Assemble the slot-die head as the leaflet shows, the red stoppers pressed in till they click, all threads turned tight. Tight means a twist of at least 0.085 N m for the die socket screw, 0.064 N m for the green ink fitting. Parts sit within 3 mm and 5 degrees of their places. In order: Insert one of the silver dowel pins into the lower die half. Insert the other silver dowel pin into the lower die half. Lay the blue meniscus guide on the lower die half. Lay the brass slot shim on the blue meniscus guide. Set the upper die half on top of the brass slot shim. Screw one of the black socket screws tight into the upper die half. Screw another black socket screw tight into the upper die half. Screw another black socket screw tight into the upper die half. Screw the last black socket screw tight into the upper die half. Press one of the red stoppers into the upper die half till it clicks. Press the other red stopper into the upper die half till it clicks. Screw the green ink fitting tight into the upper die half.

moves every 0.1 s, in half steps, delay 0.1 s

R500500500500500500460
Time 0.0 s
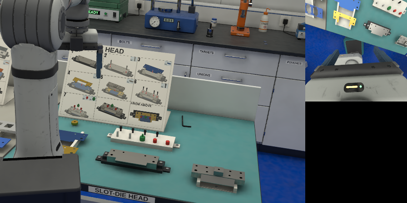C523 R456597512500600500598500522110e457538418

R503506508500502500460
R509518519500504500460
R518536534500506500500
R525552548500510500460
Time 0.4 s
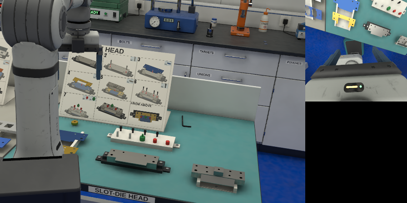C523 R457599513500600500598500521101e457538420

R531564559500514500460
R534572567500514500460
R535576571502514499460
R536576573502516499460
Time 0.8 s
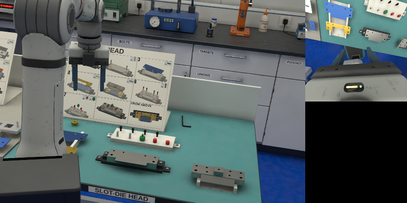C523 R463612525500600500599500512065e458539433

R536576570500516500466
R536576570500516500500
R536576570502516499500
R536574573502516499500
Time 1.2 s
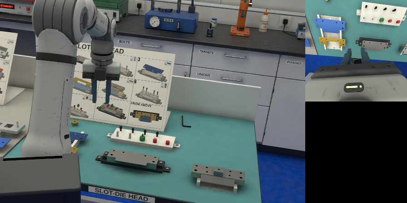C523 R471630542500600499600500499025e461543451

R536574573502514499500
R536576570502514499500
R534572564502514499500
R528566556500514500500
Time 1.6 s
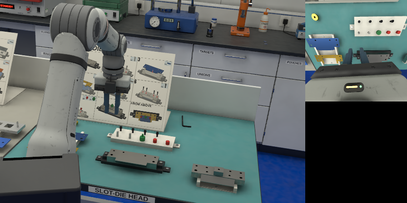C523 R479646557500600499599500488022e465552469

R519556540500510500500
R511542522
R505526506503502500500
R501514502
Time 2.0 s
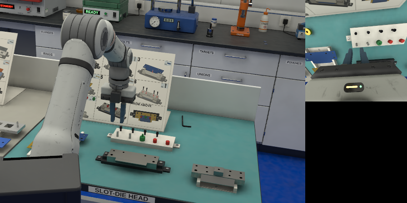C523 R482656564500600499599500483022e468560480

R500506500
R500502500
R500502500
hold
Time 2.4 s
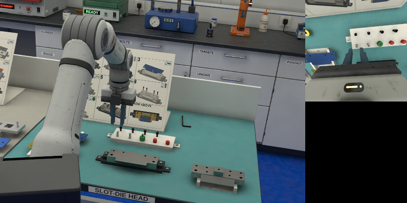C523 R482658564500600500598500482022e468560481

hold
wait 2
R500512497
R500524497
R502536499
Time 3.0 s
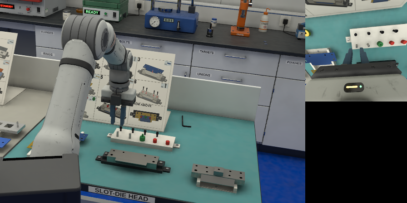C523 R482659564500600500598500482022e468560481

R503538500
R502536499
R502526499
R500514500
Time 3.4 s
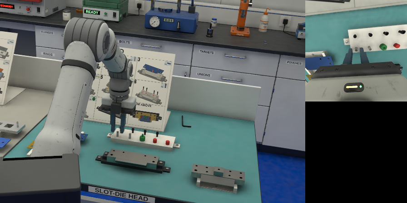C523 R483666564500600500598500482022e469563484

R500504500
hold
R500498500500500500478
hold
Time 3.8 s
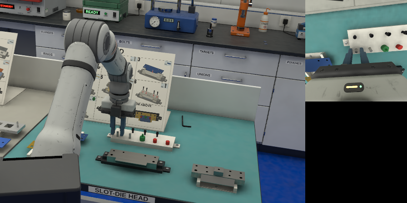C523 R483669564500600500598500482022e469563484

hold
hold
hold
hold
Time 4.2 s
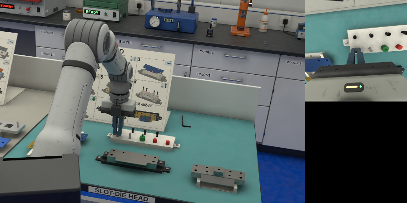C523 R483669564500600500598500482007e469563484

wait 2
R500482500
R500464497
R499444486
R499436468
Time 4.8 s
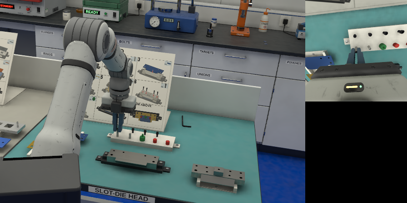C523 R483664564500600500598500482007e469562483

R497450435
R496472406
R494488390
R494494390
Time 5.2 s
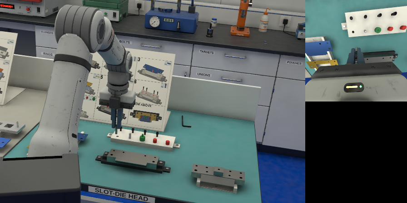C523 R482655549500600501598500482007e467553470

R496500399
R496506414
R496512441
R498516467
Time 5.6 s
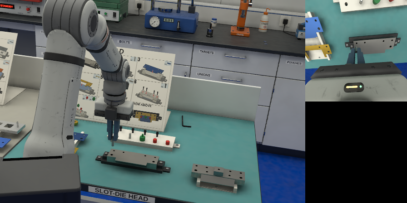C523 R482655531500600500598500482007e465545455

R499514486
R501510494
hold
R500504500
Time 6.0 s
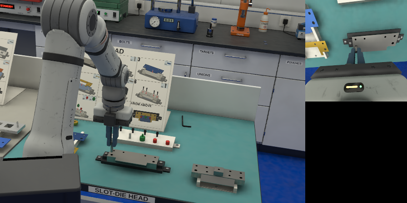C523 R482658526500600500598500482007e465544453

hold
hold
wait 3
R500502500
R500506500
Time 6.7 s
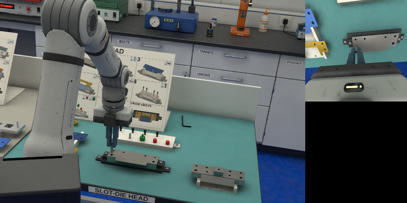C523 R482658526500600500598500482007e465544453

R500510500
R500512500
R500512500
R500510500
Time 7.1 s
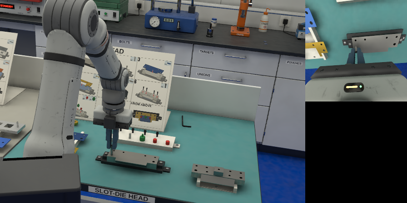C523 R482661526500600500598500482007e465545454

R500510500
R500510500
R500512500
R500512500
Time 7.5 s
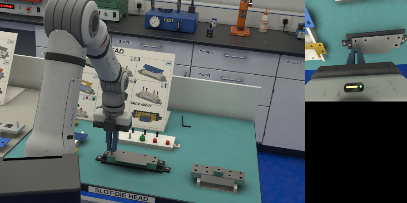C523 R482663526500600500598500482007e465545455

R500512500
R500508500
R500506500
R500506500
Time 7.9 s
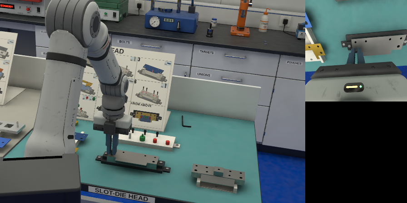C523 R482665526500600500598500482007e466546457

hold
hold
R500500500
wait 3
R500500500500500500512
hold
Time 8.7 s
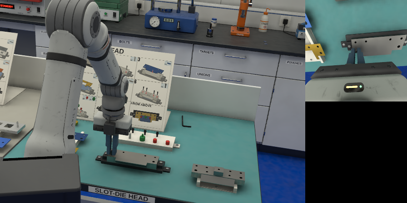C523 R482665526500600500598500482007e466546457

hold
hold
hold
hold
R500486500500500500503
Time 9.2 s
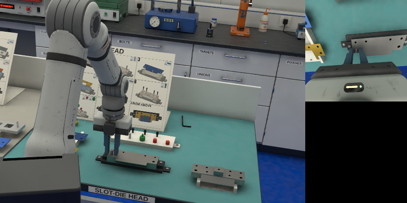C523 R482666526500600500598500482019e466546457

R501472504
R510466527
R519472553
R529484578
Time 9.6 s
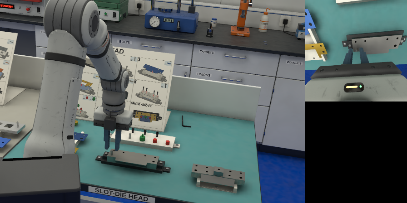C523 R482661528500600500598500482022e466545456

R533494590
R535500596
R533504597
R531512586
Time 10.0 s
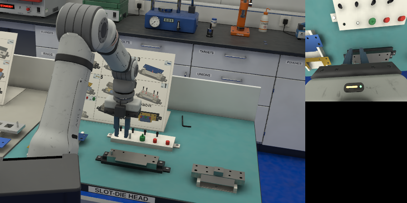C523 R488659544500600499598500482022e470552469

R526522573502500499500
R516530545
R507534520
R501532504
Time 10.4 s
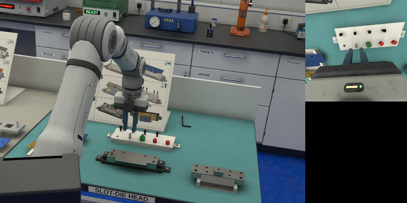C523 R494663561500600499598500482022e473561481

R500528500
R500516500
hold
hold
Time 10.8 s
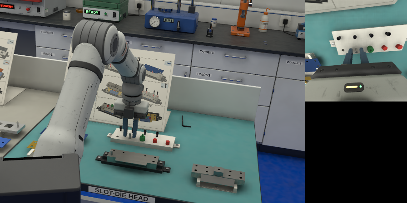C523 R494669562500600500598500482022e474563483

hold
R500500500500500500478
hold
hold
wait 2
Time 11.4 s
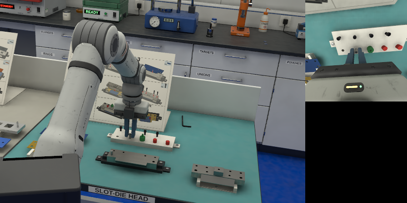C523 R494669562500600500598500482012e474564483

hold
hold
hold
R500482500
R500464497
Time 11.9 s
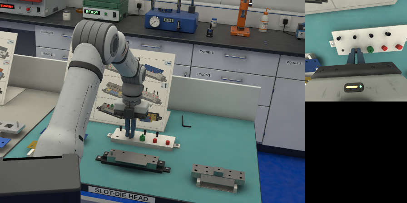C523 R494669562500600500598500482007e474564483

R503442490
R509434479
R525444450
R540466422
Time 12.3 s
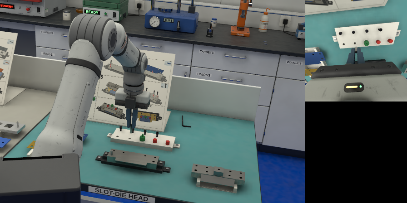C523 R495657559500600500598500482007e473559478

R547484404
R549496400
R549500400
R548500403
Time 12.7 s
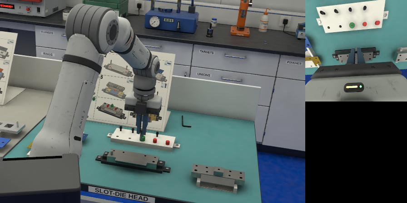C523 R505654539500600501598500482007e475551465

R542504412
R536512427
R525518452
R514522472
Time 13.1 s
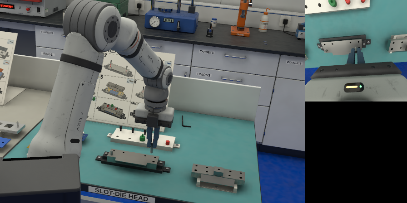C523 R513655524500600501598500482007e476546454

R505516489
R502510496
R500506500
hold
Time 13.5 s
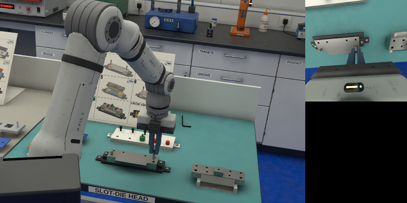C523 R515659520500600500598500482007e477546454

hold
R500500500
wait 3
R500502500
R503504500
R503508500
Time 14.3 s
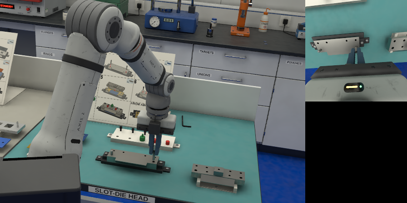C523 R515659520500600500598500482007e477546454

R500510500
R500510500
R500510500
R500510500
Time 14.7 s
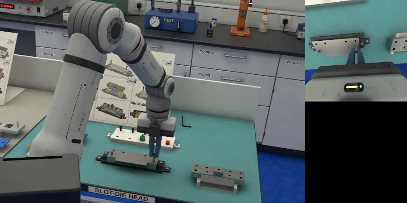C523 R515661520500600500598500482007e478547455

R500512500
R500512500
R500512500
R500510500
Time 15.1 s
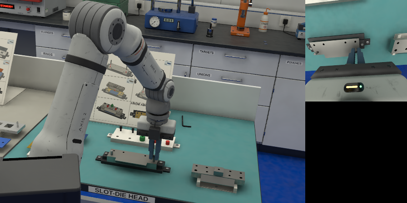C523 R515664520500600500598500482007e479548456

R500510500
R500508500
R500506500
R500504500
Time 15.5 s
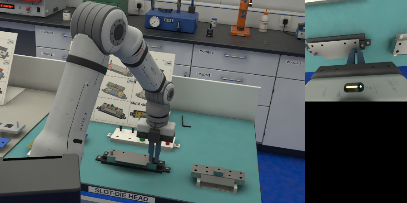C523 R515666520500600500598500482007e479548457

hold
hold
R500500500
hold
hold
hold
R500500500500500500512
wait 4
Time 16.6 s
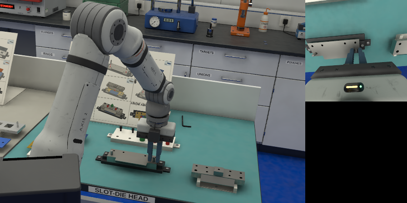C523 R515666520500600500598500482018e479548457

hold
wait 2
R500484500500498500540
R495470504500494500540
R471464514500480500540
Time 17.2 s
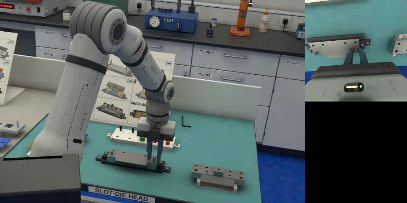C523 R515665520500600500599500483019e479548457

R441472528500464500540
R418482540500452500540
R407494545500448500540
R404500548500446500533
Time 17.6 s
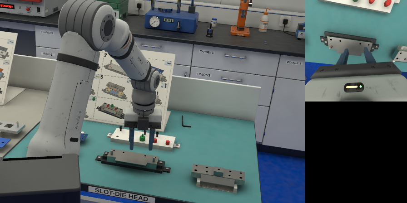C523 R502659526500600500599500510053e473546455

R402500549498444501500
R402500549500444503500
R404500548501444502500
R403500546501446502500
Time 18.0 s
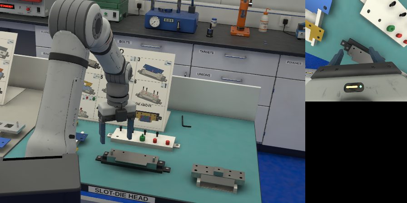C523 R482659537500600500587500549081e467547460

R401500547500446500500
R402500549500444500500
R404498548501444502500
R404500548500446503500
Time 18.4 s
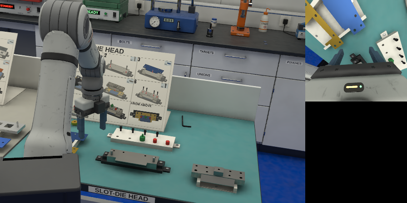C523 R463659545501600500565500576081e459550466

R405502547501448502500
R413504544500452500500
R427506536500458500500
R449512525501470502500
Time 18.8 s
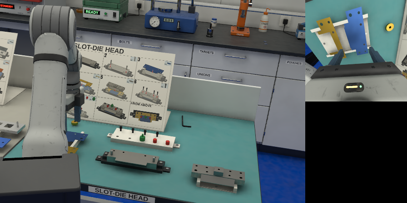C523 R442659555501600500528500596081e451554474

R472518513501484502500
R489514505
R497510502
R500506500
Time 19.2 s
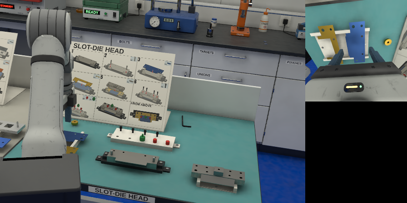C523 R436662558500600500518500598081e448557477

hold
hold
R500500500
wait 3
R500518500
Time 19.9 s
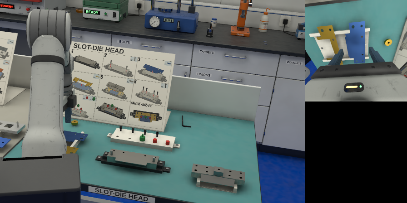C523 R436663558500600500518500598081e448558478

R499534498
R499540498
R500532500
R502520499
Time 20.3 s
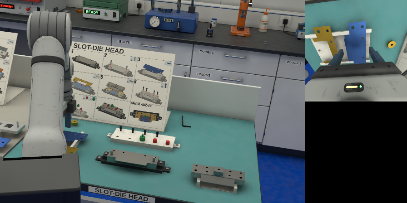C523 R436669558500600500518500598081e448559480

hold
hold
R499498498500500500460
R500500500500500500460
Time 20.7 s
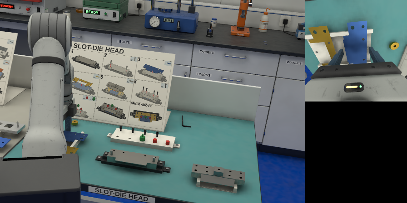C523 R436671558500600500518500598081e448560481

R500500500500500500460
R500498500500500500460
R500498500500500500460
R500498500500500500490
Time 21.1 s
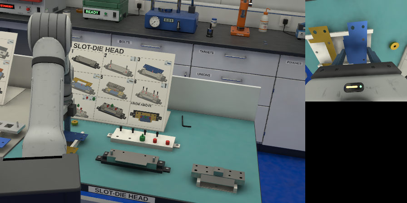C523 R436671558500600500518500598067e448560481

R500500500500500500490
R500500500500500500490
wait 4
R500482497
R503464498
R516446491
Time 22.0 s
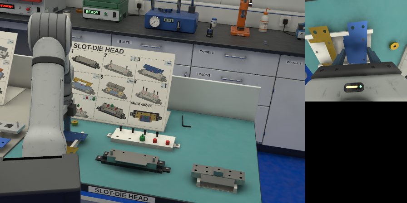C523 R436670558500600500518500598066e448560481

R533440481
R560454466
R580476454
R591492448
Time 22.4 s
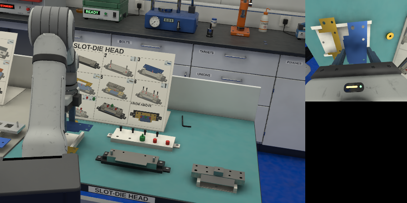C523 R443659554500600500518500598066e451554473

R594496446
R596498448
R596500448
R593500447
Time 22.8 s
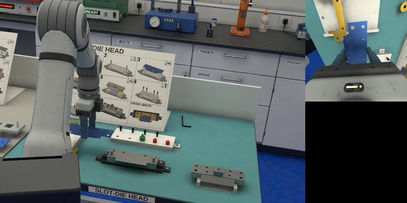C523 R463658543500600500518500598066e459549465

R593498447
R593500447
R592500450
R585504453
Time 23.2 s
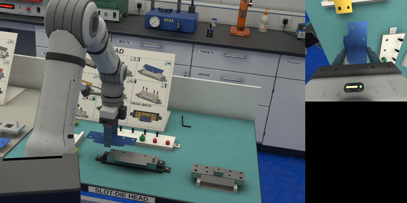C523 R482659533500600500518500598066e466546458

R569506459
R547512473
R527516486
R512512493
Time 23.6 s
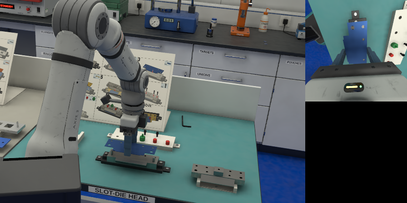C523 R497660524500600500518500598066e471545454

R503504498
hold
hold
R500500500
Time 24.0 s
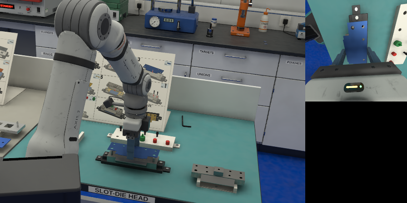C523 R499662524501600500518500598066e471546455

R500504500
R500506500
R500508500
R500508500
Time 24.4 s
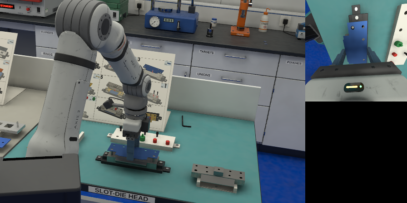C523 R499663524501600500518500598066e472546455

R500510500
R500510500
R500510500
R500508500
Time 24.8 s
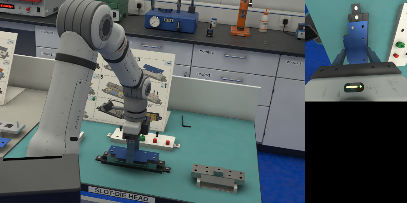C523 R499665524501600500518500598066e472547457

R500506500
R500504500
R500502500
hold
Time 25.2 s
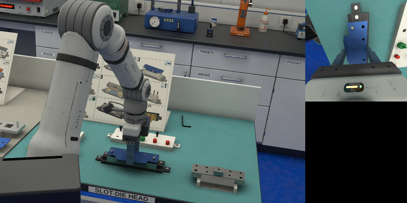C523 R499666524501600500518500598066e472547458

hold
R500500500501500502510
R500500500501500502509
R500500500500500500500
hold
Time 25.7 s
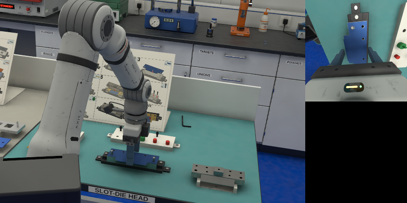C523 R499667524500600501518499598076e473547458

hold
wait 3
R499482498
R493464500
R466460508
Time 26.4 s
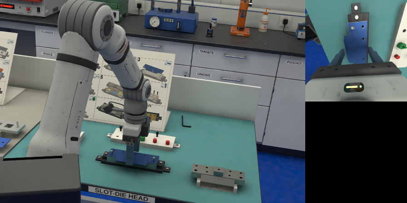C523 R499666524500600500518500598075e472547457

R436468517
R410482523
R397492525500500500462
R392500524
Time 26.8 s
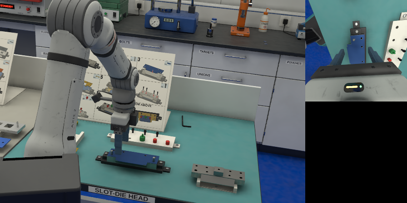C523 R487659527500600500518500598075e467545454

R391500527
R391500527
R391500527
R390500526
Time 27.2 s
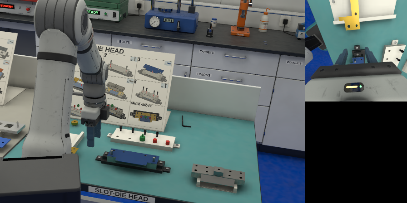C523 R467659531501600500518499598054e459545456

R393500526
R402504525
R416508521
R443514514
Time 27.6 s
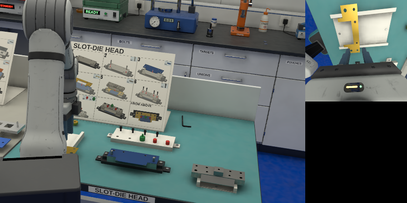C523 R442659537501600500518500598037e451547461

R469518508
R488516504
R496510501
R500506500
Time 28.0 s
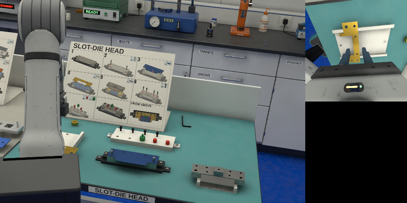C523 R433662539500600500518500598037e448549464

hold
hold
R500500500
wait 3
R499516498
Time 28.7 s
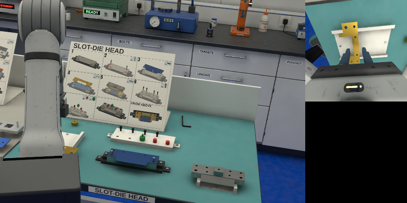C523 R433663539500600500518500598037e448549465

R499534498
R500540500
R500532500
R500520497
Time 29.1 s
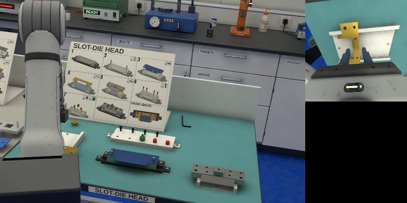C523 R433668539500600500518500598037e447551468

hold
R500500500
R501498502500500500463
hold
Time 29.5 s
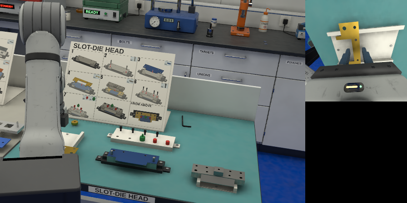C523 R433671539500600500518500598037e447552469

hold
hold
hold
hold
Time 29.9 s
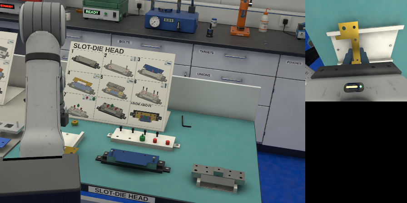C523 R433671539500600500518500598023e447552469

hold
hold
R500484500
R502468499
R513448498
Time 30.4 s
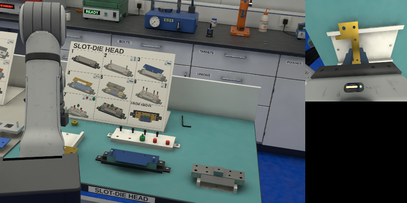C523 R433670539500600500518500598021e447552468

R531442495
R560454491
R585474485
R600490484
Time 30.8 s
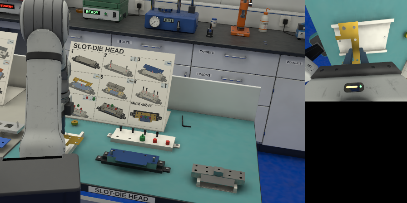C523 R440660538500600500518500598021e451548462

R604496483
R603500482
R601500483
R603498485
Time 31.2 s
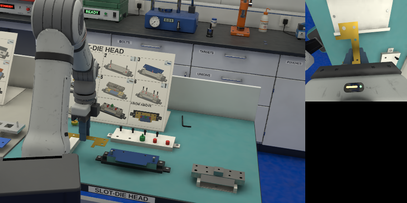C523 R461658535500600500518500598021e458546458

R603500485
R601500483
R600500484
R589504487
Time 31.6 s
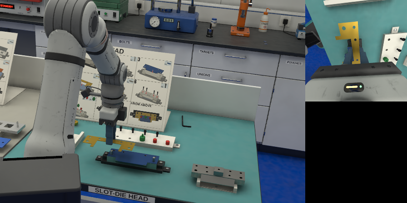C523 R480658532500600500518500598021e466546457

R573508489
R549514492
R528516494
R513512498
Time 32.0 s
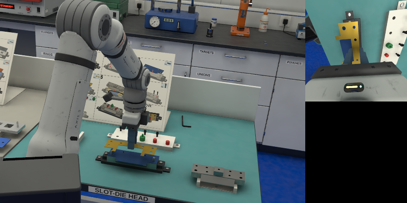C523 R498660529500600500518500598021e472547458

hold
hold
hold
R498502501
R498504501
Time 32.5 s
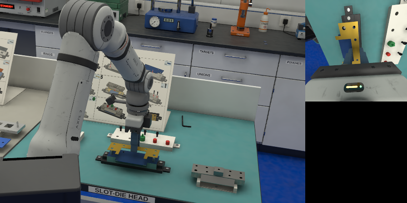C523 R500662529500600500518500598021e473548459

R500508500
R500510500
R500510500
R500508500
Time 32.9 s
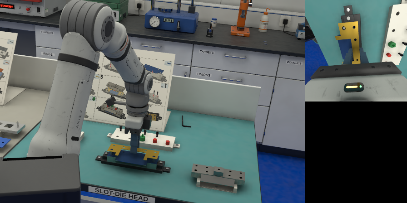C523 R500663529500600500518500598021e473548460

R500508500
R500510500
R500508500
R500504500
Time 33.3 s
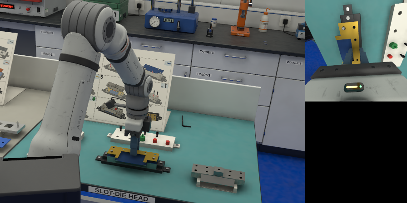C523 R500665529500600500518500598021e473549461

R500502500
hold
hold
hold
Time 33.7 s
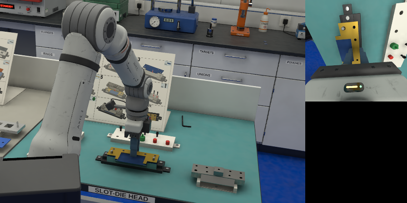C523 R500666529500600500518500598021e474549461

R502500499500500500510
R502500499500500500509
hold
hold
hold
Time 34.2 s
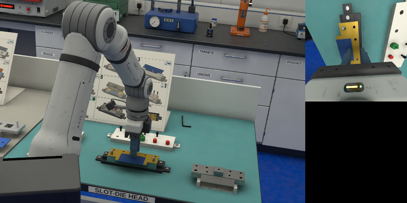C523 R500666529500600500518500598030e474549461

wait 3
R500480500500502500514
R506464498500508500500
R533458488500528500500
R564466479498550501500
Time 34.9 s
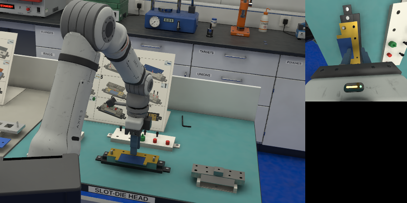C523 R500663529500600500520500598031e473548459

R590476471498564501500
R602486467500570500500
R607492467500572500500
R607492467500574500500
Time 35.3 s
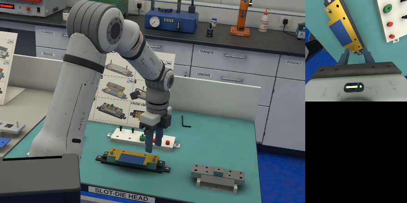C523 R517657524500600500559500581044e479548456

R607490467499574498500
R607490467499574498500
R606492465499572498500
R606492465499572498500
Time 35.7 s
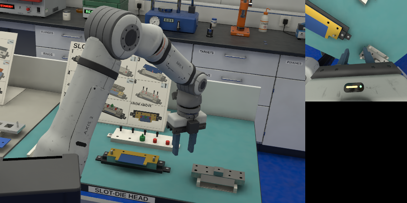C523 R540655517499600500592501539044e488550455

R596496469499566498500
R583500474499556498500
R557510483499538498500
R535516490502522499500
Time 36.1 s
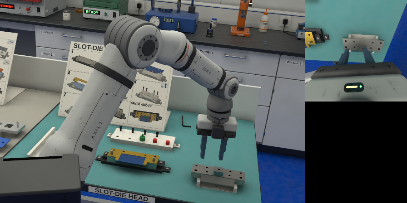C523 R558654511499600500600501497044e498554455

R515514497
R503508498500502500500
R497504500
R498504501
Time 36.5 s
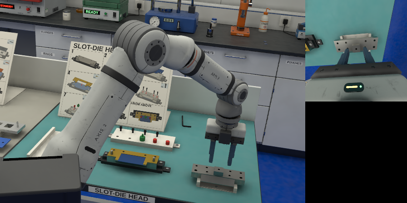C523 R565657509500600500598501482044e501556455

hold
hold
hold
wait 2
R500516497
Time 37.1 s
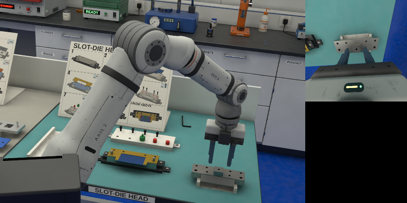C523 R565658510500600500598500483044e502556456

R500530497
R500536497
R500530500
R500518500
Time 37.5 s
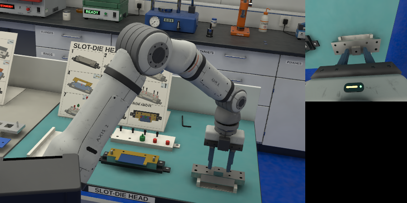C523 R565663509500600500598500483044e503558457

R500506500
hold
R500500500500500500460
R500500500500500500460
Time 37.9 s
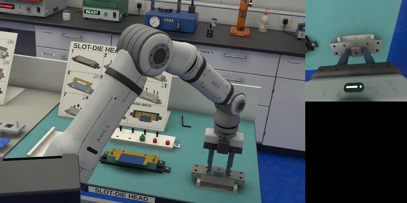C523 R565665509500600500598500483044e504558457

R500500500500500500460
R500498500500500500466
hold
hold
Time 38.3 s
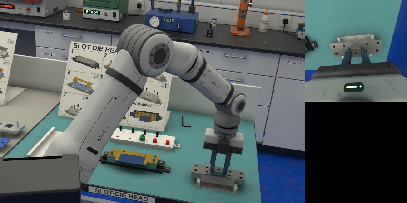C523 R565665509500600500598500483028e504558457

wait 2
R500484500
R496466501
R485444503
R469432508
R442444515
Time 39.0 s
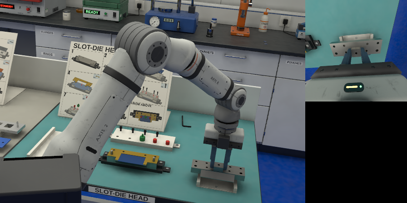C523 R564660509499600500598501483028e501557456

R415468520
R400486523
R399492524
R399496524
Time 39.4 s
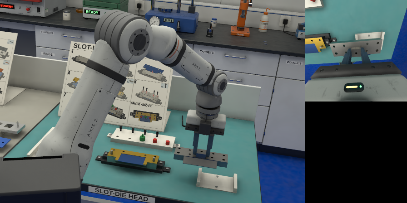C523 R548652513500600500598500483028e491550453

R399496524
R399496524
R399494524
R400496526
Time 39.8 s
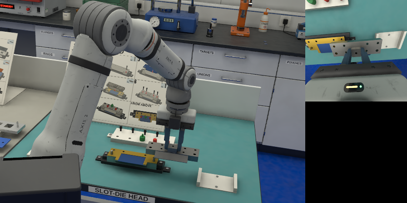C523 R527652518500600500598500483028e481547452

R402496525
R412500522
R426504517
R451510511
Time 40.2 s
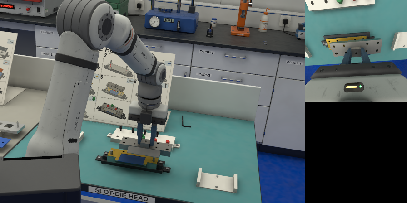C523 R508653523500600500598500483028e473545451

R472512506
R490506503
hold
hold
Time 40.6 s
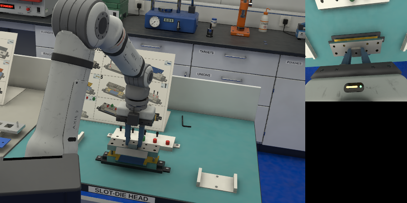C523 R499656525499600500598501483028e471545453

hold
R500496500
R500500500
R500504500
R500506500
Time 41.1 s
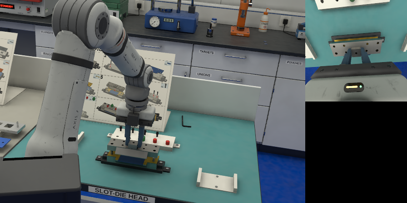C523 R499656525499600500598501483028e471545453

R499504498
R499504498
R500506500
R500506500
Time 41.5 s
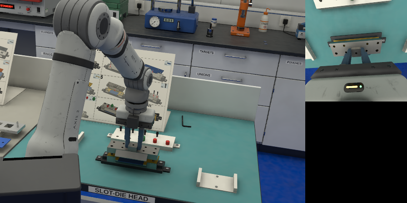C523 R499658525499600500598501483028e471545454

R502506499
R500504497
R500504500
R500502500
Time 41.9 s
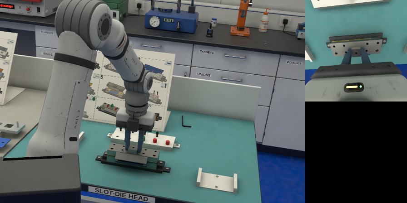C523 R499660525499600500598501483028e472546455

R500502500
hold
hold
R500496500
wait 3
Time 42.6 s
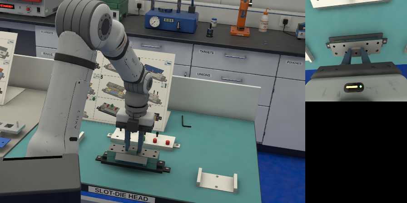C523 R499661525499600500598500483028e472546455

R500500500500500500510
hold
hold
hold
hold
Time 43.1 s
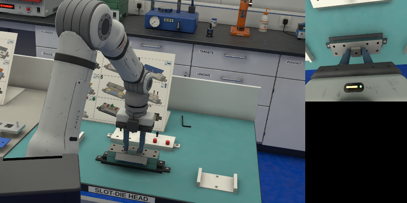C523 R499661525500600500598500483037e472546456

hold
R500492500
R499482498
R498470501500498500500
R497466510500492500500
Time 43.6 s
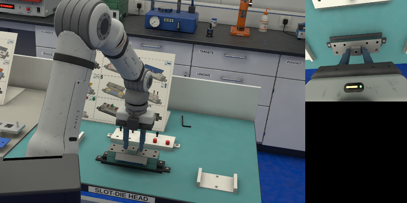C523 R499659525500600500598500483038e471546455

R491472536500478500500
R483484565500464500500
R476494586500454500500
R473500596500450500484
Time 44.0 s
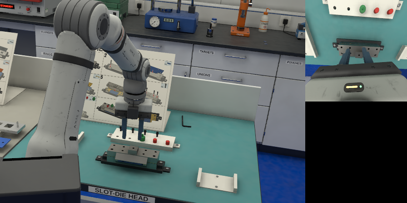C523 R496653534500600500600500502038e471546457

R475502598500448500500
R476502599500446500500
R473502599501446502500
R473506596501448502500
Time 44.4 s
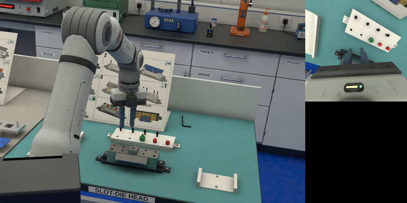C523 R491654555500600499592500539022e471554471

R477522591502450499500
R479538580502450499500
R484550553501460502500
R493552527501470502500
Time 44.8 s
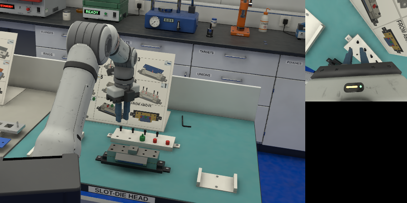C523 R486658571500600499575500567022e470565486

R499542508503484500500
R500530503
R500516500
hold
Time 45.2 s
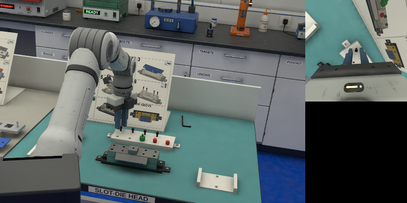C523 R485667575500600500564500577022e470570491

hold
hold
hold
R500498500500500500478
hold
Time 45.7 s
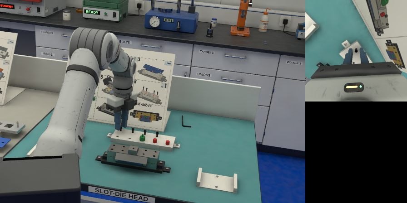C523 R485668575500600500565500576022e470570491

hold
hold
hold
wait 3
R502484499
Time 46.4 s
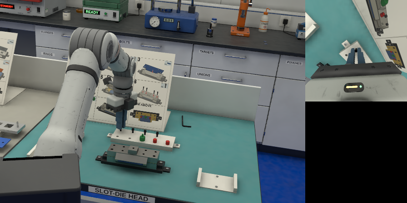C523 R485668575500600500565500576008e470570491

R500464497500496500500
R499442496500480500500
R499428488500462500500
R499426464500442500500
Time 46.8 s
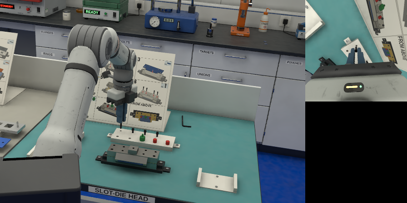C523 R485661574500600500560500580008e470568489

R497434435500428500500
R494460410500422500500
R493486396497422500500
R493500391497422500500
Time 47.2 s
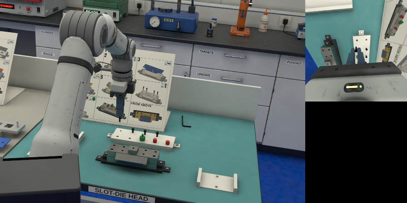C523 R484648560500600501509499600008e468557476

R494500393500422500500
R495504402500428500500
R496508416498440501500
R497516445498458501500
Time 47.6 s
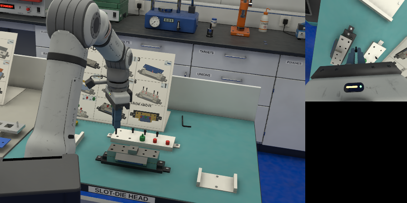C523 R483649538500600501457499590008e466547459

R498518470498476501500
R499516488499490498500
R499510496
R499504498500500500500
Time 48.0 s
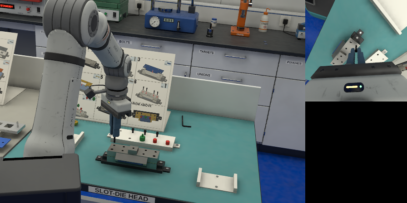C523 R483652532500600500443500582008e465545455

R500502500
R501502502
hold
hold
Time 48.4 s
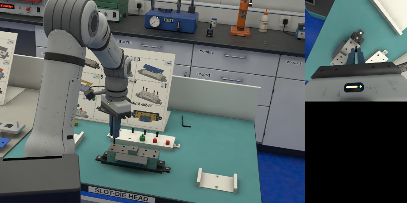C523 R483653532500600500443500582008e465545455

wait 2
R500502500
R500506500
R500510500
R500510500
R502510499
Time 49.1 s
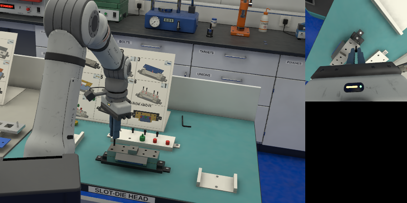C523 R483654532500600500443500582008e465545456

R502510499
R500512500
R498512501
R500512500
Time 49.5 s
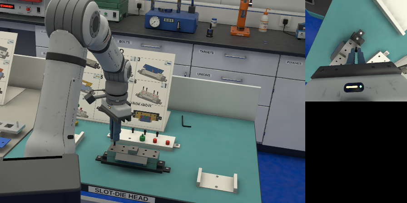C523 R483656532500600500443500582008e466546457

R500510500
R500510500
R500510500
R500508500
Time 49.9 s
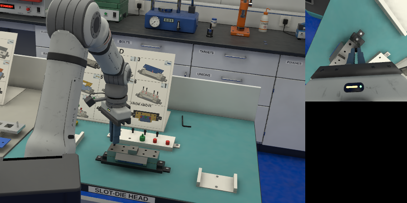C523 R483659533500600500443500582008e466546458

R500506500
R500504500
hold
hold
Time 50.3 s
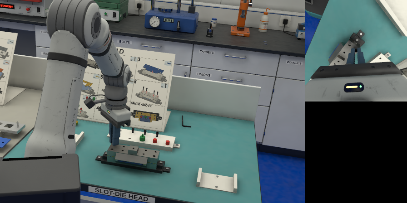C523 R483660533500600500443500582008e466547459

R502502499500544500500
R500502500500590500500
R500502500500612500500
R500502500500614500500
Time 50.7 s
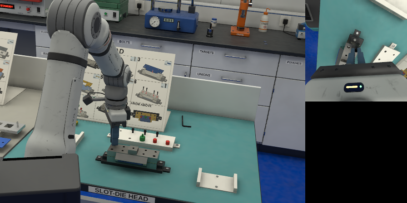C523 R483660533500600500471500596008e466547459

R500504500500614500500
R500504500499612498500
R500504500499612498500
R500504500500614500500
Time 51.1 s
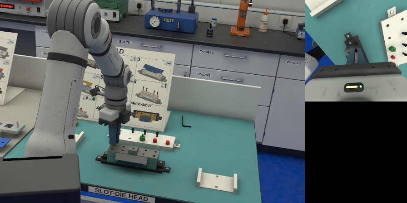C523 R483660533500600500549500587008e466547459

R500504500500614500500
R500504500500614500500
R500504500500614500500
R503504500500614500500
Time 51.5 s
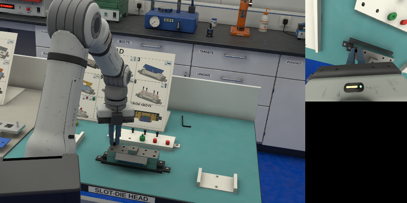C523 R483660533500600500599500514008e466547459

R503504500500614500500
R503504500500614500500
R503504500499612498500
R502504499499612498500
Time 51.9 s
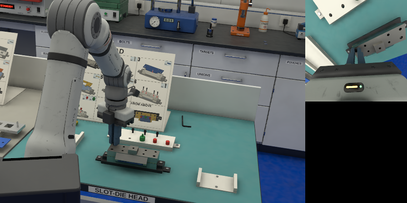C523 R483660533500600500578500437008e466547459

R502504499500614500500
R502504499500614500500
R502504499499614498500
R502504499499614498500
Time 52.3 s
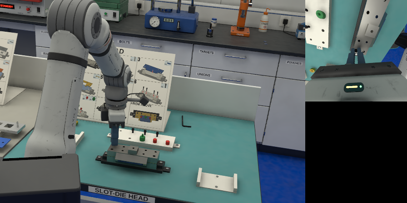C523 R483660533499600500518500402008e466547459

R502504499500614500500
R502504499500614500500
R502504499499614498500
R502504499499612498500
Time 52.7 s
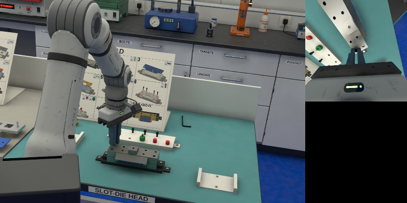C523 R483660533499600500433500426008e466547459

R502504499499612498500
R502504499499606498500
R502504499499570498500
hold
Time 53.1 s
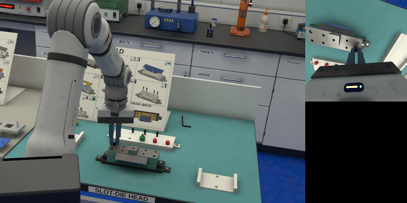C523 R483660533500600500401500485008e466547459

hold
hold
R500500500500500500500
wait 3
R500502500500500500510
R502504499500492500507
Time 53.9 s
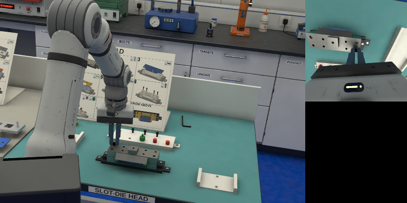C523 R483660533500600500400500497008e466547459

R502504499500454500500
R500500500500412500500
R500498500500390500500
R500498500500386500500
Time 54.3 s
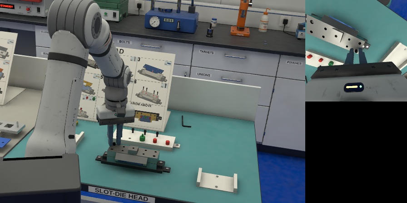C523 R483661532500600500410500456015e466547459

R500500500500386500500
R500500500500386500500
R500500500498386501500
R500500500498388501500
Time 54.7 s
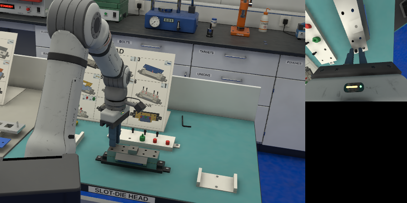C523 R483661532500600500461500408015e466547459

R500500500501388502500
R500498500501386502500
R502498499500386500500
R500500500500386500500
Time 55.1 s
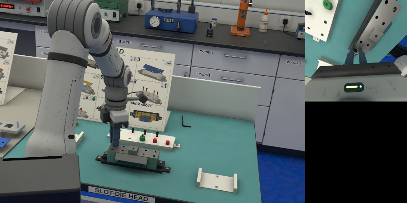C523 R483660532500600500541500409015e466547459

R500500500500386500500
R500500500500386500500
R500500500500386500500
R500500500500388500500
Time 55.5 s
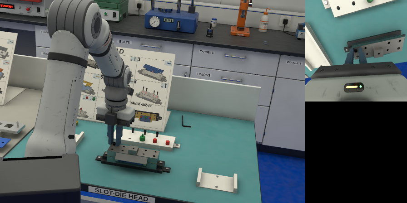C523 R483661533500600500598500478015e466547459

R500500500500388500500
R500500500500386500500
R500498500500386500500
R500498500500386500500
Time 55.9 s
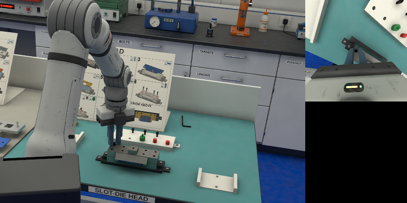C523 R483661533500600500582500557015e466547459

R500500500500386500500
R500500500500386500500
R500500500500388500500
R500498500500388500500
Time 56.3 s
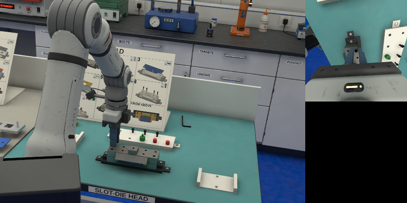C523 R483661533500600500524500597015e466547459

R500500500500386500500
R500500500500386500500
R499500498500386500500
R499498498500394500485
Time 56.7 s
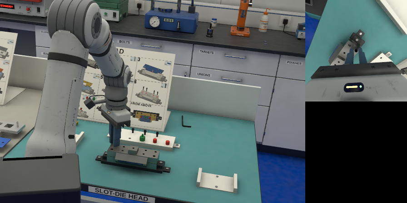C523 R483660533500600500446500584015e466547459

R500498500500434500500
R502500499500484500500
R502500499500542500500
R502500499500588500500
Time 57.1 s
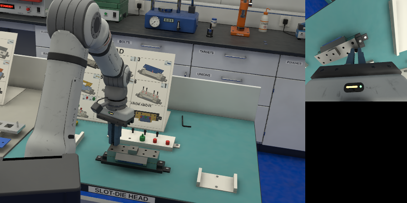C523 R483660533500600500415500552009e466547459

R502500499500610500500
R502500499500616500500
R502500499500616500500
R502500499499616498500
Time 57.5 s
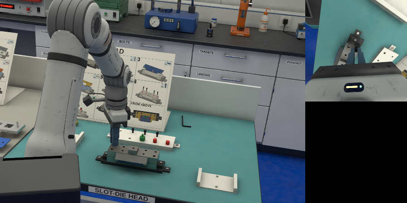C523 R483660533500600500475500597009e466547459

R502502499499616498500
R502502499500614500500
R502502499500614500500
R502502499500614500500
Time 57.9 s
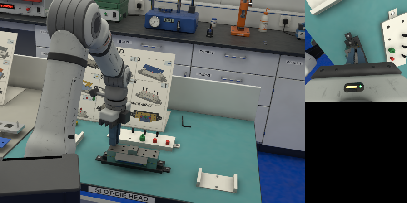C523 R483660533500600500554500584009e466547459

R502502499499614498500
R502502499499614498500
R502502499500614500500
R502502499500614500500
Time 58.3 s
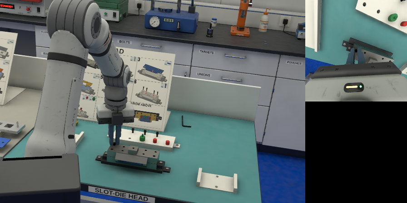C523 R483660533500600500596500527009e466547459

R502502499500614500500
R502502499500614500500
R502502499500614500500
R502502499499614498500
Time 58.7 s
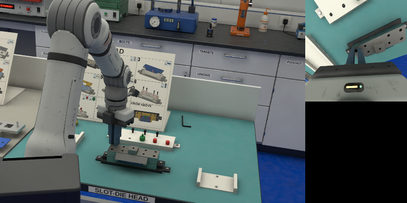C523 R483660533500600500579500439009e466547459

R502502499499614498500
R502502499500612500500
R502502499500612500500
R502502499500614500500
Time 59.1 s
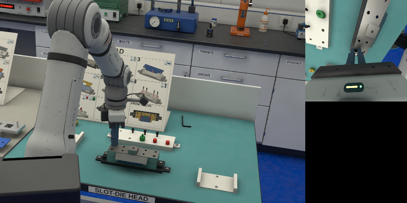C523 R483660533500600500509500400009e466547459

R502502499500614500500
R502502499500614500500
R502502499499614498500
R502502499499614498500
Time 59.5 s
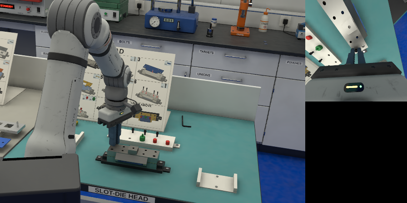C523 R483660533500600500441500419009e466547459

R502502499499614498500
R502502499500606500500
R502502499500568500500
hold
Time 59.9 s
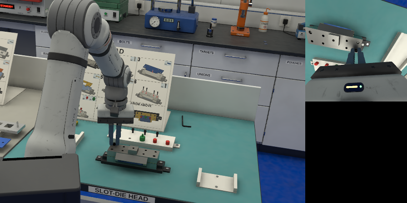C523 R483660533500600500401500487009e466547459

R502502499499504498500
hold
hold
R502502499500498500510
R502502499500490500506
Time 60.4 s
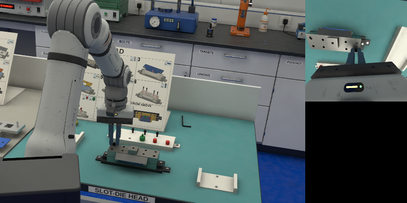C523 R483660533500600500400500499009e466547459

R502502499500452500500
R500502500500410500500
R500500500500390500500
R500498500500386500500
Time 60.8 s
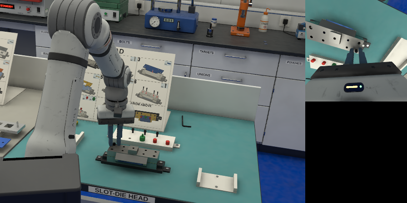C523 R483661532500600500403500476015e466547459

R500498500500386500500
R500498500500386500500
R500500500500386500500
R500500500498386501500
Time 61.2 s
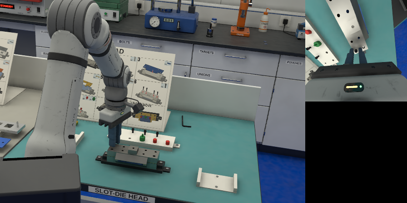C523 R483661532500600500461500408015e466547459

R500500500498386501500
R500500500500386500500
R500500500501386502500
R500500500500386500500
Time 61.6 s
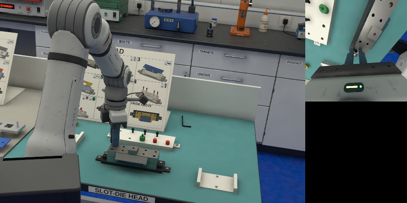C523 R483661533500600500541500409015e466547459

R500500500500386500500
R500500500498386501500
R500500500498386501500
R500500500500386500500
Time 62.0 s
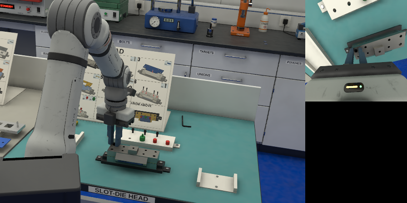C523 R483661532500600500595500468015e466547459

R500498500500386500500
R500498500500386500500
R500500500500386500500
R500500500500386500500
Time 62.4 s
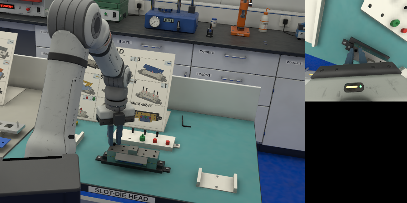C523 R483661533500600500587500548015e466547459

R500500500500386500500
R500500500500386500500
R500500500498386501500
R500498500498386501500
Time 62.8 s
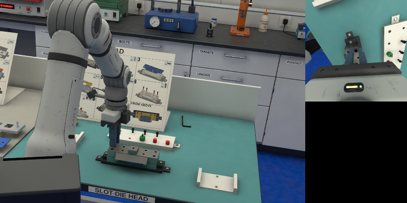C523 R483661533500600500524500597015e466547459

R500500500501388502500
R499500498501388502500
R500500497500386500500
R500500500500394500485
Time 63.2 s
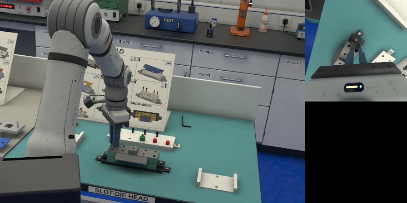C523 R483661532500600500445500584015e466547459

R500500500500432500500
R500498500500482500500
R500500500500542500500
R502500499500590500500
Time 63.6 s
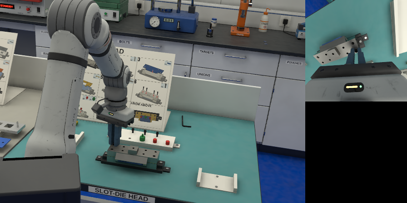C523 R483661533500600500412500548009e466547459

R502500499500610500500
R502500499500614500500
R502500499500614500500
R502500499499614498500
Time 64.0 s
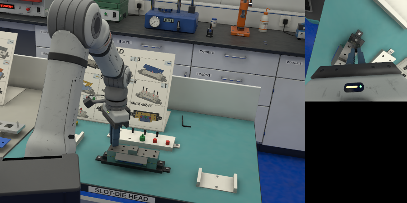C523 R483661533500600500464500593008e466547459

R502500499499614498500
R502500499499616498500
R502500499500614500500
R502500499500614500500
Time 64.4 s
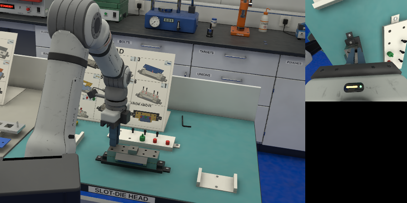C523 R483661533500600500545500589008e466547459

R502500499499614498500
R502500499499614498500
R502500499499614498500
R502500499500614500500
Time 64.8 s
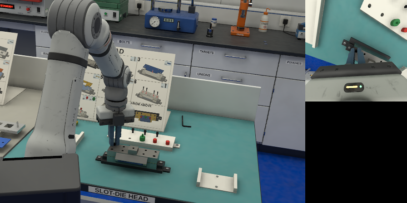C523 R483661533500600500593500537008e466547459

R502500499500614500500
R502500499499614498500
R502500499499612498500
R502500499499612498500
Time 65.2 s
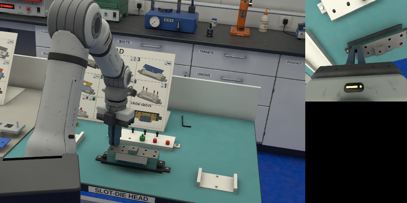C523 R483661533500600500585500448008e466547459

R502500499500614500500
R502500499500614500500
R502500499499614498500
R502500499499614498500
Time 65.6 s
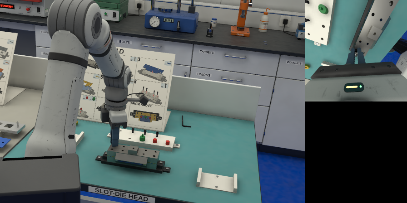C523 R483661533499600500520500402008e466547459

R502500499500614497500
R502500499502614499500
R502500499500614500500
R502500499500614500500
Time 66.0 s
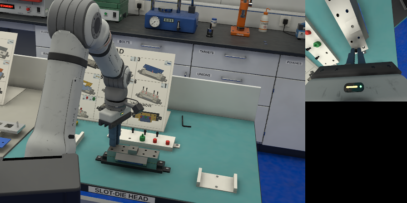C523 R483661533500600500442500419008e466547459

R502500499499612498500
R502500499499606498500
R502500499499568498500
hold
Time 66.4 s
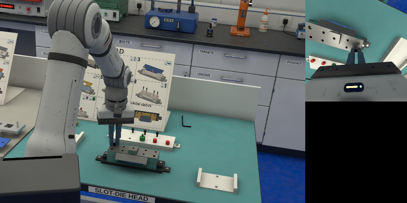C523 R483661533499600500401499486008e466547459

R502500499500504500500
hold
hold
R502500499499498498510
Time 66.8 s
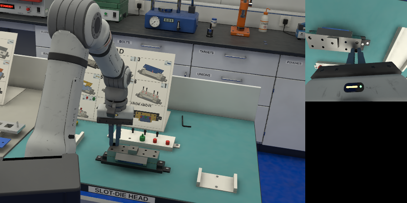C523 R483661533499600500400499498008e466547459

R502500499499490498507
R502500499500452500500
R500500500500410500500
R500500500500390500500
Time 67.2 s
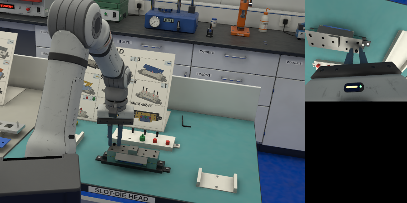C523 R483661532500600500400500492017e466547459

R500500500500386500500
R500500500501386502500
R500498500501386502500
R500498500500386500500
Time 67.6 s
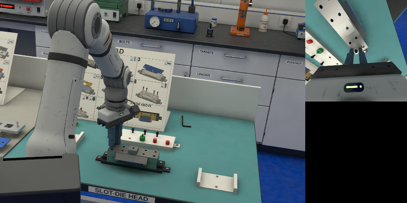C523 R483661532500600500435500424015e466547459

R500500500500386500500
R500500500498388501500
R500500500498388501500
R500500500500386500500
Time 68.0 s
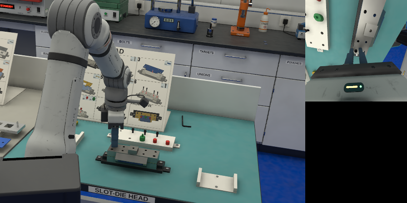C523 R483661532500600500512500401015e466547459

R500500500500386500500
R500500500500386500500
R500500500500386500500
R500500500500386500500
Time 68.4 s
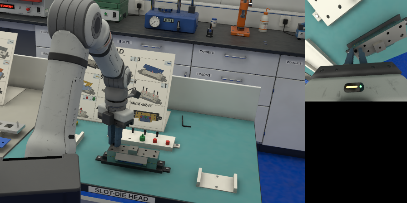C523 R483661532500600500586500450015e466547459

R500498500500386500500
R500500500498388501500
R500500500498388501500
R500500500500386500500
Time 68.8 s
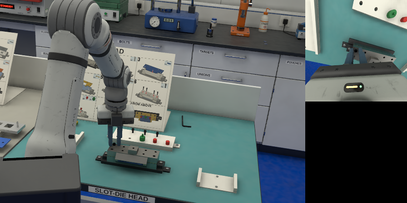C523 R483661532500600500596500529015e466547459

R500498500501386502500
R499498498501386502500
R500500500500386500500
R500500500500386500500
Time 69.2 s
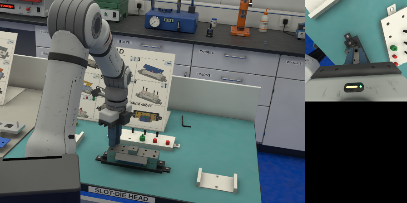C523 R483661532499600500544500590015e466547459

R500500500500388500500
R500500500500388500500
R500500500500386500500
R500500500500386500500
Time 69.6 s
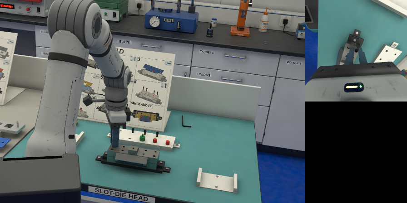C523 R483661532500600500474500596015e466547459

R500500500501394502485
R500498500501434502500
R502498499500484500500
R502500499500542500500
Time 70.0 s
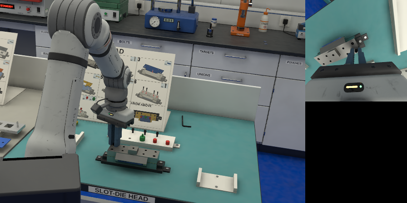C523 R483661533500600500414500551011e466547459

R502500499500588500500
R502500499499610498500
R502500499499616498500
R502500499499614498500
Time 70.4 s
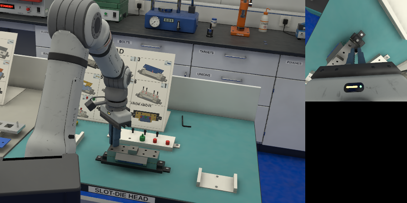C523 R483661533499600500438499579009e466547459

R502500499499614498500
R502500499499614498500
R502500499500614500500
R502500499500614500500
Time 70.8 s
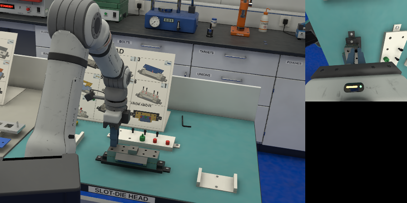C523 R483661533500600500516500599009e466547459

R502500499499614498500
R502500499499614498500
R502500499500614500500
R502500499500612500500
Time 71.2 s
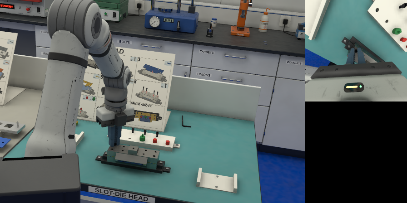C523 R483661533500600500589500546009e466547459

R502500499500612500500
R502500499499614498500
R502500499499614498500
R502500499500614500500
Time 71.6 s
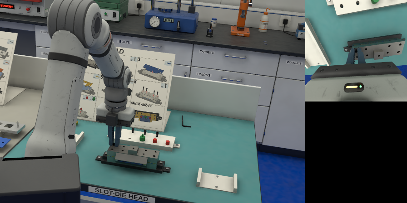C523 R483661533500600500594500466009e466547459

R502500499500614500500
R502500499500614500500
R502500499499614498500
R502500499499614498500
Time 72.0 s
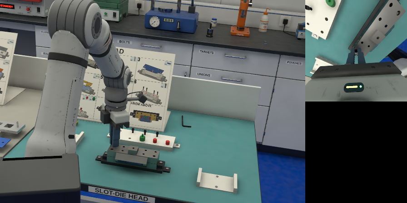C523 R483661533500600500539500408009e466547459

R502500499500614500500
R502500499500614500500
R502500499499612498500
R502500499499612498500
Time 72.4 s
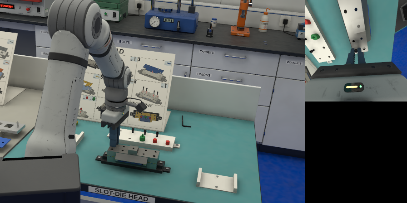C523 R483661533499600500468500405009e466547459

R502500499499614498500
R502500499502614499500
R502500499500606497500
R502500499499568498500
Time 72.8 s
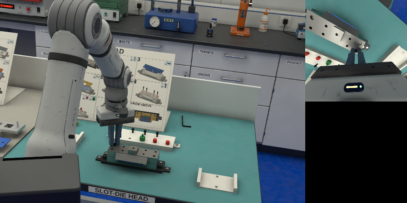C523 R483661533499600500405500468009e466547459

hold
R502500499500504500500
hold
R502500499500500500510
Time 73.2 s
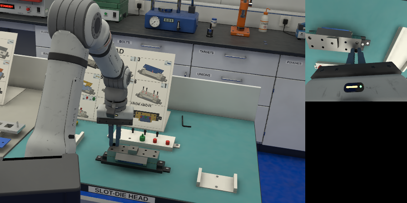C523 R483661533500600500400500498009e466547459

R502500499500498500506
R502500499500490500500
R500500500500452500500
R500500500500410500500
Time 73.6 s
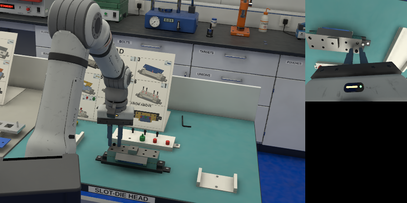C523 R483661532500600500400500496015e466547459

R500500500500390500500
R500500500500386500500
R500498500500386500500
R500498500500386500500
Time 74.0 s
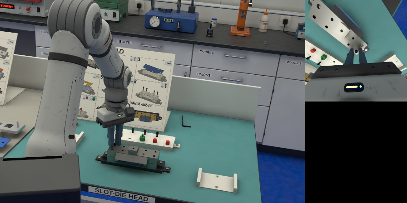C523 R483662532500600500427500431015e466547459

R500500500498386501500
R500500500498386501500
R500500500501388502500
R500498500501388502500
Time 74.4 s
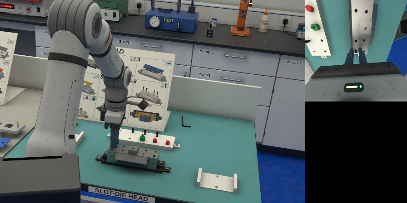C523 R483661533500600500501500400015e466547460

R500500500500386500500
R500500500500386500500
R499500498500386500500
R500500500500386500500
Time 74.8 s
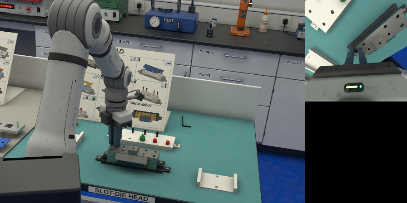C523 R483661533500600500574500433015e466547459

R500500500500386500500
R500500500500386500500
R500498500500386500500
R500500500500386500500
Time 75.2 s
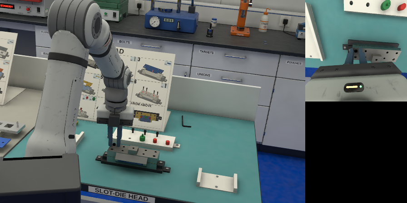C523 R483661532500600500600500509015e466547459

R500500500500388500500
R500500500500388500500
R500500500500386500500
R500500500500386500500
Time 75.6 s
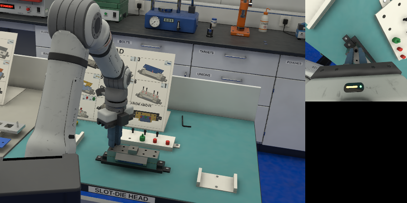C523 R483661532500600500569500572015e466547459

R500500500500386500500
R500498500500386500500
R500500500500386500500
R500500500500386500500
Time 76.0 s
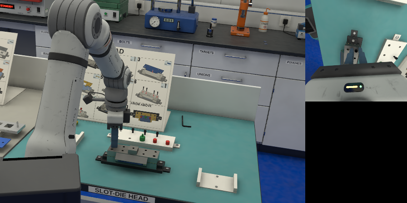C523 R483661533500600500483500599015e466547459

R500500500500386500500
R500498500500394500485
R500498500500434500500
R500500500500484500500
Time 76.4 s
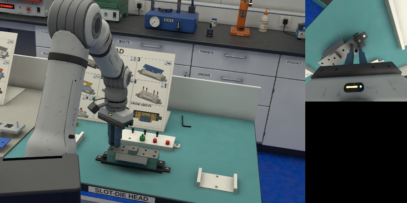C523 R483661533500600500423500563015e466547459

R500500500500540500500
R502500499500580500500
R502500499500600500500
R502500499500606500500
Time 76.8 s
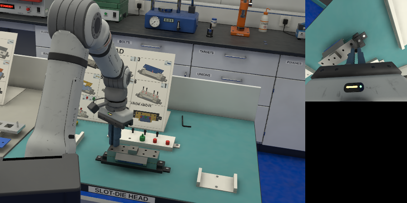C523 R483661533500600500429500570008e466547459

R502500499500606500500
R502500499500604500500
R502500499500604500500
R502500499499604498500
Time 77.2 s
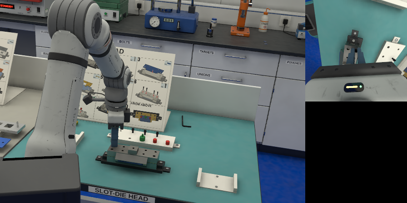C523 R483661533500600500488500599008e466547459

R502500499499604498500
R502502499499604498500
R502502499500606500500
R502502499500606500500
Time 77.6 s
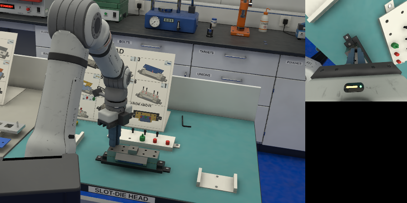C523 R483661533500600500559500581008e466547459

R502502499500604500500
R502502499499604498500
R502502499499604498500
R502502499500600500500
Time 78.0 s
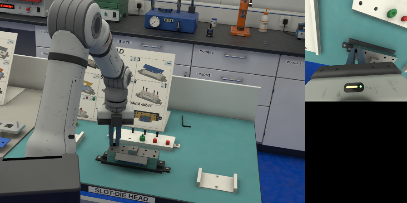C523 R483661533500600500600500508008e466547459

R500500500500500500500
hold
hold
hold
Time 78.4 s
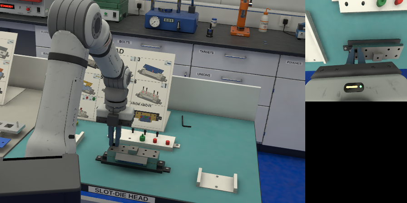C523 R483661533500600500599500488009e466547459

hold
R500500500500504500500
R500500500500522500500
R500500500500542500500
R500500500500554500500
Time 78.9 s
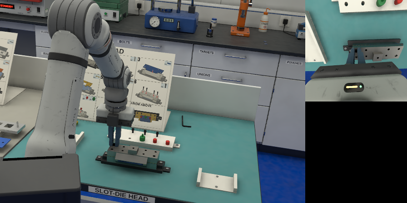C523 R483661533500600500599500484009e466547459

R500500500500556500500
R500500500500556500500
R500500500500556500500
R500500500500556500500
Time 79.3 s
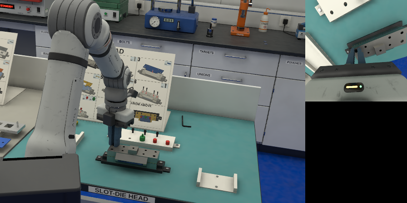C523 R483661533500600500588500452009e466547460

R500500500500556500500
R500500500500556500500
R500500500500556500500
R500500500500556500500
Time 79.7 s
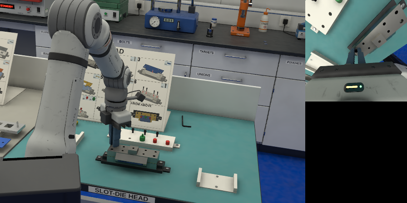C523 R483661533500600500557500418009e466547460

R500500500500556500500
R500500500500556500500
R500500500500556500500
R500500500499556498500
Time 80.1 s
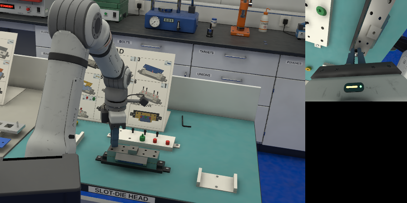C523 R483661533499600500520500402009e466547460

R500500500499556498500
R500500500502556499500
R500500500502556499500
R500500500500556500500
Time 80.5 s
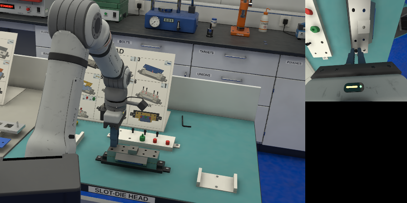C523 R483661533500600500480500402009e466547460

R500500500500552500500
R500500500500532500500
R500500500500512500510
R500500500500502500507
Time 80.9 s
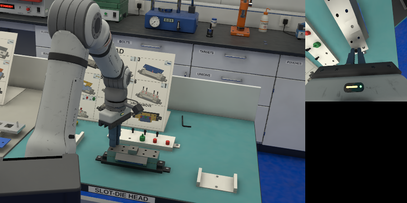C523 R483661533500600500449500414009e466547460

hold
hold
hold
hold
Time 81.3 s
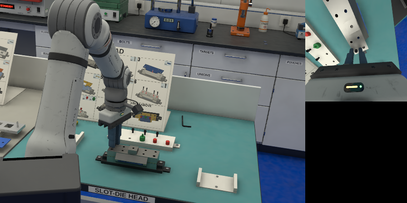C523 R483662533500600500448500415016e466547460

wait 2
R500484500500500500507
R502468503500492500500
R508464524500464500500
R515470548500432500500
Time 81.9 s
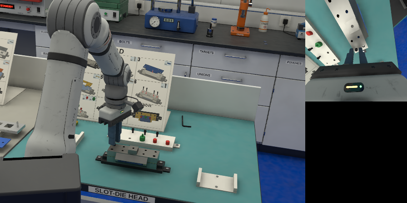C523 R483658533500600500450500414021e466546458

R523484570500412500500
R526494577500404500500
R528500579500402500500
R529500580500402500500
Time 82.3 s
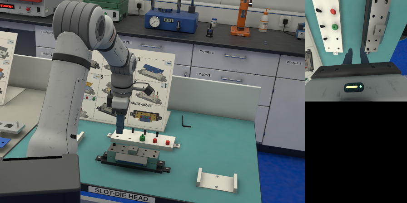C523 R487654546500600500505500400023e468550466

R529502580500404500500
R526506580500404500500
R524522574500402500500
R523536565500404500500
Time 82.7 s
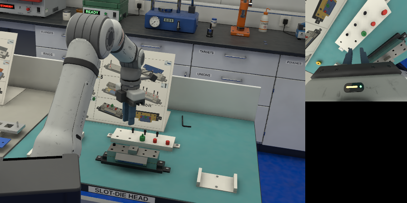C523 R492655560500600500562500421023e472560479

R515548544500420500500
R508550524501438502500
R501542509503466500500
R501530502502488499500
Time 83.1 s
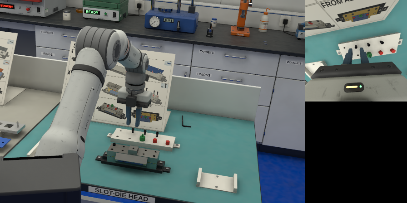C523 R496664572500600499597500477023e475569489

R499516498
hold
hold
R500498500
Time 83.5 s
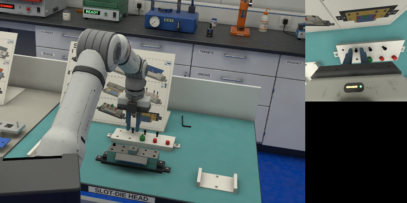C523 R496668573500600500598500483023e475570490

hold
hold
R500500500500500500478
hold
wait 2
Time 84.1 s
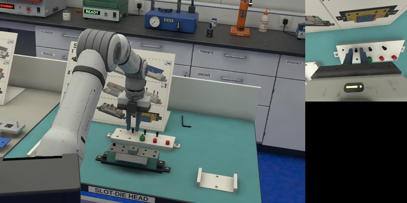C523 R496668573500600500598500482017e475570490

hold
hold
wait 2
R500482500
R500464500500494500500
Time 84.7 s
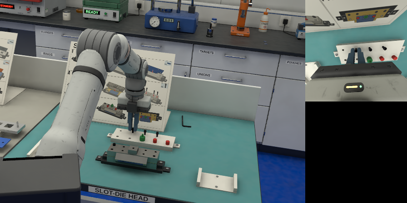C523 R496668573500600500598500482008e475570490

R499442496500468500500
R500432490500436500500
R497428475500412500500
R494438458498402501500
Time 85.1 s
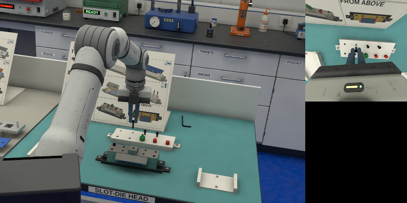C523 R496660572500600500600500498008e474567487

R492460439498396501500
R491482427500394500500
R490494418500394500500
R489498417498394501500
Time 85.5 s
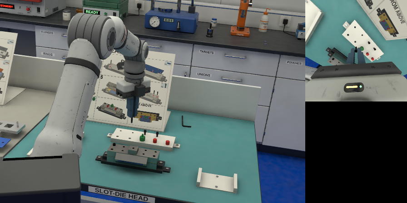C523 R495649563500600500577500564008e472557475

R490500418498394501500
R490502418500394500500
R490504421500398500500
R491508427500406500500
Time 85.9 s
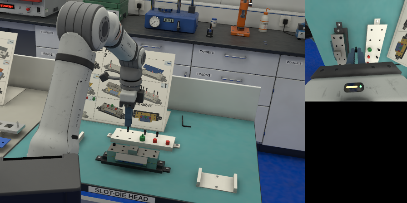C523 R493649543500600501501499600008e470549462

R494514448497430500500
R495518469497458500500
R498516487500482500500
R500510497500494500500
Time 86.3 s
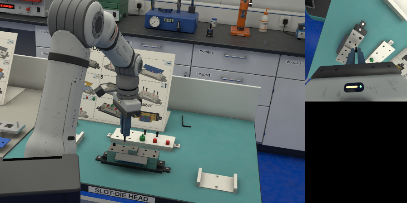C523 R491651532500600500451500587008e468545455

R500506500
hold
R500502500
hold
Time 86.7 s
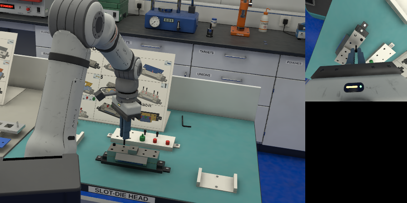C523 R491653531500600500449500586008e468545455

hold
R500500500
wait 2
R500502500
R500506500
R500510500
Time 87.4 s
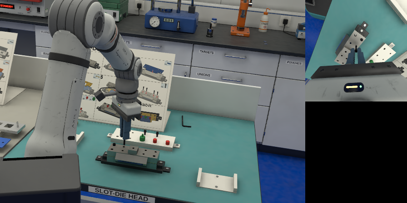C523 R491653531500600500449500586008e468545455

R500510500
R500510500
R500510500
R500510500
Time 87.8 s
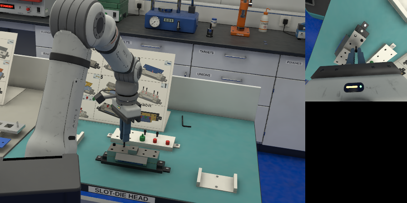C523 R491656531500600500449500586008e468546456

R500510500
R500512500
R500512500
R500512500
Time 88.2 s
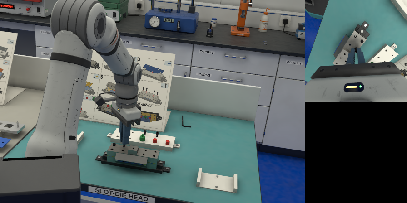C523 R491658531500600500449500586008e469546457

R499510498
R499508498
R500506500
hold
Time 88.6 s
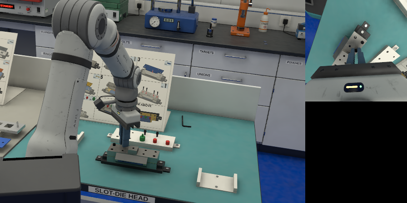C523 R491660531500600500449500586008e469547458

hold
R502502499500546500500
R502502499500590500500
R502502499500610500500
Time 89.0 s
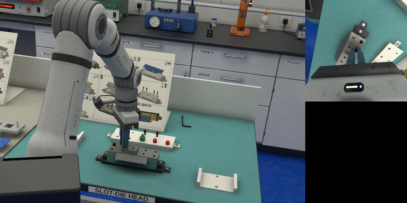C523 R491660531500600500468500595008e469547459

R502502499500612500500
R503502500500614500500
R503502500500614500500
R503502500500614500500
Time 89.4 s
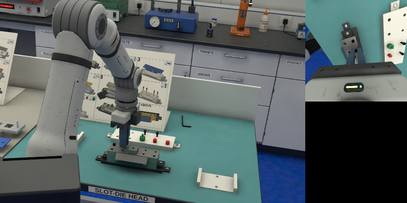C523 R491660531499600500546500589008e469547459

R503502500499614498500
R503504500499614498500
R503504500500614500500
R503504500500614500500
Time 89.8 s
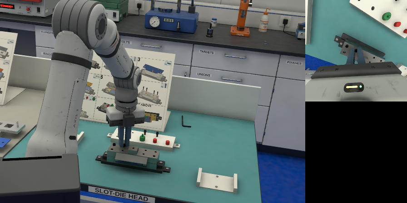C523 R491660531500600500593500537008e469547459

R503504500500614500500
R503504500500612500500
R503504500499612498500
R503504500499614498500
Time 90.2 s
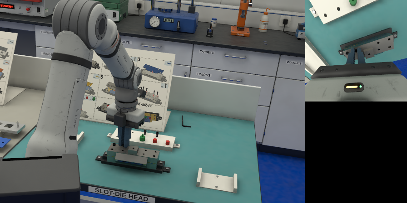C523 R491660531499600500586501449008e469547459

R503504500500614500500
R503504500500614500500
R503504500500614500500
R503504500499614498500
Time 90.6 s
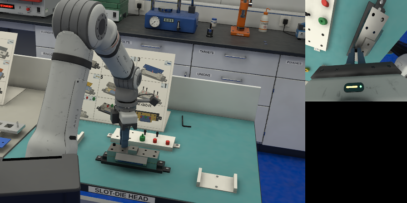C523 R491660531499600500531500405008e469547459

R503504500499614498500
R503504500499614498500
R503504500502614499500
R503504500502612499500
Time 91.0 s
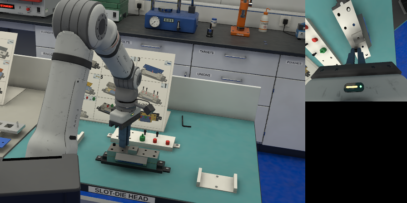C523 R491660531499600500444500417008e469547459

R503504500500612500500
R503504500499614498500
R503504500499608498500
R503504500500568500500
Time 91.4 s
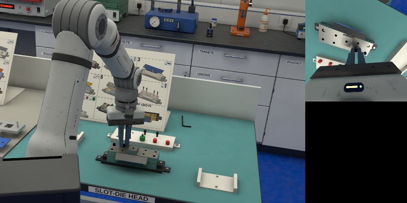C523 R491661531500600500403500474008e469547459

R502504499500526500500
hold
hold
R500500500
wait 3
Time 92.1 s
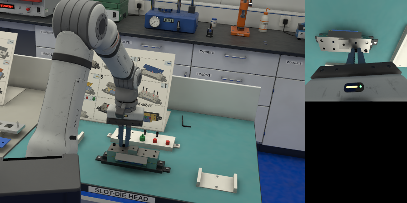C523 R491661531500600500400500504008e469547459

R502502499500500500510
R502502499500492500507
R502504499500454500500
R502502499500412500500
R500500500500390500500
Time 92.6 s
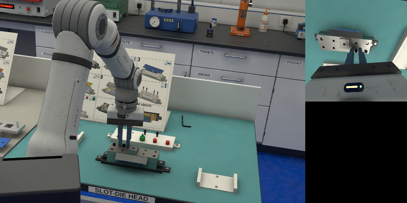C523 R491661531499600500400500491015e469547459

R500498500500386500500
R500500500500386500500
R500498500500388500500
R500498500500388500500
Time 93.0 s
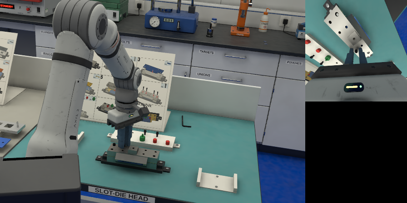C523 R491661531500600500438500422015e469547459

R500498500500386500500
R500500500501386502500
R500500500500386500500
R500500500500386500500
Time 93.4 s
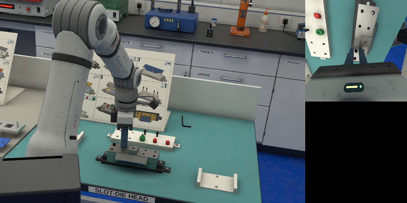C523 R491661531500600500505500400015e469547459

R500500500500386500500
R500498500500388500500
R500498500500388500500
R500500500500386500500
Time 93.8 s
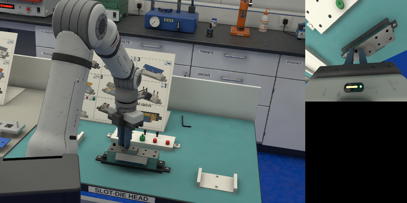C523 R491661531500600501583500444015e469547459

R502500499500386500500
R502500499500386500500
R500498500500386500500
R500500500500388500500
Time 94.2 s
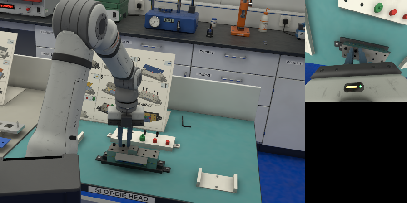C523 R491661531500600501597500522015e469547458

R500500500500388500500
R500500500500386500500
R500498500500386500500
R500498500500386500500
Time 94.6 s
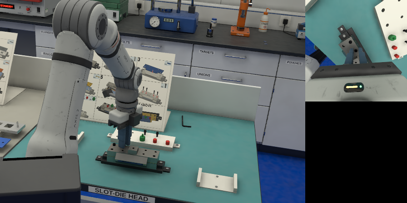C523 R491661531499600500550500587015e469547459

R500498500500386500500
R500500500500386500500
R500500500500388500500
R500500500500388500500
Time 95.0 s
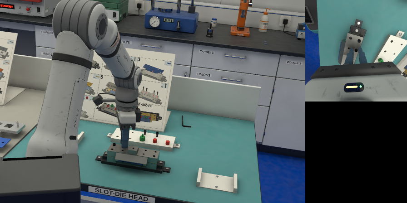C523 R491660531500600500470500596015e469547459

R500498500500394500485
R500500500500432500500
R500500500502484499500
R502500499500544500500
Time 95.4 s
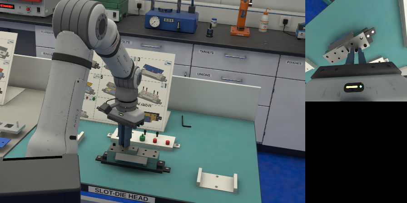C523 R491660531500600500416500555010e469547459

R502500499500588500500
R502500499500610500500
R502500499500614500500
R500500500500614500500
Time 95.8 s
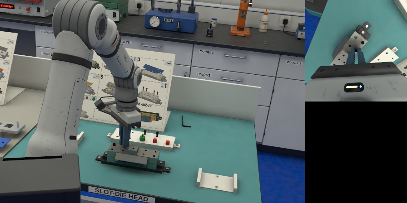C523 R491660531500600500454500589009e469547459

R500500500500614500500
R500500500500614500500
R500500500500614500500
R500500500500614500500
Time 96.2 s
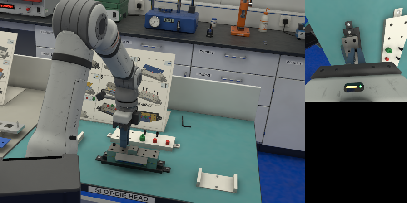C523 R491660531500600500534500594009e469547458

R501500502500612500500
R501500502500612500500
R501500502499614498500
R501500502499614498500
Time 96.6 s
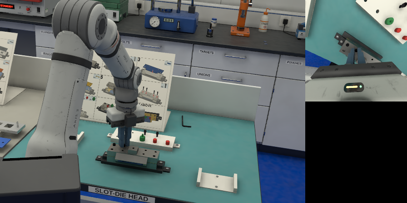C523 R491660531500600500592500540009e469547458

R501500502500614500500
R501500502502614499500
R503500500502614499500
R504500502502614499500
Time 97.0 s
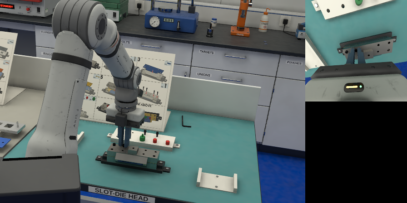C523 R491660531500600500591500459009e469547459

R504500502500614500500
R504500502500614500500
R503500500500614500500
R503502500500614497500
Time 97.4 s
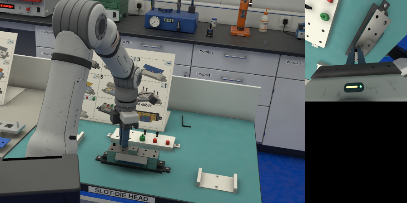C523 R491660531499600500532500405009e469547459

R504502499500612497500
R504502499499612498500
R504502499500614500500
R504502499500614500500
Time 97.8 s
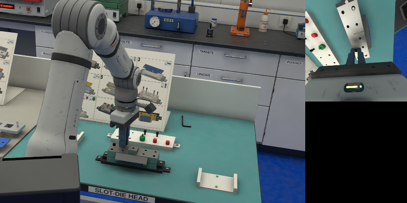C523 R491660531500600500452500412009e469547459

R504502499499614498500
R503502498499614498500
R503502498499606498500
R503502498500568500500
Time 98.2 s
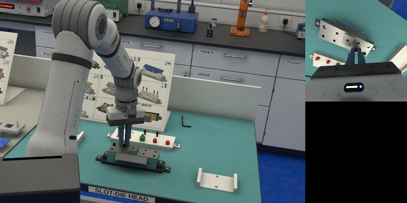C523 R491660531499600500403500476009e469547459

R502502499499526498500
R502502499499504498500
hold
R502502499500498500510
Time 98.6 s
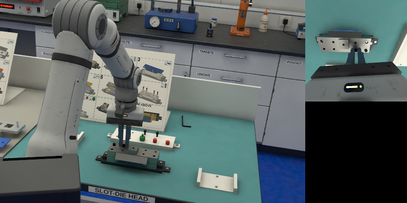C523 R491660531500600500400500506009e469547459

R502502499500498500506
R502502499500490500500
R500500500500452500500
R500498500500412500500
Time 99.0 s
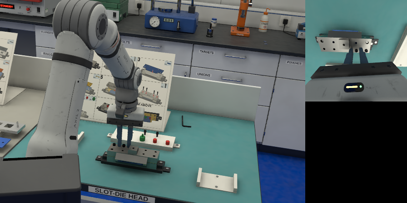C523 R491661531500600500400500503016e469547459

R500498500500390500500
R500500500500386500500
R499500498500386500500
R500500500500386500500
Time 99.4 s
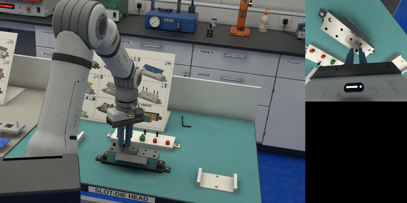C523 R491661531500600500422500437015e469547459

R500500500500386500500
R500500500500386500500
R502500499500386500500
R500498500500386500500
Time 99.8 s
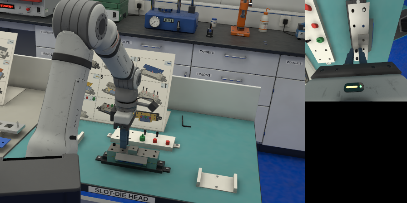C523 R491661531500600500483500401015e469547459

R500500500500386500500
R500500500498386501500
R500500500498386501500
R500500500500386500500
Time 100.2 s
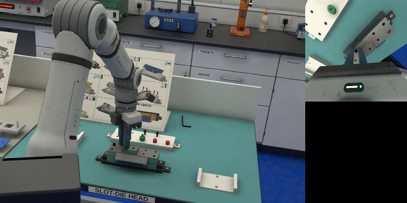C523 R491661531500600501561500421015e469547459

R499500498500386500500
R500498500500386500500
R500498500500386500500
R500500500500386500500
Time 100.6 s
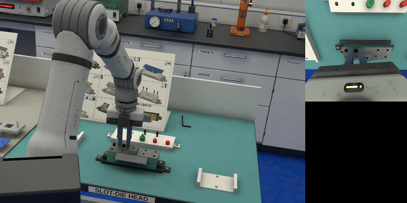C523 R491661531500600500600500492015e469547459

R502500499500386500500
R500500500500386500500
R500500500500386500500
R500500500500386500500
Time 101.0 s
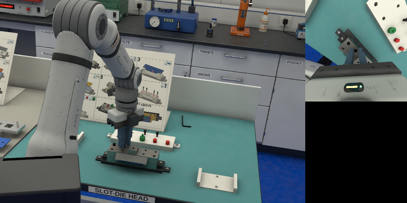C523 R491661531500600500574500568015e469547459

R500500500500386500500
R500500500500386500500
R500500500500386500500
R500500500500388500500
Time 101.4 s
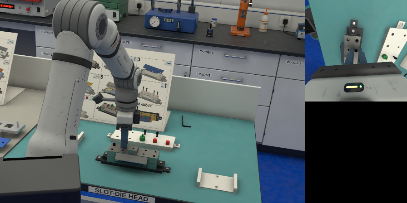C523 R491661531500600500490500599015e469547459

R500498500500388500500
R500498500500394500485
R500500500500432500500
R500500500500482500500
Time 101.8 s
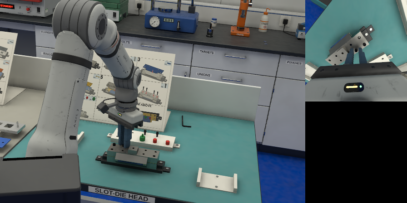C523 R491661531500600500427500569015e469547459

R502500499500542500500
R502502499500588500500
R502502499500610500500
R502502499500614500500
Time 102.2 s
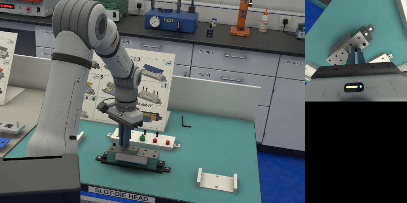C523 R491660531500600500435500576008e469547459

R500502500500616500500
R500502500500616500500
R500502500500614500500
R500502500500612500500
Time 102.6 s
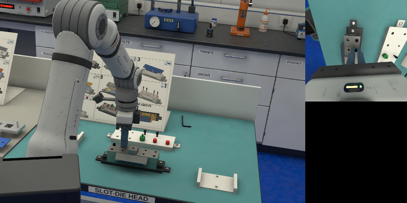C523 R491660531500600500502500600008e469547459

R500502500500614500500
R501502502500614500500
R501502502500614500500
R501502502500614500500
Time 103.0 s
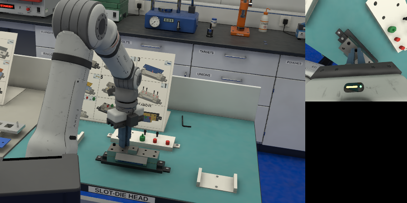C523 R491661531500600500581500558008e469547459

R501502502500614500500
R501502502500614500500
R501502502500614500500
R502502503500614500500
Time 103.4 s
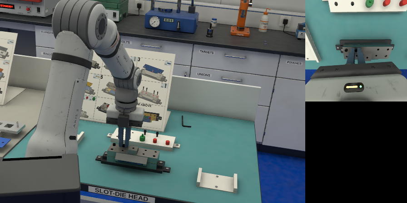C523 R491661531500600500598501480008e469547459

R504502502499614498500
R504502502499614498500
R504502502502614499500
R504502502502614499500
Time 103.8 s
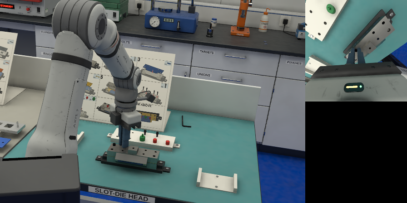C523 R491661531500600500552500414008e469547459

R503502500500614500500
R504502499499614498500
R504502499499614498500
R504502499499612498500
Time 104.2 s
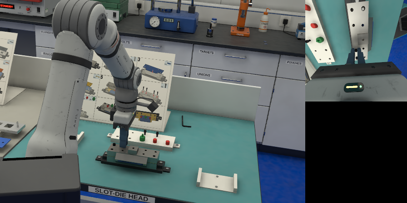C523 R491661531499600500472500404008e469547459

R504502499499612498500
R504502499499614498500
R503502498499614498500
R503502498499606498500
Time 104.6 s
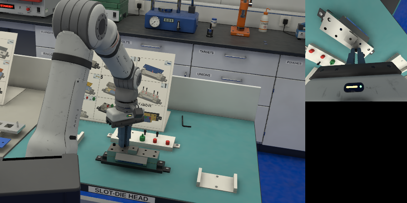C523 R491661531499600500411499455008e469547459

R503502498499568498500
R503502498499528498500
hold
hold
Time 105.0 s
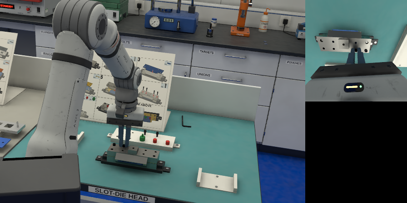C523 R491661531499600500400499505008e469547459

R500500500500500500500
hold
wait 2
R502500499500498500510
R502502499500488500507
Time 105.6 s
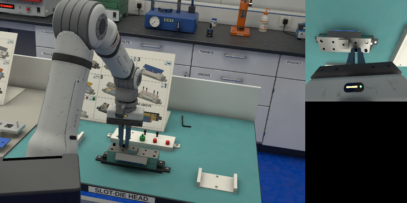C523 R491661531500600500400500505008e469547459

R502502499500450500500
R502502499500412500500
R500500500500392500500
R500500500500386500500
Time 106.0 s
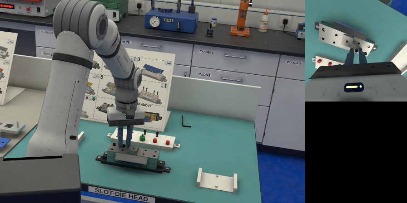C523 R491661531500600500407500463015e469547459

R500500500500386500500
R500500500500386500500
R500498500500386500500
R500498500501386502500
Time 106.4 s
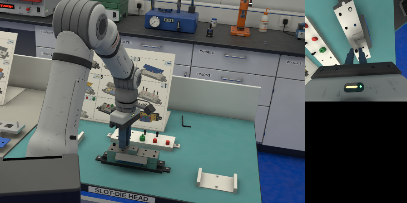C523 R491661531500600500455500411015e469547459

R500500500501386502500
R502500499500386500500
R500500500500386500500
R500500500500388500500
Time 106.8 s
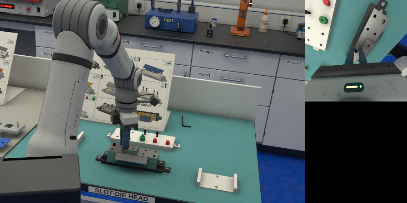C523 R491661531500600500545500411015e469547459

R500500500500388500500
R500500500500386500500
R500500500500386500500
R500500500500386500500
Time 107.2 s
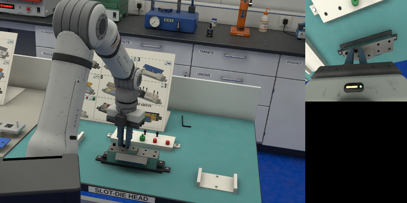C523 R491661531500600500596500472015e469547459

R500500500500386500500
R500498500500386500500
R500498500500386500500
R500500500500386500500
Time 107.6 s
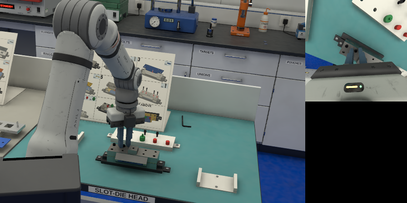C523 R491661531500600500586500551015e469547459

R499500498500386500500
R500500500500386500500
R500500500500388500500
R500500500500388500500
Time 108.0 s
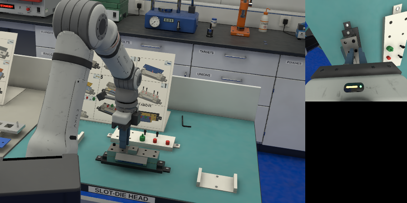C523 R491661531500600500530500595015e469547459

R500500500500386500500
R502498499500386500500
R502500499500386500500
R500500500501394502485
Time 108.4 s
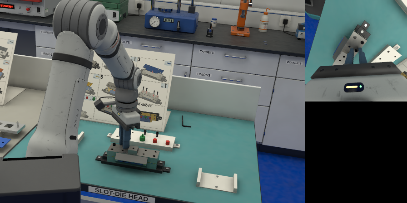C523 R491661531500600500442500582015e469547459

R499500498501434502500
R500500500500484500500
R502500499500542500500
R502500499500588500500
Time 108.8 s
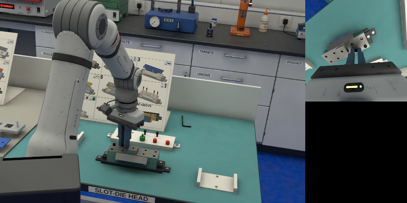C523 R491661531500600500418500557009e469547459

R502500499500610500500
R502500499499614498500
R502500499499614498500
R500500500500614500500
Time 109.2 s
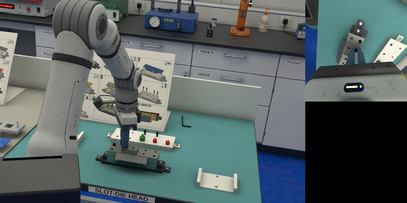C523 R491661531500600500482500598009e469547459

R500500500500614500500
R500500500500614500500
R500500500500614500500
R501500502500614500500
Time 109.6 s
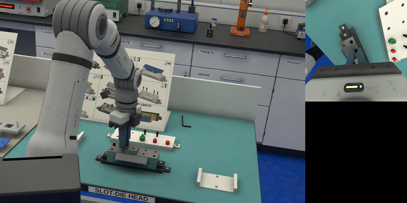C523 R491661531500600500560500580009e469547459

R501500502500614500500
R501500502500614500500
R501500502500614500500
R501500502500614500500
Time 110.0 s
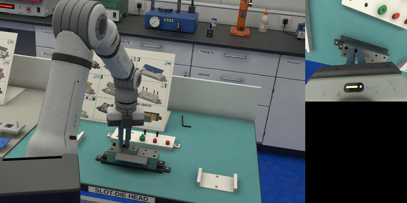C523 R491661531500600500599500510009e469547459

R501500502500612500500
R503500500500612500500
R503500500500614500500
R503500500500614500500
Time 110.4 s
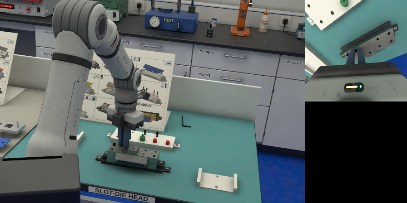C523 R491661531500600500582500443009e469547459

R503500500500614500500
R503500500499614498500
R503500500499614498500
R504500499499614498500
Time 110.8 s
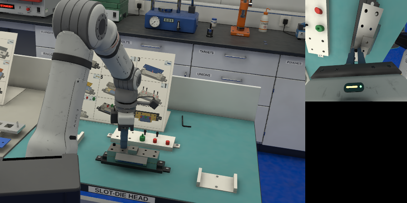C523 R491661531500600500503500400009e469547459

R504500499500614500500
R504500499500614500500
R504500499499614498500
R504500499499614498500
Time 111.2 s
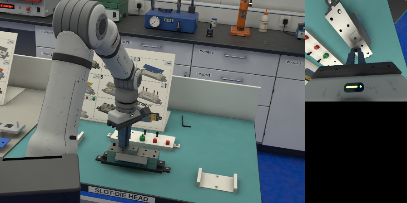C523 R491661531499600500428500430009e469547459

R503500498499614498500
R503500498499606498500
R503500498499568498500
hold
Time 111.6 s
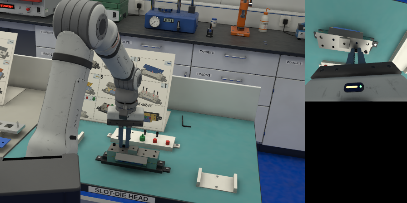C523 R491661531499600500400499493009e469547459

hold
hold
R500500500500500500500
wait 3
R502500499500498500510
R502500499500490500506
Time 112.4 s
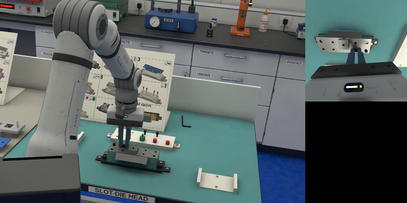C523 R491661531499600500400499505009e469547459

R502500499499452498500
R502500499500412500500
R500500500500390500500
R500500500500386500500
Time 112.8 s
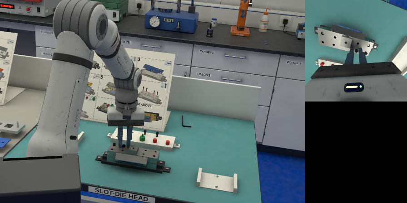C523 R491661531500600500404500472015e469547459

R500500500500386500500
R500500500500386500500
R500500500500386500500
R500498500500388500500
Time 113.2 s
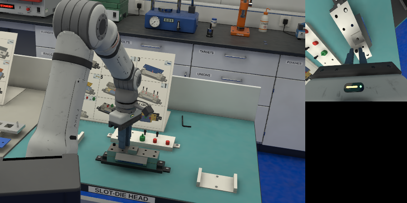C523 R491661531500600500455500411015e469547459

R500498500500388500500
R500500500500386500500
R500500500498386501500
R500500500498386501500
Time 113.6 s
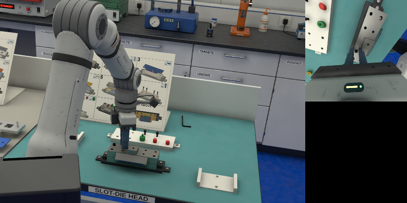C523 R491661531500600500525500403015e469547459

R500500500500386500500
R500500497500386500500
R500498500500388500500
R500500500500388500500
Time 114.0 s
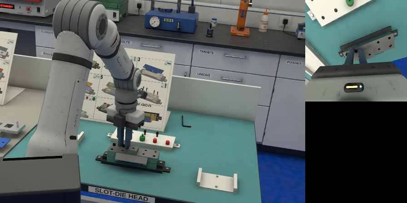C523 R491661531500600500593500462015e469547459

R500500500500386500500
R500500500500386500500
R500498500500386500500
R500500500500386500500
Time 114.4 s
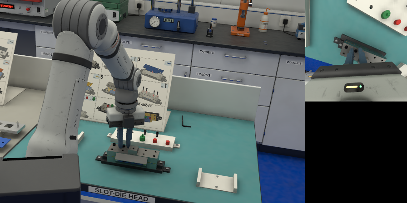C523 R491661531500600500591500542015e469547459

R500500500500386500500
R500500500500388500500
R500500500500388500500
R500500500500386500500
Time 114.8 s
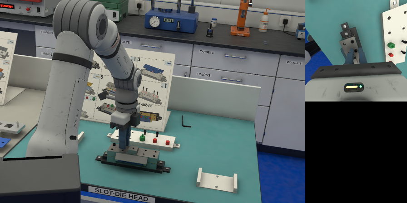C523 R491661531500600500531500595015e469547459

R500500500500386500500
R500498500500386500500
R500498500500386500500
R500500500500394500485
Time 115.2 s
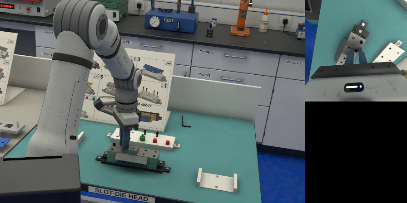C523 R491661531500600500451500587015e469547459

R502500499500434500500
R502500499500482500500
R502500499500540500500
R502500499500582500500
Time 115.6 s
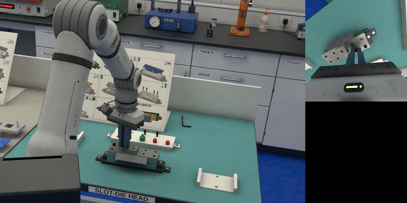C523 R491661531500600500416500554009e469547459

R502500499500602500500
R502500499500606500500
R500500500500606500500
R500500500500604500500
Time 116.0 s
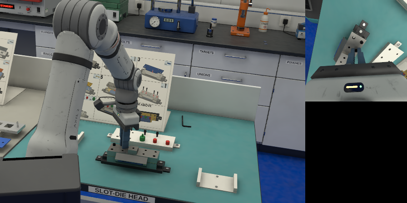C523 R491661531500600500467500594008e469547459

R500500500500604500500
R500500500500604500500
R500500500500606500500
R500500500500606500500
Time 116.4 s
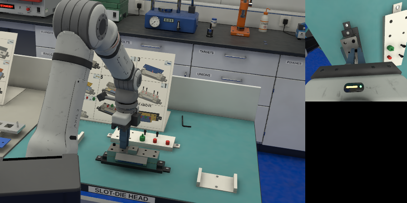C523 R491661531500600500541500591008e469547459

R501500502500604500500
R501500502500604500500
R501500502500604500500
R501500502500604500500
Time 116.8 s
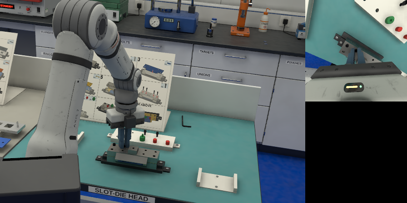C523 R491661531500600501589500546008e469547459

R501500502500604500500
R501500502500604500500
R503500500500592500500
R500500500500482500500
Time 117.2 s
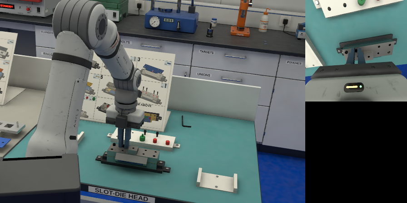C523 R491661531500600500594500465009e469547459

hold
hold
hold
hold
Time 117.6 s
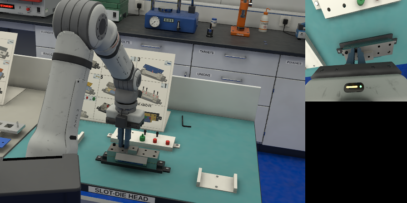C523 R491662531500600500596500472008e469547459

R500500500500524500500
R500500500500546500500
R500500500500556500500
R500500500500556500500
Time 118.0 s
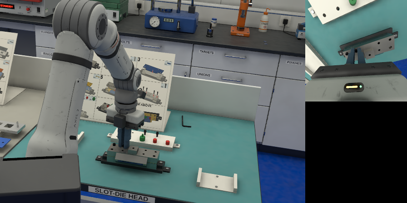C523 R491662531500600500588500453009e469547459

R500500500500556500500
R500500500500556500500
R500500500500554500500
R500500500500554500500
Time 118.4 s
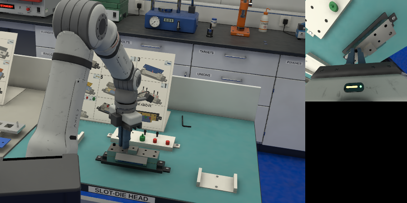C523 R491662531500600500563500422009e469547459

R500500500500556500500
R500500500500556500500
R500500500500556500500
R500500500500554500500
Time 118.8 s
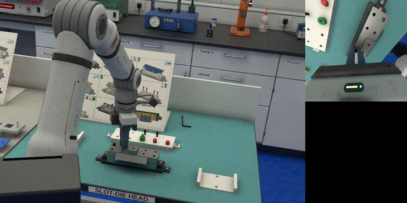C523 R491662531500600500527500404009e469547459

R500500500500556500500
R500500500500556500500
R500500500500556500500
R502500499500556500500
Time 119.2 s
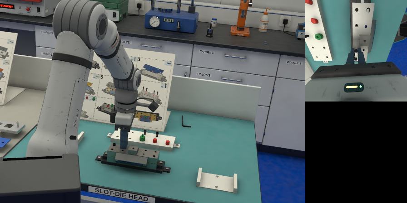C523 R491662531500600500488500401009e469547459

R502500499500556500500
R499500498500554500500
R499500498500554500500
R499500498500552500500
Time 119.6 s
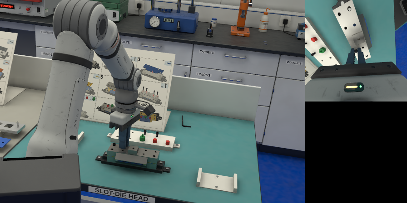C523 R491662531500600500450500413009e469547459

R500500500500534500500
R499500498500512500510
R499500498500502500507
hold
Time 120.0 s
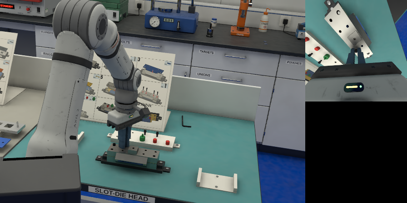C523 R491662531500600501434500425012e469547459

R500500500
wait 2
R500484500500498500507
R504468505500488500500
R512462526500456500500
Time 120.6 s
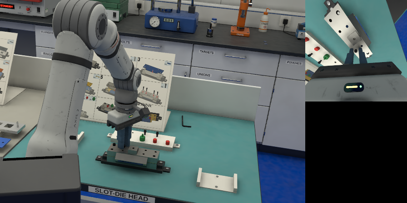C523 R491661531500600500434500425018e469547458

R522470551500424500500
R529484568500406500500
R531494574500400500500
R533500575500398500500
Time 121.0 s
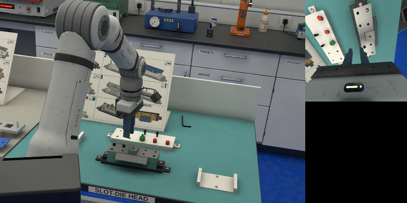C523 R495654540500600501475500403022e471549462

R532500578500396500500
R534502577500396500500
R533506575500398500500
R530520572500398500500
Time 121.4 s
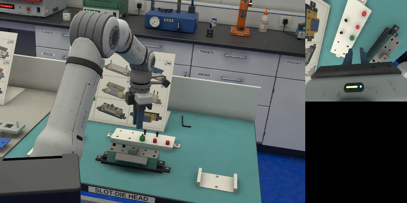C523 R501654556500600500548500412022e475557475

R527532564502400499500
R519546546502410499500
R512552526500428500500
R505546511500458500500
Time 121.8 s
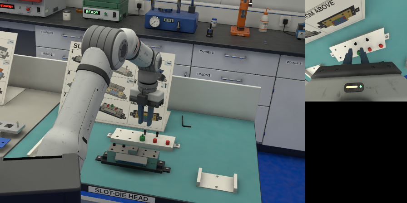C523 R506659568500600500590500457022e480568487

R502532503
R499516498
hold
hold
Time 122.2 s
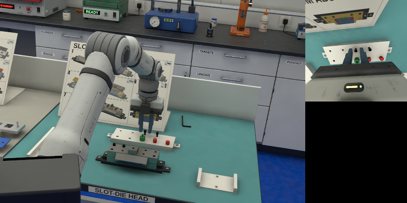C523 R507668571500600499598500482022e481572490

hold
hold
R500500500500500500478
hold
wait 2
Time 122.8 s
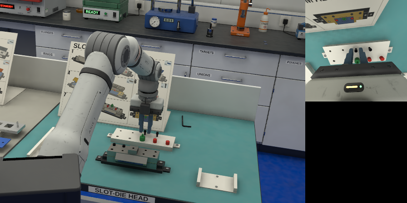C523 R507668571500600500598500482014e481572490

hold
hold
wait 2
R500484500
R500464500500494500500
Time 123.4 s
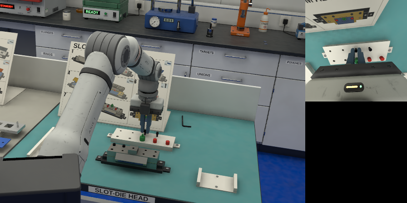C523 R507668571500600500598500482008e481572490

R500444497500470500500
R500434490500444500500
R501430474501420502500
R501436454500406500500
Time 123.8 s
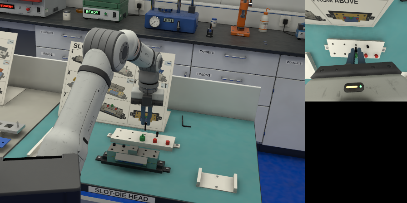C523 R507660570500600500600500496008e480568486

R503458436500400500500
R502480422498398501500
R502494414498398501500
R501498413500398500500
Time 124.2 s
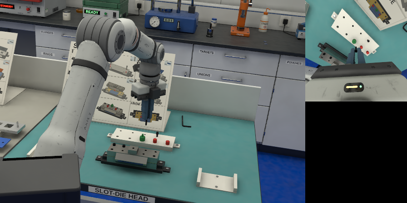C523 R508649558500600500575500567008e478558475

R504500413500398500500
R504502413500398500500
R503506419500404500500
R501510427499414498500
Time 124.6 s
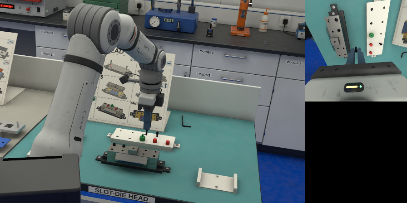C523 R509649540500600501510499599008e476549462

R501516450497438500500
R500518473498464501500
R500516490500484500500
R500510497500494500500
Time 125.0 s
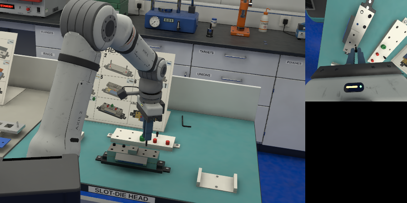C523 R509651529500600500467500594008e474546455

hold
R500504500
hold
hold
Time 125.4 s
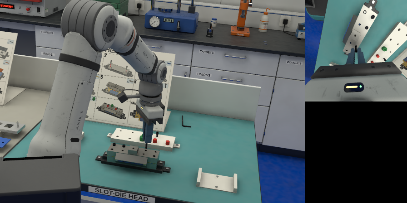C523 R509653528500600500462500593008e475547456

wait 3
R500502500
R500506500
R500508500
R500510500
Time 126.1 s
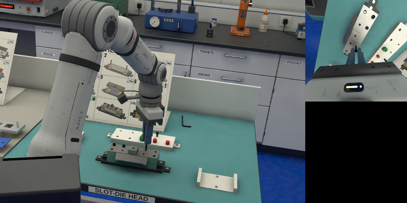C523 R509654528500600500462500593008e475547456

R500510500
R500510500
R500510500
R500512500
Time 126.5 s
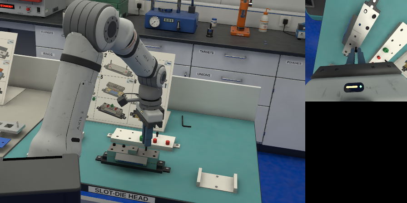C523 R509656528500600500462500593008e475547457

R500512500
R500512500
R500510500
R500510500
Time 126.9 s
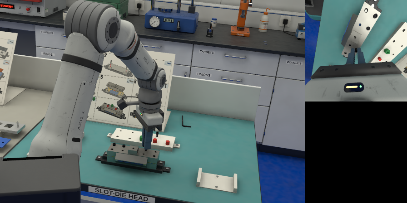C523 R509659528500600500462500593008e476548458

R500508500
R500506500
hold
hold
R502502499500546500500
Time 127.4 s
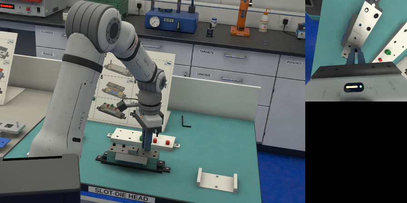C523 R509660528500600500462500593008e476548459

R502502499500590500500
R502502499499612498500
R502502499499614498500
R502502499499614498500
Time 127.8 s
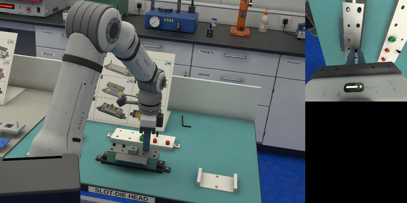C523 R509660528500600500512500599008e476548459

R502502499500614500500
R502504499500612500500
R502504499499614498500
R502504499499614498500
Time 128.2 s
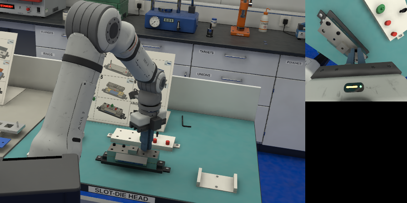C523 R509660528500600500581500559008e476548459

R502504499500614500500
R503504500500614500500
R503504500499614498500
R503504500499614498500
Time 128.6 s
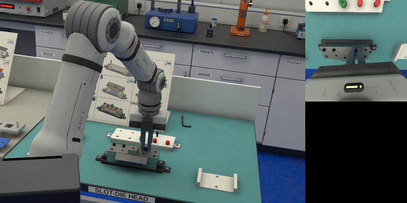C523 R509661528500600500598500482008e476548459

R503504500502614499500
R503504500502614499500
R503504500500614500500
R503504500500612500500
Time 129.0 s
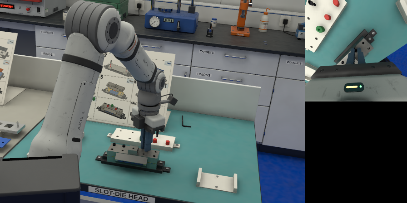C523 R509661528500600500562500422008e476548459

R503504500499612498500
R503504500499614498500
R503504500499614498500
R503504500502614499500
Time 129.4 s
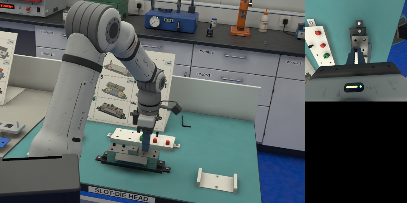C523 R508661528500600500476500403008e476548459

R503504500502614499500
R503504500500614500500
R503504500499614498500
R503504500499614498500
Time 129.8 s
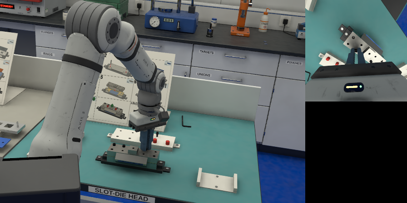C523 R509661528500600500413500451008e476548459

R502504499500606500500
R502504499500568500500
R502504499500528500500
hold
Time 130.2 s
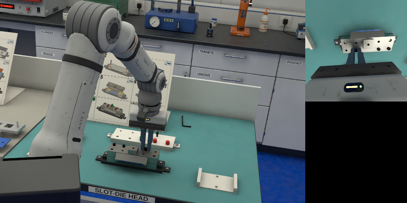C523 R509661528500600500401500515008e476548459

hold
R500500500
hold
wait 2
R502502499500498500510
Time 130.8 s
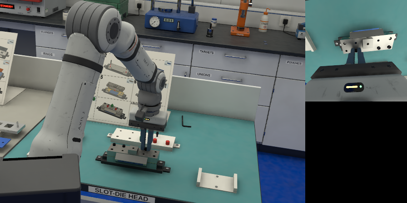C523 R509661528500600500402500520008e476548459

R502502499500490500507
R502504499500454500500
R502502499500412500500
R500500500500390500500
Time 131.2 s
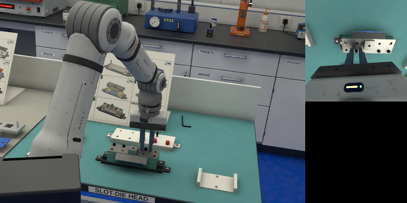C523 R509661528500600500400500506015e476548459

R500498500500386500500
R500498500500386500500
R500498500500386500500
R500500500500386500500
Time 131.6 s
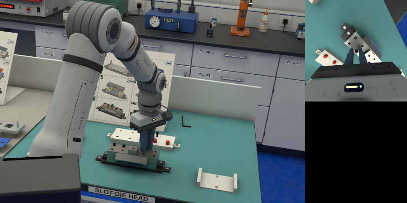C523 R509661528500600500434500425015e476548459

R500500500500388500500
R500500500500388500500
R500498500500386500500
R500500500498386501500
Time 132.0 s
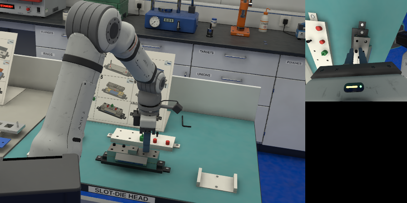C523 R509661528500600500510500400015e476548459

R500500500498386501500
R500500500500386500500
R500498500500386500500
R500498500500386500500
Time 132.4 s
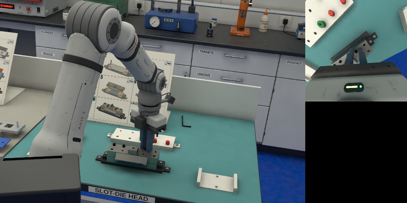C523 R509661528500600500573500432015e476548459

R500500500500386500500
R500500500500386500500
R500498500500388500500
R500498500498388501500
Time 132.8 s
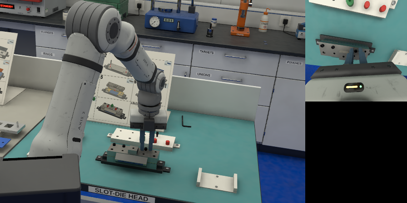C523 R509661528500600500600500508015e476548459

R500500500498386501500
R500500500500386500500
R500500500500386500500
R499498498500386500500
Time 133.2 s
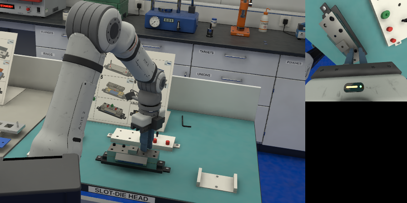C523 R509661528500600500562500578015e476548459

R500500500500386500500
R500498500500386500500
R500500500500386500500
R500500500501386502500
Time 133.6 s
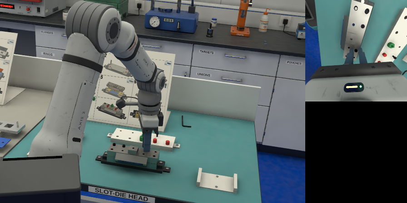C523 R509660528500600500475500597015e476548459

R500500500501394502485
R500498500500434500500
R500498500500484500500
R500500500500544500500
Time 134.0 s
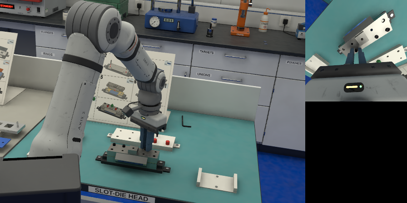C523 R509660528500600500425500566012e476548459

R500500500500588500500
R500500500500610500500
R500500500500614500500
R500500500500614500500
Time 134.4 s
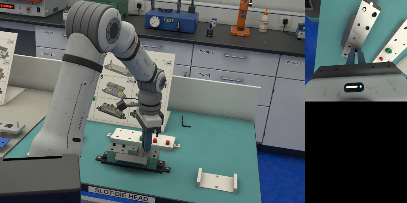C523 R509660528500600500477500597009e476548459

R500500500500614500500
R500500500500614500500
R501500502500612500500
R501500502500612500500
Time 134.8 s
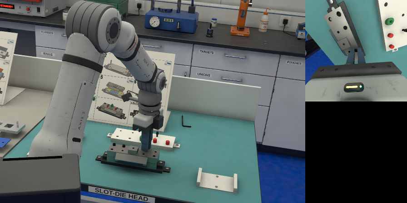C523 R509660528500600500556500583009e476548459

R501500502499614498500
R501500502499614498500
R501500502500614500500
R501500502502614499500
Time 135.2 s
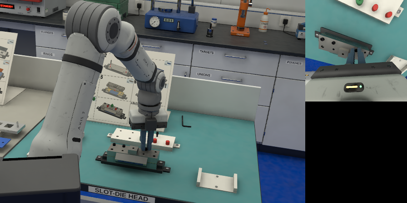C523 R509661528500600500599500516009e476548459

R502500503502614499500
R502500503502614499500
R502500503502614499500
R502500503502614499500
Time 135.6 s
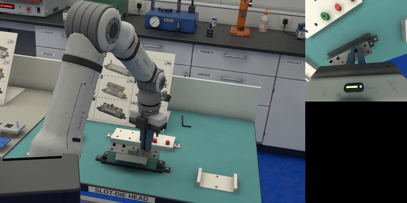C523 R509661528500600500578500438009e476548459

R504500502500614500500
R504500502500612500500
R504500502500612497500
R503500500500614497500
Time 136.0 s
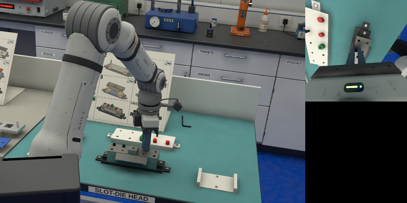C523 R508661528499600500518500402009e476548459

R503500500500614497500
R503500500500614500500
R503500500500614500500
R503500500499614498500
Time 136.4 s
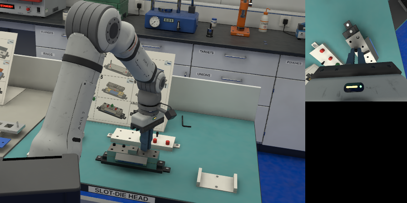C523 R509661528499600500432500427009e476548459

R503500500499614498500
R503500500500614497500
R502500499502606499500
R502500499502568499500
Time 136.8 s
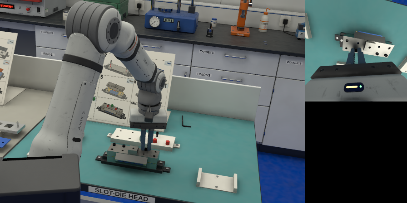C523 R509661528500600500401500490009e476548459

hold
hold
hold
R502500499499498498510
R502500499499490498506
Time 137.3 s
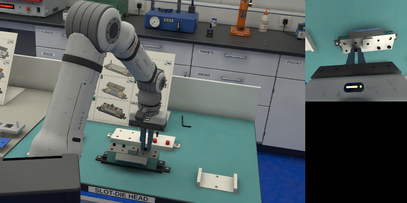C523 R509661528500600501402500520009e476548459

R502500499500452500500
R500500500500412500500
R500500500500392500500
R500500500500386500500
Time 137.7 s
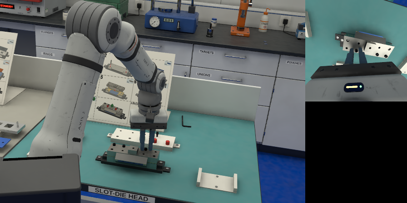C523 R509661528500600500403500477015e476548459

R500500500498386501500
R500500500500386500500
R500500500500386500500
R500500500500386500500
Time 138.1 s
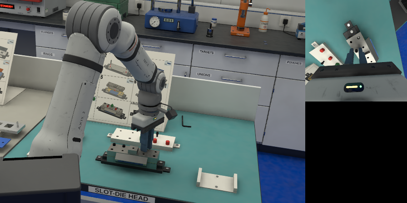C523 R509661528500600500442500419015e476548459

R500500500500386500500
R500500500500386500500
R500498500500388500500
R500500500500388500500
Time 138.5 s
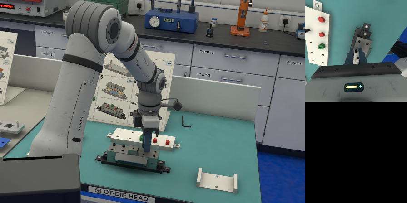C523 R509661528500600500530500405015e476548459

R500500500498386501500
R499500498498386501500
R500500500500386500500
R500498500500386500500
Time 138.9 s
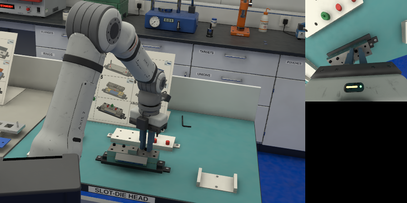C523 R509661528500600500586500448015e476548459

R500498500500386500500
R500500500500386500500
R500500500500386500500
R500500500500386500500
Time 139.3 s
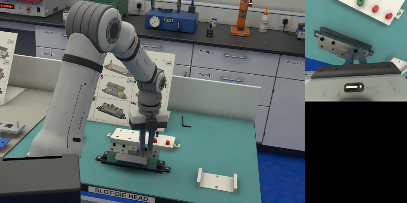C523 R509661528500600500593500538015e476548459

R500500500500386500500
R500500500500386500500
R500500500500386500500
R500500500500388500500
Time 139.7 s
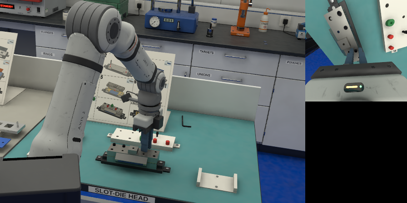C523 R509661528500600500545500590015e476548459

R500500500500388500500
R500498500500386500500
R500498500500386500500
R500500500500394500485
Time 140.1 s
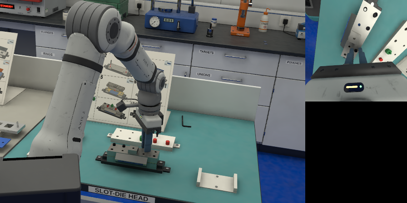C523 R509661528500600500465500594015e476548459

R500500500500432500500
R500500500500482500500
R502500499500544500500
R500500500500590500500
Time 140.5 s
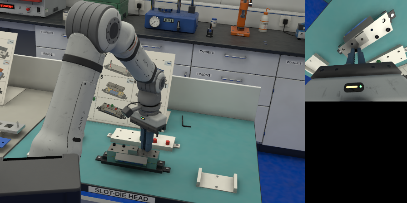C523 R509661528501600500425500566009e476548459

R500500500500610500500
R500500500500612500500
R500500500500614500500
R500500500500614500500
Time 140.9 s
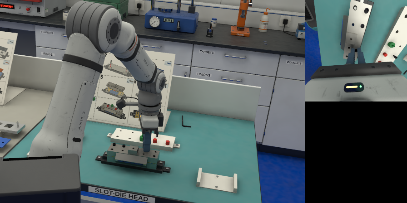C523 R509661528500600500486500599008e476548459

R498500501500614500500
R498500501502614499500
R500500503502614499500
R500500503500614500500
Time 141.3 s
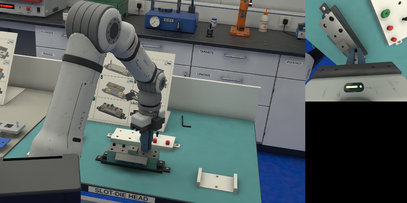C523 R509661528500600500571500570008e476548459

R500500503500614500500
R500500503500614500500
R502500503502612499500
R502500503502612499500
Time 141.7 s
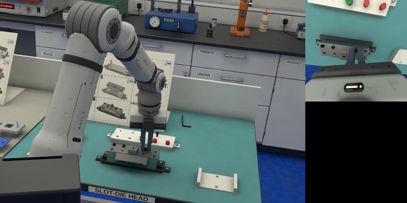C523 R509661528500600499600500505008e476548459

R502500503502614499500
R502500503502614499500
R502500503502614499500
R504500502500614497500
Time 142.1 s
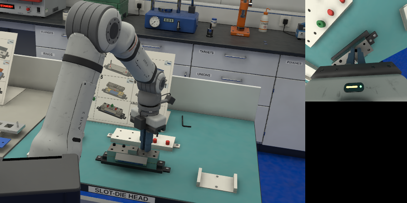C523 R508661528499600500565500424008e476548459

R504500502500614497500
R504500502502614499500
R504500502502614499500
R504500502500614497500
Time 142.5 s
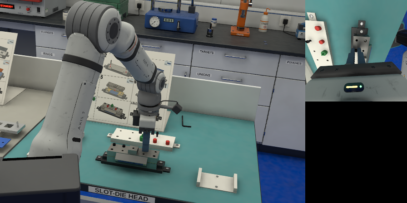C523 R508661528499600500487500401008e476548459

R504500499499614498500
R504500499500614500500
R504500499502614499500
R504500499500612497500
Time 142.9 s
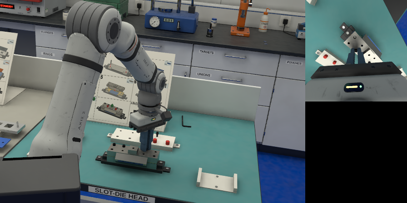C523 R508661528499600500425499434008e476548459

R503500498499612498500
R502500499499606498500
R502500499499568498500
R502500499500526500500
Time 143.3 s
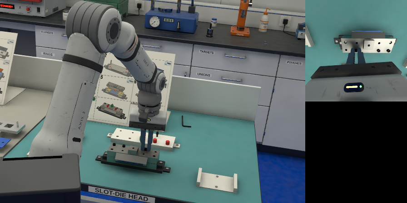C523 R509661528500600500401500515008e476548459

hold
hold
R502500499500498500510
R502500499500490500507
R502500499500452500500
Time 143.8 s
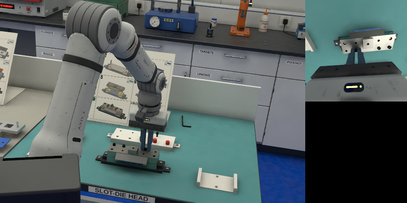C523 R509661528500600500402500519008e476548459

R500500500500412500500
R500500500500392500500
R500500500500386500500
R500500500500386500500
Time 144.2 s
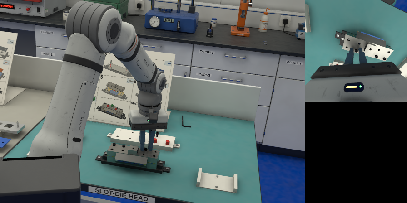C523 R509661528500600500403500477015e476548459

R500500500500386500500
R500500500500386500500
R500500500500386500500
R499498498500386500500
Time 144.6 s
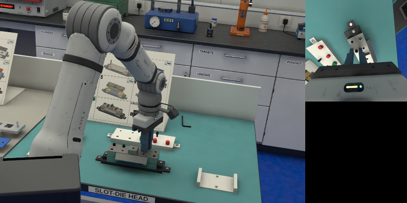C523 R509661528500600500460500408015e476548459

R499498498500386500500
R500500500500386500500
R500500500498388501500
R500500500498388501500
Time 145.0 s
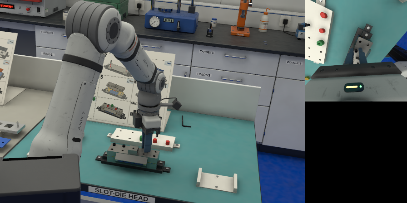C523 R509661528500600501540500408015e476548459

R500500500500386500500
R500500500500386500500
R500500500500386500500
R500500500500386500500
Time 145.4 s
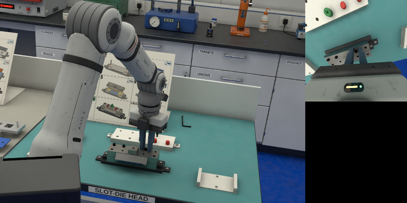C523 R509661528500600500594500467015e476548459

R500500500500386500500
R500498500500386500500
R500498500500386500500
R500500500500388500500
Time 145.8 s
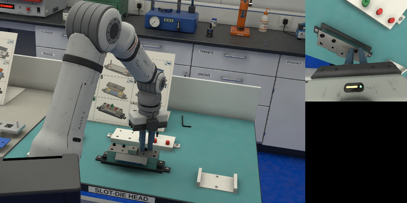C523 R509661528500600500593500538015e476548459

R500500500500388500500
R500500500500386500500
R502500499500386500500
R502500499500386500500
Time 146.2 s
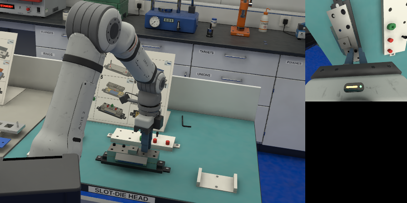C523 R509661528500600500536500593015e476548459

R500500500500386500500
R500500500500386500500
R500500500500394500485
R500500500500434500500
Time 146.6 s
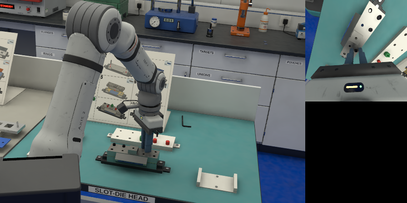C523 R509661528500600500455500589015e476548459

R500498500500484500500
R499498498500542500500
R499498498500588500500
R499500498500610500500
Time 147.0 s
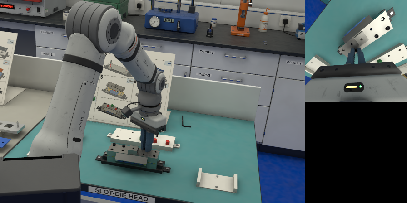C523 R509661528500600500428500569009e476548459

R500500500500614500500
R500500500500614500500
R498500501500614500500
R498500501500614500500
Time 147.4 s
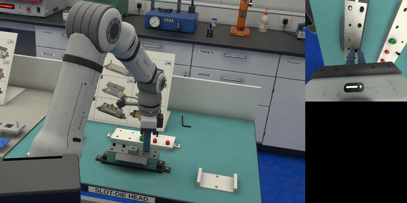C523 R509661528500600500497500600009e476548459

R498500501500614500500
R500500503500614500500
R500500503500614500500
R500500503502614499500
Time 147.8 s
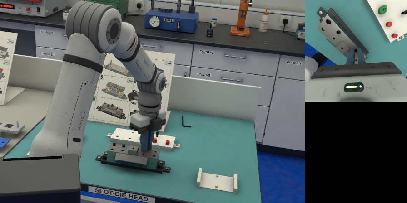C523 R509661528500600500571500570009e476548459

R500500503502614499500
R501500504502612499500
R502500503500612500500
R502500503502614499500
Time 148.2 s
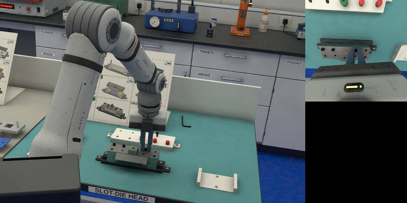C523 R509661528500600500599500485009e476548459

R502500503502614499500
R502500503502614499500
R504500502502614499500
R504500502502614499500
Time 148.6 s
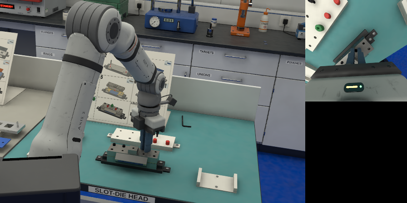C523 R508661528500600500565500424009e476548459

R504500502499614498500
R504500502499614498500
R506500501500614497500
R504500499502614499500
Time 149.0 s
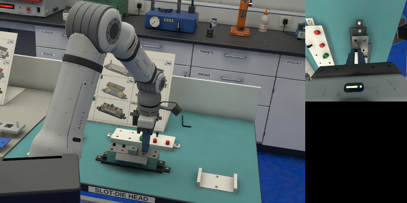C523 R508661528499600499487499401009e476549459

R504500499502614499500
R504500499499614498500
R504500499499612498500
R503500498499612498500
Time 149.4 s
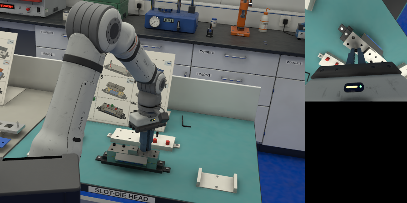C523 R508661528499600500418500442009e476549459

R503500498500606497500
R502500499500568497500
R502500499500526500500
hold
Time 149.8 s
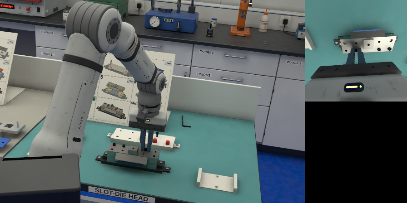C523 R509661528500600500402500518009e476548459

hold
R502500499499498498510
R502500499499490498506
R502500499500452500500
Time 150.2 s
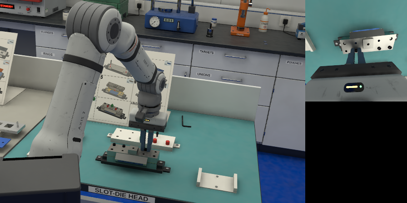C523 R509661528500600500402500519009e476549459

R500500500500412500500
R500500500500392500500
R499500498500388500500
R499500498498386501500
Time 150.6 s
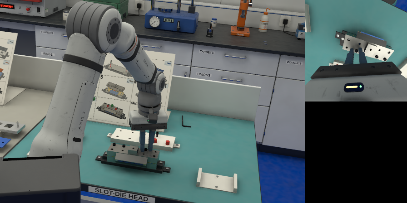C523 R509662528500600500403500477015e476549459

R500500500498386501500
R501500502500386500500
R500500500500386500500
R499500498500386500500
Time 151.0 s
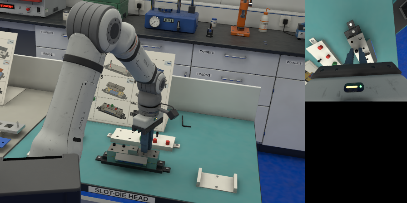C523 R509662528500600500460500409015e476549459

R500500500498388501500
R500500500498388501500
R500500500500386500500
R500500500501386502500
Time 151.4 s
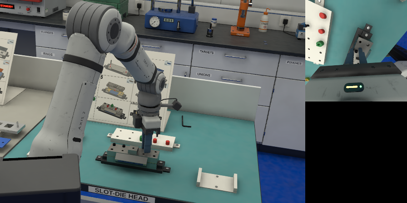C523 R509662528500600500539500408015e476549459

R499500498500386500500
R500500500500386500500
R500500500500386500500
R502500499498388501500
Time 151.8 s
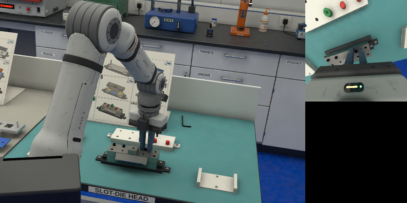C523 R509662528500600500590500457015e476548459

R500500500500388500500
R500500500500386500500
R500500500500386500500
R500500500500386500500
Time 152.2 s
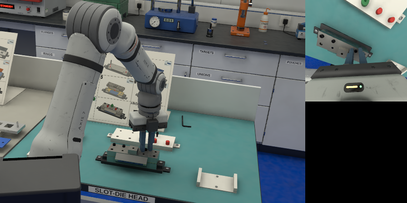C523 R509662528500600500593500537015e476548459

R500500500500386500500
R500500500500386500500
R500500500500388500500
R500500500500388500500
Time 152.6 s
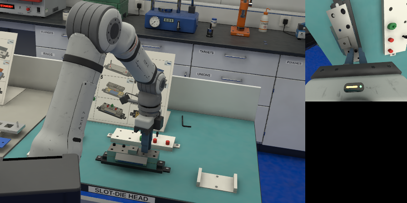C523 R509662528500600500526500597015e476549459

R500500500500386500500
R500500500500386500500
R500500500500394500485
R500500500500434500500
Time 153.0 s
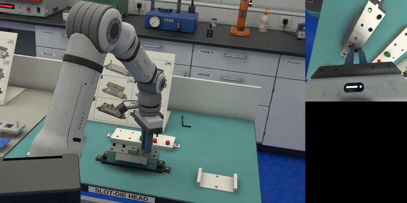C523 R509662528500600500447500585015e476549459

R500500500500482500500
R500500500500538500500
R500500500500580500500
R500500500500602500500
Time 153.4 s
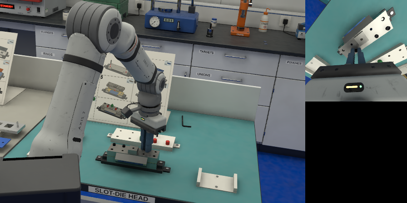C523 R509662528500600500428500569009e476549459

R500500500500606500500
R500500500500604500500
R500500500500604500500
R498500501500604500500
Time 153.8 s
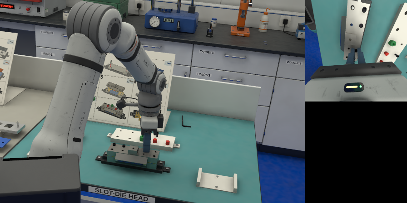C523 R509662528500600500492500600009e476549459

R498500501500604500500
R500500503500604500500
R500500503500604500500
R500500503500604500500
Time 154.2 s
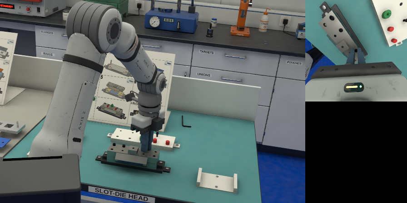C523 R509662528500600500562500579009e476548459

R500500503500604500500
R500500503502604499500
R502500503502604499500
R502500503500604500500
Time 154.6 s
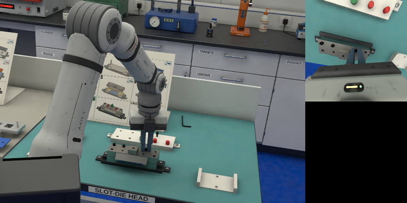C523 R509662528500600500599500515008e476548459

R502500503500602500500
R502500503502592499500
R502500503502576499500
R500500500500496500500
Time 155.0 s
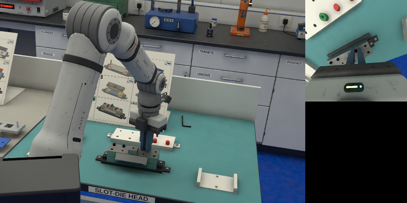C523 R509662528500600500579500439009e476549459

hold
hold
hold
hold
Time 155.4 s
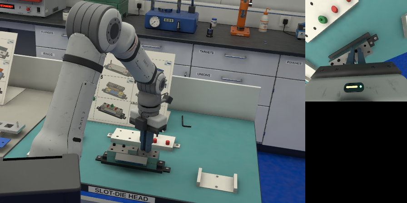C523 R509662528500600500580500440009e476548459

R500500500500522500500
R500500500500544500500
R500500500500556500500
R500500500500556500500
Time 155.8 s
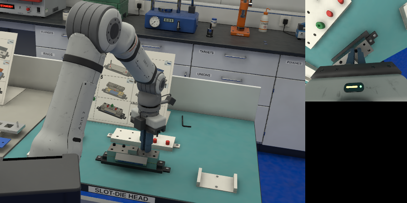C523 R509662528500600500567500425009e476549459

R500500500500556500500
R500500500500556500500
R500500500500554500500
R500500500500554500500
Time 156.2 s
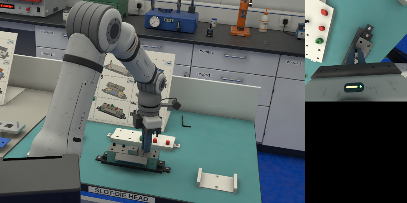C523 R509662528500600500532500405009e476549459

R500500500500556500500
R500500500500556500500
R500500500500556500500
R500500500500554500500
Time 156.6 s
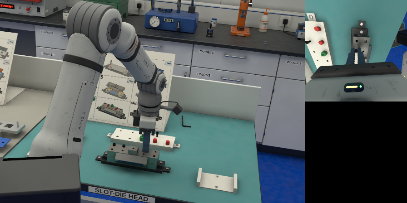C523 R509662528499600500497500400009e476549459

R500500500499554498500
R500500500499556498500
R500500500500556500500
R500500500500556500500
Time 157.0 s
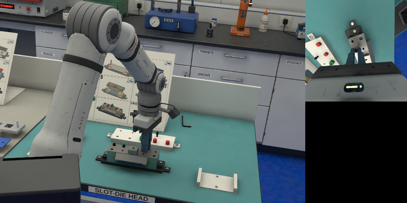C523 R509662528500600499459499409009e476549459

R500500500500554500500
R500500500500554500500
R500500500500556500500
R500500500500552500500
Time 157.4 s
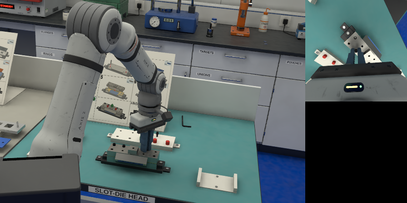C523 R509662528499600500423499436009e476549459

R500500500500532500500
R500500500500512500510
R500500500500502500507
hold
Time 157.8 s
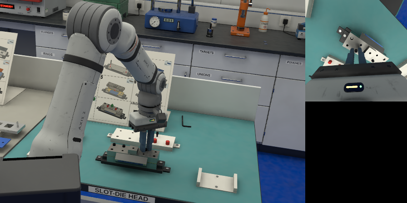C523 R509662528499600500412499452016e477549459

hold
hold
hold
hold
hold
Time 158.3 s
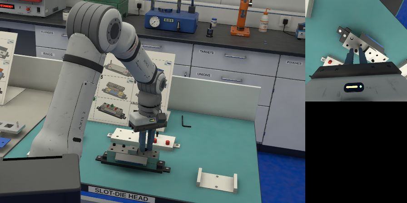C523 R509662528499600500412499452016e476549459

hold
R500484500500498500507
R502468503500490500500
R505464521500458500500
R511470542500424500500
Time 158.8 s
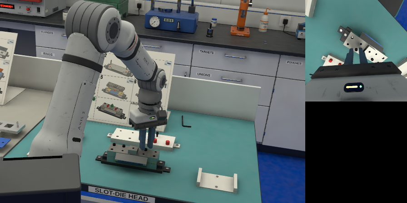C523 R509660528499600500413499451017e476548458

R514484559500404500500
R515492565500400500500
R517498567500400500500
R517500567501400502500
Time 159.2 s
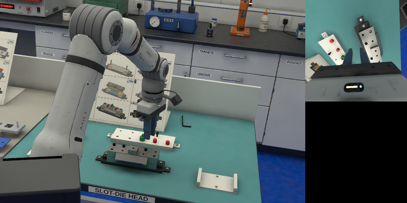C523 R511654539500600500460499408023e478551464

R517500567501400502500
R517502567500400500500
R517504567500400500500
R517510564501400502500
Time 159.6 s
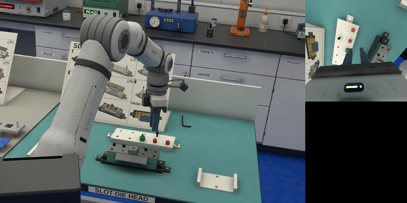C523 R515654553500600499531500405023e481559475

R516522560501400502500
R513534552503402500500
R507544537502410499500
R505548521502424499500
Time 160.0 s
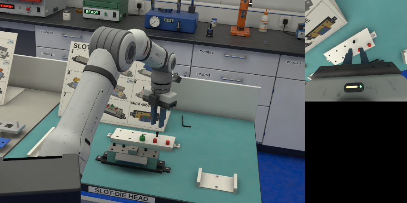C523 R518659566499600499586500449023e485568485

R503544508500456500500
R501532502500484500500
R500516500
hold
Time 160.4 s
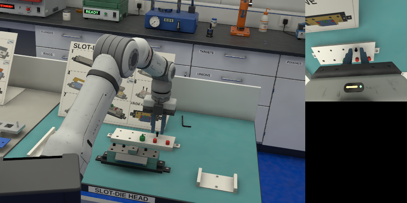C523 R518667569500600499598500482023e486573489

R500500500
hold
R499498498500500500478
R500500500
hold
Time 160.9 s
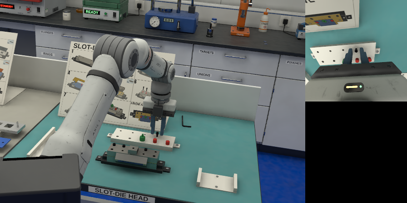C523 R518668569500600500598500482023e486573489

hold
hold
hold
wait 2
R500484500
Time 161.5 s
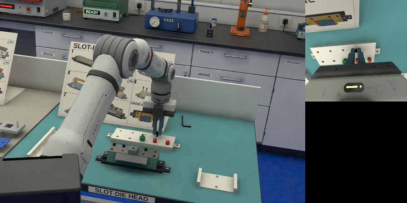C523 R518668569500600500598500482008e486573489

R502466499500496500500
R500446497500474500500
R499434491501448502500
R498428477501424502500
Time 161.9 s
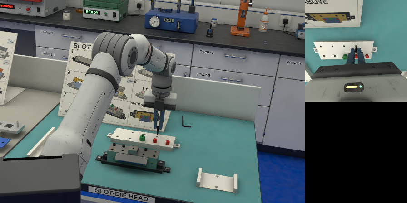C523 R518660569500600500600500495008e485571487

R498434457500408500500
R499456437500402500500
R497480421500400500500
R496494414500400500500
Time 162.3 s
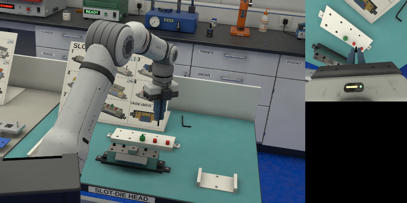C523 R518649558500600500582500557008e483562478

R495498412500400500500
R495500412500400500500
R495502415500400500500
R496504419499406498500
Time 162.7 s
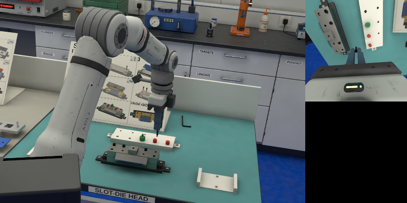C523 R517649540500600501524499597008e480552465

R495510429497416500500
R496516451498440501500
R500518473500466500500
R500516490500486500500
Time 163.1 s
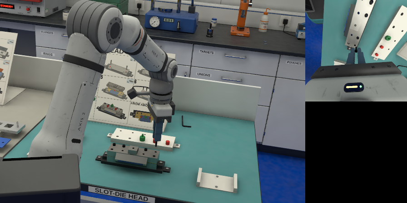C523 R517651527500600500472500596008e477547456

R500510497
R500506500
hold
hold
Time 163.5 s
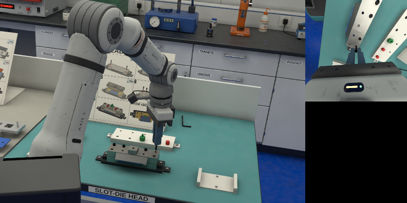C523 R517653526500600500469500595008e478547456

R500500500
hold
hold
R500500500
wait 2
R500502500
R500506500
R500508500
R502510499
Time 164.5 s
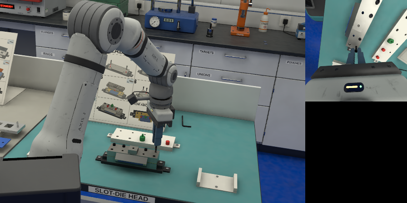C523 R517654527500600500469500595008e478547456

R502510499
R500512500
R498512501
R500512500
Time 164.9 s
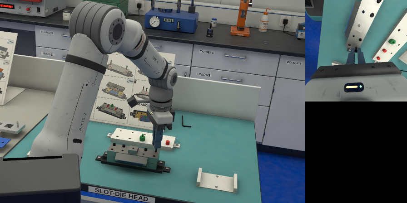C523 R517656526500600500469500595008e479548457

R500510500
R500510500
R500510500
R500510500
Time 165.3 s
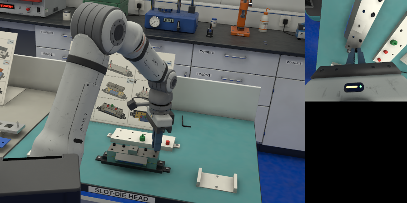C523 R517659526500600500469500595008e479549458

R500508500
R500506500
R500504500
hold
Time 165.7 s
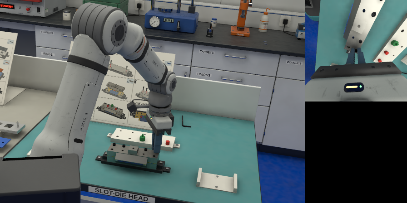C523 R517660527500600500469500595008e479549459

hold
R500502500500544500500
R500502500500590500500
R500502500500612500500
R500502500500612500500
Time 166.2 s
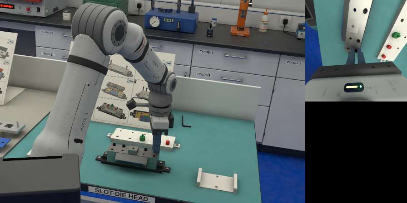C523 R517660527500600500499500600008e480549459

R500502500500612500500
R500502500500614500500
R500502500500614500500
R500504500500614500500
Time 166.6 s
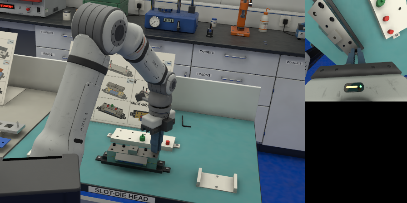C523 R517660526500600501572500570008e479549459

R500504500498614501500
R500504500498614501500
R500504500500612500500
R501504502500612500500
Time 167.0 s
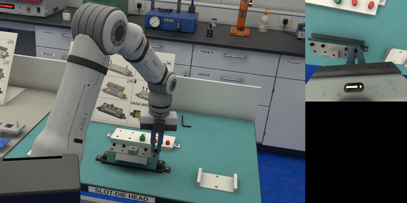C523 R517661526500600500600500496008e480549459

R503504500500614500500
R503504500500614500500
R503504500499614498500
R503504500499614498500
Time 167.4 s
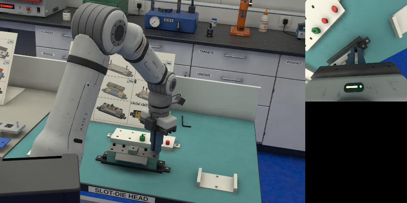C523 R516661526500600501573501432008e480549459

R503504500500614500500
R503504500500612500500
R503504500500612500500
R502504499499614498500
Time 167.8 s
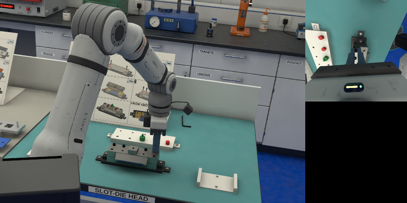C523 R516661527499600500490500400008e480549459

R502504499499614498500
R502504499500614500500
R502504499500614500500
R502504499499614498500
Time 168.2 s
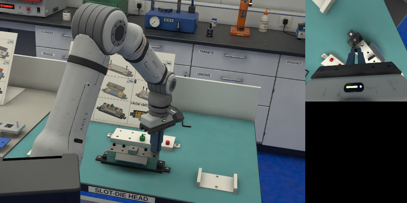C523 R516661527500600500421500439008e480549459

R502504499499612498500
R502504499500606500500
R502504499500568500500
R502504499500528500500
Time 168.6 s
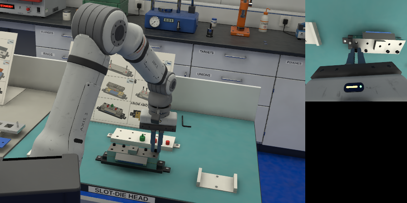C523 R517661527500600501401500514008e480549459

hold
hold
R500500500
hold
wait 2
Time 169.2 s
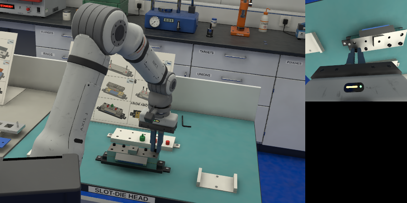C523 R517661527500600501403500526008e479549459

R500502500500498500510
R502502499500490500507
R502504499500452500500
R500502500500412500500
R500500500500392500500
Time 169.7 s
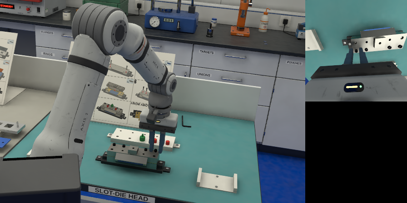C523 R517661527500600501402500519018e480549459

R500498500500388500500
R500498500500386500500
R500498500500386500500
R500500500500386500500
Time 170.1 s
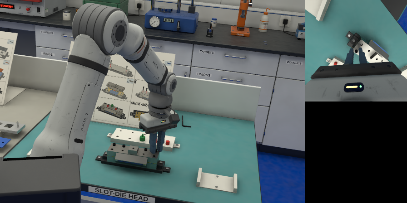C523 R517661527500600500422500437015e480549459

R500500500500386500500
R500500500500386500500
R500498500500386500500
R500500500500386500500
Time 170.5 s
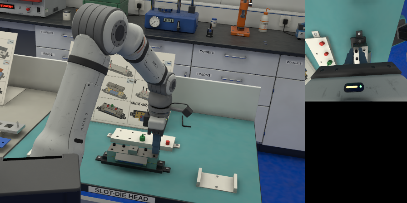C523 R517661527500600500484500401015e480549459

R500500500500386500500
R499500498500388500500
R499498498500388500500
R500498500500386500500
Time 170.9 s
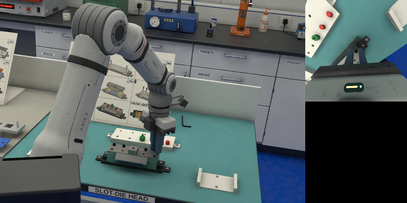C523 R517661527500600500569500428015e479549459

R500500500500386500500
R500500500500386500500
R500500500500386500500
R500498500500386500500
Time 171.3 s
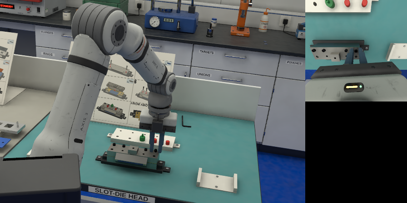C523 R517661526500600501600500501015e479549459

R500498500500386500500
R500498500500388500500
R502500499500388500500
R502500499500386500500
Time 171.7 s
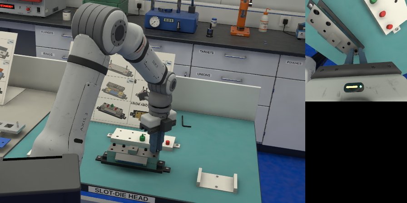C523 R517660527500600500567500574015e479549459

R500500500500386500500
R500500500500386500500
R500500500500386500500
R500498500500386500500
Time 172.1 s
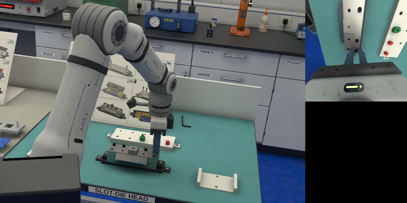C523 R517661527500600500491500600015e480549459

R500498500500394500485
R500498500500434500500
R500500500500484500500
R500500500500542500500
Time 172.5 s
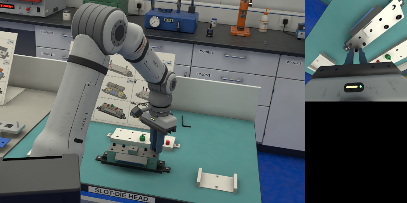C523 R517660527500600500429500571013e480549459

R502500499500588500500
R500500500500610500500
R500500500500614500500
R500500500500614500500
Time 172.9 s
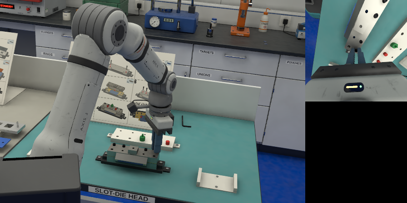C523 R517660527500600500463500593009e480549459

R500500500500614500500
R500500500499614498500
R500500500499614498500
R500500500500614500500
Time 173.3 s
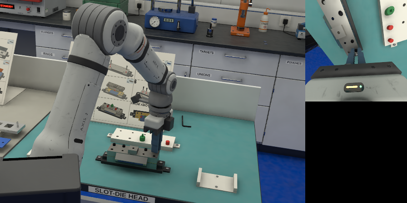C523 R517660526500600500552500585009e480549459

R500500500500614500500
R500500500500614500500
R501500502500614500500
R501500502500614500500
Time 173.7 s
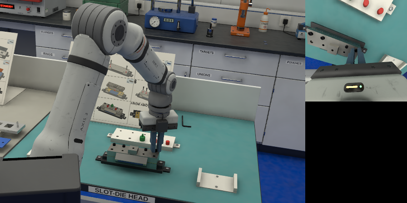C523 R517660526500600500596500529009e479549459

R501500502500614500500
R501500502499612498500
R503500500499612498500
R503500500502614499500
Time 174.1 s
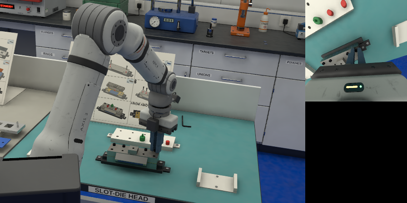C523 R516660526499600500586501450009e480549459

R503500500502614499500
R503500500499614498500
R503500500499614498500
R503500500500614500500
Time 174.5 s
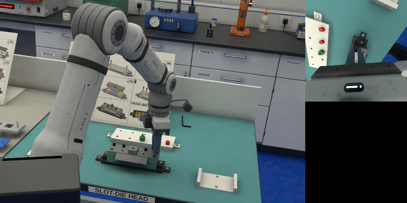C523 R516661527499600500512500401009e480549459

R503500500502614499500
R502500499499614498500
R502502499499612498500
R502502499499614498500
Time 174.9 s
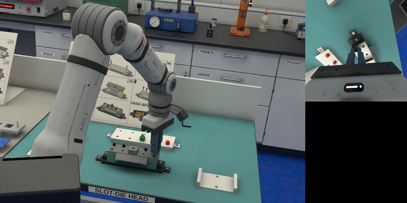C523 R516661527499600500435500424009e480549459

R502502499500614500500
R502502499500614500500
R502502499499606498500
R502502499499568498500
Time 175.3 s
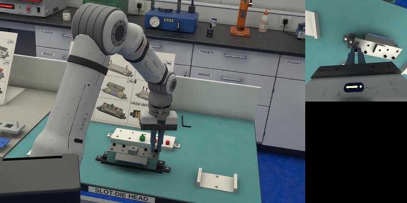C523 R517661527499600500400499496009e480549459

hold
hold
R502500499500500500500
hold
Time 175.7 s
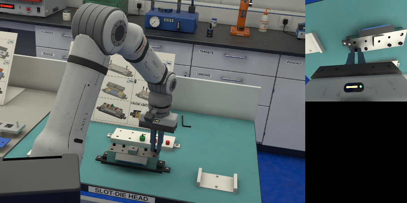C523 R517661527500600500403500526009e480549459

R502500499500498500510
R502500499500498500506
R500500500500490500500
R500500500500452500500
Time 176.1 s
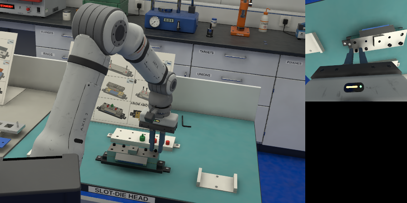C523 R517661527500600500403499526017e480549459

R500500500500410500500
R500500500500390500500
R499500498500386500500
R500500500500386500500
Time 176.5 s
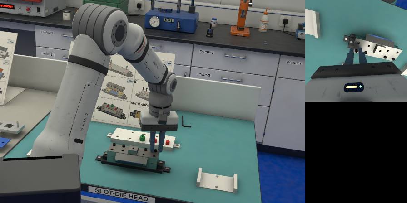C523 R517661527500600500404500473015e480549459

R500500500500386500500
R500500500500388500500
R500500500500388500500
R500500500501386502500
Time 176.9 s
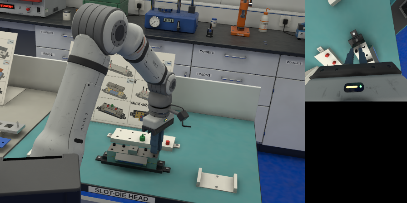C523 R517661527500600500454500411015e480549459

R500500500501386502500
R500500500500386500500
R500498500500386500500
R500500500500386500500
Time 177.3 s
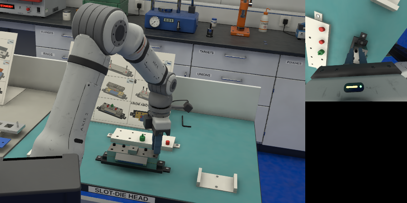C523 R517661527500600501534501406015e480549459

R500500500500386500500
R499500498500386500500
R500500500500386500500
R500500500500386500500
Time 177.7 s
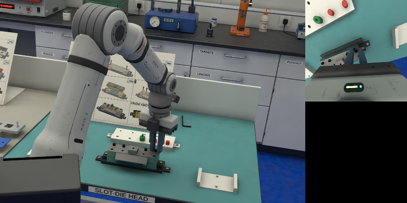C523 R517661527500600500588500452015e480549459

R500500500500386500500
R500498500500386500500
R500498500500388500500
R500500500500388500500
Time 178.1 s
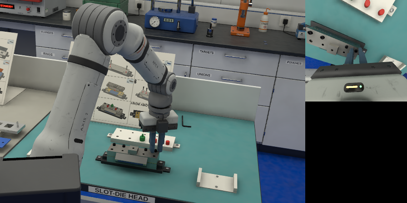C523 R517661527500600500591500542015e480549459

R500500500500386500500
R500500500500386500500
R500500500500386500500
R500500500500386500500
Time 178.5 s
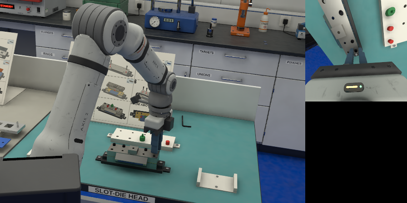C523 R517661527500600500532500595015e480549459

R500500500500386500500
R500500500501386502500
R500500500501394502485
R502500499500434500500
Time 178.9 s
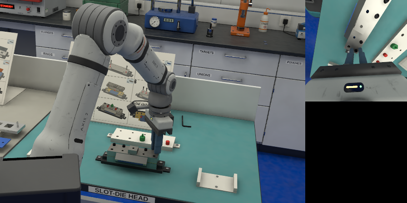C523 R517661527500600500452500588015e480549459

R499498498500484500500
R499498498500542500500
R499498498500588500500
R499498498500610500500
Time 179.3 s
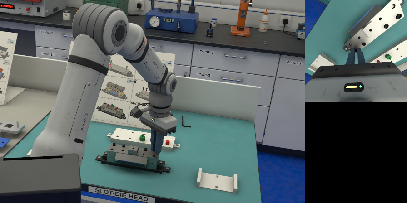C523 R517661527500600500438500578008e480549459

R499500498500616500500
R499500498500614500500
R500500500500614500500
R500500500500614500500
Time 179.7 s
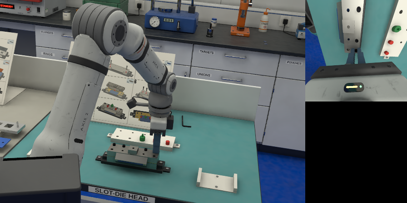C523 R517661526500600500513500599008e480549459

R500500500500614500500
R500500500500614500500
R500500500500614500500
R501500502500614500500
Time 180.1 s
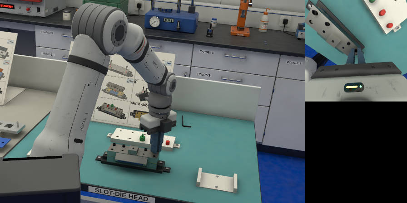C523 R517661526500600500582500557008e480549459

R501500502500614500500
R501500502500612500500
R501500502500612500500
R501500502500614500500
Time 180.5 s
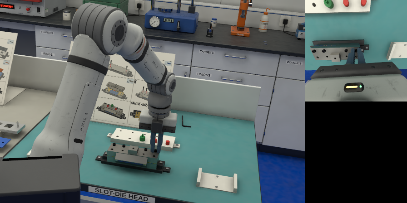C523 R517661526500600500598500479008e480549459

R501500502500614500500
R503500500500614500500
R503500500500614500500
R503500500500614500500
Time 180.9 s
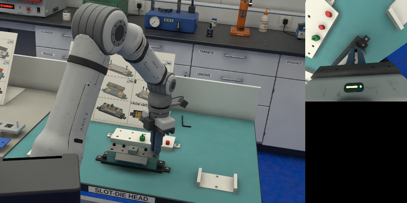C523 R516661526500600500551500414008e480549459

R503500500499614498500
R503500500499614498500
R503500500500614500500
R503500500500614500500
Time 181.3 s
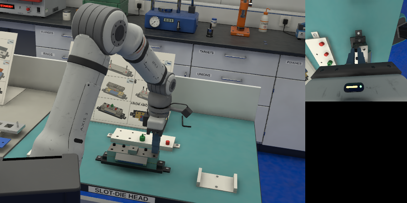C523 R516661527500600500481500402008e480549459

R503500498499614498500
R503500498499612498500
R503500498499612498500
R502500499499614498500
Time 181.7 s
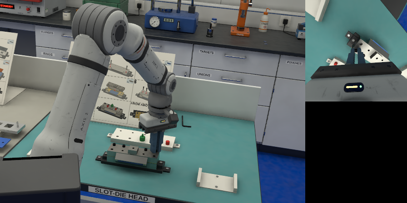C523 R516661527499600500410500456008e480549459

R502500499499606498500
R502500499500568500500
R500500497500526500500
hold
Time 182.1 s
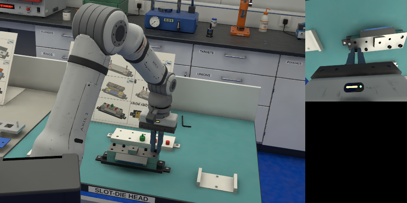C523 R517661527500600500403500524008e480549459

hold
R500500497500498500510
R500500497500490500507
R500500497499452498500
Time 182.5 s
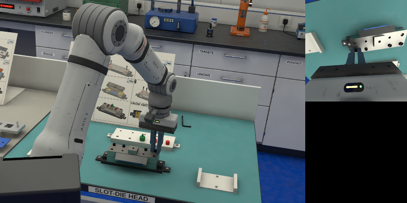C523 R517661527499600500403499525014e480549459

R500500500500412500500
R500500500500390500500
R500500500500386500500
R500498500500386500500
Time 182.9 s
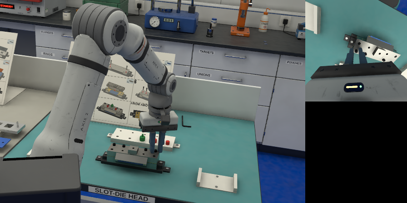C523 R517661526500600500404500473015e480549459

R500498500500386500500
R500500500500388500500
R500500500500388500500
R500500500500386500500
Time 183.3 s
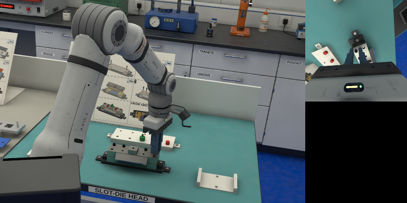C523 R517661526500600500454500411015e480549459

R500500500500386500500
R500500500498386501500
R500500500498386501500
R500500500500386500500
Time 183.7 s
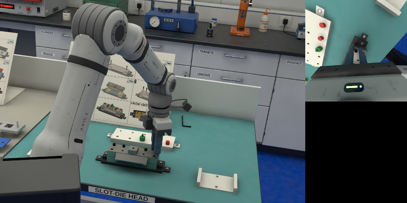C523 R517661527500600500544500410015e480549459

R500500500500386500500
R500498500500386500500
R500500500500386500500
R500500500500388500500
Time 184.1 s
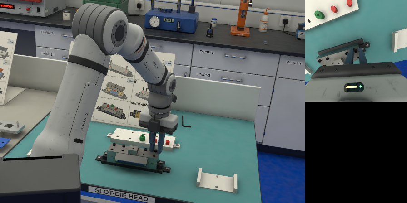C523 R517661527500600500596500471015e480549459

R500500500500388500500
R500500500500386500500
R500500500500386500500
R500498500500386500500
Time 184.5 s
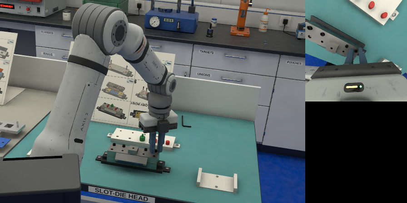C523 R517661527500600500586500550015e480549459

R500500500500386500500
R500500500500386500500
R500500500500386500500
R500500500500386500500
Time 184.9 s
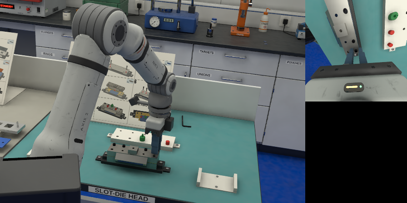C523 R517661527500600500532500595015e480549459

R499500498500388500500
R500500500500388500500
R500498500500394500485
R500498500500432500500
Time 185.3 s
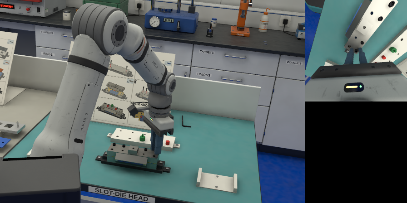C523 R517661527500600500444500583015e480549459

R500500500500482500500
R500500500500544500500
R500500500500588500500
R500500500500610500500
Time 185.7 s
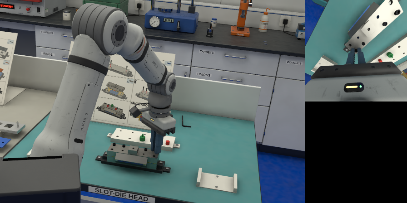C523 R517661527500600500445500584009e480549459

R500500500500614500500
R500500500500614500500
R500500500500614500500
R500500500500614500500
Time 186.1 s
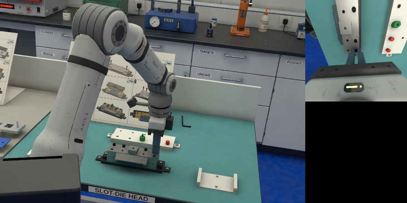C523 R517661526500600500524500597009e480549459

R500500500500614500500
R500500500500614500500
R500500500500614500500
R500500500500612500500
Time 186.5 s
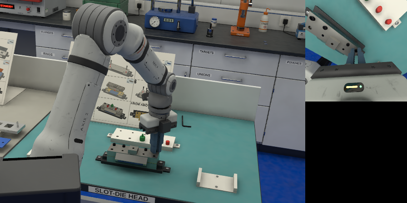C523 R517661526500600500588500548009e480549459

R500500500500612500500
R501500502500614500500
R501500502499614498500
R501500502499614498500
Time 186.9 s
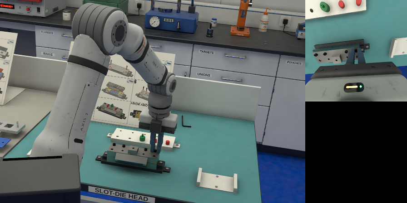C523 R517661526500600500595500469009e480549459

R503500500500614500500
R503500500502614499500
R503500500500614500500
R503500500500614500500
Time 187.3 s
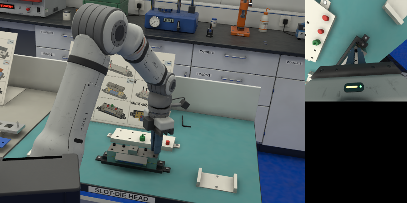C523 R516661526500600500541500409009e480549459

R503500500500614500500
R503500500500612497500
R502500499499612498500
R502500499499614498500
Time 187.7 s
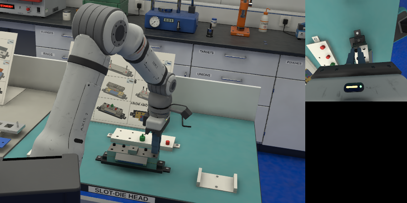C523 R516661527500600500462500408009e480549459

R502500499500614500500
R502500499500614500500
R502500499499614498500
R502500499499614498500
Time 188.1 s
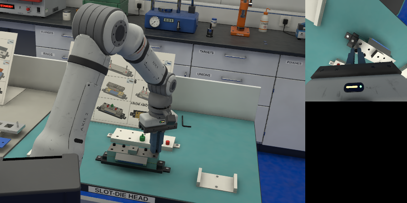C523 R517661527499600500406500466009e480549459

R502500499500606500500
R502500499500568500500
hold
R502500499499504498500
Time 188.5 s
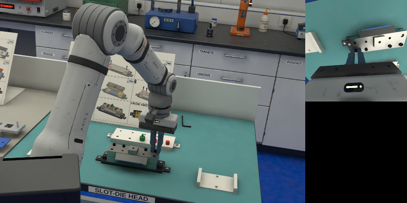C523 R517661527499600500403499526009e480549459

hold
hold
R502500499500498500510
R502500499500490500506
R502500499500452500500
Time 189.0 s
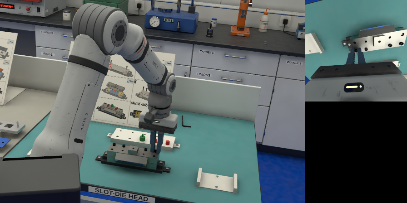C523 R517661527500600500404500526009e480549459

R500500500500410500500
R500500500500390500500
R500500500500388500500
R500500500500388500500
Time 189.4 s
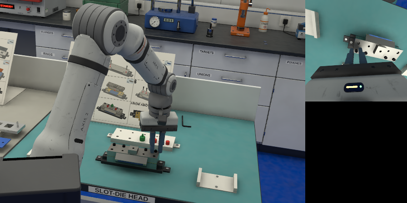C523 R517661527500600500401500484015e480549459

R500500500500386500500
R500500500500386500500
R499500498500386500500
R499500498500386500500
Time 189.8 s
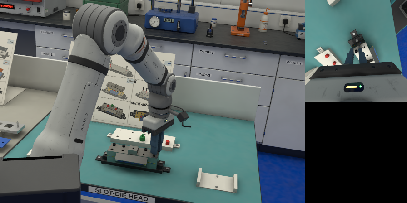C523 R517662527500600500453500412015e480549459

R500500500500388500500
R501500502500388500500
R500500500498388501500
R500500500498386501500
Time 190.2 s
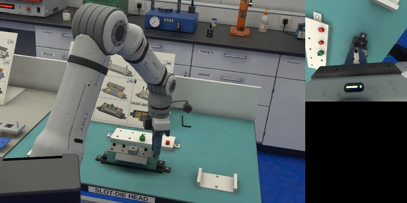C523 R517662527500600500533500406015e480549459

R500500500500386500500
R500500500500386500500
R499500498500388500500
R500500500500388500500
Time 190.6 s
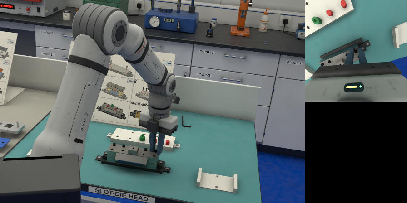C523 R517662526500600500592500460015e480549459

R500500500500386500500
R500500500500386500500
R500500500500388500500
R500498500500388500500
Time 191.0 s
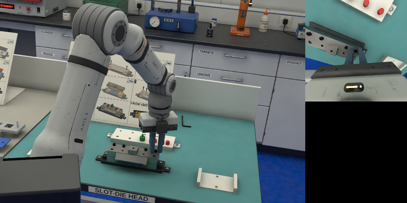C523 R517662527500600500592500540015e480549459

R500498500500386500500
R500500500500386500500
R500500500500388500500
R500500500500388500500
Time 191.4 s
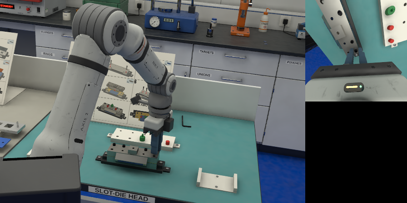C523 R517661527500600500534500594015e480549459

R500500500500386500500
R500500500500386500500
R500500500500394500485
R500500500500434500500
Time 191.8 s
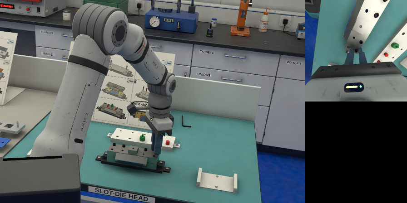C523 R517662527500600500454500589015e480549459

R500500500500484500500
R499500498500540500500
R499500498500580500500
R499500498500600500500
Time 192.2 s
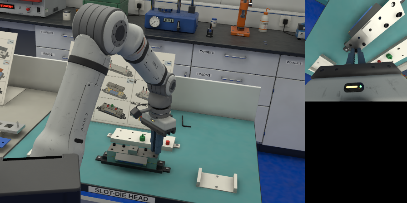C523 R517662527500600500440500580009e480549459

R499500498500604500500
R500500500500606500500
R500500500500606500500
R500500500500604500500
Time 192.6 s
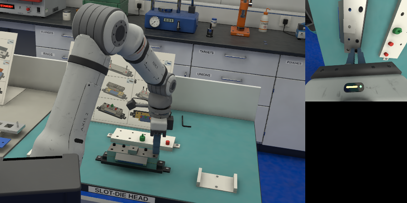C523 R517662527500600500499500600009e480549459

R500500500500604500500
R500500500500604500500
R500500500500604500500
R500500500500604500500
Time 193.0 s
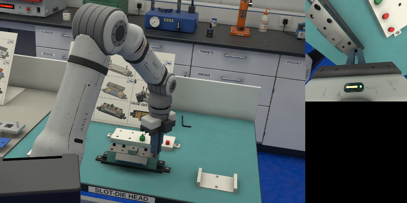C523 R517662526500600500575500566009e480549459

R500500500500604500500
R501500502500604500500
R501500502500604500500
R501500502500604500500
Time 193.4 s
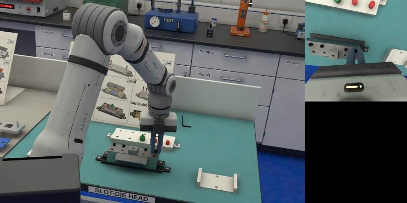C523 R517662526500600500600500497009e480549459

R501500502500600500500
R501500502500572500500
R503500500500542500500
R503500500500526500500
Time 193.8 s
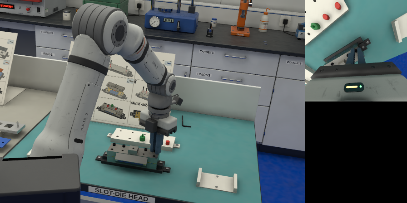C523 R516662526500600500579500439009e480549459

R500500500500490500500
hold
hold
hold
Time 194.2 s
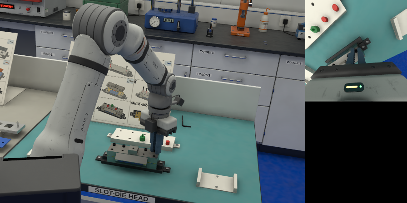C523 R517662527500600500576500435009e480549459

hold
R500500500500522500500
R500500500500544500500
R500500500500554500500
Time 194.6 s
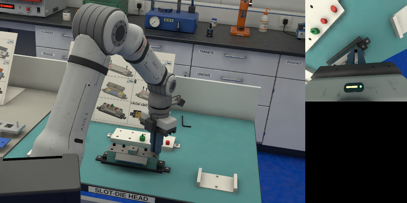C523 R517662527500600500573500431009e480549459

R500500500500554500500
R500500500500556500500
R500500500500556500500
R500500500500554500500
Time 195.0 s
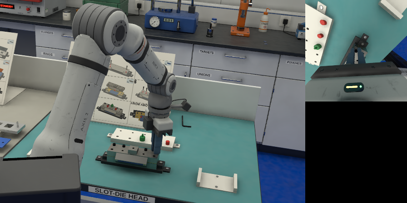C523 R517662527500600500536500407009e480549459

R500500500500554500500
R500500500500554500500
R500500500500554500500
R500500500500554500500
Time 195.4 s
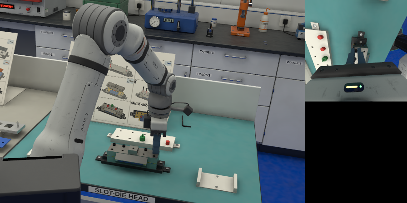C523 R517662527500600500497500400009e480549459

R500500500500556500500
R500500500500556500500
R500500500500554500500
R500500500500554500500
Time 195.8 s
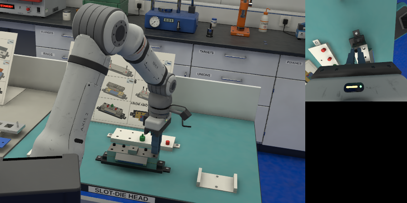C523 R517662527500600500463500407009e480549459

R500500500500554500500
R500500500500554500500
R500500500500556500500
R500500500500556500500
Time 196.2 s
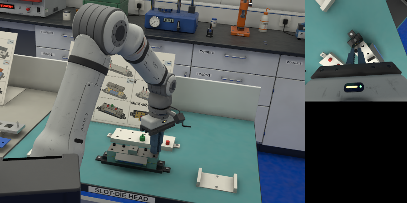C523 R517662527499600500427500431009e480549459

R500500500499550498500
R500500500499532498500
R500500500500512500510
R500500500500502500507
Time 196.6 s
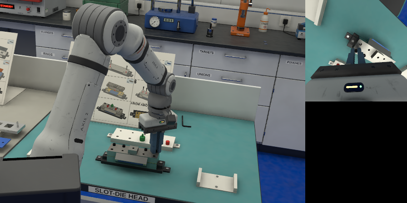C523 R517662527500600500410500456008e480549459

hold
hold
hold
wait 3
R500482500500498500510
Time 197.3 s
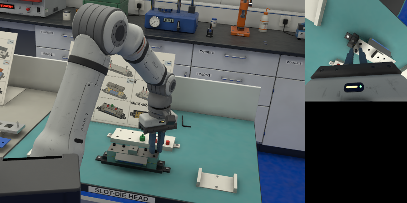C523 R517662527500600500410500456016e480549459

R502466506500492500500
R512462531500472500500
R523470562500450500500
R534486587500432500500
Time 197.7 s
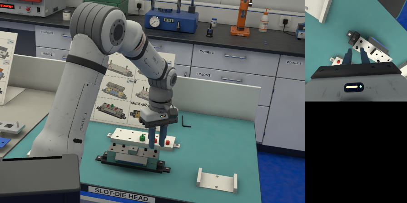C523 R517657528500600500413500452026e479549459

R536500597500426500500
R537522595500426500500
R532540585500428500500
R521554556500440500500
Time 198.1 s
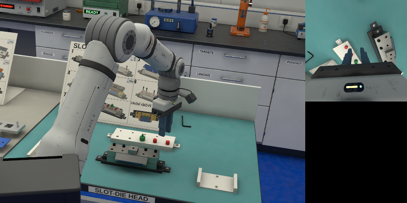C523 R524656548500600500451500413026e485559473

R510558527500456500500
R503548508503478500500
R501532502503492500500
R502516499
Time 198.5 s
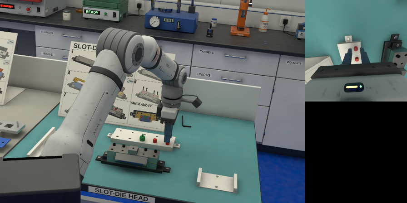C523 R527666556500600499481499402026e489567481

hold
hold
hold
R499500498500500500475
hold
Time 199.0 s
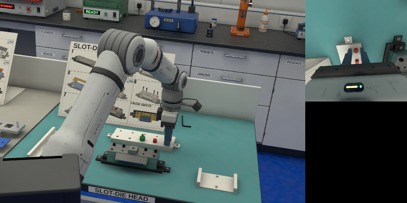C523 R527669556500600500483500402026e490568482

hold
hold
R500500500
hold
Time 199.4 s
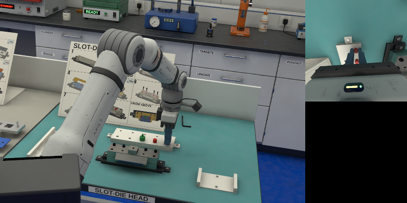C523 R527669556500600500483500401013e490568482

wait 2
R500484500
R500466500
R496444495
R492434489
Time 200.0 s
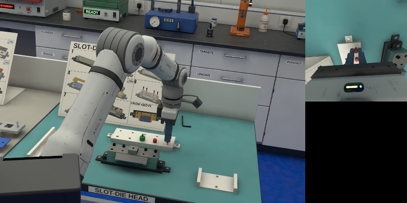C523 R527665556500600500483500401013e489567481

R478434466
R466444443
R456466426
R450488418
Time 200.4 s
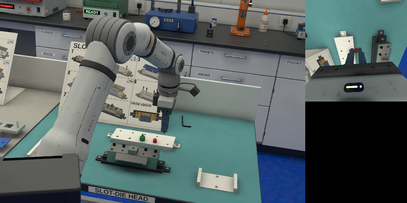C523 R522652547500600501483501401013e484558472

R448500414
R449502416
R456506426
R464510440
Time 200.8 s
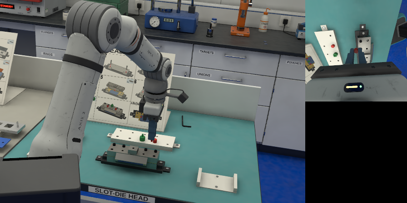C523 R512652530500600501483501401013e477548458

R475514459
R486518478
R496516491
R499510498
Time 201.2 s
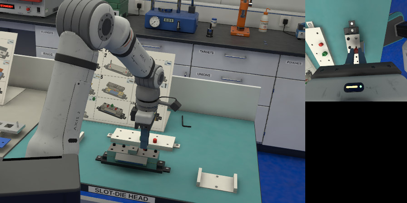C523 R507655522500600500483500402013e473545452

R500504500
R500504500
hold
hold
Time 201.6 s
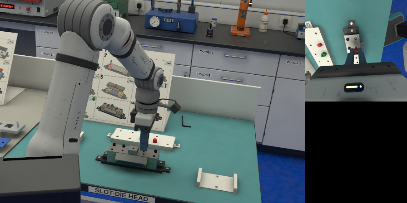C523 R507657522500600500483500402013e473545452

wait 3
R500502500
R501506502
R501508502
R500508500
R499508498
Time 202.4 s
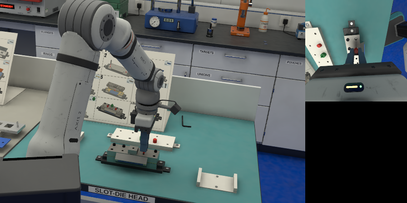C523 R507658522500600500483500402013e474546453

R500510500
R500510500
R500506500
R500504500
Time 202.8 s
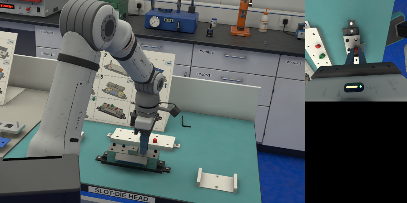C523 R507659522500600500483500402013e474546454

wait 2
R500504500
R500510500
R500514500
R500518500
R500520500
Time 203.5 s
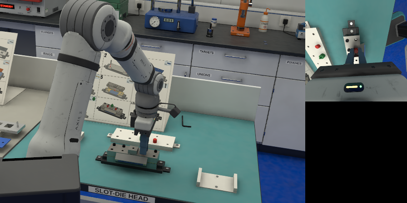C523 R507660522500600500483500402013e474546454

R500522500
hold
hold
R500510500
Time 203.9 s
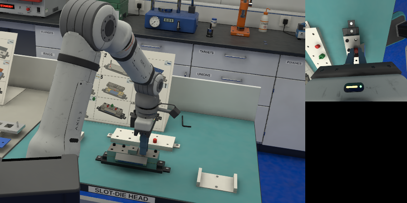C523 R507660522500600501483501402013e475546455

R500502500497500500510
R500500500499500498505
R500500500500500500500
hold
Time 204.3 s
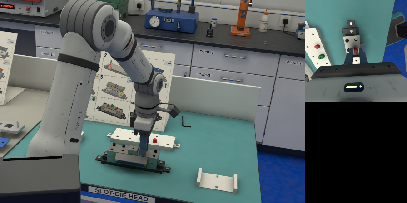C523 R507660522501600500483500402018e474546454

hold
hold
R500484500500500500509
R501470504
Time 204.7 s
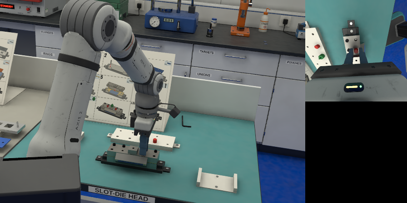C523 R507660522500600500483500402018e474546455

R507468527
R516476555
R523490582
R525498593
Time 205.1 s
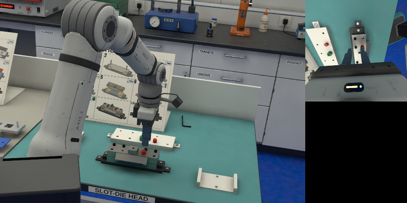C523 R509654530500600500483500402027e475547456

R526504597
R526510597
R522528585
R518546569
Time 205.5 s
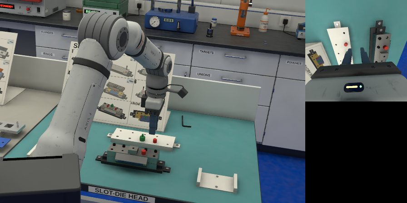C523 R514655550500600499483499402027e480556471

R512554543
R507550520
R502540503502502499500
R500530500
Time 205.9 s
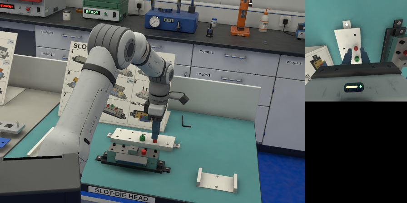C523 R516665558500600499483499402027e484565481

R500516500
hold
hold
hold
R500500500500500500474
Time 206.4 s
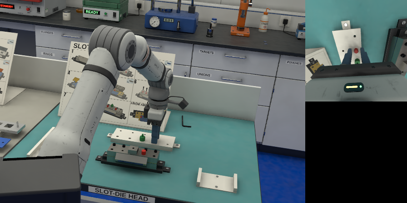C523 R516669558500600500482500402027e484566482

hold
hold
hold
hold
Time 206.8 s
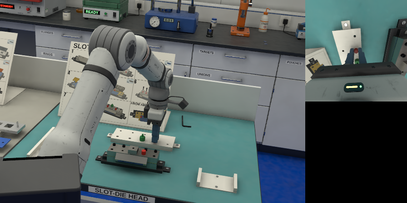C523 R516669558500600500482500402013e484566482

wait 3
R500484500
R499464498
R495442494
R489430485
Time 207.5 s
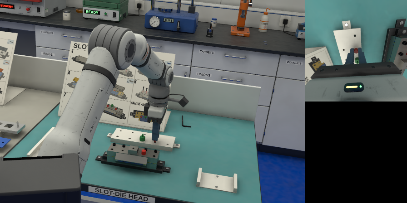C523 R517667558500600500482500402012e484565481

R472434466
R454448444
R443470428
R438488422
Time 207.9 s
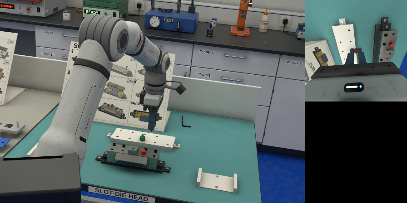C523 R511653551501600500482500402012e479556472

R437500420498498501500
R437502420
R444506427
R454510440
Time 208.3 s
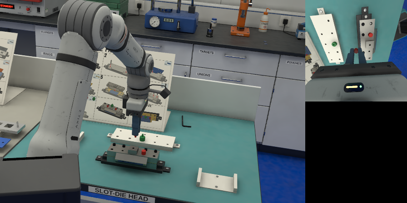C523 R498652535501600500483500401012e471547458

R469516461
R482518479
R494516492
R499508498
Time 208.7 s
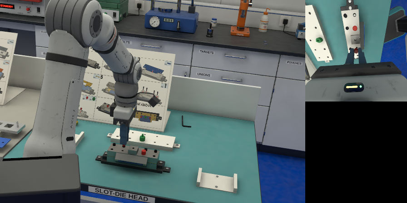C523 R491655525500600500483500402012e467544452

R500504500
R500504500
hold
hold
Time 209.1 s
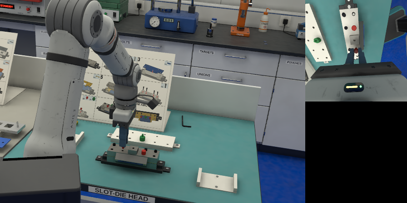C523 R491656525500600500483500402012e468544452

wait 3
R500502500
R498506501
R498508501
R498510501
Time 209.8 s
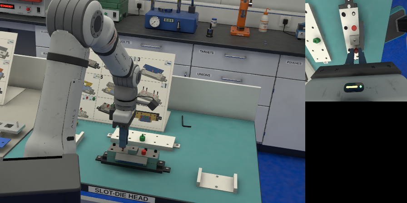C523 R491657525500600499483499402012e468544453

R500510500
R500508500
R500510500
R500508500
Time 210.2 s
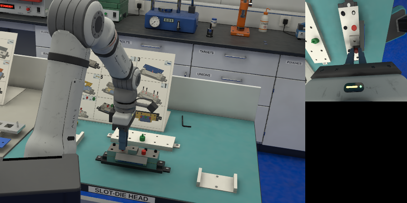C523 R491659525500600499483499402012e468545454

hold
hold
R500504500
R500510500
R500514500
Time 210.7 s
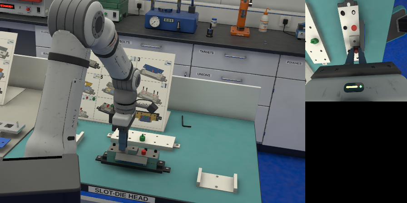C523 R491660525500600500483500402012e468545454

R500518500500500500500
R500520500
R500522500
hold
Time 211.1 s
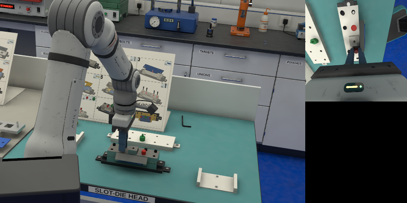C523 R491660525500600500483500402012e468545454

hold
R500510500
R500502500500500500510
R500500500500500500505
hold
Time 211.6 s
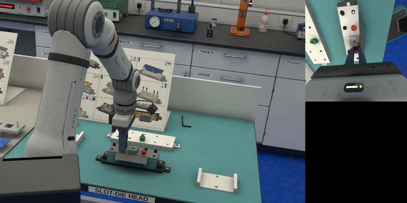C523 R491660525500600500483500402013e468545454

hold
hold
hold
R501484502500498500514
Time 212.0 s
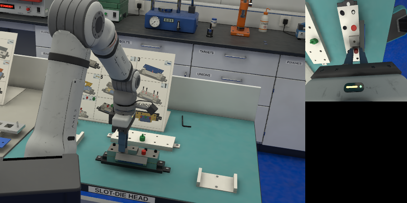C523 R491660525500600500483500402018e468545454

R504470505500492500500
R513466528500464500500
R524476554500432500500
R533490575498412501500
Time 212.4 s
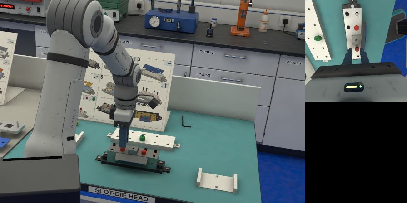C523 R492655527500600500493500400028e468545453

R534498581498404501500
R537500585500400500500
R538504586502400499500
R534516581501402502500
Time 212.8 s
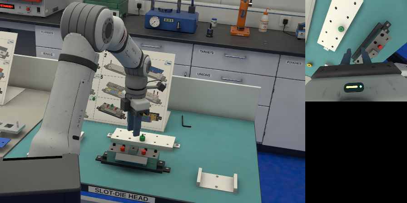C523 R499654544500600499557500418032e473551466

R531528574500406500500
R522540551500424500500
R512546526502446499500
R504542509503470500500
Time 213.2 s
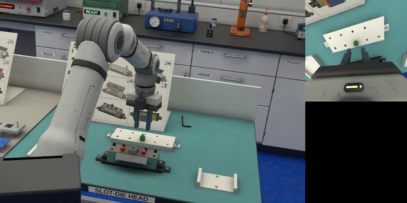C523 R504658558500600499594500465032e478561479

R501536502
R500532500
R500526500
R500516500
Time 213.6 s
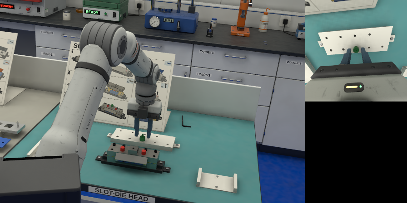C523 R505668560500600500598500483032e479564482

hold
hold
hold
R500498500500500500469
hold
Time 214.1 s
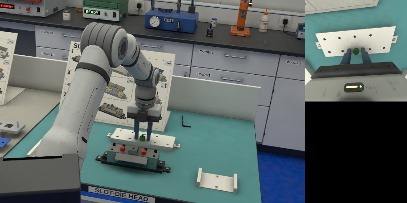C523 R505670560500600500598500482032e479565483

hold
hold
hold
hold
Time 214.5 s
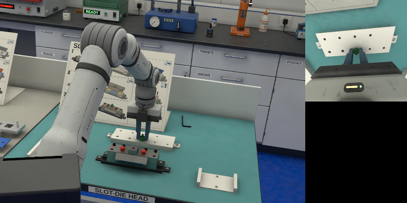C523 R505670560500600500598500482018e479565483

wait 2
R502486499
R500468497500492500500
R499448496500460500500
R497438490500426500500
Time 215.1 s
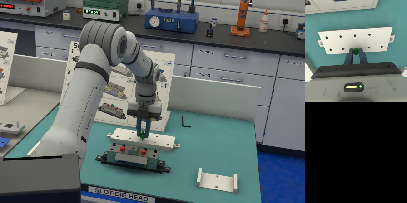C523 R505667560500600500599500484018e479563482

R496436478500408500500
R493444463499402498500
R490460448497402500500
R487476438498402501500
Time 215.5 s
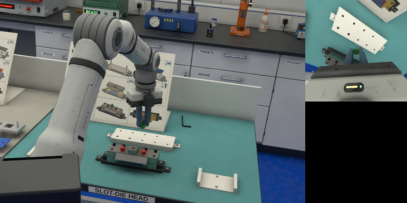C523 R505654556500600501590500544018e477557474

R488488432498402501500
R488492429500402500500
R485496429500402500500
R487496431500402500500
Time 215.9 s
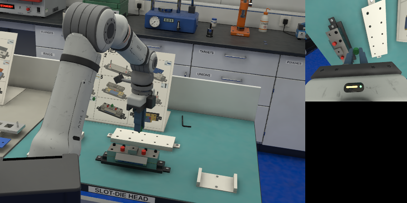C523 R502650540500600500531500595018e473550463

R488498432498404501500
R489502437498412501500
R491508454500436500500
R494512472500462500500
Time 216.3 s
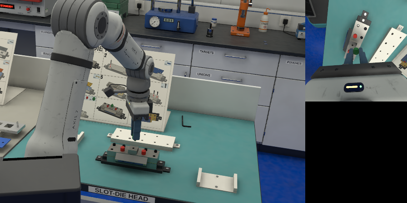C523 R499650526500600500467500594018e470545452

R499514488
R500510497500496500500
hold
R499502498
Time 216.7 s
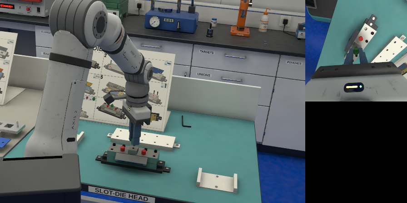C523 R499653524500600500457500590018e470544451

R500502500
hold
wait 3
R500502500
R500506500
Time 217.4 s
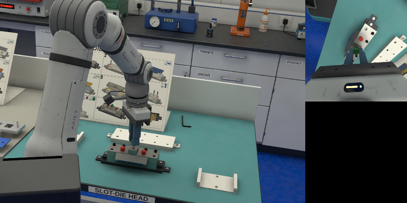C523 R499653524500600500457500590018e470544451

R498508501
R498510501
R499508498
R499508498
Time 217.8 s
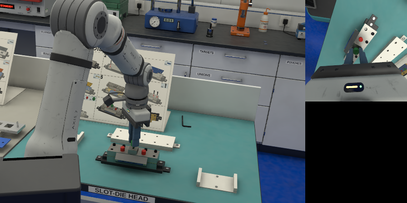C523 R499655524500600500457500590018e470544452

R500506500
R500506500
hold
hold
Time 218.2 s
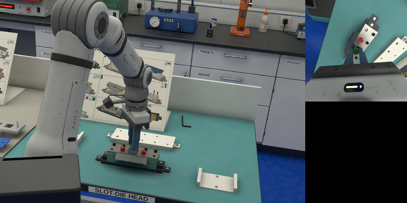C523 R499656524500600500457500590018e470545452

R500504500500544500500
R500504500500590500500
R501504502500610500500
R501504502500612500500
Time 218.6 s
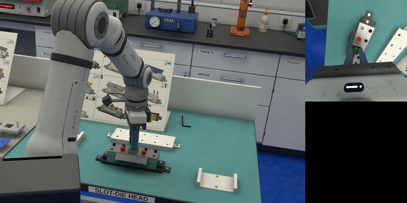C523 R499656524500600500486500599018e470545452

R501504502500614500500
R501504502500614500500
R501504502500614500500
R503504500500614500500
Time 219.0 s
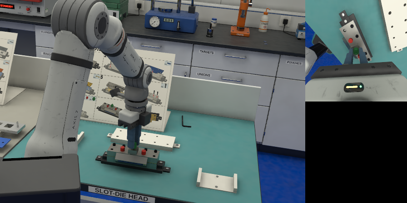C523 R499656524500600500562500578018e470545453

R503504500500614500500
R503504500499614498500
R503504500499614498500
R503504500500612500500
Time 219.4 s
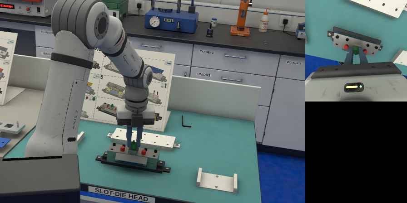C523 R499656524500600500600500508018e471545453

R503504500500612500500
R503504500499614498500
R503504500499614498500
R503504500502614499500
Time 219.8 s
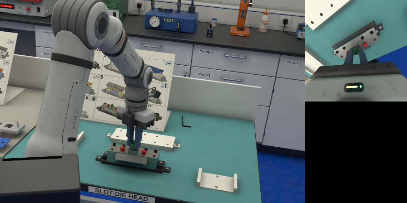C523 R499656524500600500575500434018e471545453

R503504500500614497500
R502504499499614498500
R502504499500614500500
R502504499500614500500
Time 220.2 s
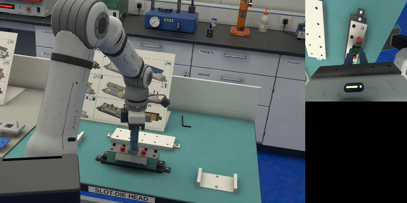C523 R499656524500600500503500400018e471545453

R502504499499612498500
R502504499499612498500
R502504499500614500500
R502504499500614500500
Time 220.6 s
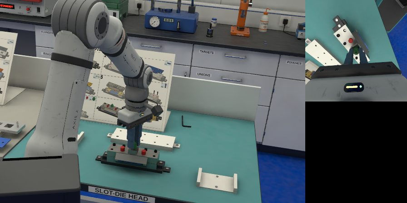C523 R499656524500600500430500429018e471545453

R502504499499614498500
R502504499499606498500
R502504499499568498500
R502504499499528498500
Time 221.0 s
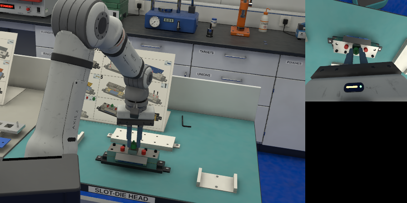C523 R499656524500600500400500501018e471545453

hold
hold
R500500500500500500500
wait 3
R500502500500498500510
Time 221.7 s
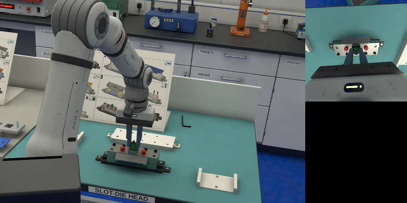C523 R499656524500600500401500513018e471545452

R502504499500490500506
R502504499500454500500
R500500500500412500500
R500498500500390500500
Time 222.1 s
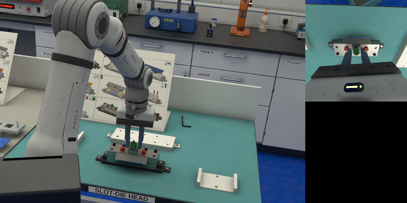C523 R499657524500600500400500499025e471545453

R500498500500386500500
R500500500500388500500
R500500500500388500500
R500500500500386500500
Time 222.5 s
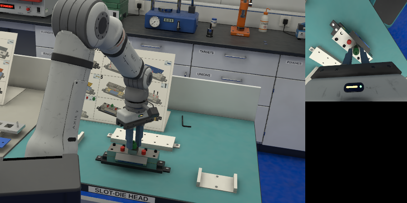C523 R499657524500600500431500427024e471545453

R500500500500386500500
R500500500500386500500
R500500500498386501500
R500498500498386501500
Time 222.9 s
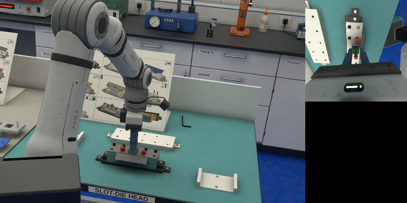C523 R499657524500600500507500400024e470545452

R500498500500386500500
R500500500500386500500
R500500500500388500500
R501500502498388501500
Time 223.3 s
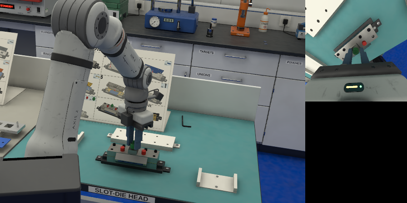C523 R499657524500600500578500437024e470545452

R500498500498386501500
R500500500500386500500
R499500498500386500500
R499500498500386500500
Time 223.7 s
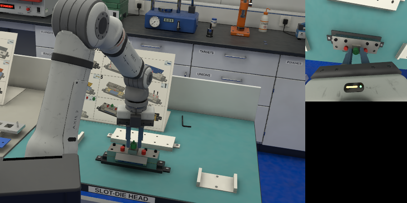C523 R499657524500600500599500514024e471545453

R500500500500386500500
R500500500500388500500
R502498499500388500500
R500498500500386500500
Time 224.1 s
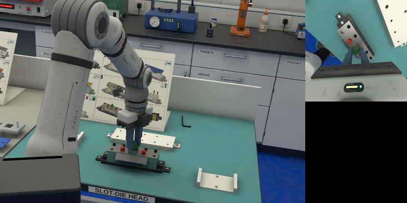C523 R499657524500600500565500576024e470545453

R500500500500386500500
R500500500498386501500
R500500500498386501500
R501500502500386500500
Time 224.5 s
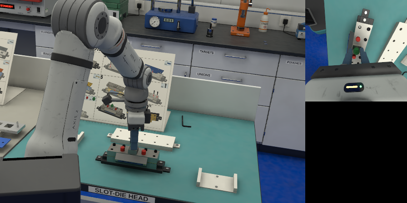C523 R499657524500600500489500599024e471545453

R500500500500394500476
R500498500500434500500
R500498500500484500500
R502498499500542500500
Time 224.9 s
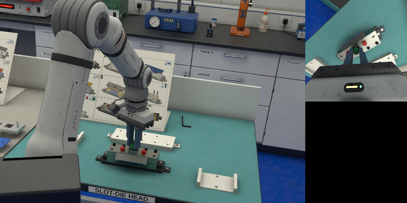C523 R499657524500600500421501561018e470545453

R502498499500588500500
R502498499500610500500
R502498499502614499500
R502498499502616499500
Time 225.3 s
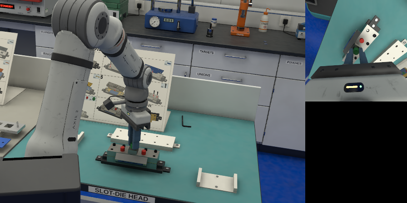C523 R499657524500600500451500587018e471545453

R502500499502616499500
R502500499500614500500
R502500499500614500500
R502500499500616500500
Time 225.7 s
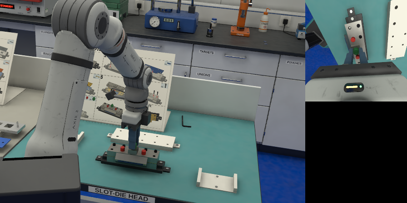C523 R499657524500600500540500592018e471545453

R502500499500616500500
R502500499499614498500
R502500499499614498500
R502500499499614498500
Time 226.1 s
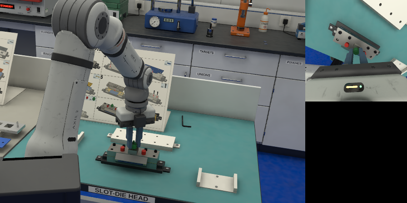C523 R499657524500600500595500532018e471545453

R502500499500614497500
R502500499500614497500
R502500499499608498500
R502500499500584500500
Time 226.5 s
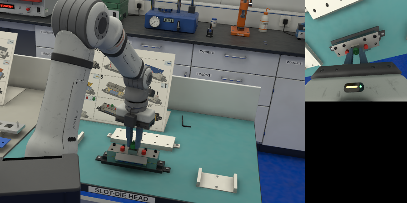C523 R499657524500600500592500462018e471545453

R502500499500556500500
R502500499499540498500
R502500499499538498500
R502500499500538500500
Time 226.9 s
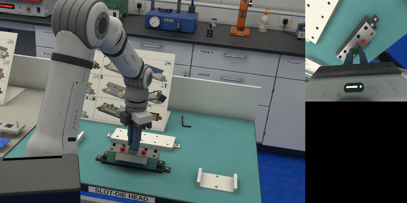C523 R499657524500600500556500417018e471545453

R502500499500542500500
R502500499499568498500
R502500499499596498500
R502500499499610498500
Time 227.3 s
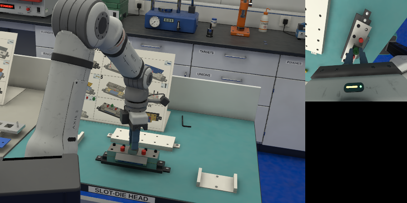C523 R499657524500600500523500403018e471545453

R502500499499612498500
R502500499499612498500
R502500499499614498500
R502500499499614498500
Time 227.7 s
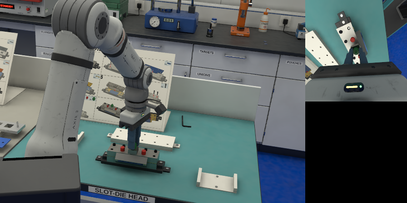C523 R499657524500600500446500416018e471545453

R502500499500614500500
R502500499500614500500
R502500499499606498500
R502500499499568498500
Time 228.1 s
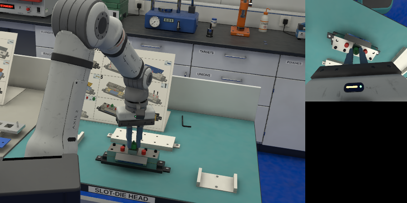C523 R499657524500600500401500483018e471545453

R502500499500526500500
hold
hold
R500500500500500500500
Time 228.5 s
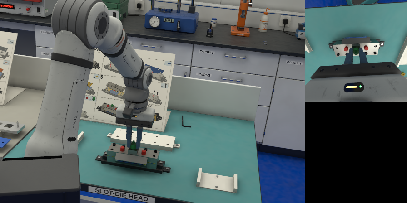C523 R499657524500600500401500514018e471545453

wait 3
R502500499500498500510
R502500499500488500507
R502500499500450500500
R500500500500412500500
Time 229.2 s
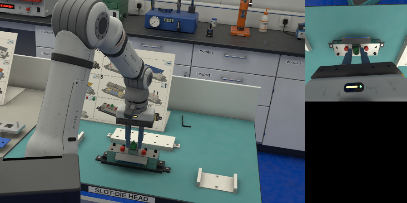C523 R499657524500600500401500511025e471545453

R500500500500392500500
R500500500500386500500
R500498500500386500500
R500498500500386500500
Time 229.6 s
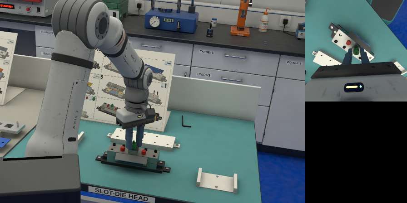C523 R499657524500600500424500435025e471545453

R500500500500386500500
R500500500498386501500
R500500500498386501500
R500500500500386500500
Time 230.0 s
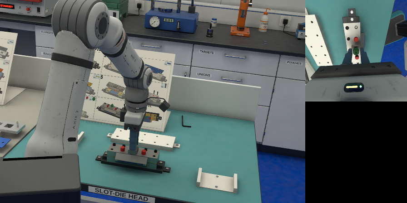C523 R499657524500600500496500400025e471545453

R499500498500386500500
R499498498500386500500
R500500500500386500500
R500500500500386500500
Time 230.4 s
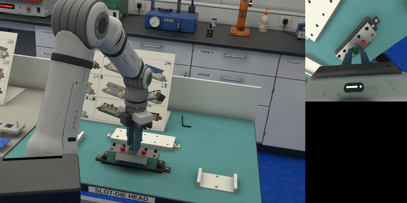C523 R499657524500600500563500423025e471545453

R500500500498386501500
R500500500498388501500
R500500500500388500500
R500500500500386500500
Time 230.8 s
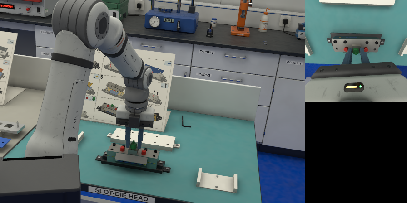C523 R499657524500600500600500504025e471545453

R500498500500386500500
R500500500500386500500
R500500500500386500500
R500500500500386500500
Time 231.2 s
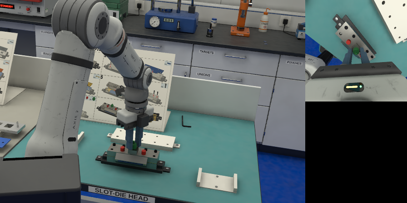C523 R499657524500600500565500576025e471545453

R500500500500386500500
R500500500500386500500
R500498500500386500500
R500498500500386500500
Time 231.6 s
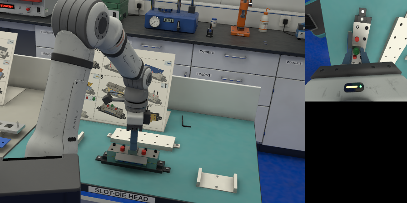C523 R499657524500600500488500599025e471545453

R502500499500386500500
R502500499498394501476
R500500500498434501500
R500500500500484500500
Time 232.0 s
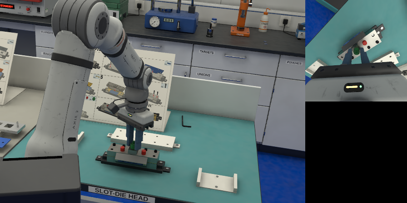C523 R499657524500600500422500563025e471545453

R500500500502542499500
R502500499500588500500
R502500499500610500500
R502500499500616500500
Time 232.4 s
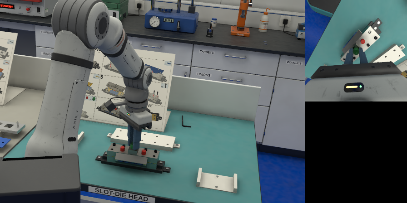C523 R499657524500600500441500581018e471545453

R502500499500616500500
R502500499500616497500
R502500499499616498500
R502500499500616500500
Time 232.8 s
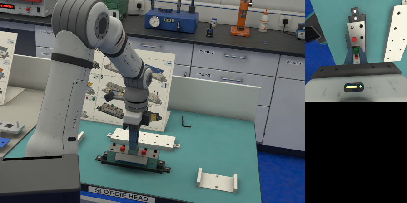C523 R499657524500600500520500598018e471545453

R502500499502614499500
R502500499500614500500
R502500499500614500500
R502500499499614498500
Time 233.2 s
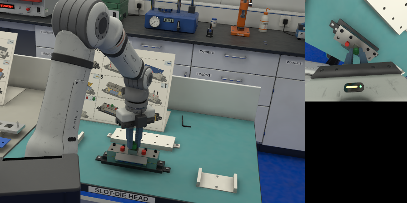C523 R499657524500600500591500542018e471545453

R502500499499614498500
R502500499500614500500
R502500499499614498500
R502500499499614498500
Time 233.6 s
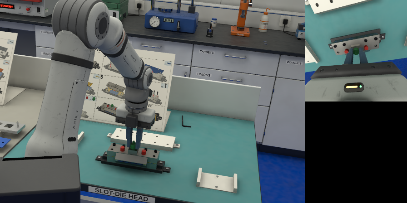C523 R499657524500600500596500472018e471545453

R502500499499614498500
R502500499499614498500
R502500499500614497500
R502500499499612498500
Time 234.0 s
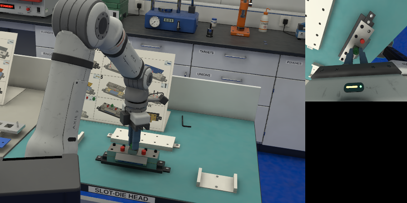C523 R499657524500600500535500406018e471545453

R502500499499612498500
R502500499499614498500
R502500499500614500500
R502500499499608498500
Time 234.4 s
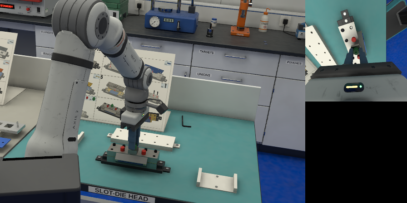C523 R499657524500600500455500411018e471545453

R502500499499584498500
R502500499500556500500
R502500499500540500500
R502500499499538498500
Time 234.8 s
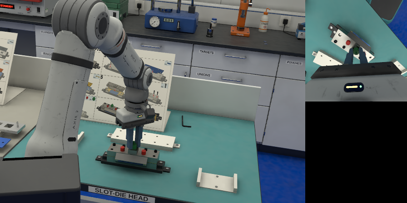C523 R499657524500600500415500447018e471545453

R502500499499538498500
R502500499500542500500
R502500499500566500500
R502500499499588498500
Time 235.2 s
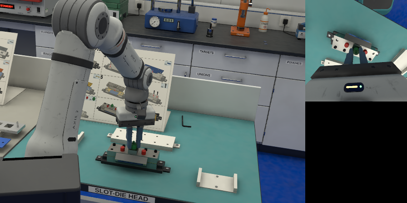C523 R499657524500600500403500476018e471545453

R502500499499564498500
R502500499500526500500
hold
hold
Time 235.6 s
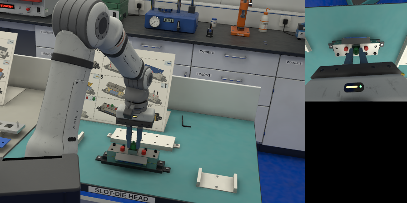C523 R499657524500600500401500513018e471545453

R502500499499498498510
R502500499499488498507
R502500499500450500500
R500500500500412500500
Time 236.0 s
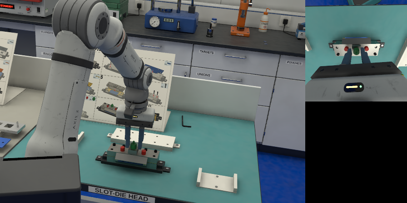C523 R499657524500600500400500506028e471545453

R500500500500390500500
R498500501500386500500
R500500500500386500500
R500500500498386501500
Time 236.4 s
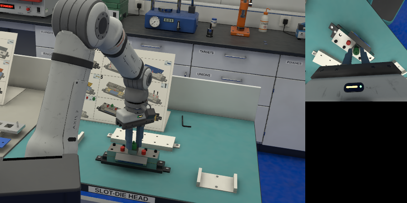C523 R499657524501600500424500434025e471545453

R500498500498386501500
R500500500500386500500
R499500498501386502500
R500500500498386501500
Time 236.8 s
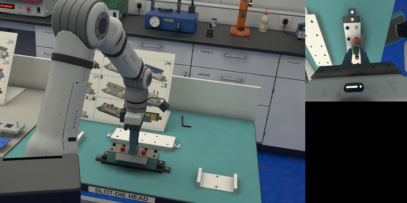C523 R499657524501600500497500400025e471545453

R500498500498386501500
R500500500500386500500
R500500500500386500500
R500500500500394500476
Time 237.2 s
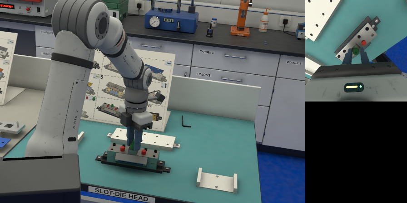C523 R499657524500600500572500430025e471545453

R500500500500432500500
R502500499500482500500
R500500500500538500500
R502500499500578500500
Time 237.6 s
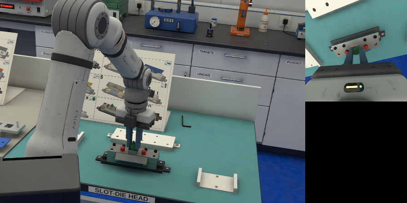C523 R499657524500600500592500460018e471545453

R502500499500596500500
R502500499500600500500
R502500499500602500500
R502500499500602500500
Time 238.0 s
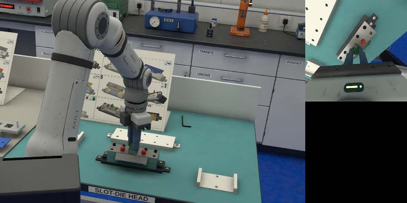C523 R499657524500600500546500411018e471545453

R502500499500602500500
R502500499500600500500
R502500499500600500500
R502500499500596500500
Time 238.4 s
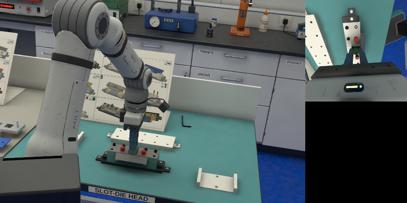C523 R499657524500600500476500403018e471545453

R502500499500574500500
R502500499500548500500
R502500499500536500500
R502500499499530498500
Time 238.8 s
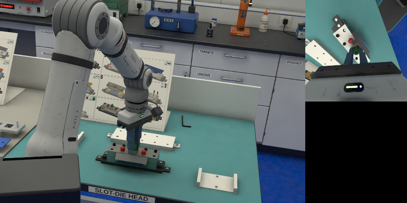C523 R499657524500600500435500424018e471545453

R500500500500498500500
hold
hold
hold
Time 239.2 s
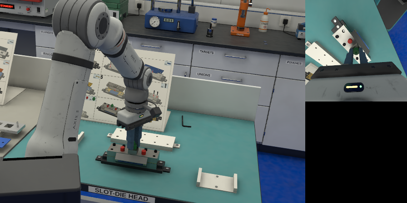C523 R499657524500600500433500426018e471545453

hold
R500500500500514500500
R500500500500526500500
R500500500500520500500
R500500500500508500513
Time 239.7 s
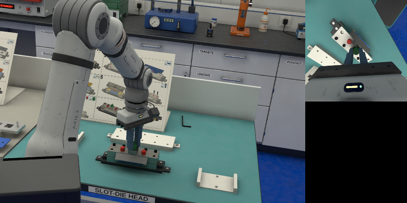C523 R499657524500600500426500433018e471545453

hold
hold
hold
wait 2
R500484500
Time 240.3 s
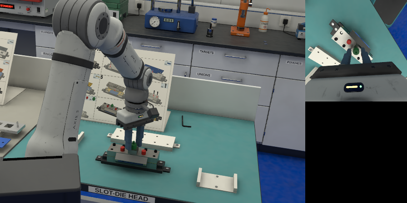C523 R499657524500600500425500434031e471545453

R500468500500500500540
R500456497500492500540
R500456497500480500540
R500460500500454500540
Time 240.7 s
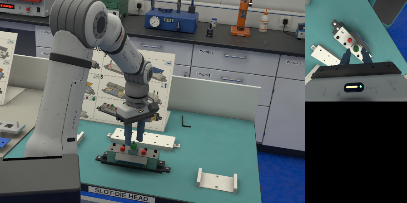C523 R499653524500600500425500434035e470544450

R499464498500428500540
R499468496500414500540
R499468491500412500540
R499470488500412500535
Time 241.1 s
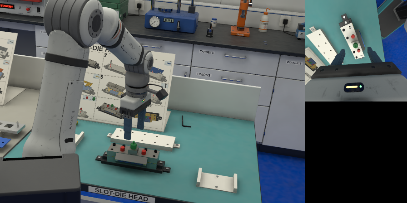C523 R499644524500600500463500407075e468542447

R497472485500412500500
R497472482500412500500
R497474480498412501500
R496476478498412501500
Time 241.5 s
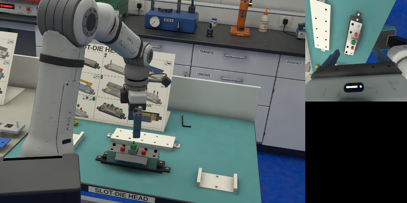C523 R498638521500600500526500403110e466541441

R496478478500410500500
R496478474500410500500
R496480474500414500500
R496482478500420500500
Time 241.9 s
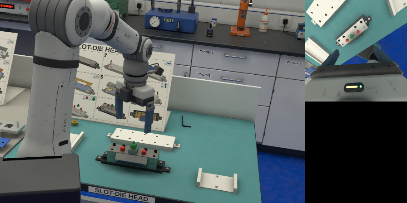C523 R497633516500600500579500439110e464539436

R496484481500430500500
R498490487498458501500
R499496496
R501500502500498500500
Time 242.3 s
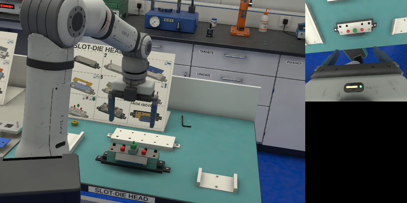C523 R497630512500600500598500482110e462539431

hold
hold
hold
hold
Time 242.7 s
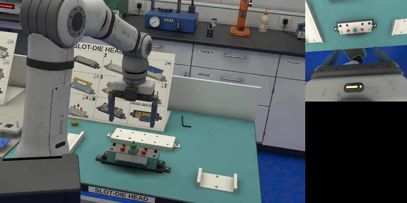C523 R497630512500600500599500483110e462539431

hold
hold
hold
hold
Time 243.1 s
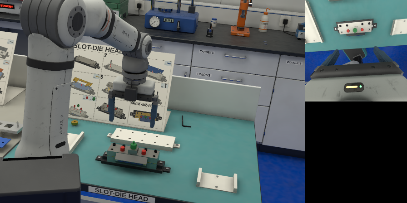C523 R497630512500600500599500483110e462539431

hold
hold
hold
hold
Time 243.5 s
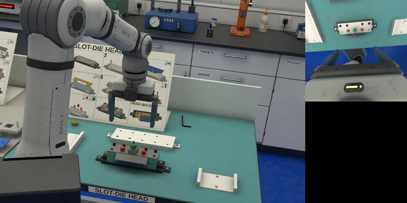C523 R497630512500600500599500483110e462539431

done
